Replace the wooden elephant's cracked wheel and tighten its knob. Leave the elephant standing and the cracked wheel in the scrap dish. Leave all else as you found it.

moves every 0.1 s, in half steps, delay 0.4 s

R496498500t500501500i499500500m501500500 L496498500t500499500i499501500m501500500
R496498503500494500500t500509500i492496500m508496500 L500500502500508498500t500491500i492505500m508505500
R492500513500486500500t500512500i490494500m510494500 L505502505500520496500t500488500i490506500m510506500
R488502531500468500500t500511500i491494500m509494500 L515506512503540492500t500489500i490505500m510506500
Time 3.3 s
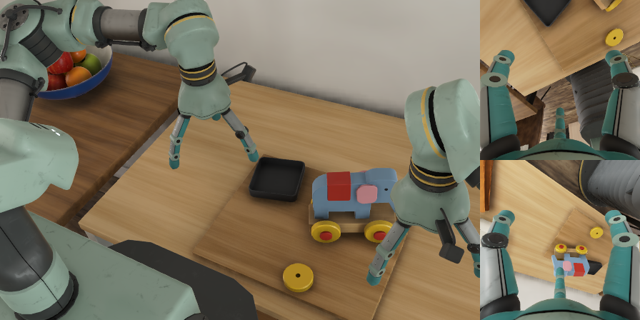C544 R548652355500600500413500549142t500418647i571541647m429541647e578621299 L471652421500600500587500451142t500582647i571459647m429459647e402594433

R482508550500448500500t500508499i491495499m509495499 L526510519505562491500t500492500i491505500m509505500
R476510566500430500500t500506500i491495500m509495500 L533512526506580487500t500494500i490505500m510506500
R473514575500418500500t500505500i491495500m509495500 L537514529506590485500t500495500i490506500m510506500
R470514581502414500500t500506500i491495500m509495500 L537516529506594483500t500495500i491506500m510505500
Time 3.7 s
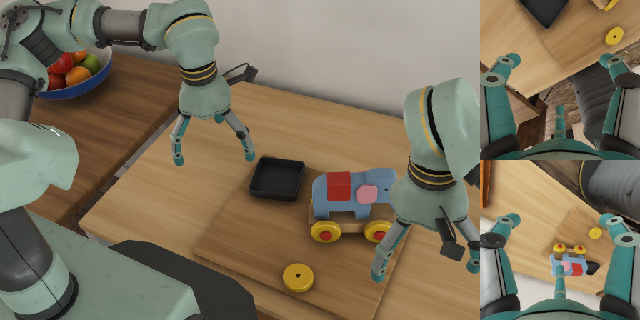C544 R547652357500600500410500544127t500428647i562536647m438536647e578620300 L472652421501600500583499445128t500572647i562464647m438464647e402595433

R470514581502412500500t500507500i496498500m504498500 L537516529506596483500t500493500i490506500m510505500
R470514581502412498500t500508500i497498500m503498500 L539516529506596483500t500492500i490506500m510506500
R470516581502412498500t500500501i495497500m505497500 L539516529508594485500t500492500i490506500m510506500
R470518581502412500500t500511500i479488497m521488497 L539514529508592483500t500492500i490506500m510506500
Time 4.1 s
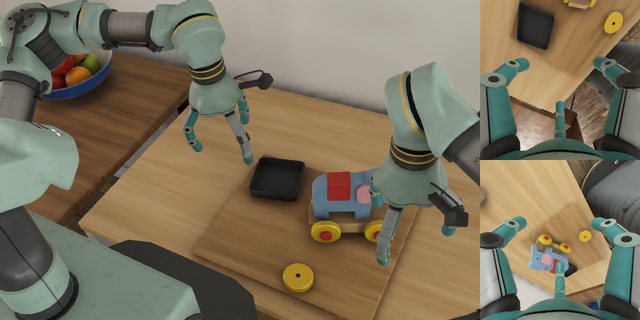C544 R544654367500600499400500510108t500436647i553531647m447531647e577619310 L478654425508600501554496416107t500564647i552470647m448470647e403597434

R470518581500412500500t500502500i499500500m500499500 L537514529508590485500t500491500i489506500m510506500
R472518581500412500500t500505499i498499500m502499500 L531512524506578487500t500492500i489506500m511506500
R470520579502412500500t500498500i510506501m490506501 L524510517503560490500t500489500i489506500m511506500
R473520575502414500500t500499500 L513504510503538492500t500488500i495503500m505503500
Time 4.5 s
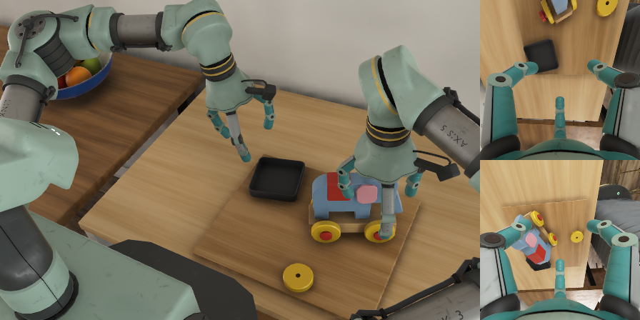C544 R539658383500600500413500451093t500442647i545526647m455526647e573617323 L486658431518598496491498400081t500554647i539477647m461477647e404601435

R474520569502420500500 L506500503t500488500i496502500m504503500
R479516558502434500500 Lt500488500
R483512542502452500500 Lt500492497i488507495m512507495
R491506525502470500500 Lt500496500i499501500m501500500
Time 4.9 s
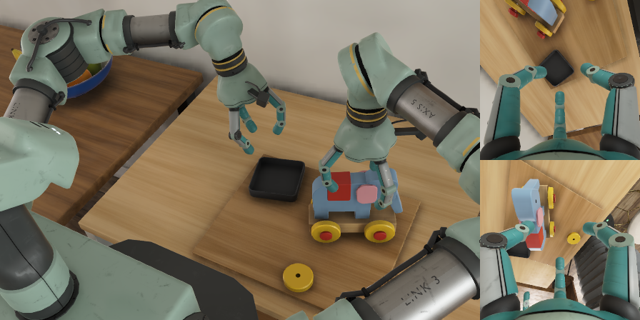C544 R534662398500600499451499413086t500447647i543525647m457525647e568615336 L492661435523597489449503414054t500543647i527485647m473484647e408605436

R495502509 Lt500498500
Li505497502m495497502
hold
hold
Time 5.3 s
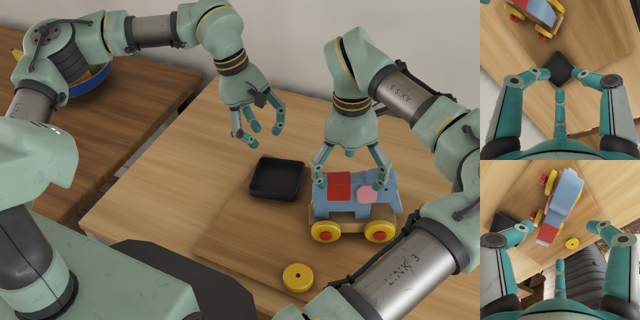C544 R531665408500600499485499401091t500446647i546527647m454527647e562614345 L492661435523597489444504417039t500530646i523487646m477487646e408605436

hold
hold
hold
hold
hold
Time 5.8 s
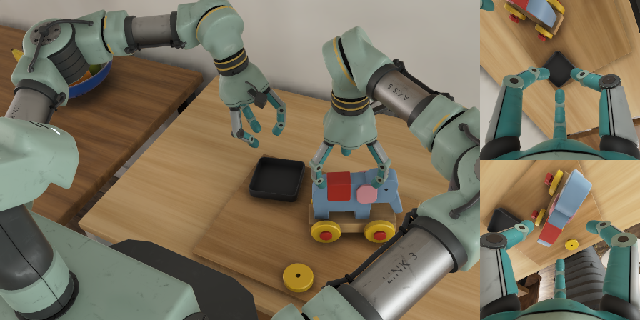C544 R531665409500600500492500400091t500446647i546527647m454527647e562614346 L493661435523597489445504417040t500528646i524486647m476486647e408605436

hold
R498496498 L498496498
R497494496 L496494498
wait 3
R500500500i500499500 L498498498
R500512500t500509500i492495500m508495500
R500526500t500512500i490494500m510494500
R498548500t500511500i490494500m510494500
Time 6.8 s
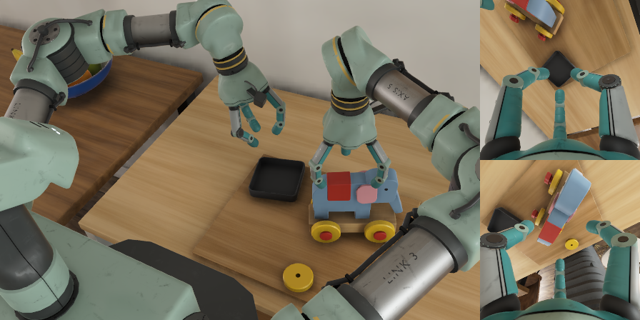C544 R530665409500600500492500400091t500446647i546527647m454527647e562614346 L492660435523597489445504417040t500528646i524486647m476486647e408605436

R500562500t500504499i494497499m506497499
R500572498t500515497i481489495m519489495e503554504
R500570500t500504499i495497499m505497499e501556506
R498564500t500499501i502501501m498501501
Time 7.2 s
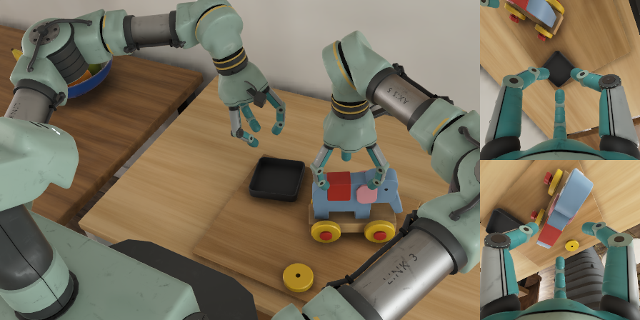C544 R531668409500600500492500400074t500456647i539522647m461523647e562615346 L492660435523597489445504417040t500528646i524486647m476486647e408605436

R498558500t500495501i509505502
R498546500i506503501
R500532500t500499500
R498516500 L498498498
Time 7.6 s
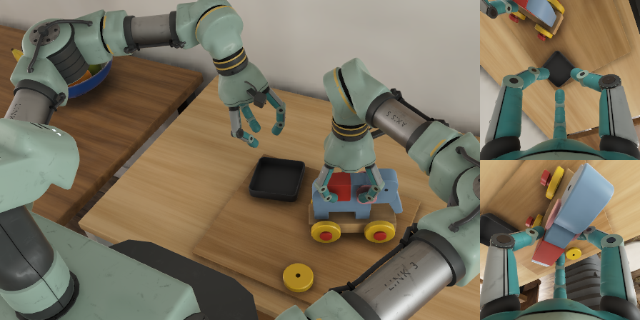C544 R531681410500600500492500400051t500463646i527516645m473516645e563623347 L492661435523597489445504417040t500528646i524486647m476486647e408605436

R498506500
hold
Rt500504500i497498500m504498500
Rt500512500i490494500m510494500
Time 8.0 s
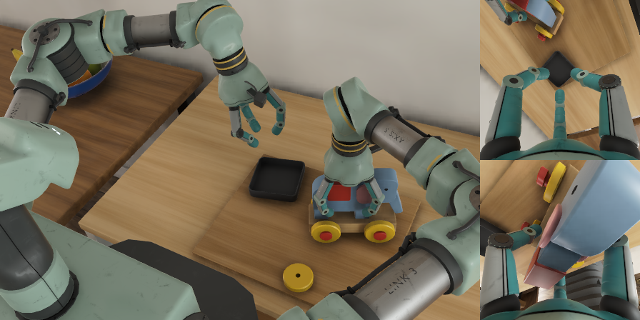C544 R531688410500600500492500400064t500460647i535520646m466520647e563630347 L492660435523597489445504417040t500528646i524486647m476486647e408605436

Rt500512500i490494500m510494500
Rt500512500i490494500m511494500
Rt500499500i490494500m511494500
Rt500503499i495497500m504497499
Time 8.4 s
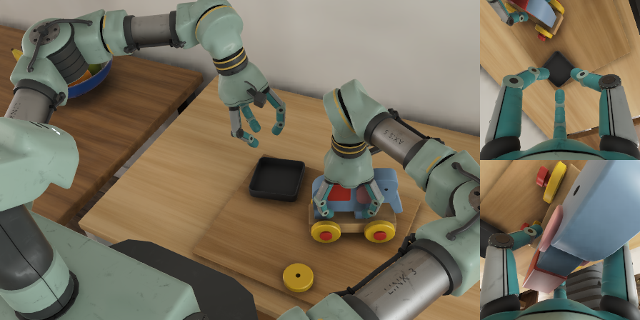C544 R531689410500600500492500400060t500462647i534519646m468519647e563630347 L492660435523597489445504417040t500528646i524486647m476486647e408605436

Rt500515494i487492494m512491493
Rt500529487i477485484m523484483
Rt500536481i470480476m530479476
Rt500536481i478480481m523479481
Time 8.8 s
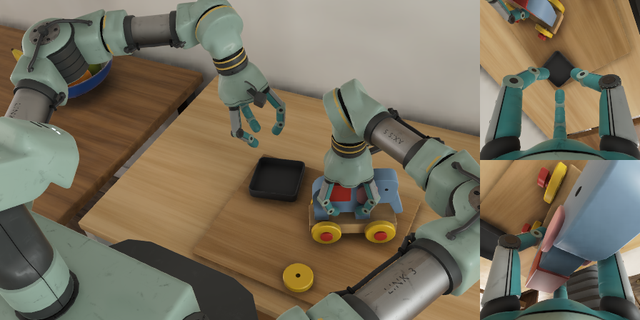C544 R531689410500600500492500400039t500468648i522513647m480514648e563630347 L492660435523597489445504417040t500528646i524486647m476486647e408605436

Rt500537480i487479488m513478488
Rt500535482i489479489m510478489
Ri489478488m509477488
Ri490477488m509476488
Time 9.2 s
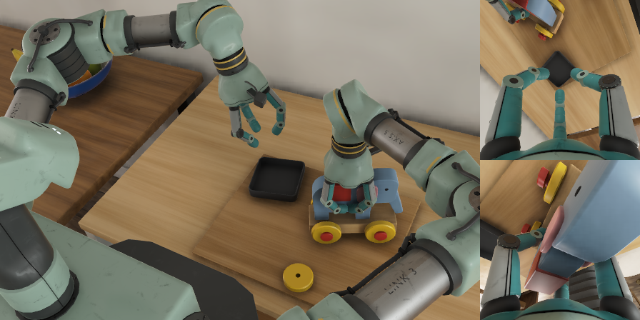C544 R531690410500600500492500400022t500470646i507512640m495512640e563630347 L492660435523597489445504417040t500528646i524486647m476486647e408605436

hold
Rt500536481i492476488m507476489
hold
R498494500i493476488m505475489
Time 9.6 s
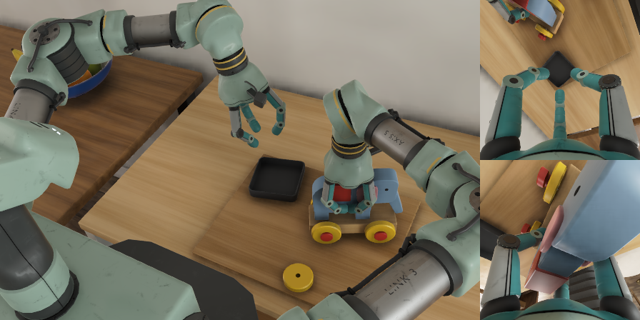C544 R531690410499600500492500400021t500470647i507512641m495512641e563630347 L492660435523597489445504417040t500528646i524486647m476486647e408605436

Rt500536480i494475489m505475490
Ri495475489m504474490
Rt500537480i496475490m503474491
hold
Ri497474490m501474491
R498486498
R498472498502498498500
R496462498510488499500
R493464495524474501500t500538479i498474490m500474491
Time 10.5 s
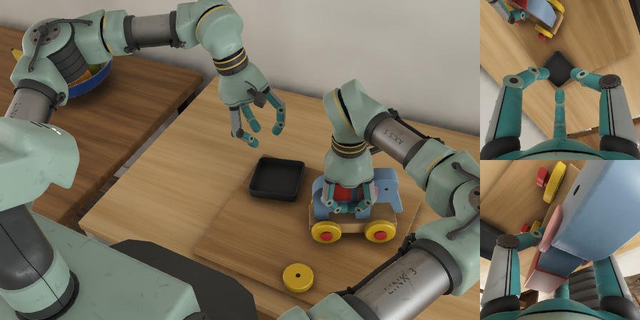C544 R531689410499600500492500400021t500470647i507511641m494511641e563630347 L492660435523597489445504417040t500528646i524486647m476486647e408605436

R489470491536460504500
R489480491542452505500
R493486491543450507500
R497492494543450511500
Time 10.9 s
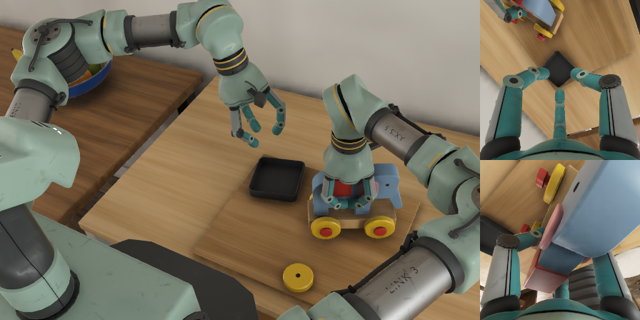C544 R530686410500600503495503400021t500469647i508510641m494511641e563628346 L492661435523597489445504417040t500528646i524486647m476486647e408605436

R502496496542450515500
R506498499540450517500
R512500501540450519500
R516502504540450523500
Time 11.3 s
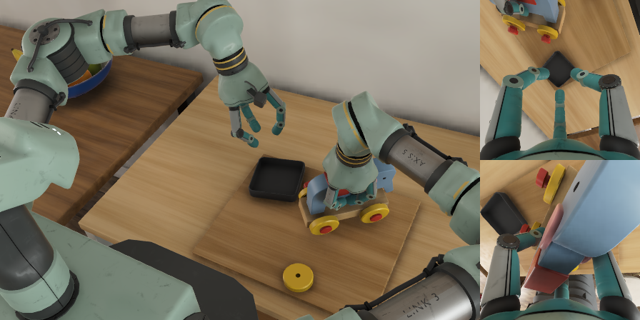C544 R529683410494597523520524405021t500469647i508510642m494511641e569632336 L492660435523597489445504417040t500528646i524486647m476486647e408605436

R521506509537450527500t500539478m499474492 L502500500t500499500i499500500m501501500
R524508515535452528500 L512504503496496498500
R528512521532452532500 L529514508493492493500
R531516528530452534500 L549524514489486489500
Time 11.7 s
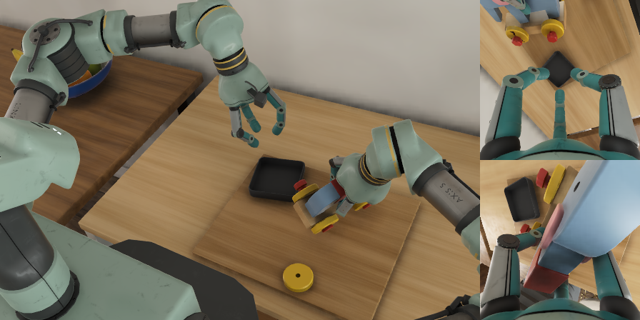C544 R529683410474587541543549424021t500469647i508510642m494511641e574640322 L492660435523597489445504417040t500528646i524486647m476486647e408605436

R529524530526454533500 L568532520486482484500
R523530527525458529500 L580538524482478482500
R514534518519468522500 L583540526480476481500
R505530509 L580540524482478482500
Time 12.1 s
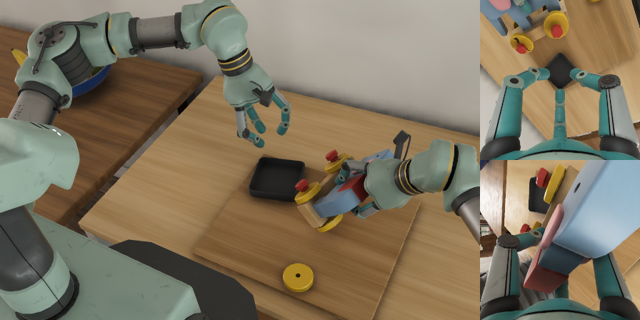C544 R534686413443568546551573455021t500469647i508511642m494511641e574649316 L496662436526596487447503415038t500527646i523486647m477487647e410607436

R500520500 L566532518486482484500
R497508496502498500500t500539477i499474491m499474493 L547522510490486487500
L526512505
L510504503
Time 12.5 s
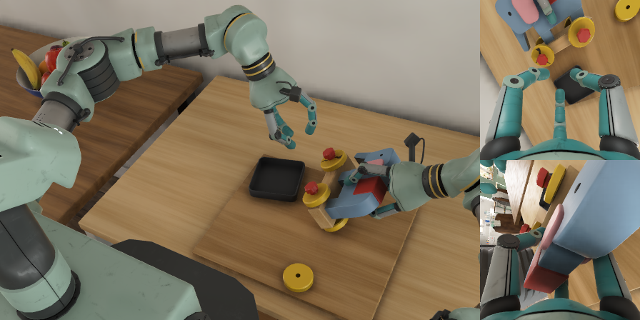C544 R537691417424552538546585475021t500469647i508511642m494511641e569657325 L509668440536592482457498410038t500527646i523486647m477487647e418616436

hold
hold
hold
hold
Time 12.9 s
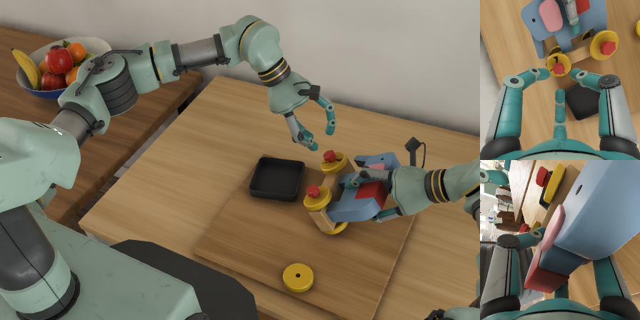C544 R538693417421550537545587479021t500469647i508510642m494511642e568658327 L520673443544587478466494406038t500527646i523486647m477487647e425624434

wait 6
L496496500
hold
hold
L498502498496492502500t500498500i497502499m503502499
L500508496492486503500t500494498i491505497m509505497
L505516495487476505500t500498500i497502499m504502499
L507522493487472507500t500494498i492505497m508504497
L509526493485468506500t500502501i504498501m496498501
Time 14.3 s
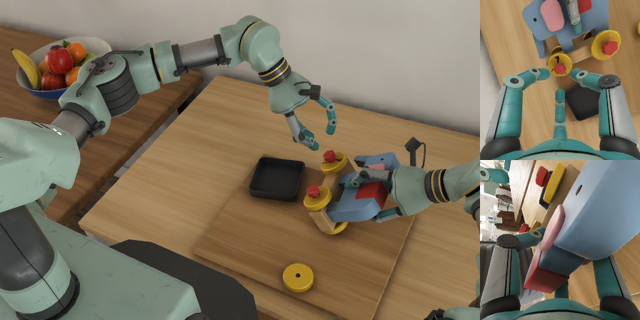C544 R538694417421550537545587479021t500469647i508510642m494510642e568658327 L520673443545587479466494406038t500527646i523486647m477487647e426624434

L511530491485468506500i504498502m495497502
L511530493485470506500
L513528492487474507500t500497501i498501501m502501501
L511524491491480505500t500492500m506504500
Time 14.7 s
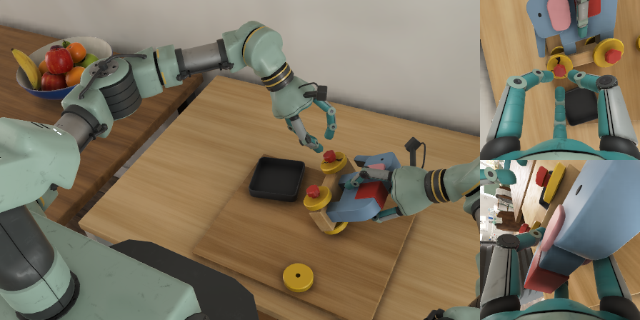C544 R538694417421550537545587479021t500469647i508510642m494510642e568658327 L521677442545587479480487403023t500522645i516490644m484491644e427626434

L509520493494486503500t500495498i493504497m507504497
L502510496t500497500i498502500m502501500
Lt500498501i497502501
Lt500494498i494503498m506504498
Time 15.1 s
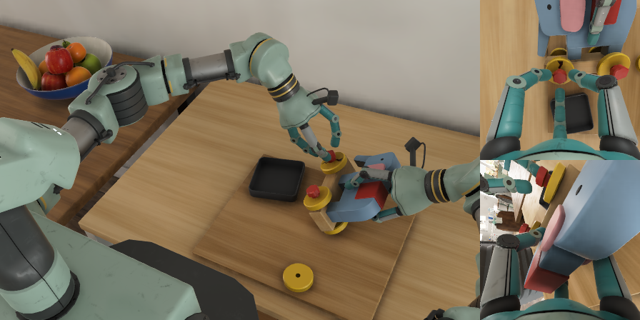C544 R538694417421550537545587479021t500469647i508510642m494510642e568658327 L524682441545587479498477403030t500523647i520489647m480489647e429629433

Lt500489494i486508492m515508492
Lm514508492
Lt500488494i486508491m515508491
R496498500 Lm514508492
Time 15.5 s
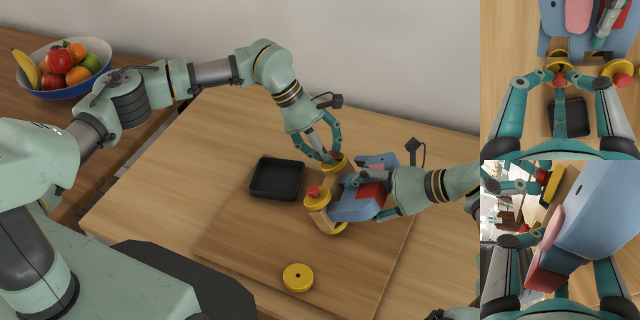C544 R538694417421550537545587479021t500469647i508510642m494510642e568658327 L525685441545587479503475403022t500518647i517491647m484491646e430631432

L496496498496492502500
L496496498479458510500
L496496498458420517500
L496496500445392524500
L496496500440384527500t500487493i481506490m513513491
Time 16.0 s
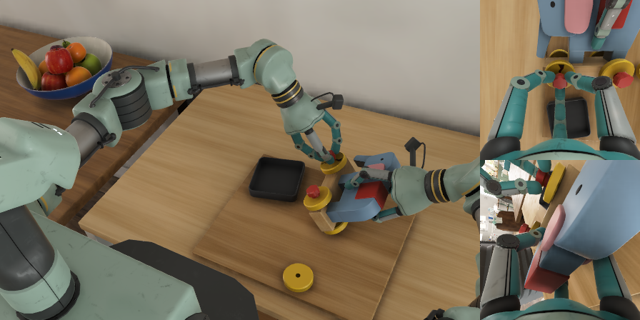C544 R538694418421550537545587479021t500469647i508510642m494510642e568658327 L525685441545587479503475403018t500517645i515491645m485492645e430631432

L496496500438382529500t500485492i477505488m513516490
L496496500438380529500t500483491i475506486m515518488
L496496500438380529500t500485493i479507489m515515490
L496496498438380529500t500484491i480510488m519514487
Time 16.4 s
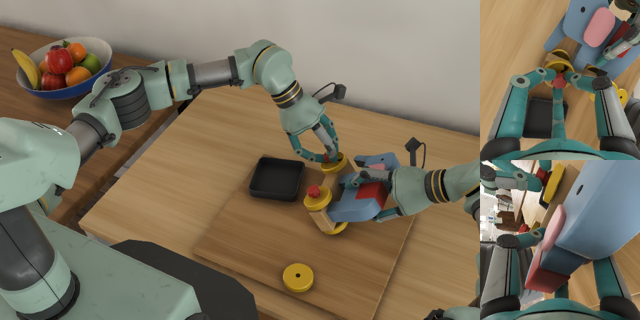C544 R538694418421549537545587479021t500469646i508510642m494510642e568658327 L525685440545587479548456424019t500517645i518495645m489488645e430631432

L496496498438380527500m521513486
L498496498438380527500
L496496498438382527500
L496496498436382529500
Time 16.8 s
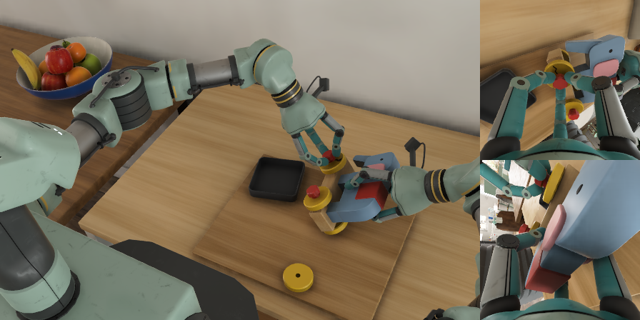C544 R538694418421549537545587479021t500469646i508510642m494511642e568659327 L525685441545587479588453495018t500517645i513491645m484492646e430631432

L496496498436382529500
L498496498438380529500
L496496498438380529500e508510497
L496496498438380529500
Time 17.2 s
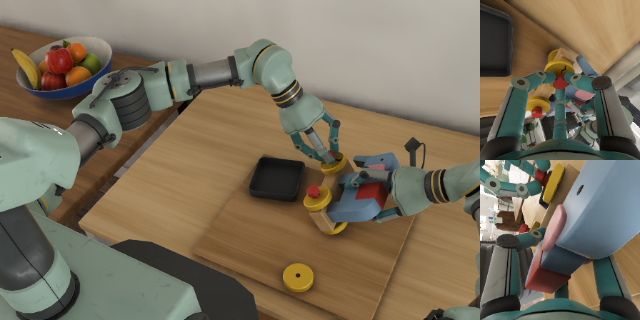C544 R538694418421549537545587479021t500469646i508510642m494511642e568659327 L525685441545587479569481570017t500516645i514491645m485492646e430632432

L496496498438382527500
L496496498438382527500
L496496500438382529500
L496496500438380529500
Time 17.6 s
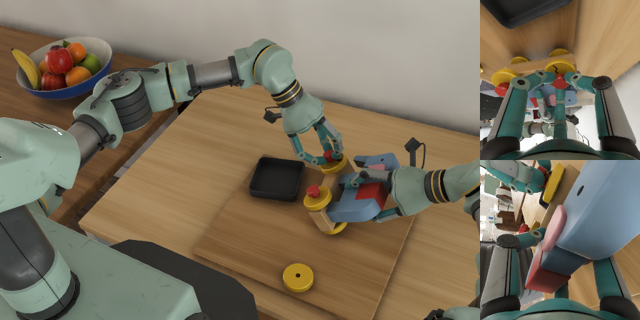C544 R538694418421549537545587479022t500469646i508510642m493511642e568659327 L525685441545587479503522598017t500516645i514491645m485492646e430632432

L496496500438380529500
L496496498438380527500t500488494i485509491m516511490
L496496500436382527500t500496498i495503497m506504497
L496496500441388525500t500501500i501500500m499500500
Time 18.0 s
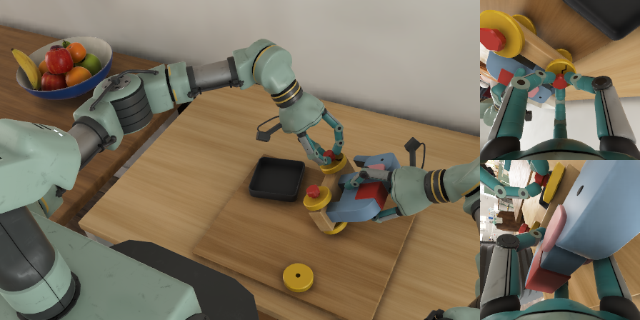C544 R538694418421549537545587479022t500469646i508510642m493511642e568659327 L525685441545587479436548560017t500516645i514491645m485492646e430634432

L496498500457422519500t500502500i501499500m498499500
L496498498479460510500t500502500i501498500m498499500
hold
Lm499500500
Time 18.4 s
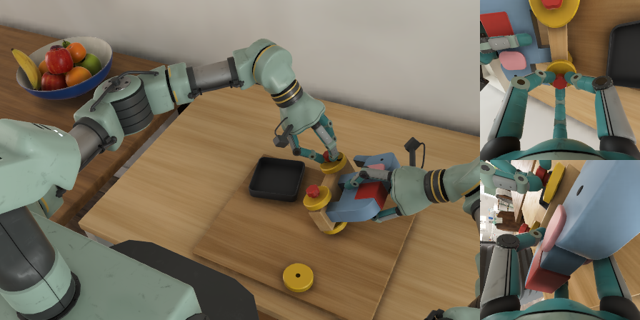C544 R538694418421549537545587479021t500469646i508510642m493511642e568659327 L525684441545587479411542483019t500517645i515492645m485491646e430634432

hold
L496496498504508498500t500503500i503498500m496498500
L496496498521540490500t500505500i504498500
L496496498541578481500t500505501i505498501m496497501
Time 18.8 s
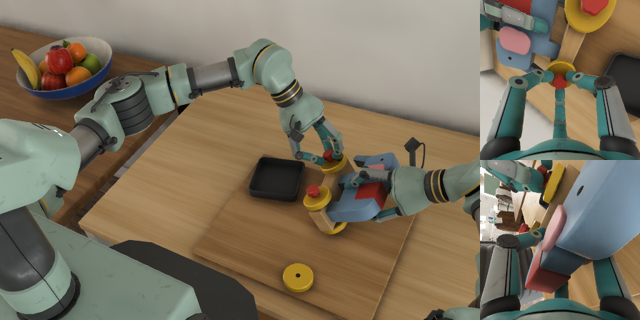C544 R538694418421549537545587479021t500469646i508510642m493511642e568659327 L525685441545587479417533455024t500520645i517490645m482490646e430635432

L496498498555606474500
L496498500560616471500t500502501i502499501
L496498500562618471500
L496496500562618471500i501499500
L496496498562618471500m499500500
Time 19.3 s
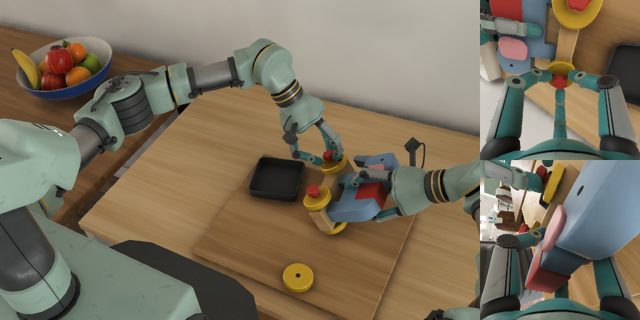C544 R538694418421549537545587479022t500469646i508510642m493511642e568659327 L525684440545587479412540477032t500524645i520488646m479488646e430634432

L498496498562618471500
L498498498562618471500
L498496498562616471500
L496496498562616471500
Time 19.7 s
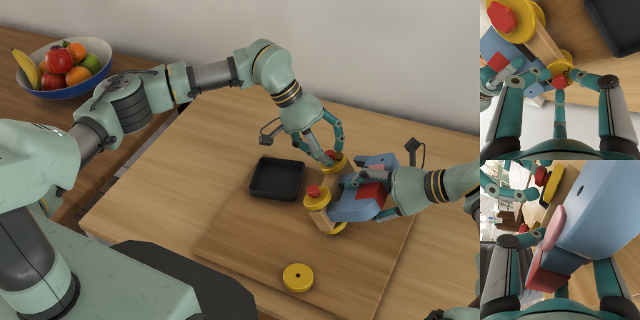C544 R538694418421549537545587479022t500469646i508510642m493511642e568659327 L525685441545587479426550545035t500526646i522487646m478487647e430634432

L496496500562618471500
L496498500562618471500
L496498498562618471500
L496498498562618471500
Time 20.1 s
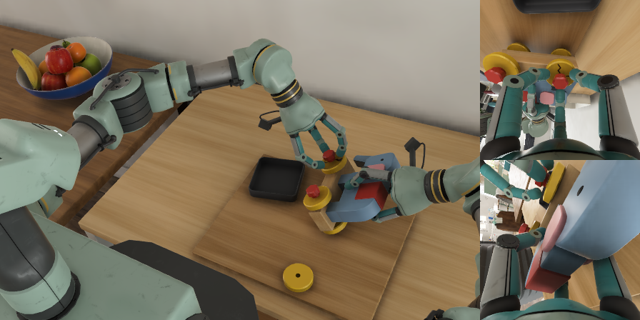C544 R538694418421549537545587479022t500469646i508510642m493511642e568659327 L525685441545587479496526597037t500526646i523487646m477487647e430633432

L496496498562618471500
L496496500562616471500
L496498498562616471500
L496498498562618471500
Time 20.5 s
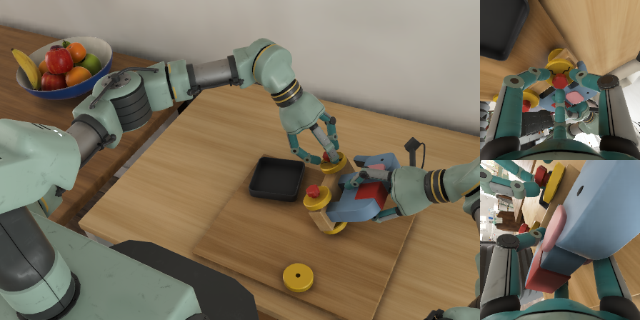C544 R538694418421549537545587479022t500469646i508510642m493511642e568659327 L525685441545587479563485576037t500526646i523487646m477487647e430632432

L496498498562618471500
L498496500562618471500
L498496500562618471500m501500500
L496496500562618471500t500497499i496503499m506503498
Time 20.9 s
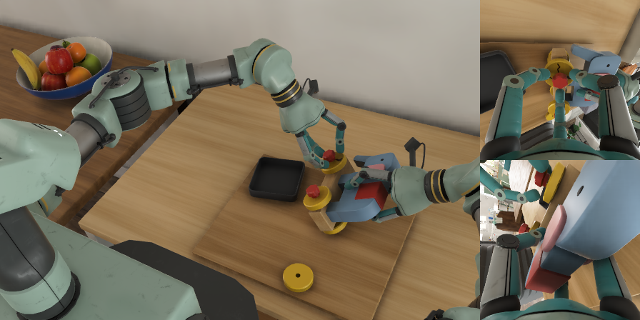C544 R538694418421549537545587479022t500469646i508510642m493511642e568659327 L525684441545587479589455506037t500526646i523487646m477487647e430631432

L496498498562618471500t500497500i498502500m503502500
L496498498562616471500t500489500i491505500m509505500
L496496498558610473500t500497500i496502499m504502499
L496496498541578481500t500490496i486507494m514508493
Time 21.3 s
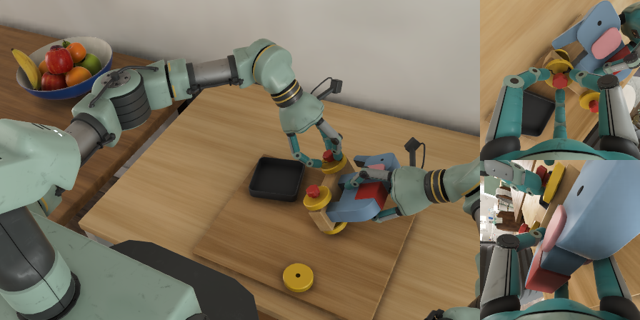C544 R538694418421549537545587479022t500469646i508510642m493511642e568659327 L525685441545587479556454431037t500526646i523487646m477487647e430631432

Lt500497499i496502498m505503498
Lt500490496i488507494m512507494
Lt500484493i481512489m521510488
Lt500482491i479514487m523512486
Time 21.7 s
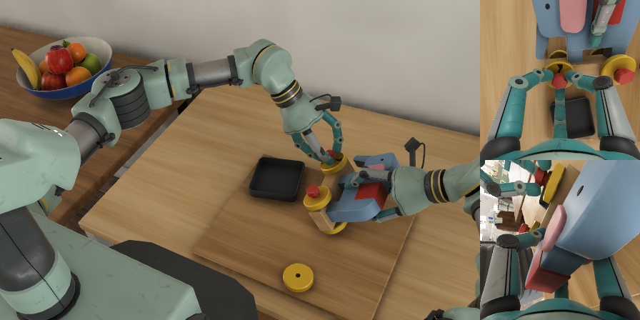C544 R538694418421549537545587479022t500469646i508510642m493511642e568659327 L525685441546587479488483402023t500519646i517490646m483490647e430631432

L496496500498494502500t500483491
L496496500481460510500
L498496500459422519500
L498496500445394526500m522511486
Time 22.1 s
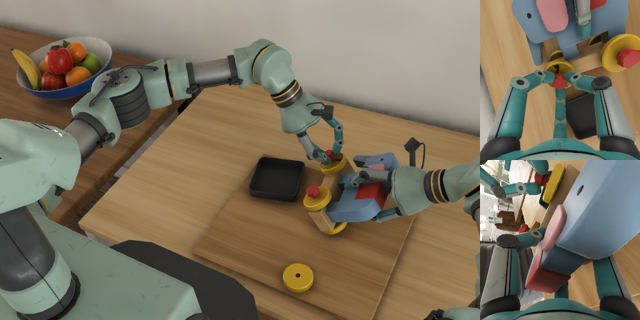C544 R538694418421549537545587479022t500469646i508510642m493511642e568659327 L525685440545587479470492405018t500516645i515491645m485492645e430631432

L496496500440384527500
L496496498440382527500
L496496498438382527500
L496496500438382527500
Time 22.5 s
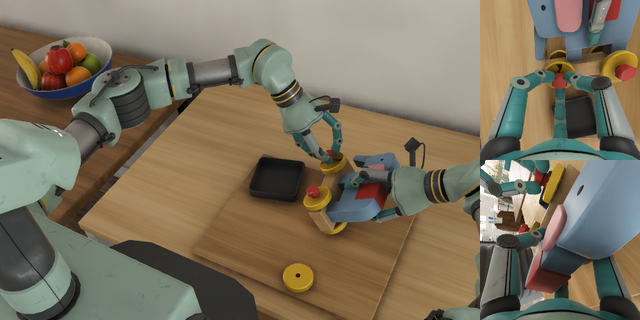C544 R538694418421549537545587479022t500469646i508510642m493511642e568659327 L525685441545587479500477403017t500516646i515491645m486492645e430630432

L496496500438382527500
L496496500438382529500
L496496500438382529500
L496496500438382529500e507510495
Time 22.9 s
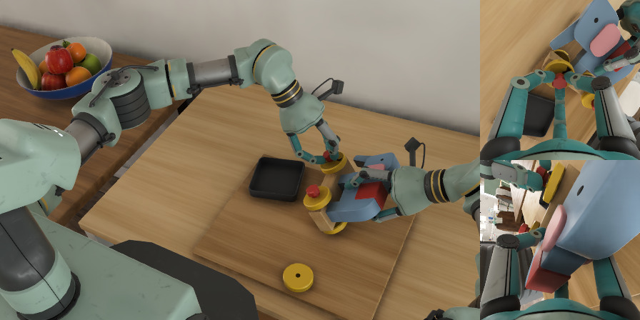C544 R538694418421549537545587479022t500469646i508510642m493511642e568659327 L525685441545587479565452442017t500516646i515492645m486492645e430631432

L496496498438382527500
L496496498438382527500i479511487m522512486
L494496497438382527500
L494496497438384529500
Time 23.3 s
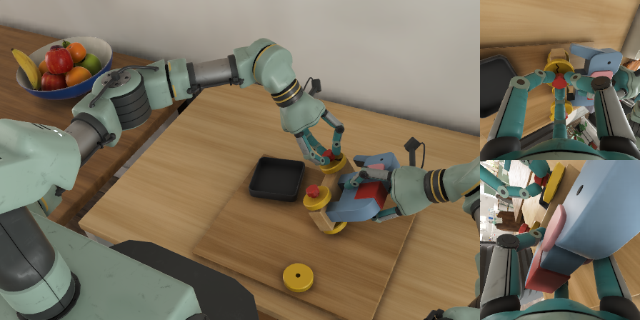C544 R538694418421549537545587479022t500469646i508510642m493510642e568659327 L525684441545587479589456509017t500516646i515492645m486492645e430631432

L496496498438384529500
L496496498438382527500
L496496498438382527500
L496496498438382527500
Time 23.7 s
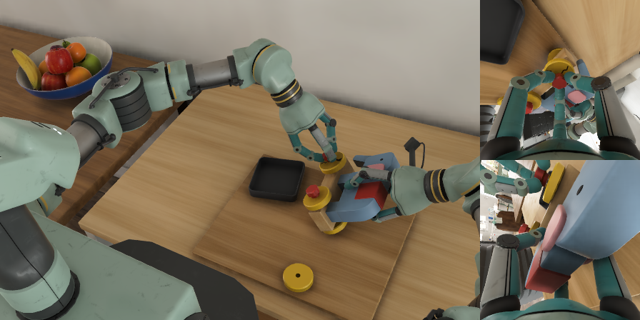C544 R538694418421550537545587479022t500469646i508510642m493511642e568659327 L525684441546587480561487578018t500516645i515491645m486492645e430632432

L496496498438382527500
L498496498438382527500
L496496498438382527500
L496496498438382527500
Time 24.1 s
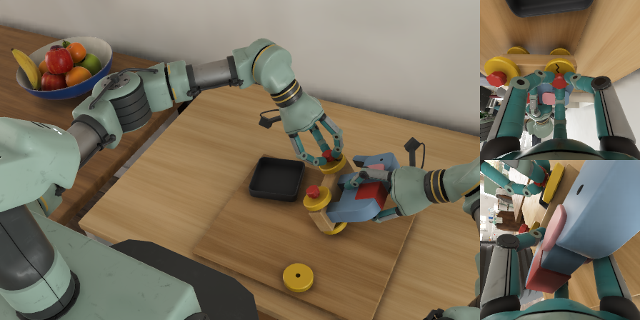C544 R538694418421549537545587479022t500469646i508510642m494511642e568659327 L525684441545587480484531594017t500516645i515491645m486492646e430633432

L496496498438384527500t500488494i484509491m517510490
L496496498438384527500t500496498i494503497m506503497
L496496498441390525500t500501500i501500500m499500500
L496496498458422517500t500502500i502499500m498499500
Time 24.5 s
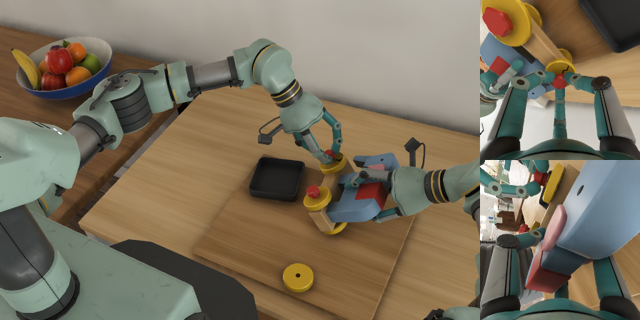C544 R538694418421549537545587479022t500469646i508510642m493511642e568659327 L525684441545587480424549543017t500516645i515491645m486492646e430633432

L496496498479460510500t500503500i502498500m498498500
hold
Li501499500
L498498500
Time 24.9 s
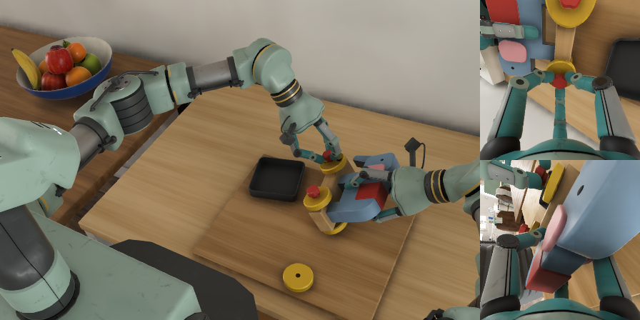C544 R538694418421549537545587479022t500469646i508510642m493511642e568659327 L525684441545587479412540474020t500517646i516490646m485491646e430634432

Lt500501500m498500500
Lt500502501i501500501
L496498498504506498500t500505501i504498501m495498501
L496498498521540490500t500505501i504498501
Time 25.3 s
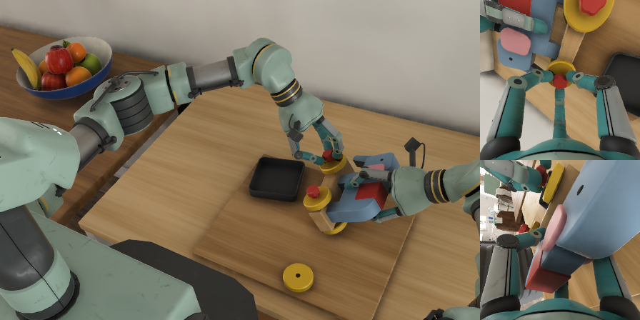C544 R538694418421549537545587479022t500469646i508510642m493511642e568659327 L525684441545587479416533456025t500520646i518489646m483489646e430634432

L496498500541578481500
L496496500555606474500i502499500m498499500
L496498500560616471500t500501500m499499500
L496496500562618471500
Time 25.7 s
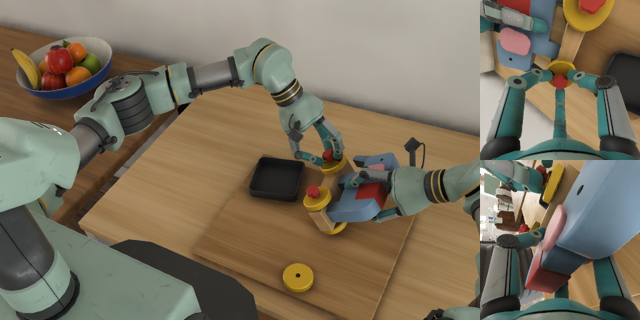C544 R538694418421549537545587479022t500469646i508510642m493511642e568659327 L525684441545587479416534458031t500524646i520488646m480489646e430634432

L496498500562618471500
L496496500562618471500
L496498498562618471500
L496496498562618471500
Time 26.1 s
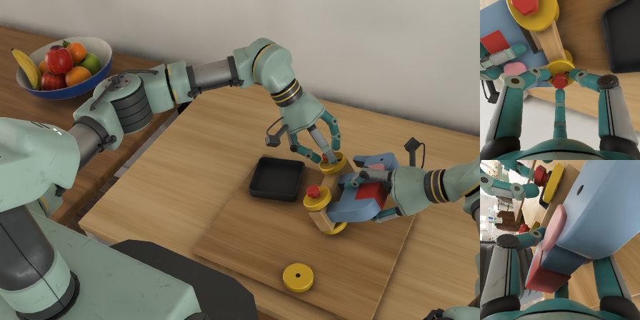C544 R538694418421549537545587479022t500469646i508510642m493511642e568659327 L525684441545587479414549517036t500526647i522487647m477487647e430634432

L496496498562618471500
L498496498562618471500
L498498500562616471500
L496498498562616471500
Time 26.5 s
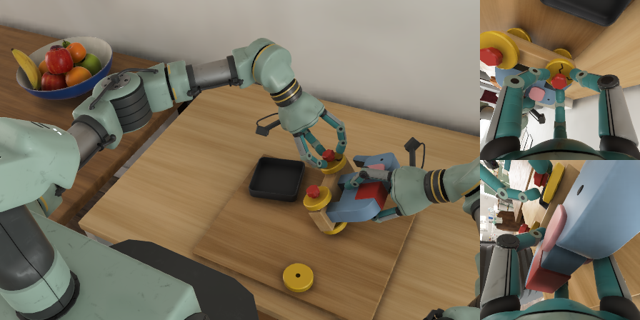C544 R538694418421549537545587479022t500469646i508510642m493511642e568659327 L525684441545587479470537588037t500526647i523486647m477487647e430633432

L496498498562618471500
L496496498562618471500
L496496500562618471500
L496496500562616471500
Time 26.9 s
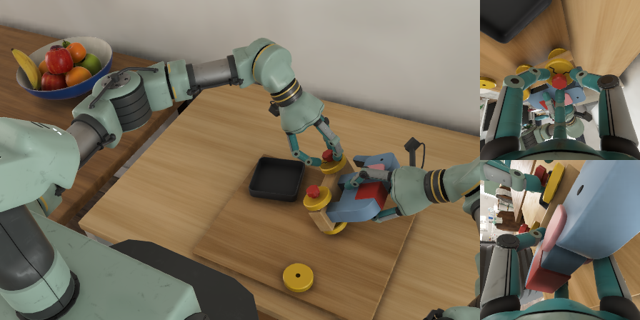C544 R538694418421549537545587479022t500469646i508510642m493511642e568659327 L525684441545587479542500591037t500526647i523486647m477487647e430632432

L496498500562618471500
L496498498562618471500
L496498498562618471500
L496496498562616471500
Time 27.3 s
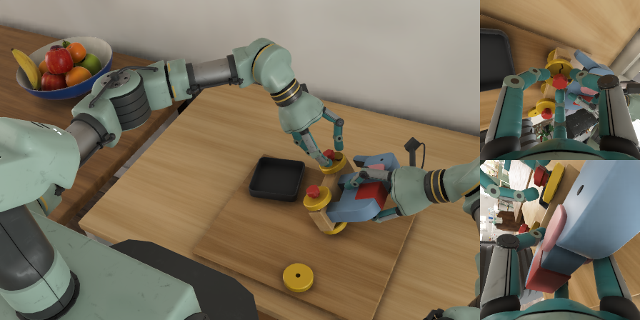C544 R538694418421549537545587479022t500469646i508510642m493511642e568659327 L525684441545587479586463534037t500526647i523486647m477487647e430631432

L496496500562616471500t500499500i499501500m501501500
L498496498562618471500t500496499i495503498m506503498
L498498498562618471500t500497500i497502500m503502500
L498498498562618471500t500489500i491505500m509505500
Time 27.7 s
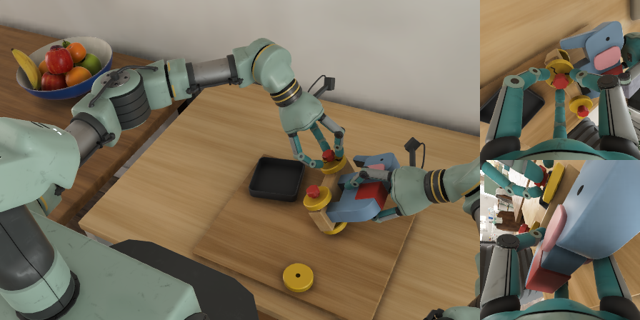C544 R538694418421549537545587479022t500469646i508510642m493511642e568659327 L525684441545587479579450464037t500526647i523486647m477487647e430631432

L496496500560610473500t500495498i495503498m506503498
L496496500541578481500t500498500i499501500m502501500
L496496500521540490500t500496498i496503498m504502498
Lt500488496i488508494m512507494
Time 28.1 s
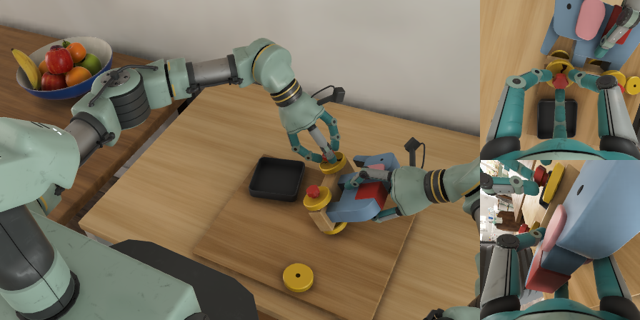C544 R538694418421549537545587479022t500469646i508510642m493511642e568659327 L525684441546587479513470406029t500523646i519489646m481489646e430631432

Lt500481491i479512487m521512487
Lt500481490i478513486m522513485
L496496500496492502500t500487494i485509492m515509491
L496496500479458510500m515509492
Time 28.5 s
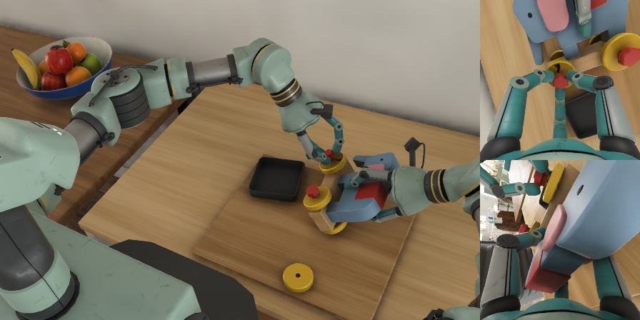C544 R538694418421549537545587479022t500469646i508510642m493511642e568659327 L525684441546587479469493405021t500519646i515491646m485491646e430630432

L496496500459420519500
L496496498445394526500
L496496498440384527500t500486494i484509491m516510491
L496496498438382527500t500484492i482510489m518511489
L496496500438382527500t500482491i480511488m520513487
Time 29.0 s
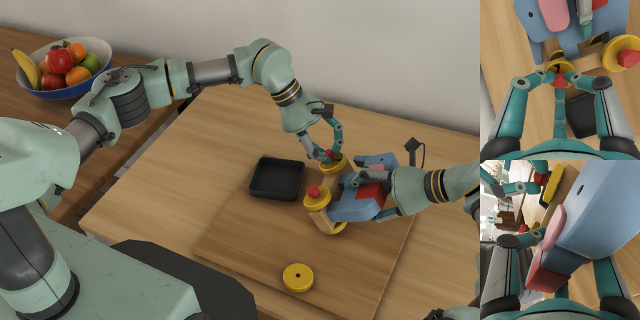C544 R538694418421549537545587479022t500469646i508510642m493511642e568659327 L525684441545587479476489404018t500518646i515492645m486492645e430630432

L496496500438382529500i479512487m521513486
L496496500438382529500
L496496498438382529500t500482490m522513486
L496496498438382527500e506512499
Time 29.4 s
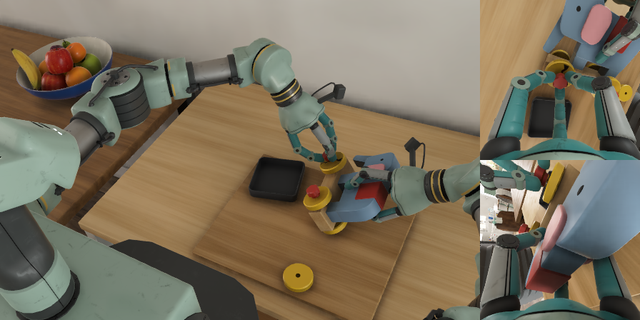C544 R538694418421549537545587479022t500469646i508510642m493511642e568659327 L525684441545587479543458420018t500517646i514492645m486491646e430630432

L496496500438382527500
L496496500438382527500
L496496500438382529500
L496496500438382529500
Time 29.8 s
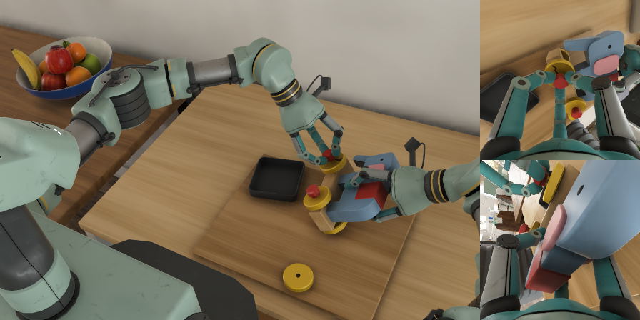C544 R538694418421549537545587479022t500469646i508510642m494511642e568659327 L525684441545587479587452488017t500517646i514492645m486492646e430630432

L496496498438382529500
L496496498438382529500
L496496498438382529500
L496496500438382527500
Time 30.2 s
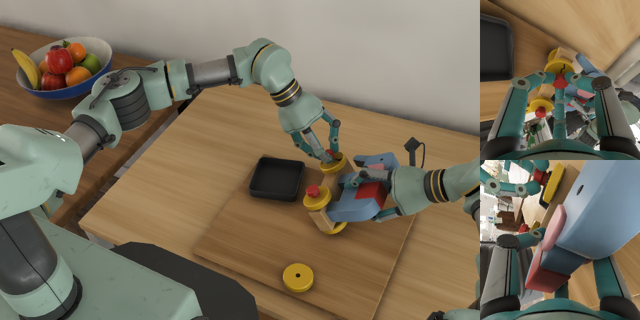C544 R538694418421550537545587479022t500469646i508510642m494510642e568660327 L525684441545587479578472556017t500517646i514491645m486491646e430632432

L496496500438380527500e506514497
L496496500438380527500
L496496500438382529500
L494498499438382529500
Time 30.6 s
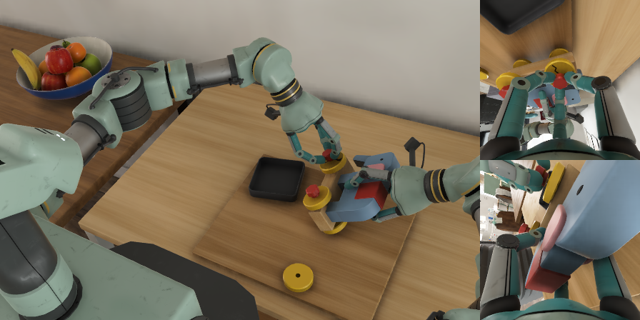C544 R538694418421550537545587479021t500469646i508510642m494510642e568660327 L525684441545587479521513597017t500517646i514491645m486491646e430632432

L496496498438382527500
L496496498438382527500t500487494i484510490m517511489
L496496500438382527500t500496498i494504497m506504497
L496496500440388527500t500501500i501500500m499500500
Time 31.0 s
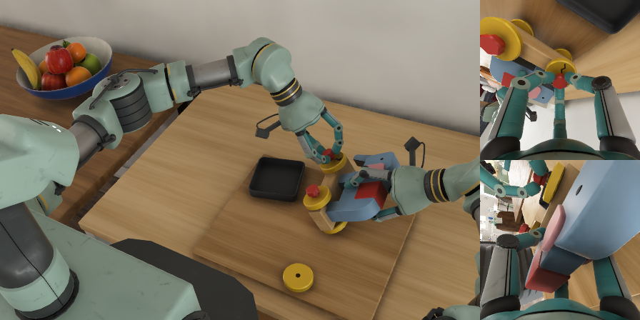C544 R538694418421550537545587479022t500469646i508510642m494510642e568658327 L525684441545587479442546567017t500517645i514491645m486491646e430633432

L496496500459422519500t500502500i501499500m498499500
L496498498479460510500t500503500i502498500m497499500
L496498498
Lm498499500
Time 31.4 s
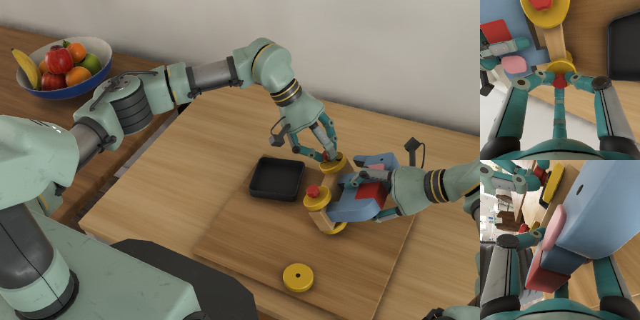C544 R538694418421549537545587479021t500469646i508510642m494510642e568658327 L525684441545587479411545492018t500517646i515491646m486491646e430634432

hold
L496496498504508497500t500503500i502498500m496498500
L496496498521540490500t500504500i504498500m495498500
L497496496543578481500t500504500
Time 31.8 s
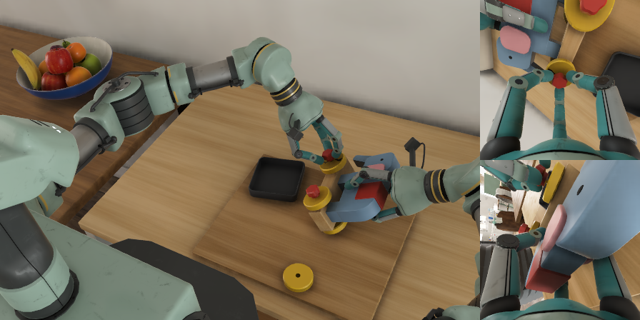C544 R538694418421549537545587479022t500469646i508510642m494510642e568658327 L524684441545587479417532455024t500520646i518490646m484490646e430635432

L496498498555606474500t500503501
L496498498560616471500i502499501
L496496500562618471500m499500501
L496496498562618471500
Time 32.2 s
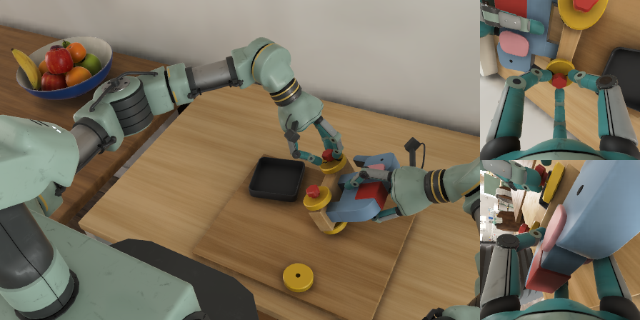C544 R538694418421549537545587479022t500469646i508510642m494510642e568658327 L524684441545587479415535461030t500523646i520488646m480488646e430635432

L496496498562618471500
L496498498562618473500
L498498498562618471500
L498498498562618471500
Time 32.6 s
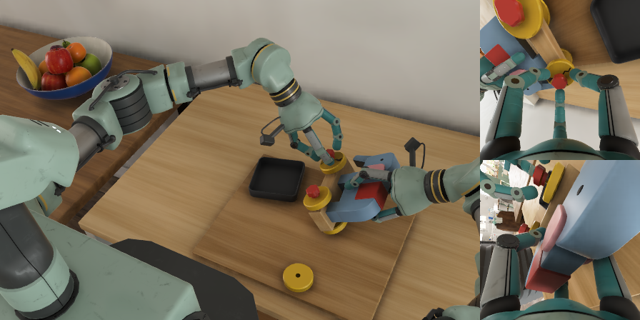C544 R538694418421549537545587479022t500469646i508510642m494510642e568658327 L524684441546587479426550545037t500526647i523487647m477487646e430634432

L496496500562616471500
L496496500562616471500
L496496498562618471500
L496498498562618471500
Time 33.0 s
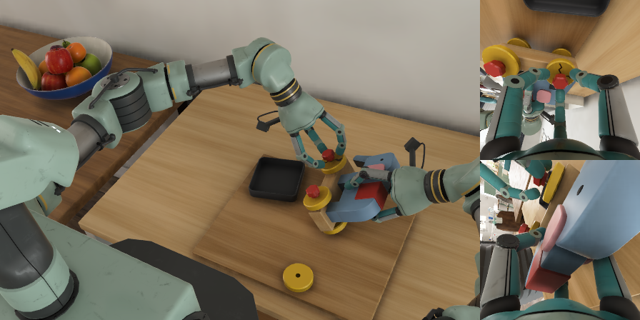C544 R538694418421549537545587479022t500469646i508510642m494510642e568658327 L524684441545587479487530594037t500526647i523486647m477487647e430633432

L496496498562618471500
L496496498562618471500
L496496500562618471500
L496498498562616471500
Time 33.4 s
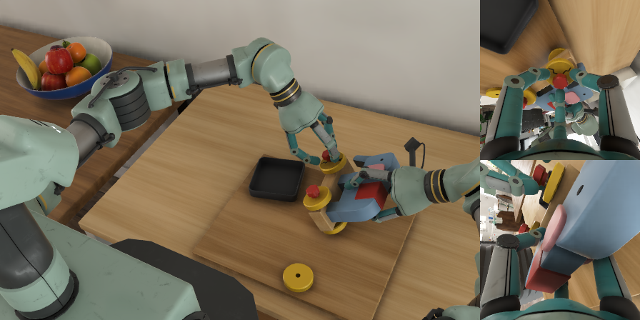C544 R538694418421549537545587479022t500469646i508510642m494510642e568658327 L524684441545587479549496587037t500526647i523486647m477487647e430632432

L498498498562616471500
L496498498562618471500
L496498500562618471500
L496498500562618471500t500499499i499501499m502501499
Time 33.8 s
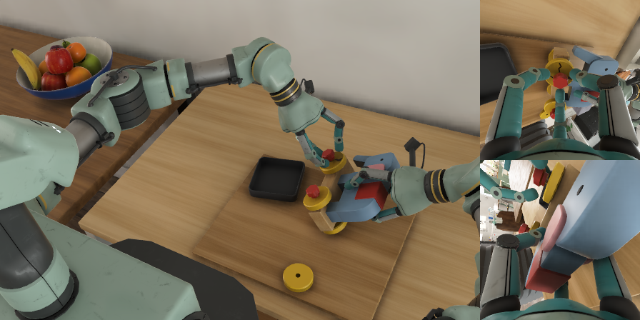C544 R538694418421549537545587479022t500469646i508510642m494510642e568658327 L524684441545587479588460526037t500526647i523486647m477487647e430631432

L496496500562616471500t500498500i499501500m502501500
L498496498562618471500t500496500i496503500m504502500
L496496498562618473500t500489500i490506500m509505500
L496498498557612475500t500495498i493504497m507504497
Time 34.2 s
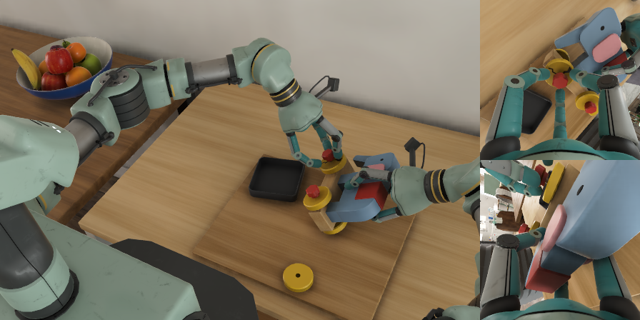C544 R538694418421549537545587479022t500469646i508510642m494510642e568658327 L524684441545587479563452439037t500526647i523486647m477487647e430631432

L496496498541578481500t500498500i497501500m503501500
Lt500497499i495503498m504502499
Lt500489496i487508494m512507494
Lt500483492i479513487m521512487
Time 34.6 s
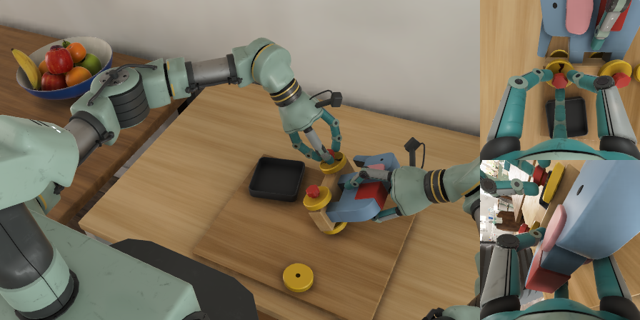C544 R538694418421549537545587479022t500469646i508510642m494510642e568658327 L524684441545587479496478402023t500519647i518490647m483490647e430630432

Lt500487494i483511490m517510490
L496496500498492502500m516509491
L496496500479458510500i484510491
L496496500457418519500
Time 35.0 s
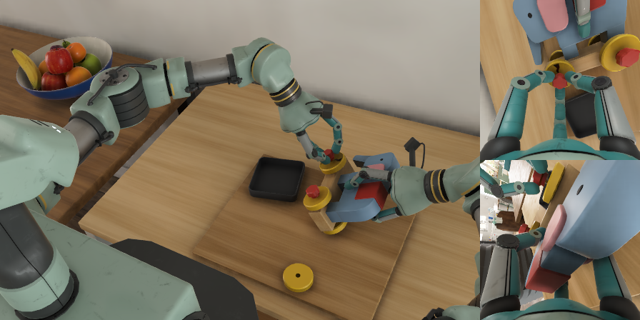C544 R538694418421549537545587479022t500469646i508510642m494510642e568658327 L524684441545587479471492405019t500518646i515491646m485491646e430630432

L496496500440388527500
L498496500436376531500t500487494i482510490m517509491
L498496498434374530500t500485492i480511488m519511489
L496496498436374529500t500483491i478512486m521512487
L496498498436376529500t500482490i477513485m522513485
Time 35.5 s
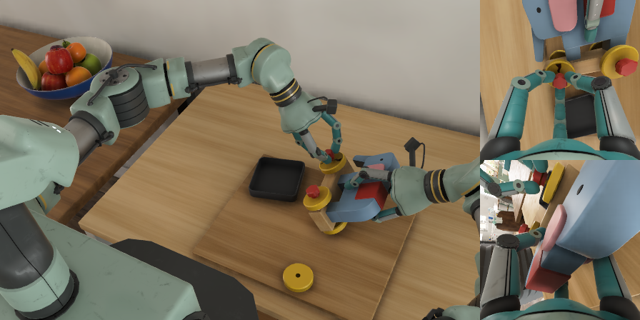C544 R538694418421549537545587479022t500469646i508510642m494510642e568658327 L524684441545587479493480402018t500517646i515491646m486492646e430630432

L496498500434376528500
L496496500434376530500
L496496498434374530500e506510497
L496496498434374530500
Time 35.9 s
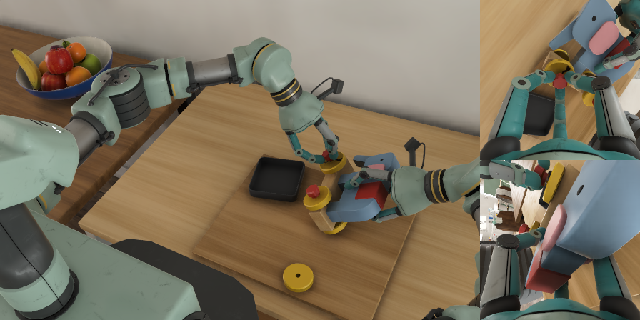C544 R538694418421549537545587479022t500469646i508510642m494510642e568658327 L525684441545587479556454431018t500517646i515491646m486492646e430630432

L496498498434374528500
L496496500434376530500
L496498500434376530500
L496498498434376530500
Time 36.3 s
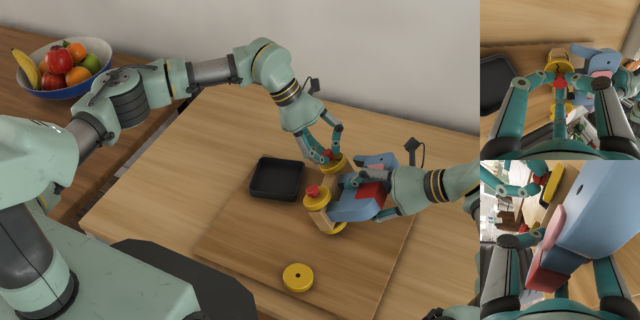C544 R538694418421550537545587479022t500469646i508510642m494510642e568658327 L524684441545587479589459520017t500517646i514491646m486492646e430631432

L496498498436374531500
L496498498436376531500
L496496498434376530500e507512495
L496498498434376528500
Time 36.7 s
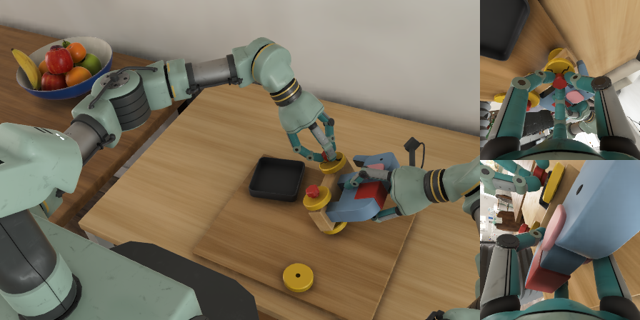C544 R538694418421550537545587479021t500469646i508510642m494510642e568659327 L524684441545587479557490582017t500516645i514491646m485492646e430632432

L496498498434374528500
L496498498436374531500
L496496498438382529500
L496494500457418519500
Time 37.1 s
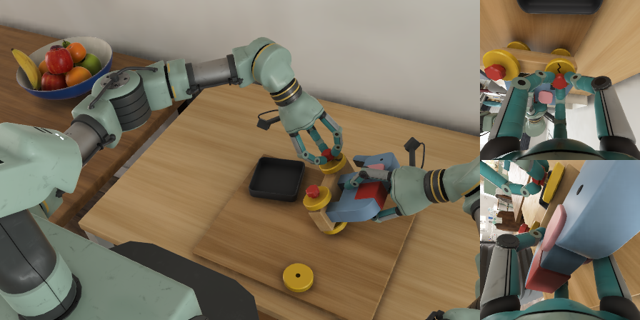C544 R538694418421550537545587479021t500469646i508510642m494510642e568659327 L524684441545587479474535590017t500516645i514491646m485492646e430632432

L494492501479458510500
Lt500483491i478513486m523512485
Lt500488494i485510491m517508490
L496496498t500488495i485510492m517508491
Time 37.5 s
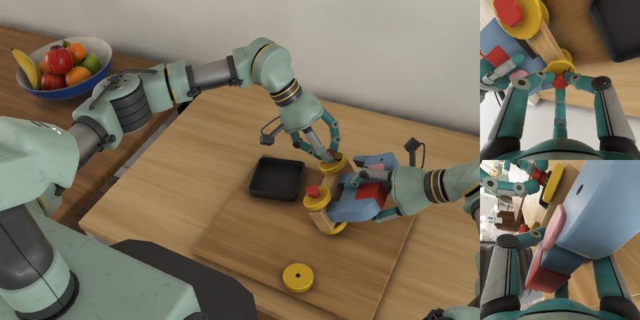C544 R538694418421550537545587479021t500469646i508510642m493510642e568658327 L524684441545587479417549528017t500516645i514491646m485492646e430633432

hold
Li484509491
L494494499
L490484501
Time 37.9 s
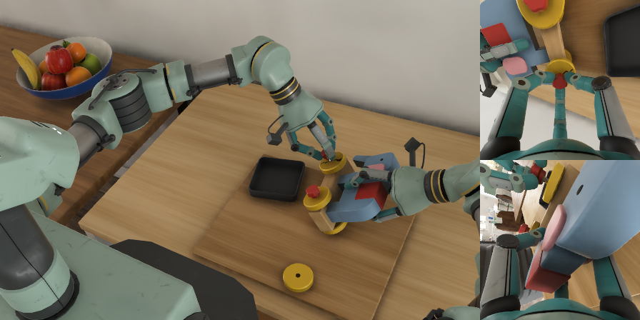C544 R538694418421550537545587479021t500469646i508510642m493510642e568658327 L524683441545587479412547507017t500516645i514491646m486492646e430633432

L478476499
L456484483505504509500
L432502462512508520500
L414522443517512528500
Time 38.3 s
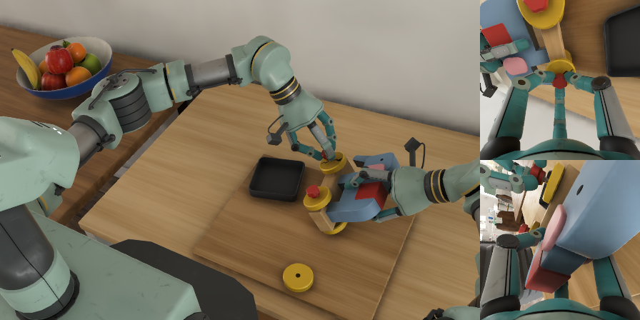C544 R538694418421549537545587479021t500469646i508510642m493510642e568658327 L524683441545587479412547507018t500517646i515491646m486491646e429633432

L407536434520514533500t500487493i482510490m517510490
L406544430520516533500t500485492i480511488m519511488
L408550430520516535500t500483491i478512486m521512486
L415562435520514535500t500483491i477513485m522513485
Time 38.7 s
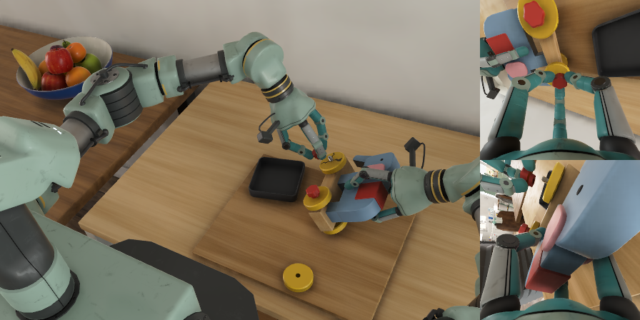C544 R538694418421549537545587479021t500469646i508510642m493510642e568658327 L518681439541589481410543510018t500517646i515491646m486491646e424630434

L425572441518514534500
L441572453515512530500t500485492i480512488m520511488
L457562469510510521500t500487494i483510490m517509490
L476546483t500488494i484509491m516508491
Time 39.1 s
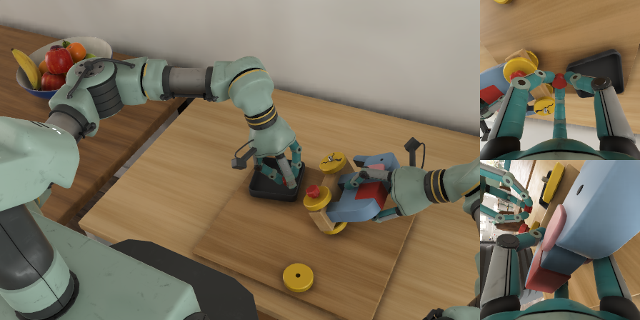C544 R538694418421550537545587479021t500469646i508510642m493510642e568658327 L501689427521597490405523523018t500516646i515491646m486492646e418626437

L487532492502502504500t500491496i488507494m512507494
L494516497t500497499i496503498m504502498
Lt500501500i501500500m499500500
Lt500502500i502499500m499499500
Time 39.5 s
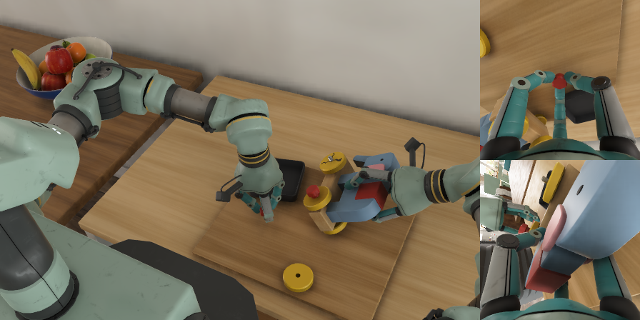C544 R538694418421549537545587479021t500469646i508510642m493510642e568658327 L489702419502600499405503531018t500516646i515491646m486492646e421627436

L498498498t500503500i502499500m498499500
Lt500504500i503498500m497498500
Lt500505500i504498500m495497500
Lt500504500i504498500
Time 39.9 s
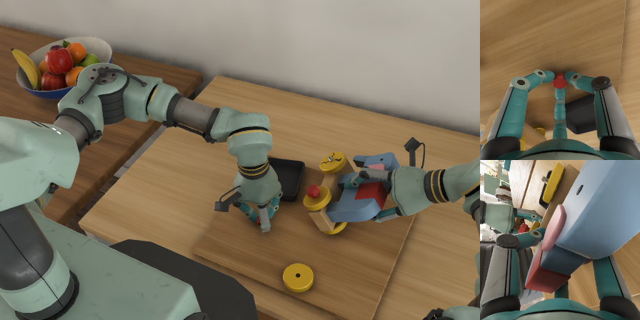C544 R538694418421550537545587479021t500469646i508510642m493510642e568658327 L488706418501600500405500532020t500518646i516490646m485491646e421629435

Lt500503500m497498500
hold
Li501500500
Lm499500500
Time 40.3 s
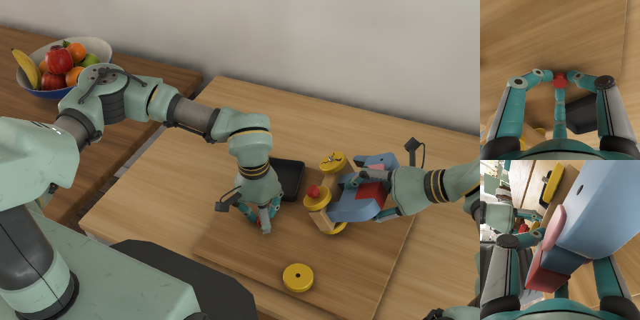C544 R538694418421550537545587479021t500469646i508510642m493510642e568658327 L488706418500600500405500532028t500522646i519488646m481489646e422630435

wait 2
L498482502
L499464506500498498500t500505500i504498500m496498500
L504440531495490491500t500513500i511493500m489493500
L511428558490482483500t500517500i515491500m486491500
L521426579485474476500i512493500
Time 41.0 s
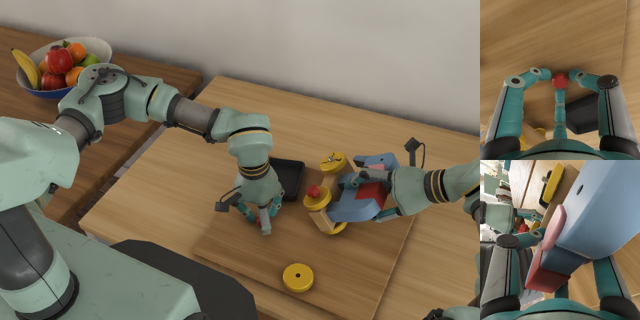C544 R538694418421550537545587479021t500469646i508510642m493510642e568658327 L488706418500600500405500532035t500525646i522487646m478487646e422630435

L532428586483470474500
L550436585481470474500m497499500
L567444577481470474500
L581454562481470474500
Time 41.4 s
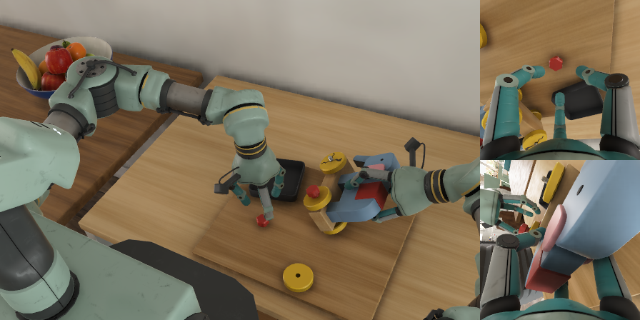C544 R538694418421549537545587479021t500469646i508510642m493510642e568658327 L489698423505600498404505527056t500537646i531482647m469482647e418626436

L589464545479470473500
L594476521479470475500
L594486503479472475500
L578494489482478482500
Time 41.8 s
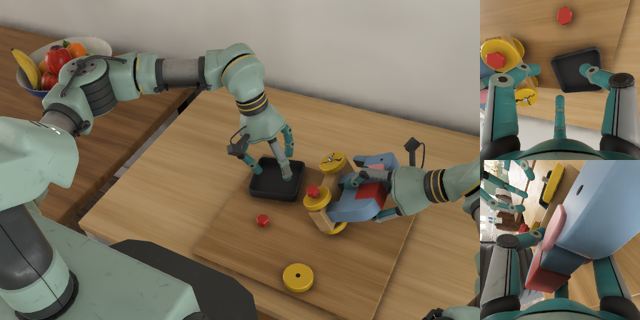C544 R538694418421550537545587479021t500469646i508510642m493510642e568658327 L500686439524596488403525505070t500543646i537478647m463479647e415626437

L554498486488486486500
L527500489495492491500
hold
hold
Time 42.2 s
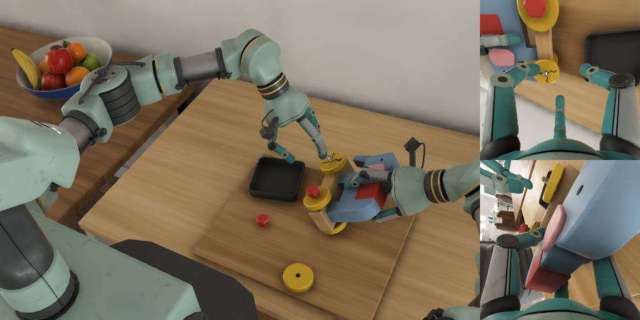C544 R538694418421550537545587479021t500469646i508510642m493510642e568658327 L515682443538591482408536486070t500543646i537478647m463479647e425630434

hold
hold
hold
hold
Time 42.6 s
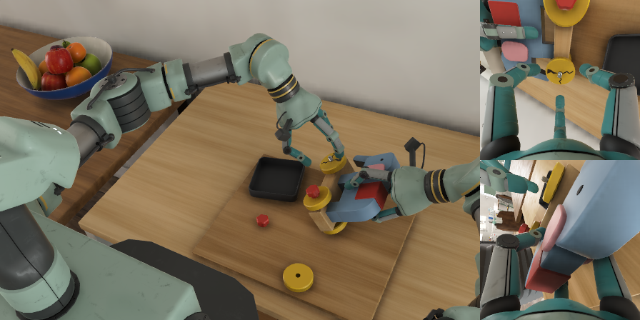C544 R538694418421549537545587479021t500469646i508510642m493510642e568658327 L523682441545587480411541478070t500543646i537478647m463479647e429633433

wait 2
L502506496500500502500t500498500i497502500m503502500
L507514493502500504500t500494500i492505499m508504499
L513524490501500506500t500498500i497502500m503501500
L513526492t500501500i502499500m498499500
L511526491
L507522493
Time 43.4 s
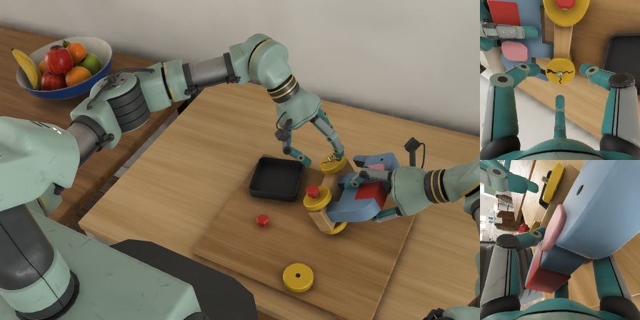C544 R538694418421550537545587479021t500469646i508510642m493510642e568658327 L523682442545587480411541478069t500543646i537479647m463479647e429633433

L503512494
hold
hold
Lt500496500i497502500m503502500
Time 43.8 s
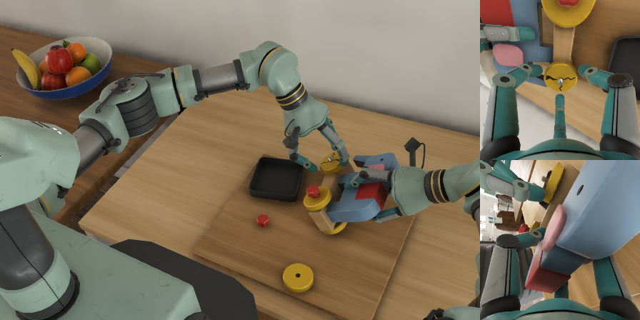C544 R538694418421550537545587479022t500469646i508510642m493510642e568658327 L526687440543588480410538478064t500541646i534480646m466480646e433635430

Lt500488500i490506500m510506500
Lt500497499i495503499m505503499
Lt500499500i498501500m502501500
Lt500496499i496502499m505502499
Lt500489498i488507497m512507497
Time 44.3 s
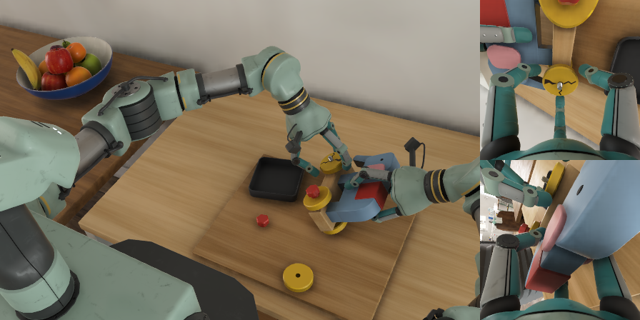C544 R538694418421550537545587479021t500469646i508510642m493510642e568658327 L527689440543588480410539478066t500541646i536479646m464480646e434636430

Lt500484495i481511493m519511493
Lt500484495i480512492m520512492
hold
hold
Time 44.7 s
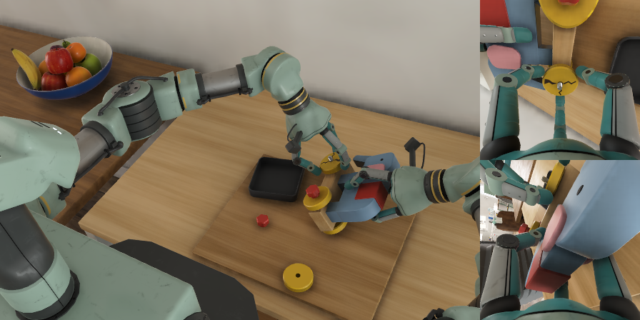C544 R538694418421550537545587479021t500469646i508510642m493510642e568658327 L527689440543588480410539478054t500535646i531482646m470482646e434636430

L490484501
L481470504
L467456508503502504500
L454458511507504509500
L438480511512508520500
L426506509517512528500
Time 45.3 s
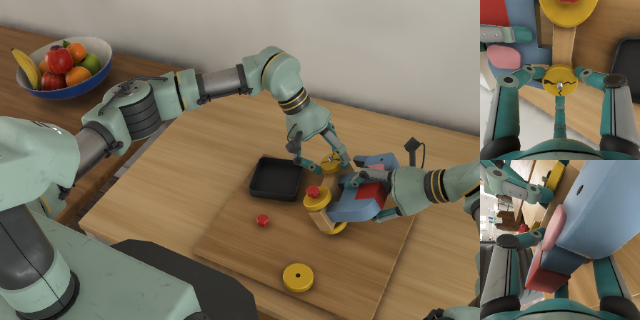C544 R538694418421550537545587479021t500469646i508510642m493510642e568658327 L527689440543588480410539478052t500534646i529483646m471483646e434636430

L421526505520516535500
L423534505522516537500
L427542503522516537500
L433546504520516537500
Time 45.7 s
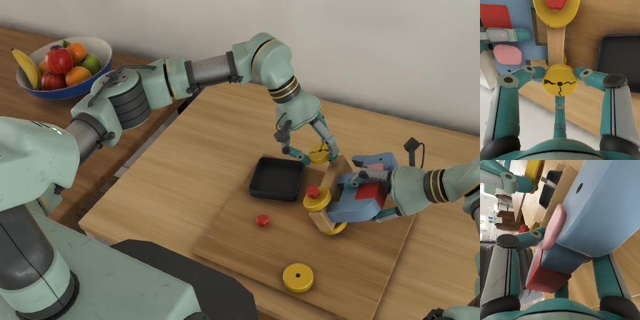C544 R538694418421550537545587479021t500469646i508510642m494510642e568658327 L520683442538591483408535482052t500533646i529483646m471483646e429630432

L447542504517514530500
L462532501511510524500
L478516499
L490506499
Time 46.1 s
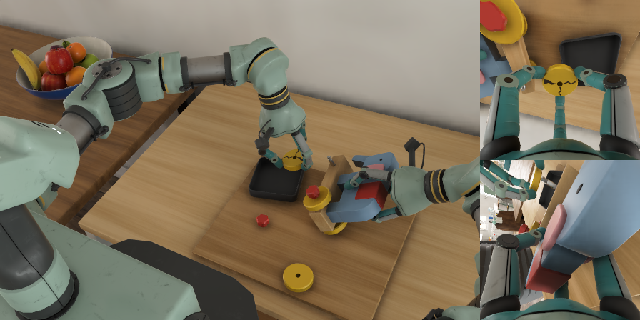C544 R538694418421549537545587479021t500469646i508510642m494510642e568658327 L508688443519598491402518492052t500533646i529483646m471483646e427626433

hold
hold
L496498498
hold
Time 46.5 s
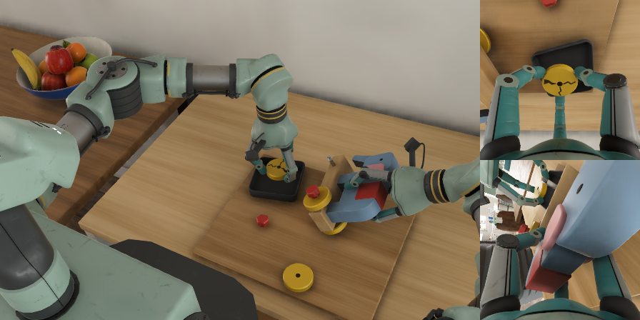C544 R538694418421549537545587479021t500469646i508510642m494510642e568659327 L499695444501600499400501501052t500533646i529483646m471483646e429625433

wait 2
L498506500
L500516502
L500526502i482512493m519510493
L498530502
L498530500502500500500
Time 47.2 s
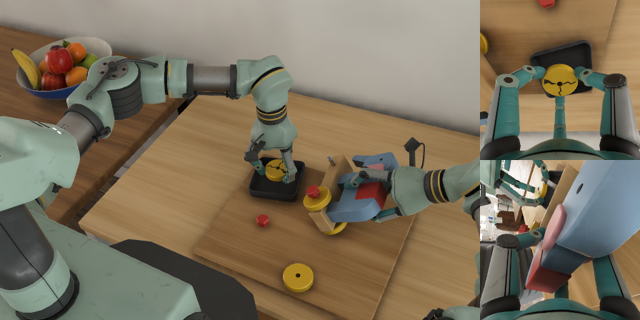C544 R538694418421549537545587479021t500469646i508510642m494510642e568658327 L498696444500600500400500501052t500533646i529483646m471483646e429625433

L496528500
L498524498
L498520500t500489497i486509495m514508495
L498512498t500496499i495503499m505503499
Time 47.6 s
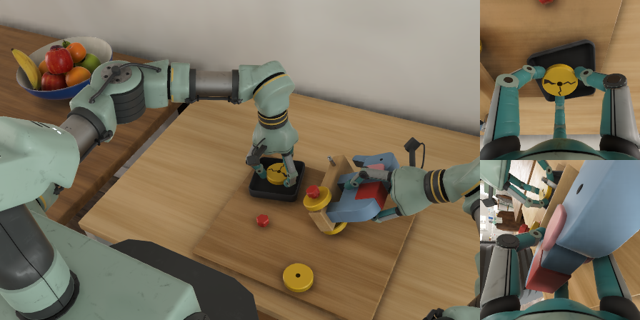C544 R538694418421549537545587479021t500469646i508510642m494510642e568658327 L498699445500600500400500501052t500533646i529483646m471483646e430628432

Lt500501500i501500500m499500500
L496498498t500502500i502499500m498499500
hold
Lt500501500
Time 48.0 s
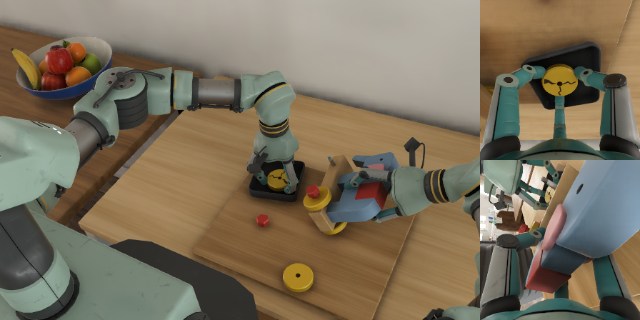C544 R538694418421549537545587479021t500469646i508510642m494510642e568658327 L498705445500600500400500501052t500533646i530483646m471483646e430631432

hold
hold
hold
L498482500
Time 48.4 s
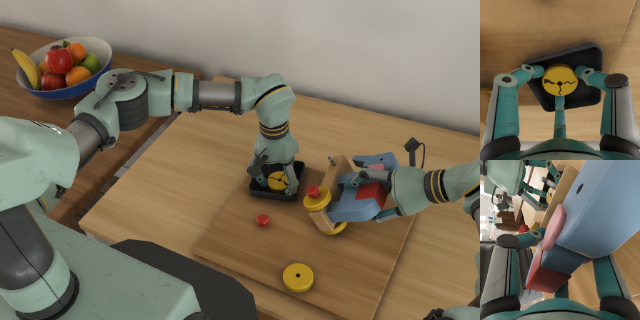C544 R538694418421549537545587479021t500469646i508510642m494510642e568658327 L498706445500600500400500501057t500536646i532482646m469482646e430631432

L497466496500502500500t500504500i504498500m496498500
L487454478500508500500t500507500i506496500m494496500
L475454455500514500500m494497500
L461466423500524500500
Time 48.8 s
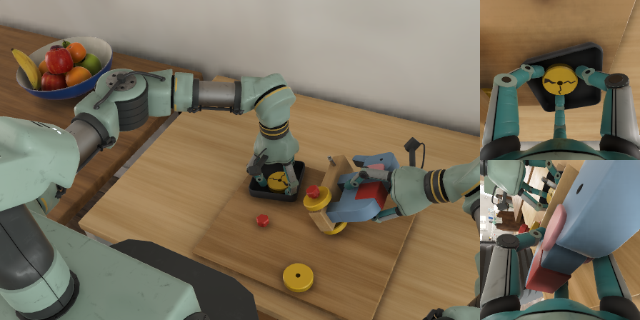C544 R538694418421549537545587479021t500469646i508510642m494510642e568658327 L498706445500600500400500501057t500537646i532482646m469482646e430631432

L456480396500532500500
L462488377498538500500
L480486369498538500500
L496482367498538500500
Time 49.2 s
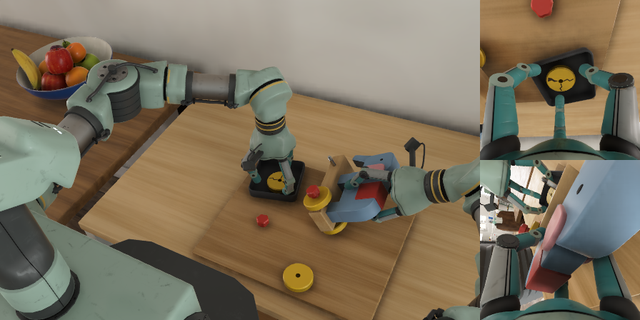C544 R538694418421549537545587479021t500469646i508510642m494510642e568658327 L496699440500600501400500507069t500543646i537478646m464479646e428627433

L508482366500538502500
L518486369500540502500
L529494373500540500500
L542506382498540500500
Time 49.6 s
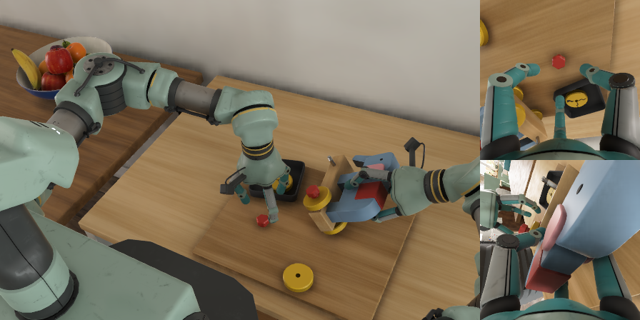C544 R538694418421550537545587479021t500469646i508510642m494510642e568658327 L491697419500600500404500529071t500543646i538478646m463478646e423624435

L553516396498536500500
L548518421498528500500
L536516448500520500500
L517508474
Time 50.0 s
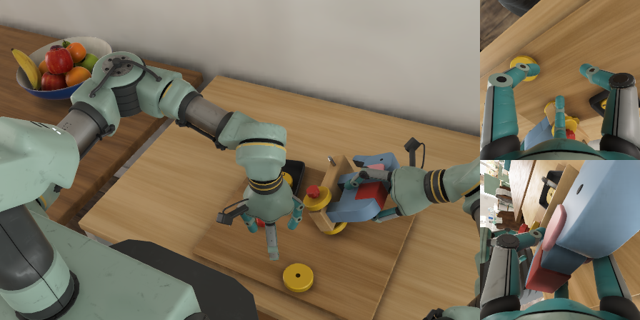C544 R538694418421549537545587479021t500469646i508510642m494510642e568658327 L495695396500600501414500551071t500543646i538478646m463478646e433622430

L505502489
hold
hold
hold
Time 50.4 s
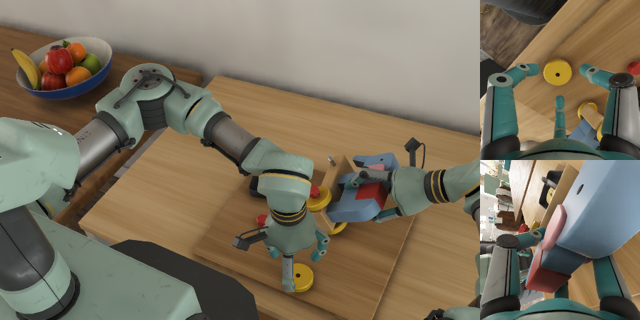C544 R538694418421549537545587479021t500469646i508510642m494510642e568658327 L503698383500600500423500564071t500543646i538478646m463478646e446624422

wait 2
L498510502t500498500i497502500m503502500
L500522502t500494499i493505499m507504499
L500532502t500498500i498502500m502501500
L500530502t500501501i502499501m498499501
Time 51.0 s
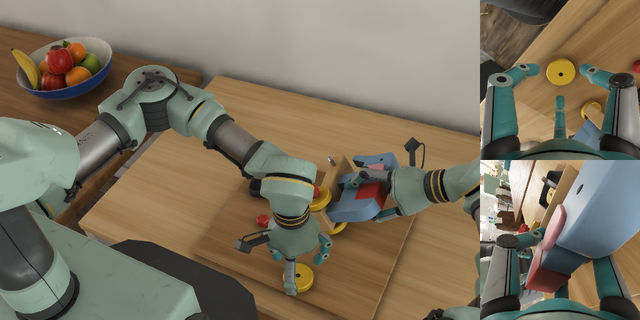C544 R538694418421550537545587479021t500469646i508510642m494510642e568658327 L504699382500600500424500566071t500543646i538478646m463478646e448624421

L498530500t500503501
L498526500
hold
hold
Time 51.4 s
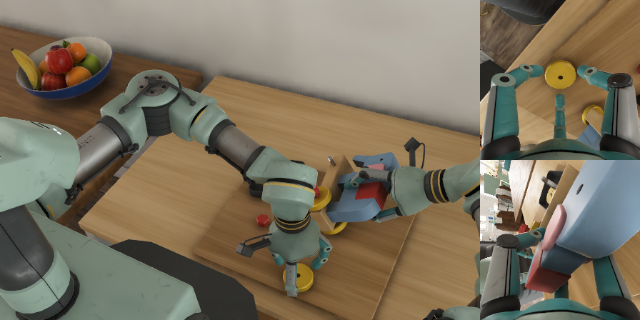C544 R538694418421550537545587479021t500469646i508510642m494510642e568658327 L504703382500600500424499565062t500540646i534481646m466481646e448627421

hold
Lt500491500i492504500m508504500
Lt500498500i498501500m502501500
Lt500493499i491505498m509505498
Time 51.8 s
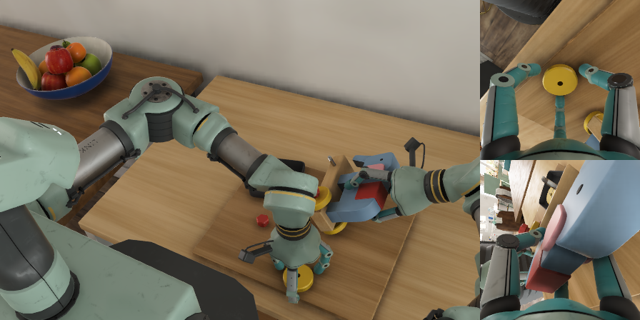C544 R538694418421550537545587479021t500469646i508510642m494510642e568658327 L504707382500600500424500565068t500542647i537479647m464479647e448630421

Lt500491497i488507496m513507496
Lt500492498i490506497m510506497
Lt500492499i491505498m509505498
Lt500492498i490506497m510506497
Lt500491498i488507497m511507497
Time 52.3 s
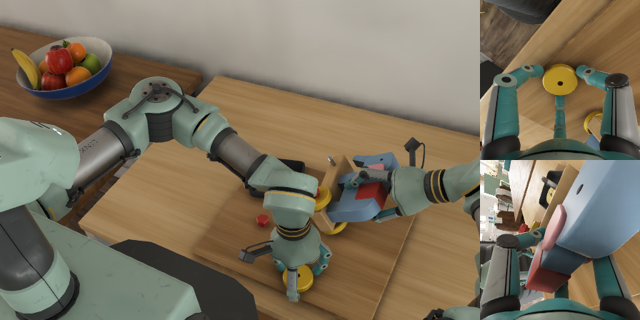C544 R538694418421550537545587479021t500469646i508510642m494510642e568658327 L504707382500600500424500566056t500536646i531482646m469482646e448630421

Lt500490497i487507496m512507496
Lt500489497i486508496m513508496
Li485508495m515508495
Lt500488497i485509495m516509495
L496490500t500486496i484510494m517509494
L496476502498500498500i482511494m518510494
L486464518497500496500
L466458548495500491500
L448460580495500487500
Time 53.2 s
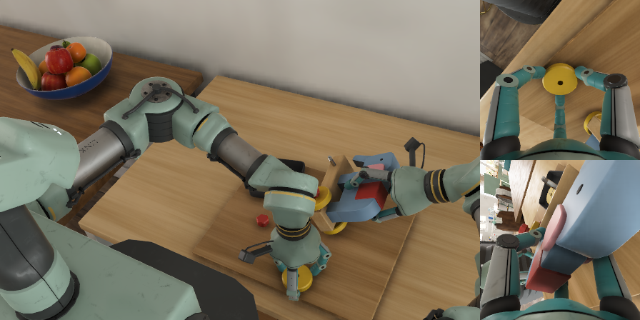C544 R538694418421550537545587479021t500469646i508510642m494510642e568658327 L504707382500600500424499566052t500535646i530483646m471483646e448630421

L438464599494500485500
L443464608492500483500
L456460614492500483500
L476452614492500483500
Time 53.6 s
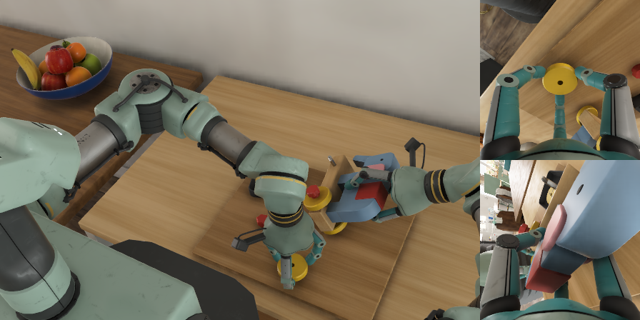C544 R538694418421549537545587479021t500469646i508510642m494510642e568658327 L501702387503600498424503565052t500534646i530483646m472483646e444628424

L498448615492500483500e427482519
L515444613492500483500
L527442610492500483500
L538442605492500481500
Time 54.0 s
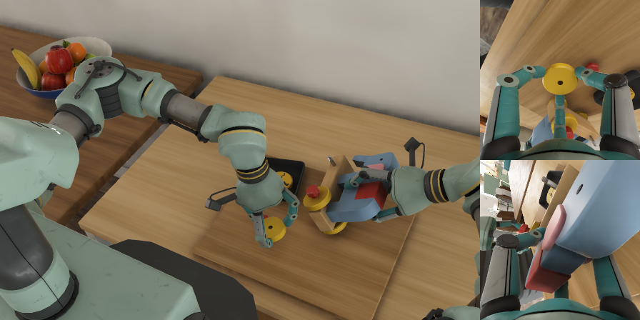C544 R538694418421550537545587479021t500469646i508510642m494510642e568658327 L492695407513599494425514565052t500534646i530483646m472483646e422626435

L551448599492500481500
L570458585492500481500
L591470565492500481500
L606480543492500481500
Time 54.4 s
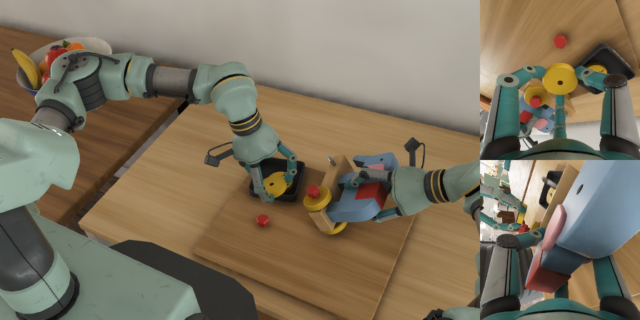C544 R538694418421550537545587479021t500469646i508510642m494510642e568659327 L496686427523597488428525564052t500534646i530483646m472483646e412623438

L612490526494500481500
L599496514496498485500
L576498507497498488500
L544498501
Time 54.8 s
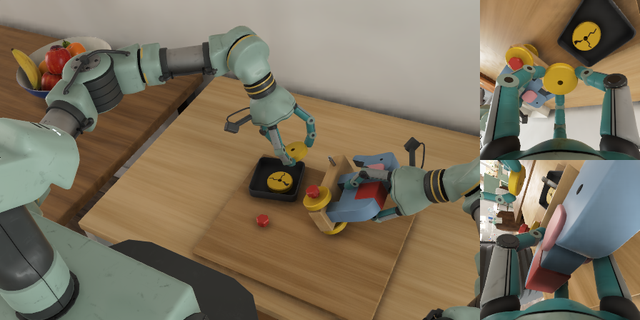C544 R538694418421550537545587479021t500469646i508510642m494510642e568659327 L507679440533593484431535563052t500534646i530483646m472483646e418623436

L518498498
L502498498500500498500t500485495i481510493m517511493
hold
L496498498
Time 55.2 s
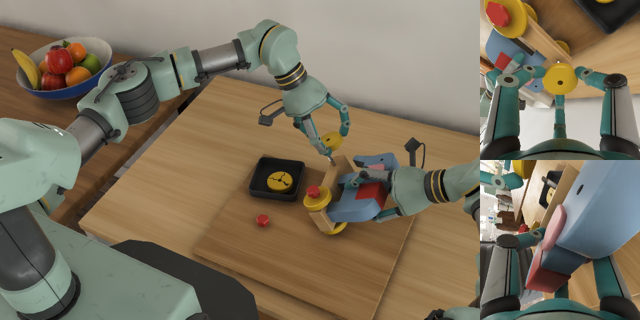C544 R538694418421549537545587479021t500469646i508510642m494510642e568659327 L527678444542589480434545561052t500534646i530483646m472483646e435626430

hold
hold
L496496498
hold
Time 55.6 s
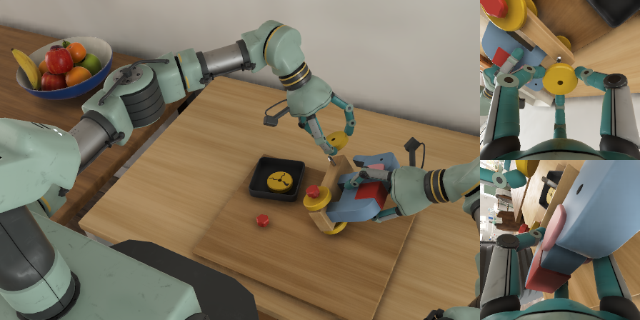C544 R538694418421550537545587479021t500469646i508510642m494510642e568659327 L529678444543588480435545561052t500534646i529483646m471484646e438627428

hold
L487502492
L478508485
L468516482
L468518480
L478518485
L491514489
L501512492
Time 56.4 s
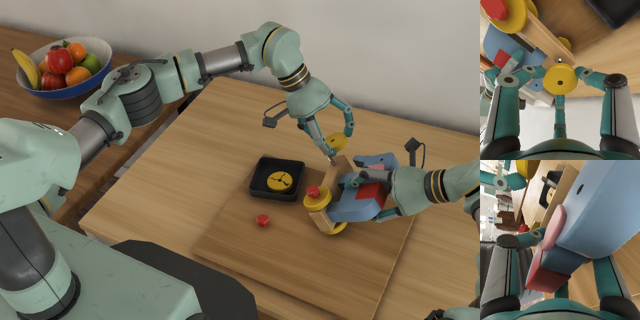C544 R538694418421549537545587479021t500469646i508510642m494510642e568659327 L527679444543588480435545561052t500534646i529483646m471484646e436627429

L503510494
L500506496i482512492
hold
hold
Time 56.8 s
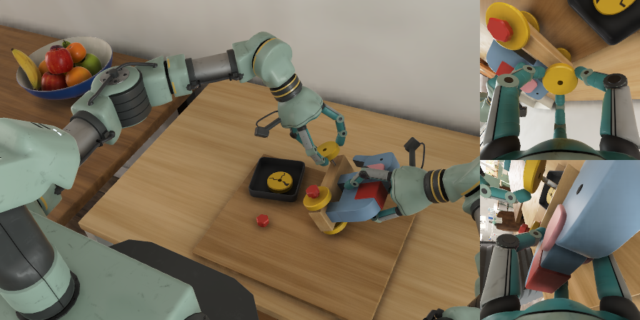C544 R538694418421550537545587479021t500469646i508510642m494510642e568659327 L524682441543588480435545561052t500534646i529483646m471484646e431630432

hold
L498502496
L502506496
L505512495
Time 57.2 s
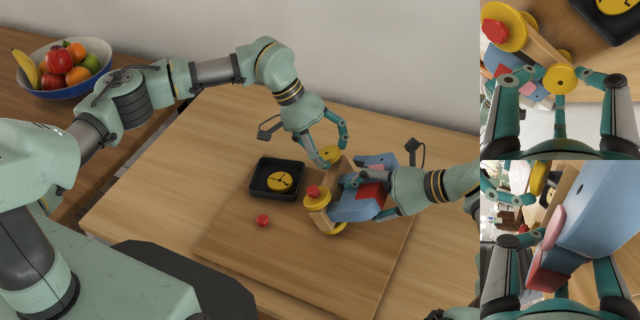C544 R538694418421550537545587479021t500469646i508510642m494510642e568659327 L525684441543588480435545561052t500534646i529483646m471484646e431631432

L505516495
L505518495
L505516495t500489497i486508495m514508495
Lt500496499i495503499m505503499
Lt500501500i501500500m499500500
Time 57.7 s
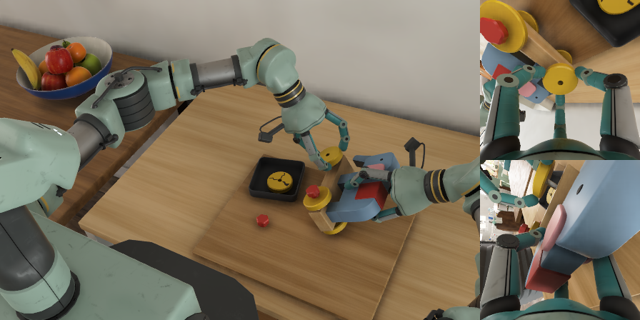C544 R538694418421550537545587479021t500469646i508510642m494510642e568659327 L525685440543588480435545561052t500534646i529483646m471484646e432631431

Lt500502500i502499500m498499500
Lt500503500i502499500m497499500
Li502499500m498499500
Lt500502500
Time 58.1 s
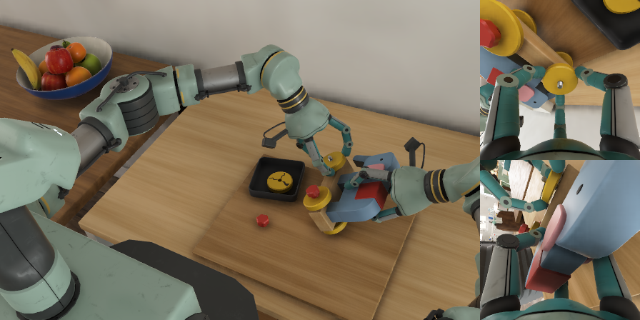C544 R538694418421550537545587479021t500469646i508510642m494510642e568659327 L527689440543588480435545561052t500535646i530483646m471483646e434633430

Lm498499500
Li501499500m498499500
Lm498499500
hold
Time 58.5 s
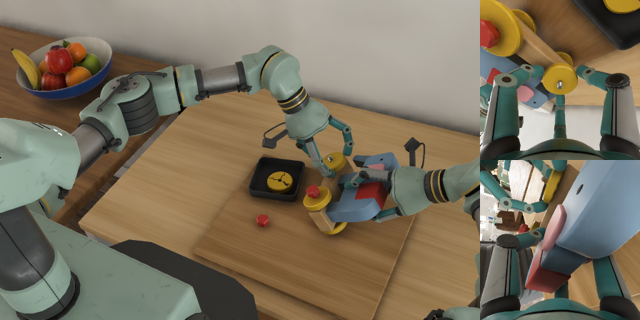C544 R538694418421550537545587479021t500469646i508510642m494510642e568659327 L527689440543588480435545561060t500539646i533481646m468482646e434633430

hold
L492486501
L481472504t500496500i497502500m503501500
L461458509502500502500t500489500i490506500m510505500
L440454511505500509500t500489500
L414456510508500515500t500498500i497502500m503502500
L397460500510500519500t500493498i491505497m509505497
L390466481509500523500t500499500i498501500m502501500
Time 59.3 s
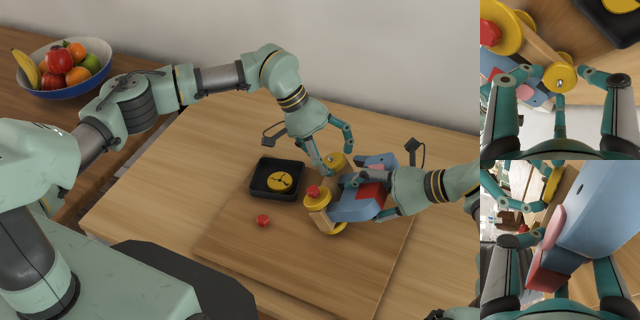C544 R538694418421549537545587479021t500469646i508510642m494510642e568659327 L526687440543588480435545561061t500538646i533481646m466481646e433632431

L392472459511500526500t500493498i492505497m508505497
L399486437511500527500t500501501i502499501m499499501
L410504427513500530500t500497499i496502499m504502499
L433538423513500530500t500503501i503498502m497498502
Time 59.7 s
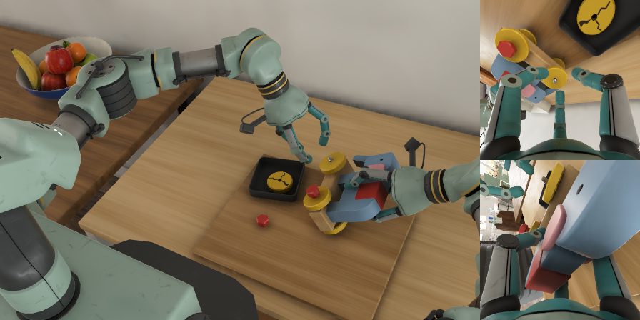C544 R538694418421549537545587479021t500469646i508510642m494510642e568659327 L513680442536592484432538562042t500529646i525486646m475485646e422625435

L456568428511502527500t500502501
L478588435509502525500
L489590442509500523500
L493572455508500517500i501499500
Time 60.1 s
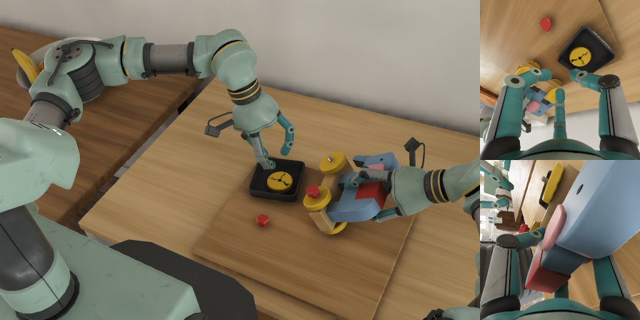C544 R538694418421550537545587479021t500469646i508510642m494510642e568659327 L494677433521597491427522564033t500525646i521488645m479488645e411616437

L494548469505500511500
L496524485503500506500
L497508494502500502500
hold
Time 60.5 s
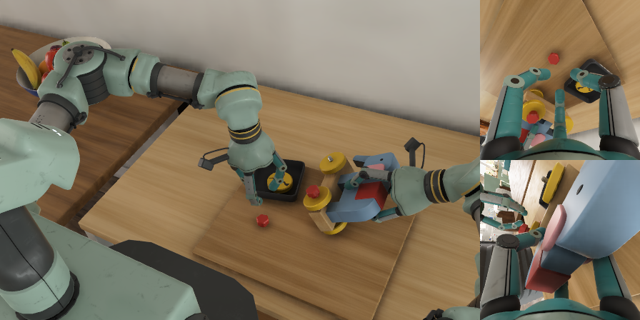C544 R538694418421550537545587479021t500469646i508510642m494510642e568659327 L489691422506600497425506566037t500527646i523487646m477486646e417619436

hold
hold
hold
hold
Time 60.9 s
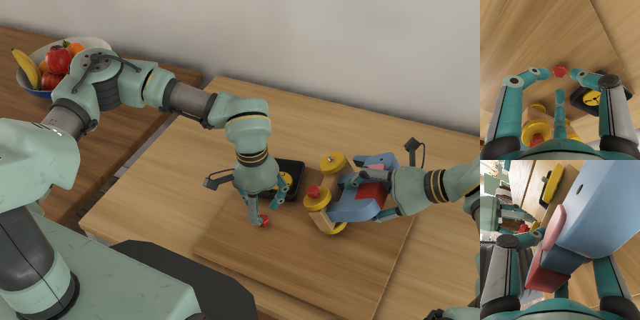C544 R538694418421550537545587479021t500469646i508510642m494510642e568659327 L488698418500600500425500566038t500527646i523486646m477486646e422621435

L496502500500492500500t500498499i498501499m502501499
L496508498500482500500t500493498i492505497m508505497
L496516498500470500500t500498499i497502499m503502499
L496522498500464500500t500494498i492505497m508505497
L496526498500462500500t500502502i504498502m496498502
L496528498500462500500
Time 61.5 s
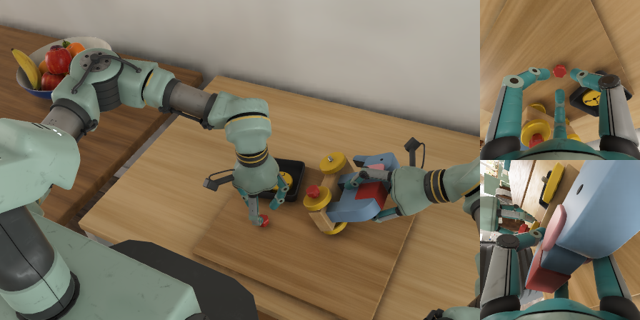C544 R538694418421550537545587479022t500469646i508510642m494510642e568659327 L488698418500600500424500565038t500527646i523487646m477487646e422621435

L498526498500466500500
L498522500500474500500
L498512500500484500500
hold
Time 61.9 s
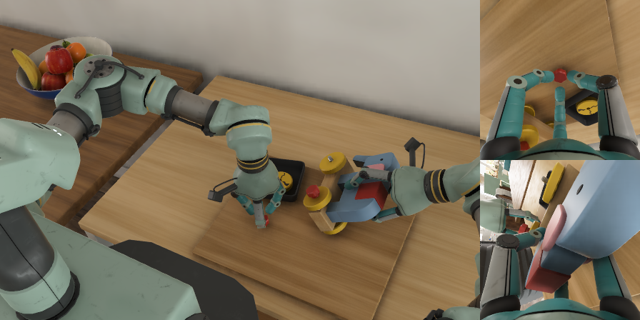C544 R538694418421550537545587479021t500469646i508510642m494510642e568659327 L488702418500600500413500549024t500522645i517490644m483490644e422625435

L498498500500498498500
Lt500495499i497502500m503502500
Lt500494499i490505500m509505500
Lt500494500i491505500m509505500
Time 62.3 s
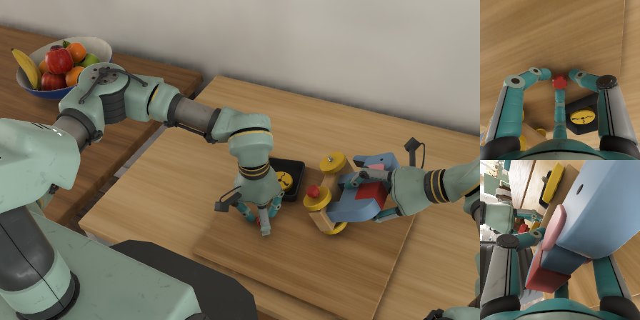C544 R538694418421550537545587479021t500469646i508510642m494510642e568659327 L488706418500600500405500532035t500525647i522487646m478487646e422629435

Lt500496500i495503500m505503500
Li499500500m501500500
Lt500493497i490505495m510505495
Lt500487493i481511489m519511489
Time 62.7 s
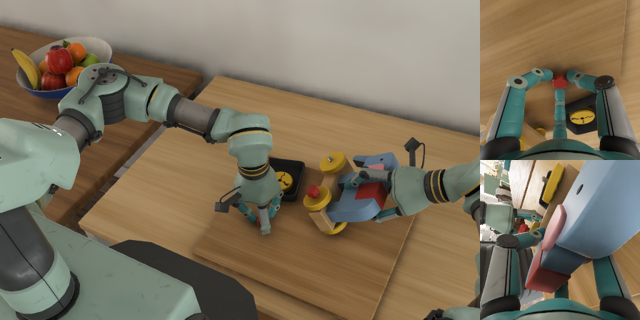C544 R538694418421550537545587479021t500469646i508510642m494510642e568659327 L488706418500600500405500532024t500520646i517490647m483490647e422629435

Lt500482490i475515483m525515483
Li476514484m524514484
hold
hold
L498480500
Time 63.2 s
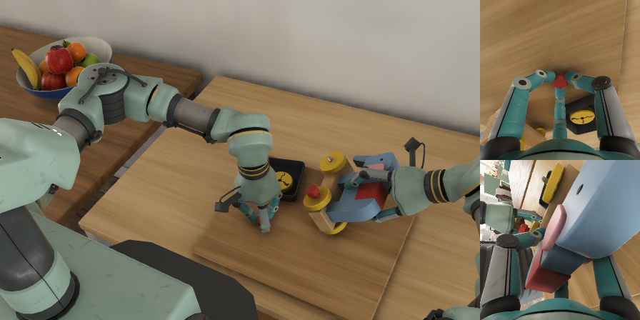C544 R538694418421550537545587479021t500469646i508510642m494510642e568659327 L488706418500600500405500532018t500518646i514492646m486492647e422629435

L503462504498496498500
L522440521491480491500
L544430539484464482500
L562420558479450475500
L571418567475444473500
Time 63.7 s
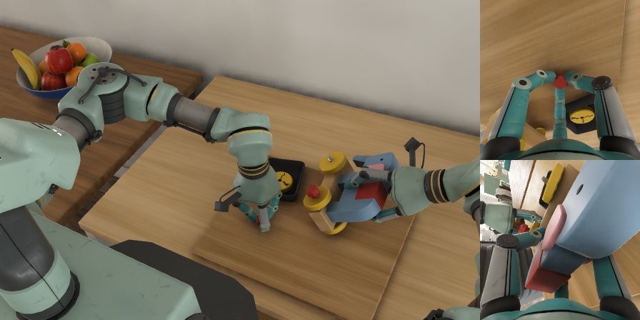C544 R538694418421550537545587479021t500469646i508510642m494510642e568659327 L488705418500600500405500532017t500517646i514492646m486492646e422629435

L576418570473440471500
L580424570473440471500
L585438565473444473500
L584454556473448475500
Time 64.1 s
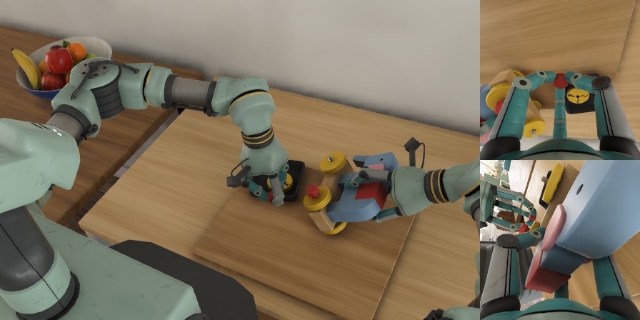C544 R538694418421550537545587479021t500469646i508510642m494510642e568659327 L497693425512599492401512510017t500517646i514492646m486492646e420627436

L569472543476460481500
L547486528484472486500
L525492513
L507496505498494496500
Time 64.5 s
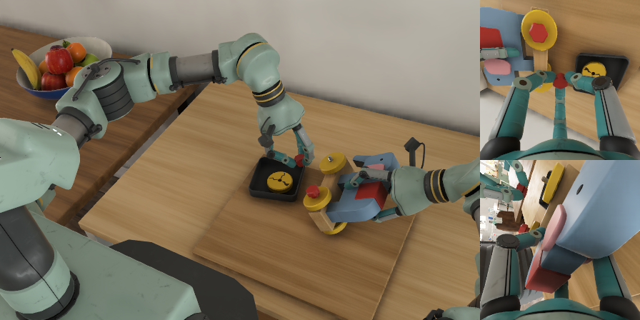C544 R538694418421550537545587479021t500469646i508510642m494510642e568659327 L510681436530594484407526475017t500517646i514492646m486492646e422628435

hold
L496498498
hold
hold
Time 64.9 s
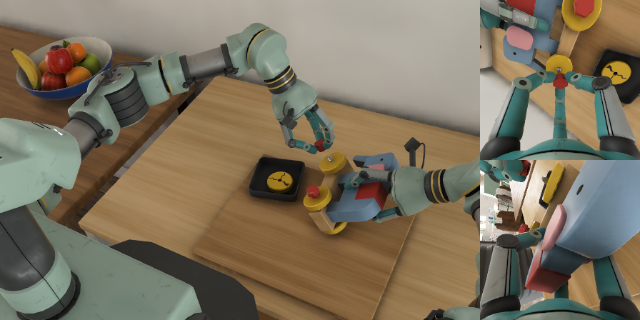C544 R538694418421549537545587479021t500469646i508510642m494510642e568659327 L521678442542588480416530454017t500517646i514492646m486492646e428630433

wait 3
L498498498
L498502498
L500506496
L502508496
L505508495
L502508496
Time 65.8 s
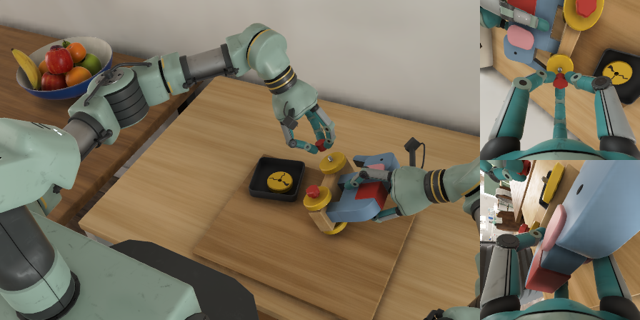C544 R538694418421550537545587479021t500469646i508510642m494510642e568659327 L521678442543588480416530454017t500517646i514492646m486492646e429631433

L502508496
L502508498
L502508496
L502508496
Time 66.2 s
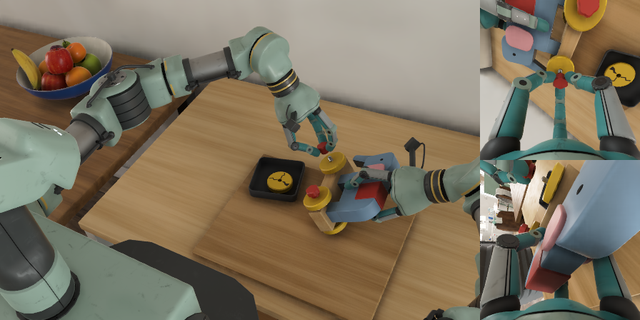C544 R538694418421550537545587479021t500469646i508510642m494510642e568659327 L522680442542588480416530454017t500517646i514492646m486492646e430632432

L503508494
L503510494
L503510494
L500508496
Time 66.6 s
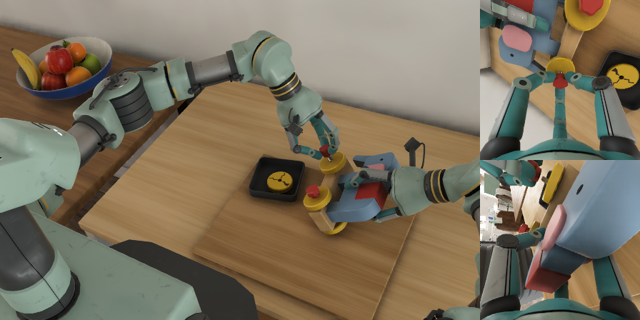C544 R538694418421550537545587479021t500469646i508510642m494510642e568659327 L523682442542588480416530454017t500517646i514492646m486492646e431633432

L500504496
L498502498
hold
hold
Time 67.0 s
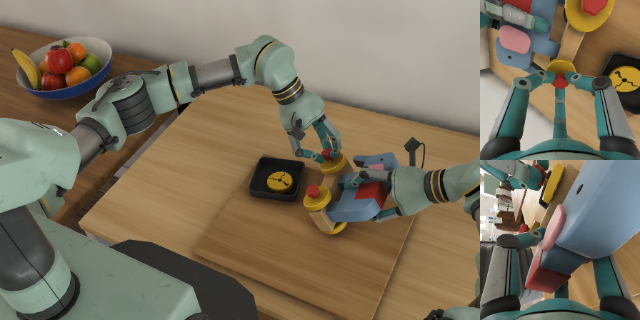C544 R538694418421550537545587479021t500469646i508510642m494510642e568659327 L525684441542588480416530454017t500517646i514492646m486492646e432634431

L496502498519540490500
L496502498539582480500
L496504498553612474500
L496502498558620473500
L496502498560622473500
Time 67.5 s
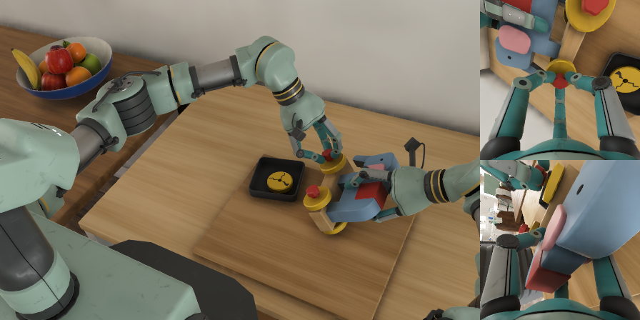C544 R538694418421550537545587479022t500469646i508510642m494510642e568659327 L525684441543588480416530455017t500517646i514492646m486492646e432634431

L496502498560622473500
L498502498560622473500
L498502498560622473500
L498502498560622473500
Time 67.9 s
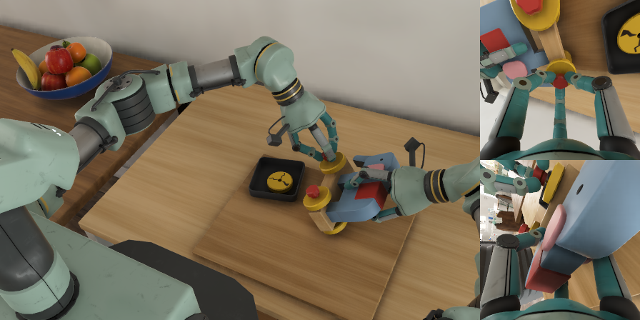C544 R538694418421550537545587479021t500469646i508510642m494510642e568659327 L525684441543588480415547524017t500517646i514492646m486492646e431634431

L496502498560620473500m524512484
L498502498560620473500
L498502498560622473500
L498502498560622473500
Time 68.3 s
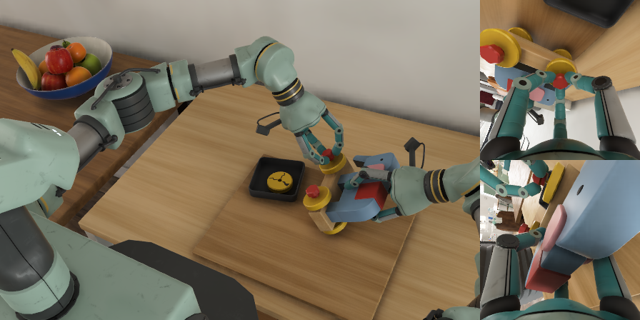C544 R538694418421550537545587479022t500469646i508510642m494510642e568659327 L525684441543588480458539582017t500517646i514492646m486492646e431632431

L498502498560622473500
L498502498560622471500
L498502498560622471500
L496502498560622473500
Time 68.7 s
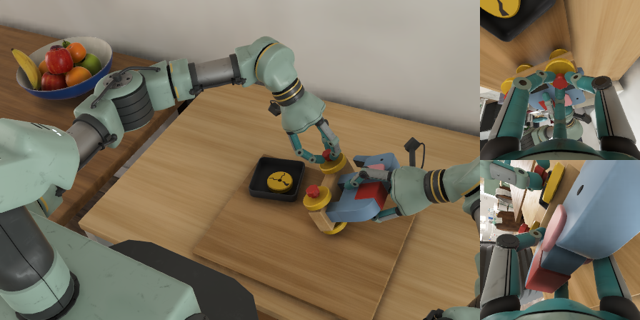C544 R538694418421550537545587479022t500469646i508510642m494510642e568659327 L525684441543588480531506595017t500517646i514492646m486492646e432631431

L498502498560622473500
L498502496560622473500
L498502496558622473500
L498502496558620473500
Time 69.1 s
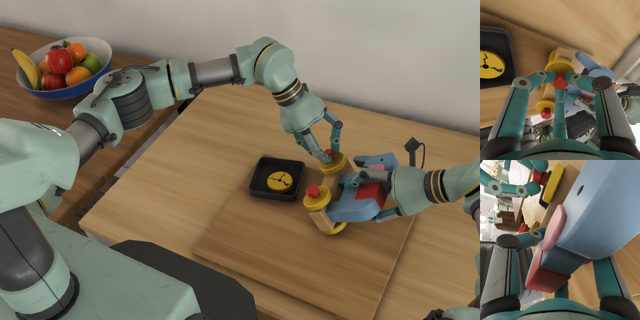C544 R538694418421550537545587479022t500469646i508510642m493510642e568659327 L525684441543588480584469545017t500517646i514492646m486492646e431631432

L498502496558622473500
L498502496560622473500m523512485
L497502496560622473500
L497502496560622473500
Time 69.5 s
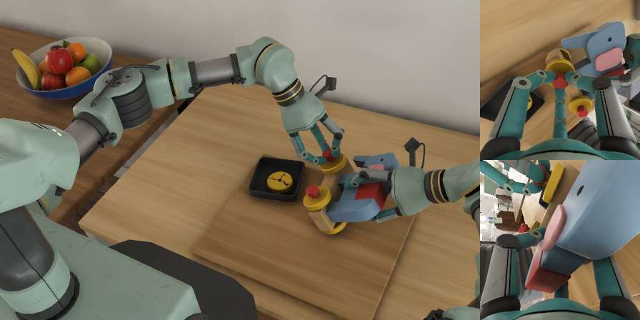C544 R538694418421550537545587479022t500469646i508510642m493510642e568659327 L525684441543588480581453465017t500517646i514492646m486492646e431630432

L497502496558622473500t500487494i482510489m518509490
L497502496558622473500t500495498i493504497m506503497
L498502496555616474500t500501500i501500500m499500500
L497502496538580482500t500502500i501499500m498499500
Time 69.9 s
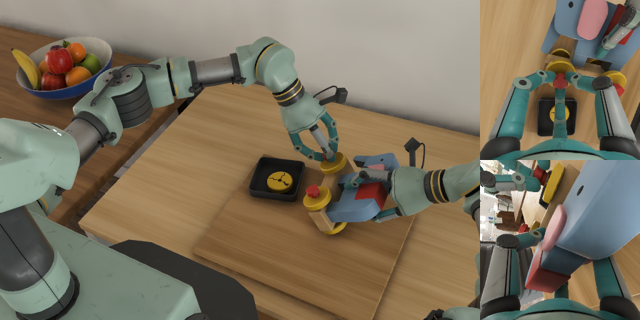C544 R538694418421550537545587479022t500469646i508510642m493510642e568659327 L525684441543588481525468409017t500517646i514492646m486492646e432629431

L498502496519542490500t500504500i502499500m498499500
Li502499500m498499500
Lt500502500i502500499m498499500
L496496498502500500500t500499500
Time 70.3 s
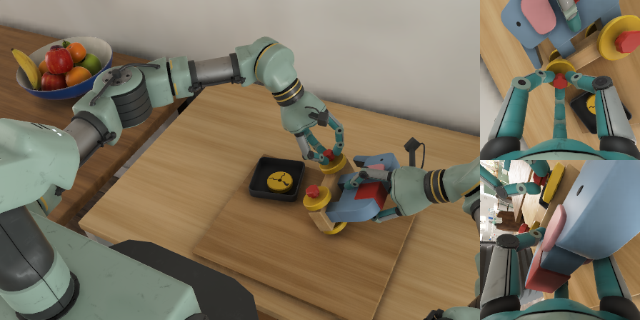C544 R538694418421550537545587479021t500469646i508510642m493510642e568659327 L525684441543588480446508416021t500519646i516491647m485491646e431629432

Lt500499500i502499500m498499500
L496496500t500501500m498499500
L496498500496494502500t500505500i504497500m496497500
L496498500479460510500t500505501
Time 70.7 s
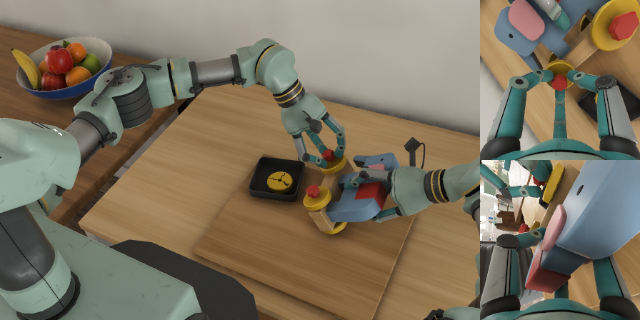C544 R538694418421550537545587479022t500469646i508510642m493510642e568659327 L525685440543588480438513423026t500522646i518490646m482490646e432630431

L496496498460420517500m497498500
L496496498449392524500
L496496500445382526500
L496496500442380527500
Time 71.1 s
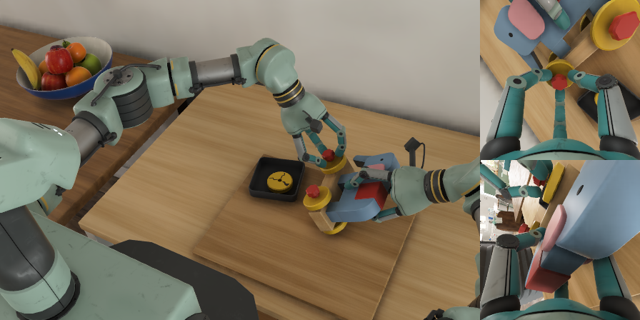C544 R538694418421550537545587479022t500469646i508510642m493510642e568659327 L525685441543588480439512421032t500524646i521488646m479488646e432629431

L496496500440380527500
L496496498440380527500
L496498498443380525500
L496496498442380527500
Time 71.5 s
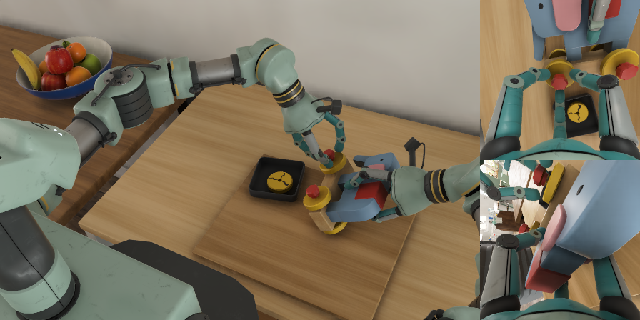C544 R538694418421550537545587479022t500469646i508510642m493510642e568659327 L525685441543588480499479402036t500526647i523487646m477487646e432629431

L496498498442380527500
L496496498442380527500
L496496498442380527500
L496496498443380525500
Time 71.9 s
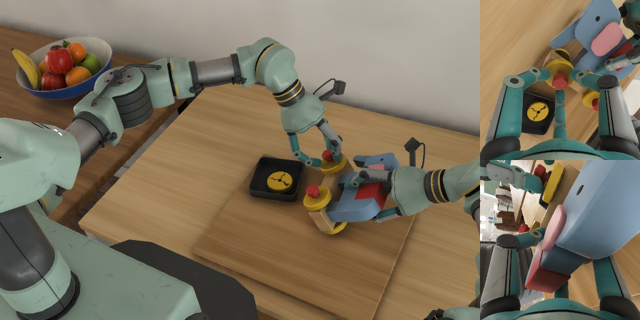C544 R538694418421550537545587479022t500469646i508510642m493510642e568659327 L525685441543588480566454441037t500526647i523487646m477487646e432630431

L496496500443380525500
L496498498443380525500
Re497498508 L496496498440380527500e509514495
L496496498440382527500
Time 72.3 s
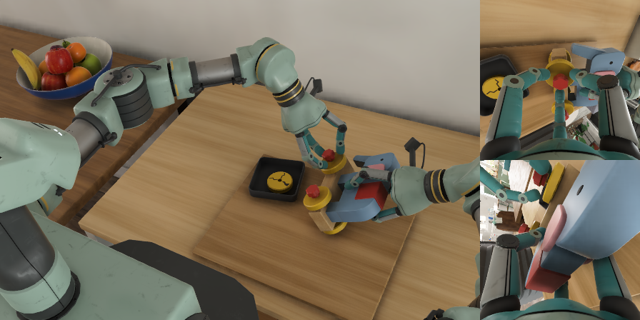C544 R538694418421550537545587479022t500469646i508510642m493510642e568659327 L525685441543588480590460518037t500526647i523487646m477487646e432630431

L496496498440382527500
L496498498442380527500
L496498498442380527500
L496496500442380527500
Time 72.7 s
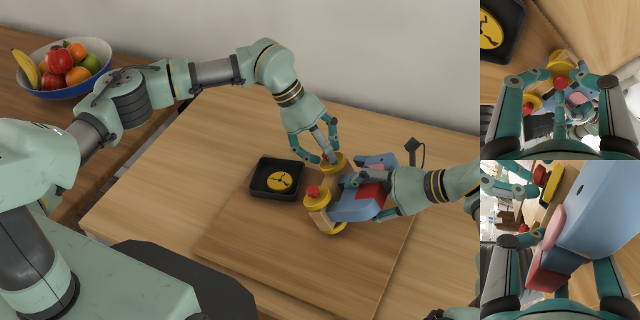C544 R538694418421550537545587479022t500469646i508510642m494510642e568659327 L525685441543588480554492584037t500526647i523487646m477487646e431630432

L496496500442380527500t500499500
L496496500442380527500t500496499i496503499m504503499
L498496498443380525500t500496500i498501500m502502500
L496496498443380525500t500490500i491505500m509505500
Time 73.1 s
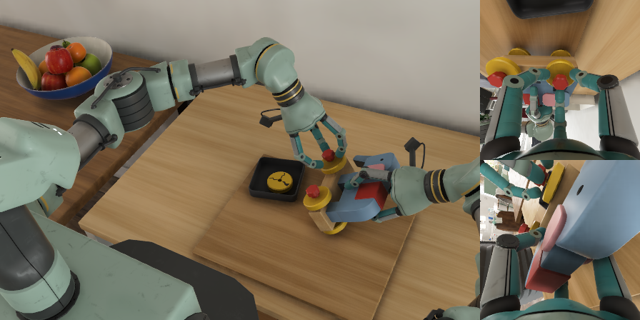C544 R538694418421550537545587479022t500469646i508510642m493510642e568658327 L525685441543588480484529594037t500526647i523487646m477487646e431632432

L496496498445388524500t500497499i497502499m504502499
L496498498462422518500t500490495i488507494m513507494
L496498498479460510500t500485492i481511488m519511488
Lt500483492i479512487m521513487
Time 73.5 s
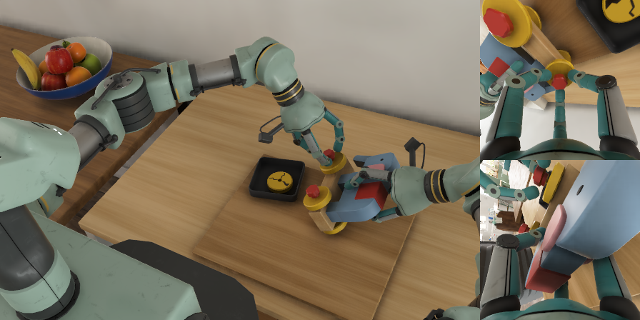C544 R538694418421550537545587479022t500469646i508510642m493510642e568658327 L525684441543588480428546552031t500523646i520488646m479488646e431632431

hold
hold
L496496498521542490500m519512488
L498496498541582481500
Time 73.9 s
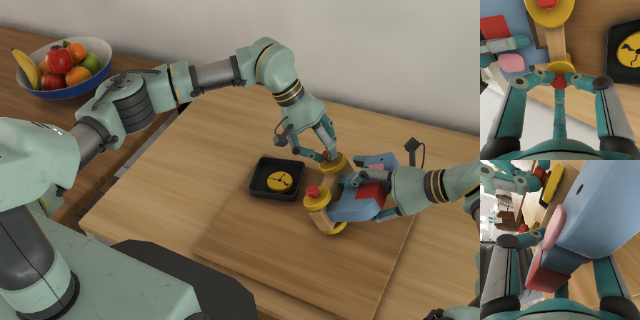C544 R538694418421550537545587479022t500469646i508510642m494510642e568658327 L525685441543588480410543496018t500516645i516492644m486491644e431633431

L498496498556612472500
L498496498558618473500
L496496500560620473500
L496496498560620473500
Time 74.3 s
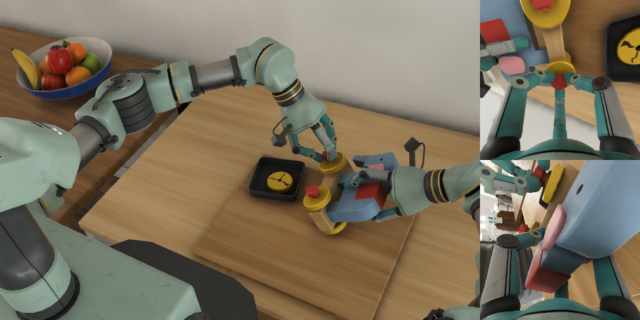C544 R538694418421550537545587479021t500469646i508510642m494510642e568658327 L524685441543588480410544501018t500516645i515492644m486491644e431633431

L496496498558620473500
L496496498558620473500
L496496498558620473500
L496496498560620473500
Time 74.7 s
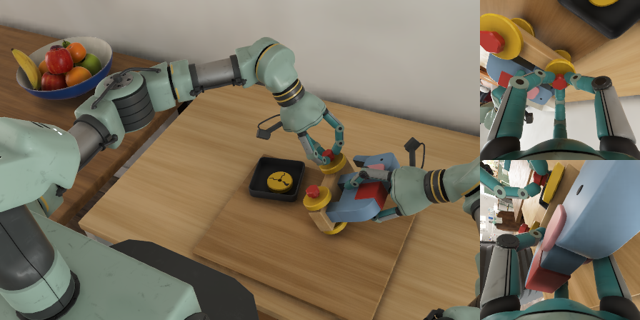C544 R538694418421550537545587479021t500469646i508510642m493510642e568658327 L525685441543588480452541578018t500516645i515491644m485492645e431632431

L496496498560620473500
L496496498560620473500
L496496498558620473500
L496496500558620473500i480510489
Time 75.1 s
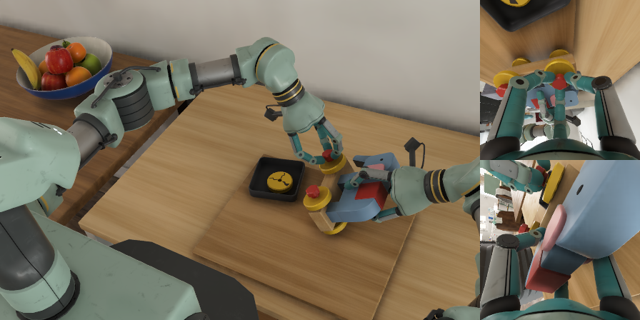C544 R538694418421550537545587479022t500469646i508510642m494510642e568658327 L525685441543588480524510596018t500516645i515491644m485492645e431631431

L496496500558620473500
L496496500560620473500
L496498498560620473500
L496498498560620473500
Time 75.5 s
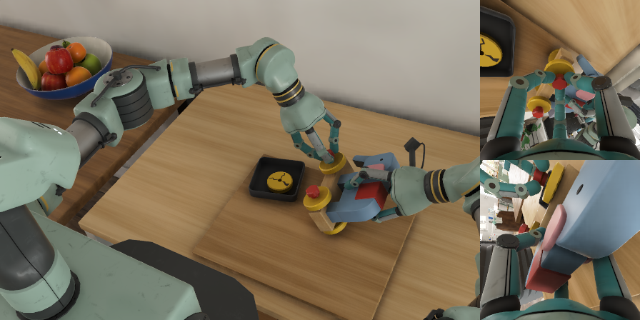C544 R538694418421549537545587479021t500469646i508510642m494510642e568659327 L525685441543588480581472552018t500516645i515491644m485492645e431630432

L496498500558620473500i482512489
L496498500558620473500
L496498500558620473500
L496498498560620473500
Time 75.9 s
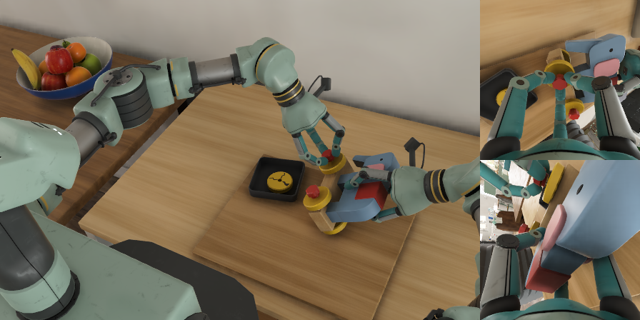C544 R538694418421550537545587479022t500469646i508510642m494510642e568658327 L525685441543588480587454483018t500516645i514491644m485492645e431630432

L496498498560620473500m521510488
L496498500560620473500t500488494i486508492m516508491
L496498500558620473500t500496498i495503497m506503497
L496496500555614474500t500501500i500499500m499500500
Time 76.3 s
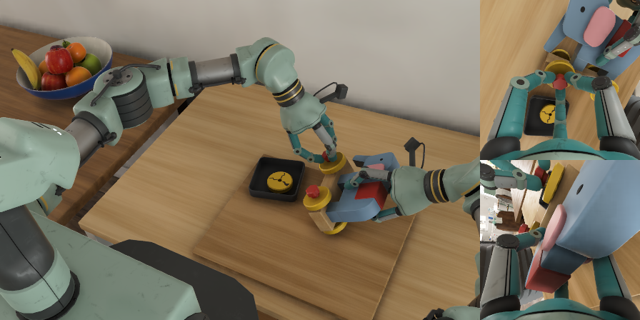C544 R538694418421550537545587479021t500469646i508510642m494510642e568658327 L525685441543588480532464412018t500516645i514492644m485492645e431630431

L498496498538580482500t500502500i501499500m498499500
Lt500502500i501499500m498499500
L498498498506512497500
hold
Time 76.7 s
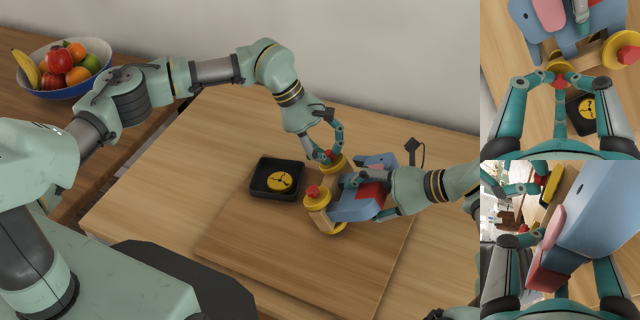C544 R538694418421550537545587479021t500469646i508510642m494510642e568658327 L525685441543588480459499409019t500517645i515491645m485492645e431629432

hold
L494498499479458510500t500503500i503499500m497498500
L494498499459418519500t500506500i505498501m496497501
L496498498445388526500t500505501m496497501
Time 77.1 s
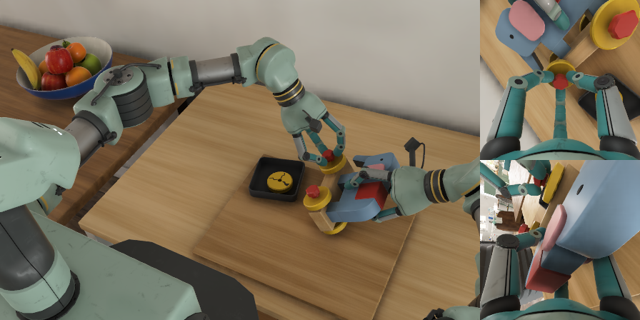C544 R538694418421550537545587479022t500469646i508510642m494510642e568658327 L525685441543588480437513423024t500520646i516490645m482491645e432629431

L496496498443382525500t500503501i504498501
L496496498443382525500
L496496498442382527500m499499501
L496498498442382527500t500501500
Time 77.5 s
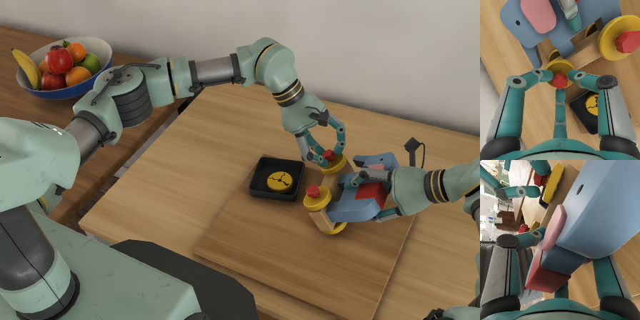C544 R538694418421550537545587479022t500469646i508510642m494510642e568659327 L525685441543588480454502411029t500523646i519489645m480489645e432629431

L498498498442380527500
L496498498442380527500
L496496498443380525500
L496496498443380525500
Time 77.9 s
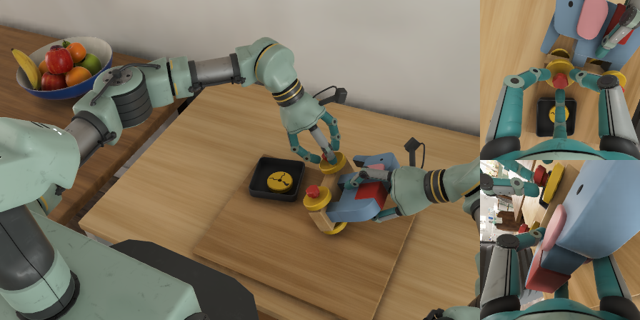C544 R538694418421550537545587479022t500469646i508510642m494510642e568659327 L525685441543588480534464413036t500526647i522487646m478487646e431629432

Re497500510 L496496500442380527500e506512497
L496498498442382527500
L496498498442382527500
L498496498443382525500
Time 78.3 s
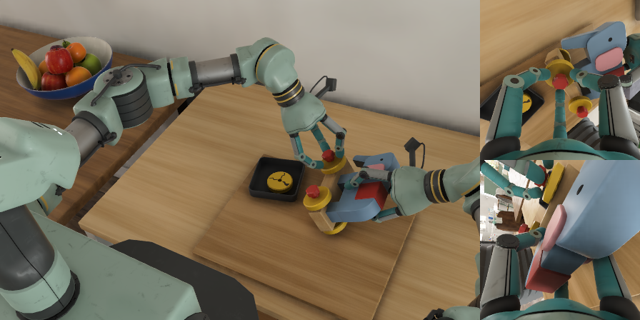C544 R538694418421549537545587479022t500469646i508510642m494510642e568659327 L525685441543588480585453475036t500527646i522487646m477487647e431629431

L496496498443380525500
L496498498442380527500
L496498498442380527500
L498498498440382527500
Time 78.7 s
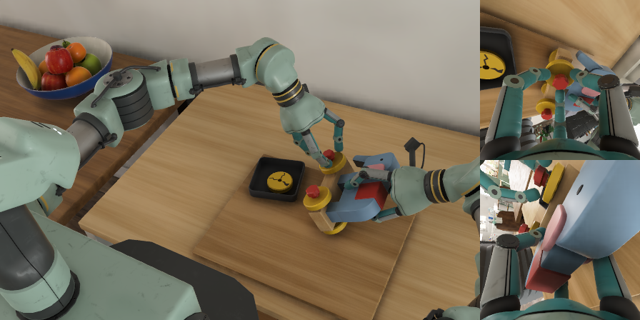C544 R538694418421549537545587479022t500469646i508510642m494510642e568659327 L525685441543588480580473553036t500527646i522487646m477487647e431631432

L496496498443382525500
L496496498443382525500
L496496500442380527500m501500500
L496498500440380527500t500496499i496502499m506503498
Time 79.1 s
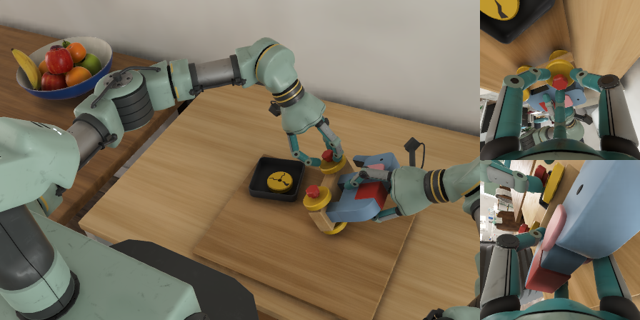C544 R538694418421550537545587479022t500469646i508510642m494510642e568659327 L525685441543588480532505595036t500527646i522487646m477487647e431631432

L496498498442380527500t500497500i498501501m503502500
L496498498443382525500t500489500i491505501m509505500
L496496498447388524500t500498499i497502499m503502499
L496496500462422518500t500490496i487507494m513508494
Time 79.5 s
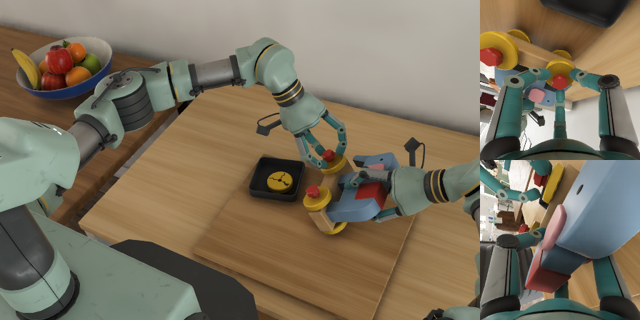C544 R538694418421550537545587479022t500469646i508510642m494510642e568659327 L525685441543588480451541577036t500527646i522487646m478487647e431632432

L496496498481460510500t500487493i481511488m520512488
Lt500484492i479512487m521512486
Lt500486493
Li480510488m519511487
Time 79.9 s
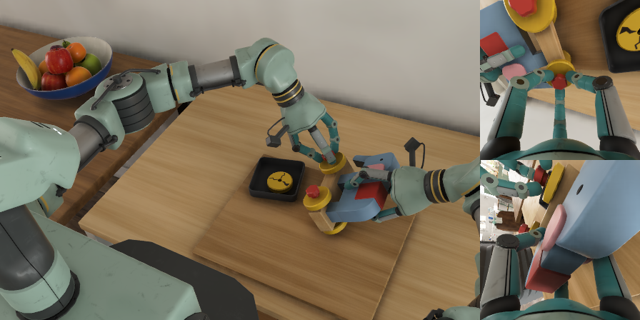C544 R538694418421550537545587479021t500469646i508510642m494510642e568659327 L525685441543588480412546510023t500519646i517490646m484490646e431633432

L496496500502506496500m519511488
L496496500519540490500
L496496498539580480500
L496496498553608476500
L496496498558618473500
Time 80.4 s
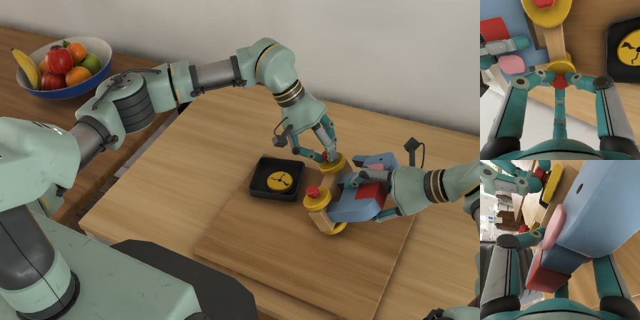C544 R538694418421550537545587479022t500469646i508510642m494510642e568659327 L525685441543588480410543499018t500517645i516492645m486492645e432633431

L496496500558618473500
L496496500558620473500
L496496500560618473500
L496496500560620473500
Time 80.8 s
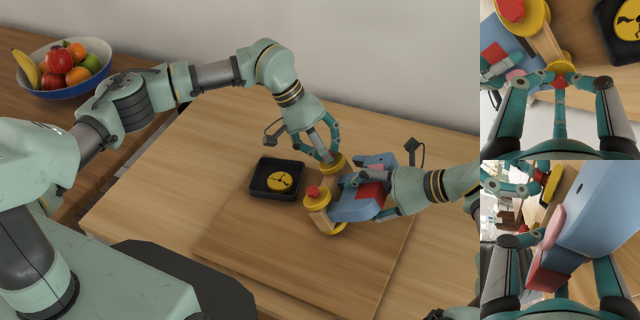C544 R538694418421550537545587479021t500469646i508510642m494510642e568659327 L525685441543588480422547541018t500517644i515492645m486492645e431633432

L496496500560618473500
L496496500558620473500
L496496500558620473500
L496496500558620473500
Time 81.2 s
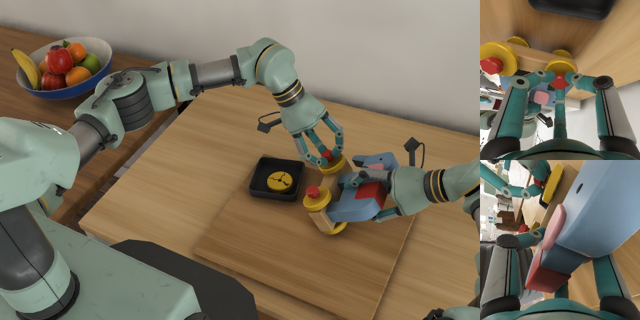C544 R538694418421550537545587479021t500469646i508510642m494510642e568659327 L525685441543588480481531593018t500517644i515492645m486492645e432632431

L496496500558618473500
L496496500558618473500
L496496500558618473500
L496496500560620473500
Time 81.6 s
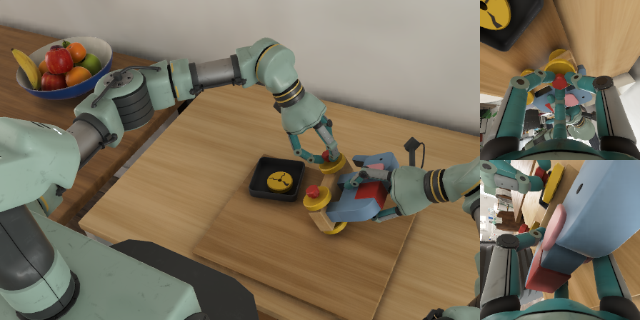C544 R538694418421550537545587479021t500469646i508510642m494510642e568659327 L525685441543588480552494585018t500517644i515492645m486492645e432631431

L496496500560620471500
L496496500558620473500
L496496500558620473500
L496496500558618473500
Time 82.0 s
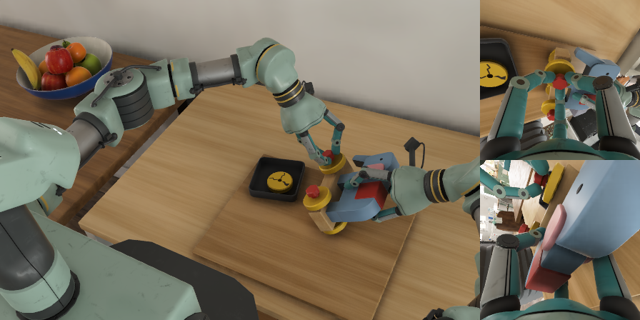C544 R538694418421550537545587479021t500469646i508510642m494510642e568659327 L525685441543588480588465532018t500517644i515492645m486492645e432630431

L496496498558618473500
L496496498558618473500
L496496498558620473500
L496496498558620473500t500489495i486508492m516508491
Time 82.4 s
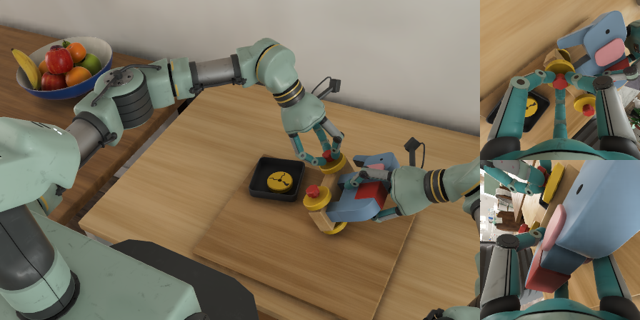C544 R538694418421550537545587479021t500469646i508510642m494510642e568659327 L525685441543588480569454444018t500517645i515492645m486492645e432630431

L496496498558620473500t500496499i495503498m506503498
L496496498555612474500t500501500i501500500m499500500
L496496498538580482500t500502500i501499500m498499500
L496498498519540490500
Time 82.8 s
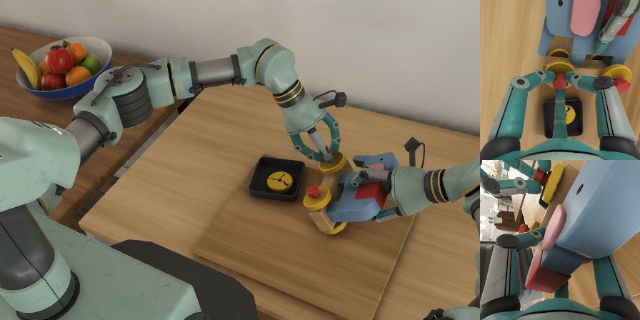C544 R538694418421550537545587479022t500469646i508510642m494510642e568659327 L525685441543588480504476403018t500517645i515492645m486492645e432629431

hold
hold
L496498498500500500500
L496498498498492502500t500503500i503499500m498498500
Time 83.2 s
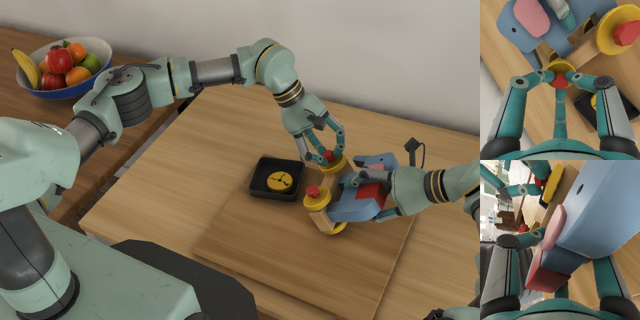C544 R538694418421550537545587479022t500469646i508510642m494510642e568659327 L525685441543588480441511420022t500519645i517491646m484492646e432629431

L496498498481458510500i503499499
L496496498459416519500t500502500i503499499m498499500
L496496500445386526500t500501500i503499500m497498500
L498496498440376527500t500502501i503498502m496498501
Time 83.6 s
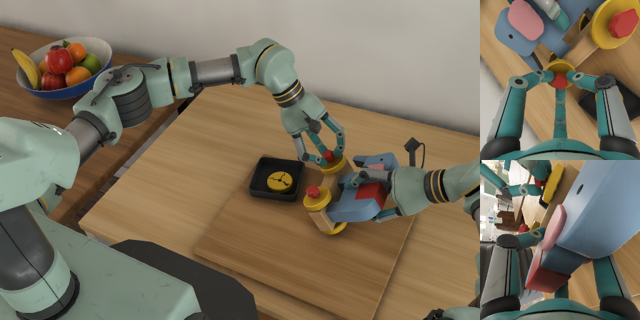C544 R538694418421550537545587479022t500469646i508510642m494510642e568659327 L525685441543588480437513424023t500520645i517490645m483491645e431629432

L496498498438374527500t500503501
L496498498438374527500t500503501m498498501
L496498500438374527500
L496496498438376529500m499499500
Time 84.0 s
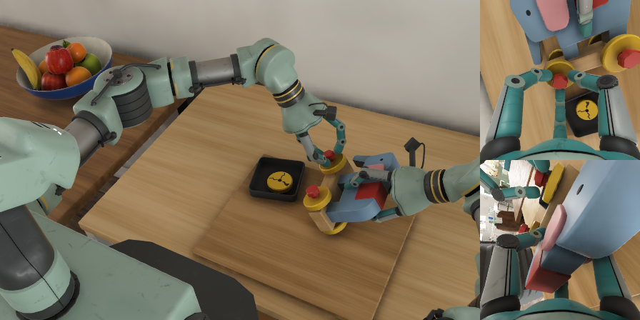C544 R538694418421550537545587479022t500469646i508510642m494510642e568659327 L525685441543588480482487403030t500523645i521489645m480489645e432629431

L496496498438376529500
L496496498438374529500
L496496498440374529500
Re497500510 L496498498440374529500e506514497
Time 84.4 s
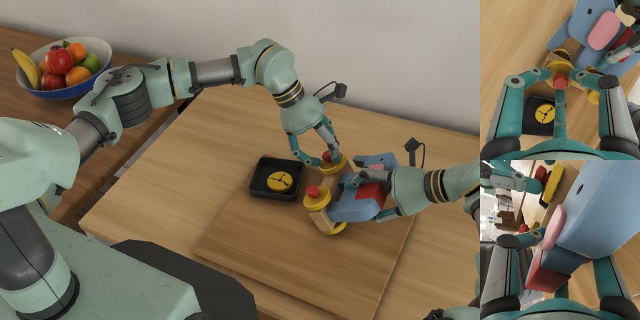C544 R538694418421550537545587479022t500469646i508510642m494510642e568659327 L525685441543588480556457430036t500526646i522487647m478487646e431630432

L496498498440374527500
L496498498438374527500
L498496500438374527500
L498496498438374529500
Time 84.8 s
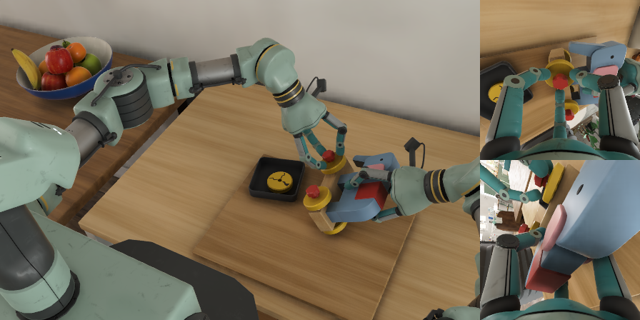C544 R538694418421550537545587479022t500469646i508510642m494510642e568659327 L525685441543588480590458507036t500526646i522487647m477487646e432630431

L498498498438374529500t500497499i495503498m505503498
L496498498438376529500t500498500i497502500m502502500
L496498498438376529500t500490500i491505500m509505500
L496496500442382527500t500498499i497502499m503502499
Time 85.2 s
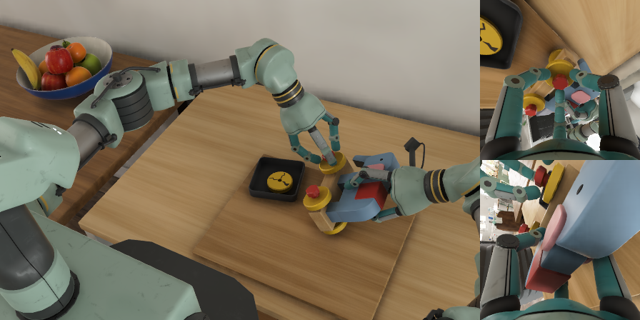C544 R538694418421550537545587479022t500469646i508510642m494510642e568659327 L525685441543588480559489580036t500526646i522487647m477487646e431631432

L496496498461416520500t500490496i487507494m513507494
Lt500485492i480511487m519511488
L496496500496488502500t500484493i479512487m521512488
hold
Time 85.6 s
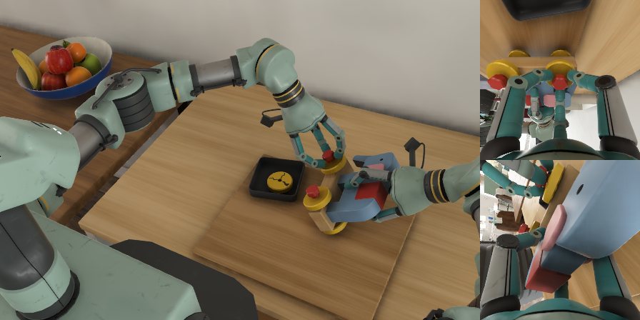C544 R538694418421550537545587479022t500469646i508510642m494510642e568659327 L525685441543588480496524597028t500522646i519490646m481489646e432632431

Lm519512488
L496496500502508498500
L496496498519542490500i480510488
L496496498539580480500
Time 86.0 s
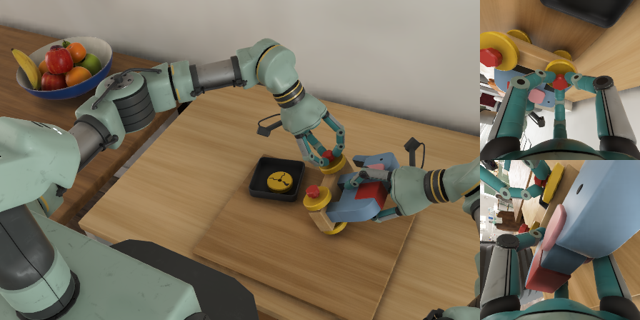C544 R538694418421550537545587479022t500469646i508510642m494510642e568659327 L525685440543588480460538583018t500517644i515492645m485491644e432632431

L496496498553610474500
L496496500560618473500
L496494500560620473500
L496494498560622473500
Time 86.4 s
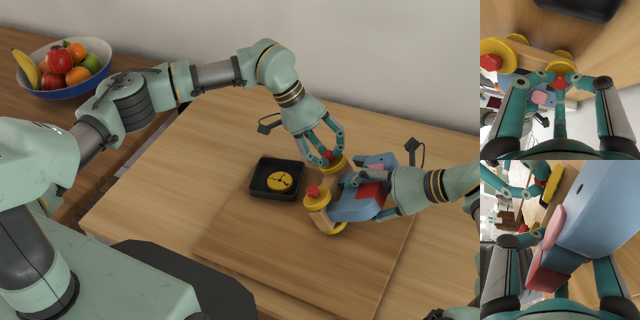C544 R538694418421550537545587479022t500469646i508510642m494510642e568659327 L525685441543588480466536587018t500517644i515492645m485491645e432632431

L494494497560622473500
L494496499560622471500
L494496499560622471500
L496496500560622473500
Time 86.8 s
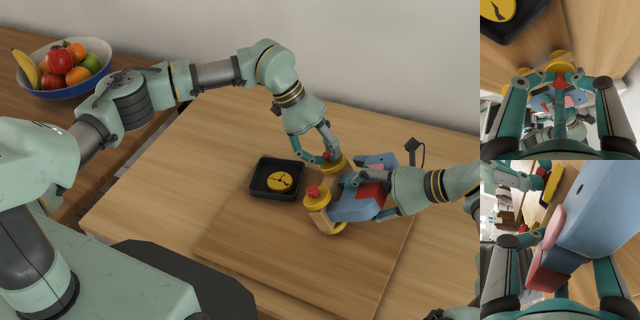C544 R538694418421550537545587479021t500469646i508510642m494510642e568659327 L525685441543588480544499590018t500517645i514492645m485492645e432631431

L496494498560622473500
L496494498557616475500
L496494498545594477500
L496496500534570484500
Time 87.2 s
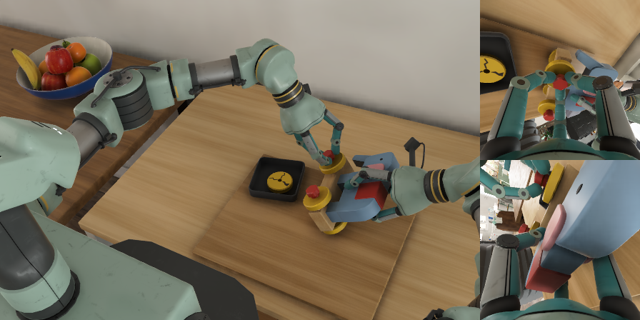C544 R538694418421549537545587479022t500469646i508510642m494510642e568659327 L525685441543588480588464530018t500517645i514492645m485492645e431631432

L496496500524552489500m521509488
L496496498521544490500t500485492i483512489
L496496498521542490500
L494496497521542490500
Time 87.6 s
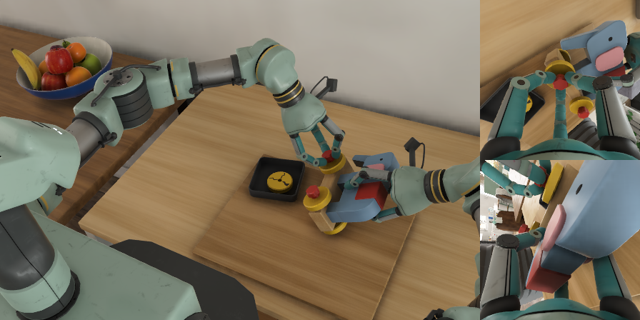C544 R538694418421549537545587479022t500469646i508510642m494510642e568659327 L525685441543588480581453464018t500517645i514491645m485493645e431630432

L494496497521544490500i484513489m523507487
L494496497519542490500
L496496498513528493500
L496496500506514497500i486516489m524505486
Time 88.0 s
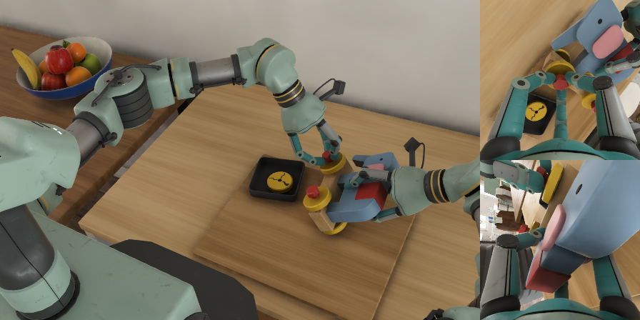C544 R538694418421549537545587479021t500469646i508510642m494510642e568659327 L525685441543588480560456433018t500517645i512490644m483494645e432630431

L496498500502504498500
Li487518489m526504486
hold
L494496497t500489495i488511493m518506491
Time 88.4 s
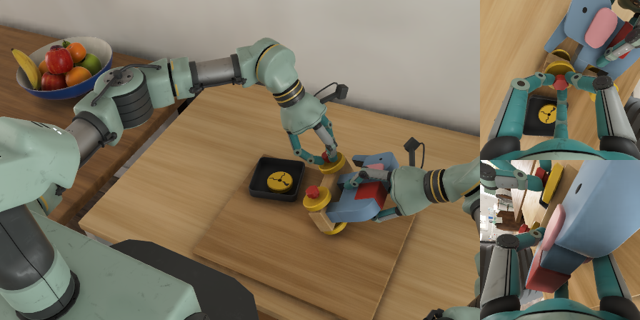C544 R538694418421549537545587479021t500469646i508510642m494510642e568659327 L525685441543588480542461418019t500517645i512489644m483495645e432630431

Lt500496498i496505498m507501497
Lt500501500i501500500m499500500
Lt500502500i502499500m499499500
Lt500503500i503499500m498498500
hold
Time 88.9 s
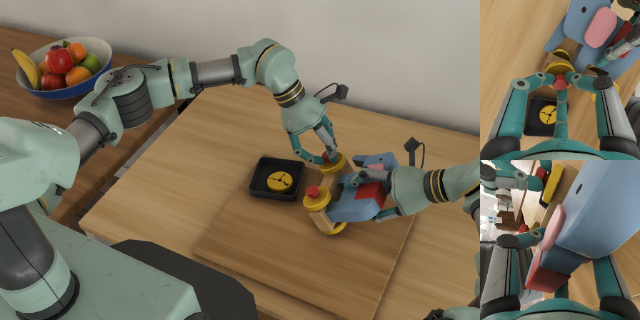C544 R538694418421550537545587479021t500469646i508510642m494510642e568659327 L525685441543588480541461417019t500518645i512489645m482495645e432630431

hold
Li502500500
L496496500t500505501i507499501m497496501
L490486501t500514501i515495501m489490501
L483470504502500502500t500522501i521491501m482486501
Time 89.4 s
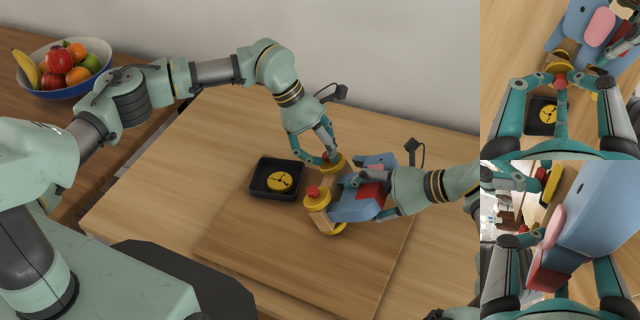C544 R538694418421549537545587479022t500469646i508510642m494510642e568659327 L525685441543588480541461417026t500521645i515487645m480493645e431630432

L471450511503500504500t500521501i520490501m482487501
R498492500500502498500 L455434519505500509500t500513500m488492500
R496480498498504496500 L438424531506500515500t500506500
R493466495497508492500 L427422536508500519500
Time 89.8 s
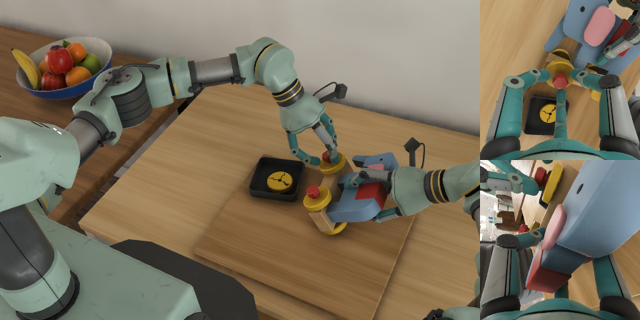C544 R538694418421549537545587479022t500469646i508510642m494510642e568659327 L524684441543588480541461417043t500531646i524484646m474487646e431629432

R484454486490520485500 L421426539509500523500
R475450477483534476500 L423432537509500523500
R468458468478544469500 L438446529508500519500
R464464467476548467500 L457460521507500513500
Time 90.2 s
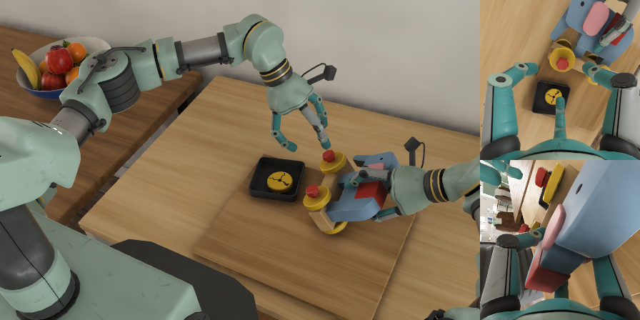C544 R538693418422551538545586477022t500469646i508510642m494510642e568659326 L516673445537591483543467416079t500548647i540476647m459477647e427621433

R465472472474548469500 L476480511
R470476480471548472500 L487490505
R474480485469548476500
R477484489466550478500
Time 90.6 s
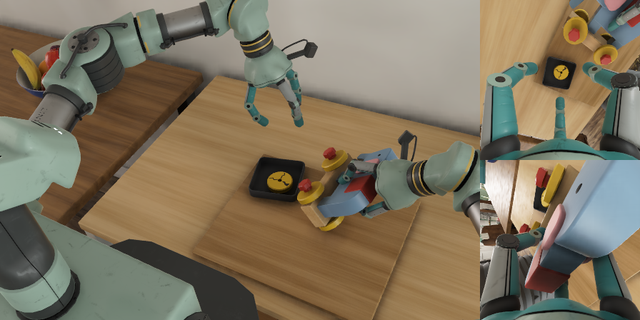C544 R534687414440566545552575459022t500469646i508510642m494510642e573652318 L504662452526596488547477415080t500548647i541476647m458476647e423609433

R481484494464550480500
R484486496462550479500
R490488499462548483500
R494492499461548485500
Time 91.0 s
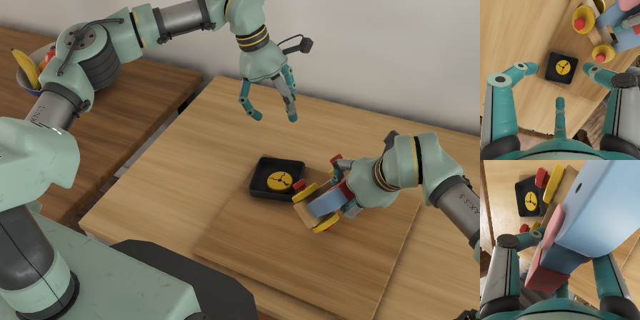C544 R530684411467583545547556432022t500469646i508510642m494510642e575643317 L502661453524597489547479414080t500548647i541476647m458476647e422607432

R500496502459548489500
R503498504459548491500
R505502505461546493500
R505508505466540496500
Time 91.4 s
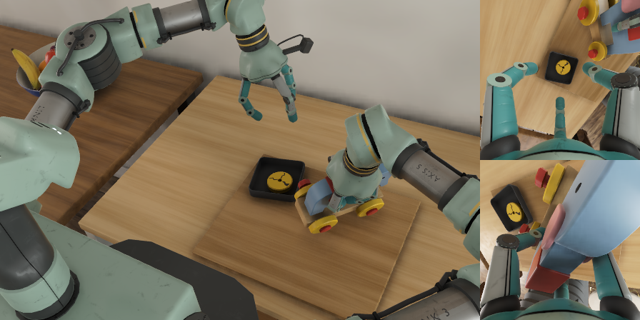C544 R529683410489594531528533410022t500469646i508510642m494510642e572634330 L502661453524597489547479414080t500548647i541476647m458476647e423607432

R504514500478528497500
R500520500488514499500
R498522498
R498518498
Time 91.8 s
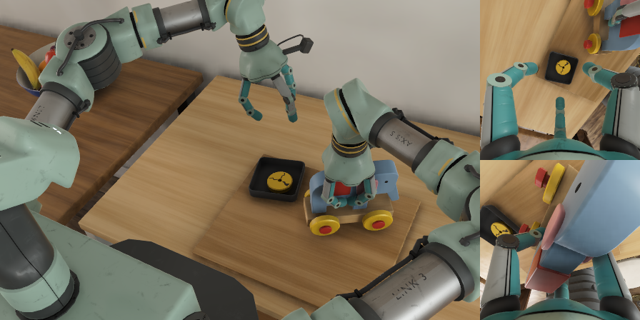C544 R530685410499600508501508400022t500469646i508510642m494510642e565627342 L502661453524597489547479414080t500548647i541476647m458476647e423607432

R498510498
hold
hold
hold
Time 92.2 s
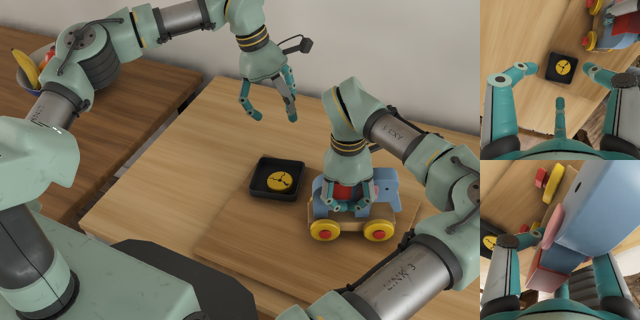C544 R530688410500600499491499400022t500469646i508510642m494510642e562628347 L502661453524597489547479414080t500548647i541476647m458476647e422607432

hold
hold
L498498498
L500500496
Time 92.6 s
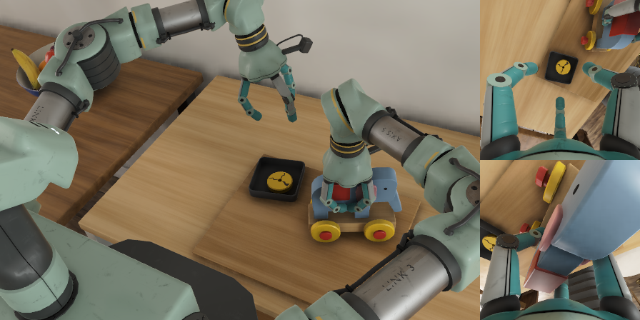C544 R530689410500600500492500400021t500469647i508510642m494510642e562628347 L502661453524597489547479414080t500548647i541476647m458476647e422607432

hold
hold
hold
R498494498
hold
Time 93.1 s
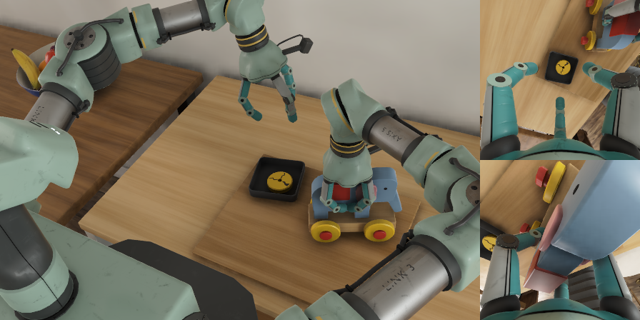C544 R530689410500600500492500400021t500469647i508510642m494510642e562628348 L502661453524597489547479414080t500548647i541476647m458476647e423607432

hold
hold
R498494498 L496496498
hold
hold
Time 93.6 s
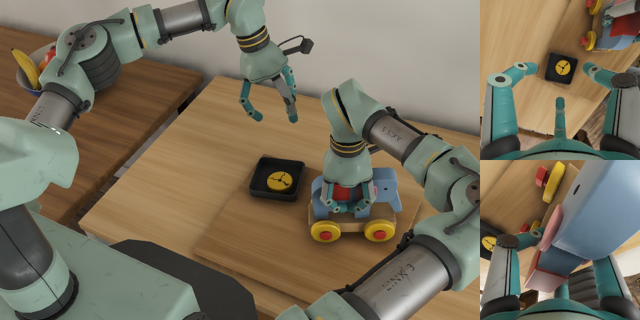C544 R530689410500600499492499400021t500469646i508510642m494510642e562628348 L502661453524597489547479414080t500548647i541476647m458476647e423607432

hold
Rt500537480i497477491m500476492
R498498498500500500500t500520493i499488497m502491497
Rt500499500i501500500m500500501
Rt500498500i502501500m498501500
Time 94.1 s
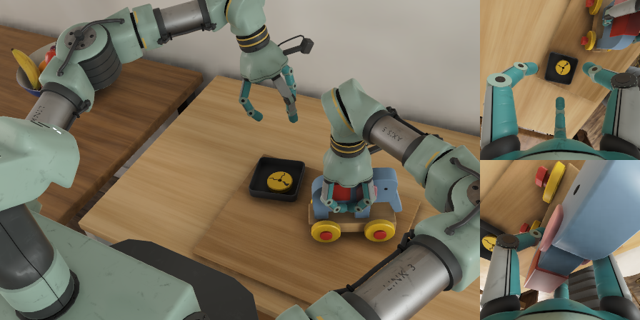C544 R530689410500600500492500400021t500469646i508510642m494510642e562628347 L502661453524597489547479414080t500548647i541476647m458476647e423607432

Rt500498499i503501500m497501500
Rt500498499i504501500m496501500
Rt500493499i516507502m484506502
Rt500484500i525511503m471511503
Rt500489500i522509503m476509503
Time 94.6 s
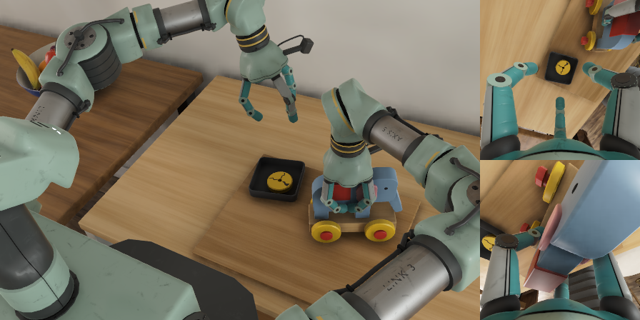C544 R530689410500600499492499400025t500466647i509511642m494511643e562628347 L502661453524597489547479414080t500548647i541476647m458476647e423607432

Rt500497500i514505502m485505502
Rt500503500i507502501m493502501
R498490498t500495501i511505501m489505501
R498478498t500488500i514508500m485508500
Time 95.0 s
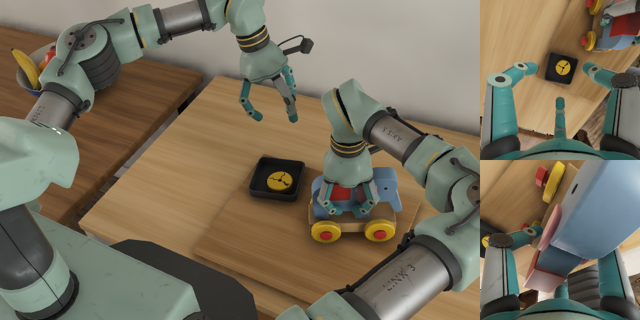C544 R530689410500600500492500400048t500458646i522517644m479516644e562628347 L502661453524597489547479414080t500548647i541476647m458476647e423607432

R498454498i512506500
R498428498i507504500
R497406496t500498500m497501500
R497396492
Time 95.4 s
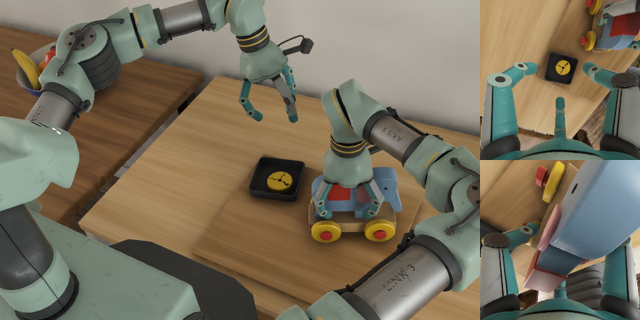C544 R530689410500600499492499400074t500453647i538523646m462522647e562628347 L502661453524597489547479414080t500548647i541476647m458476647e423607432

R497396475
R495398455500500500500
R497414445
R496436451
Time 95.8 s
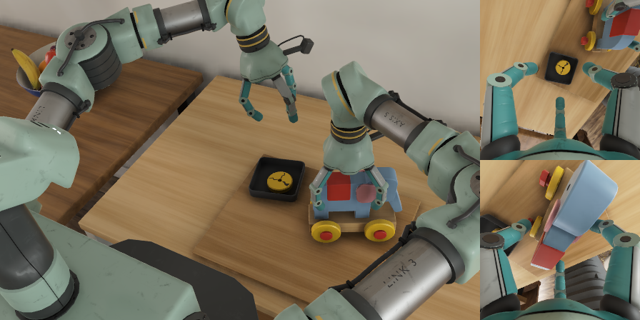C544 R531681410500600500492500400099t500443646i549529646m450529646e562621347 L502661453524597489547479414080t500548647i541476647m458476647e423607432

R498462469500500500500
R498482486
hold
hold
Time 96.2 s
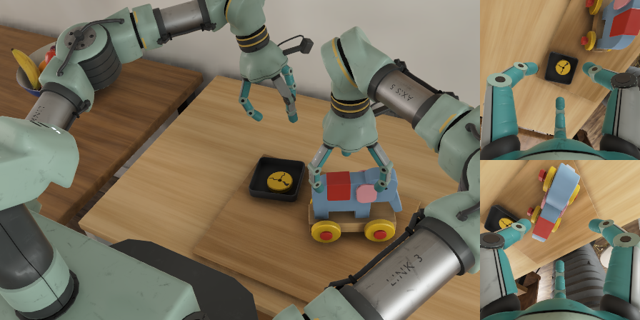C544 R530663405500600500492500400100t500442646i550529647m450529647e563610342 L502661453524597489547479414080t500548647i541476647m458476647e423607432

hold
hold
hold
hold
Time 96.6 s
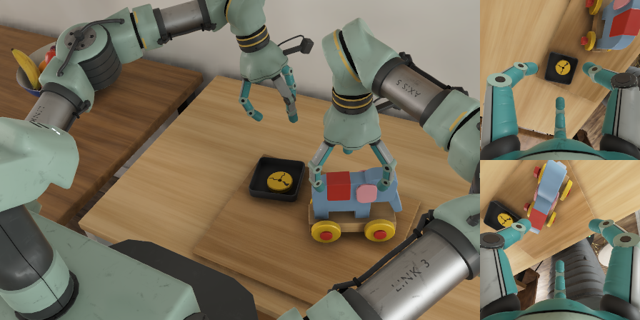C544 R530657400500600500492500400100t500442646i550529647m450529647e564608339 L502661453524597489547479414080t500548647i541476647m458476647e423607432

R496498498
hold
hold
hold
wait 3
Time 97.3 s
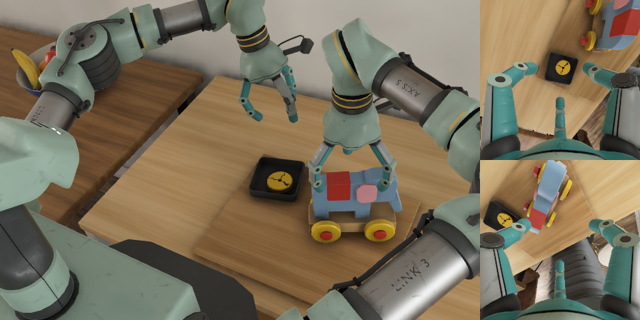C544 R530657400500600500492500400100t500442646i550529647m450529647e564608339 L502661453524597489547479414080t500548647i541476647m458476647e423607432

hold
hold
hold
hold
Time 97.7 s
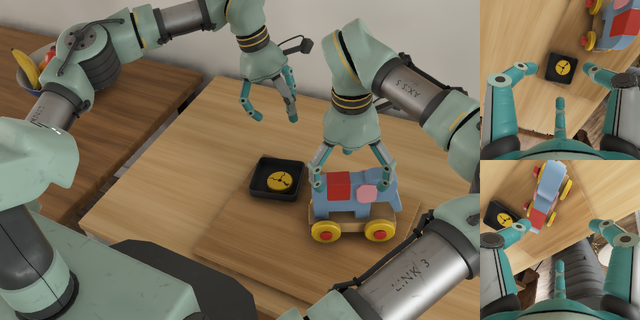C544 R530657400500600500492500400100t500442646i550529647m450529647e564608339 L502661453524597489547479414080t500548647i541476647m458476647e423607432

hold
hold
hold
hold
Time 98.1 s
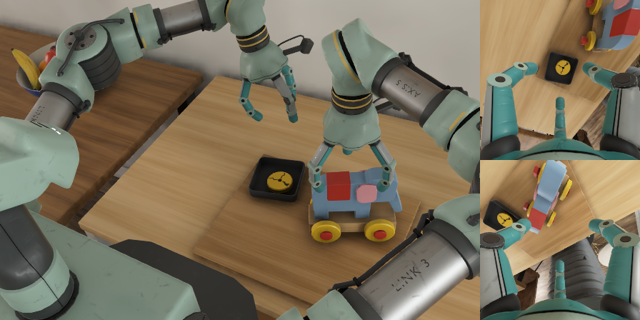C544 R530657400500600500492500400100t500442646i550529647m450529647e564608339 L502661453524597489547479414080t500548647i541476647m458476647e423607432

done
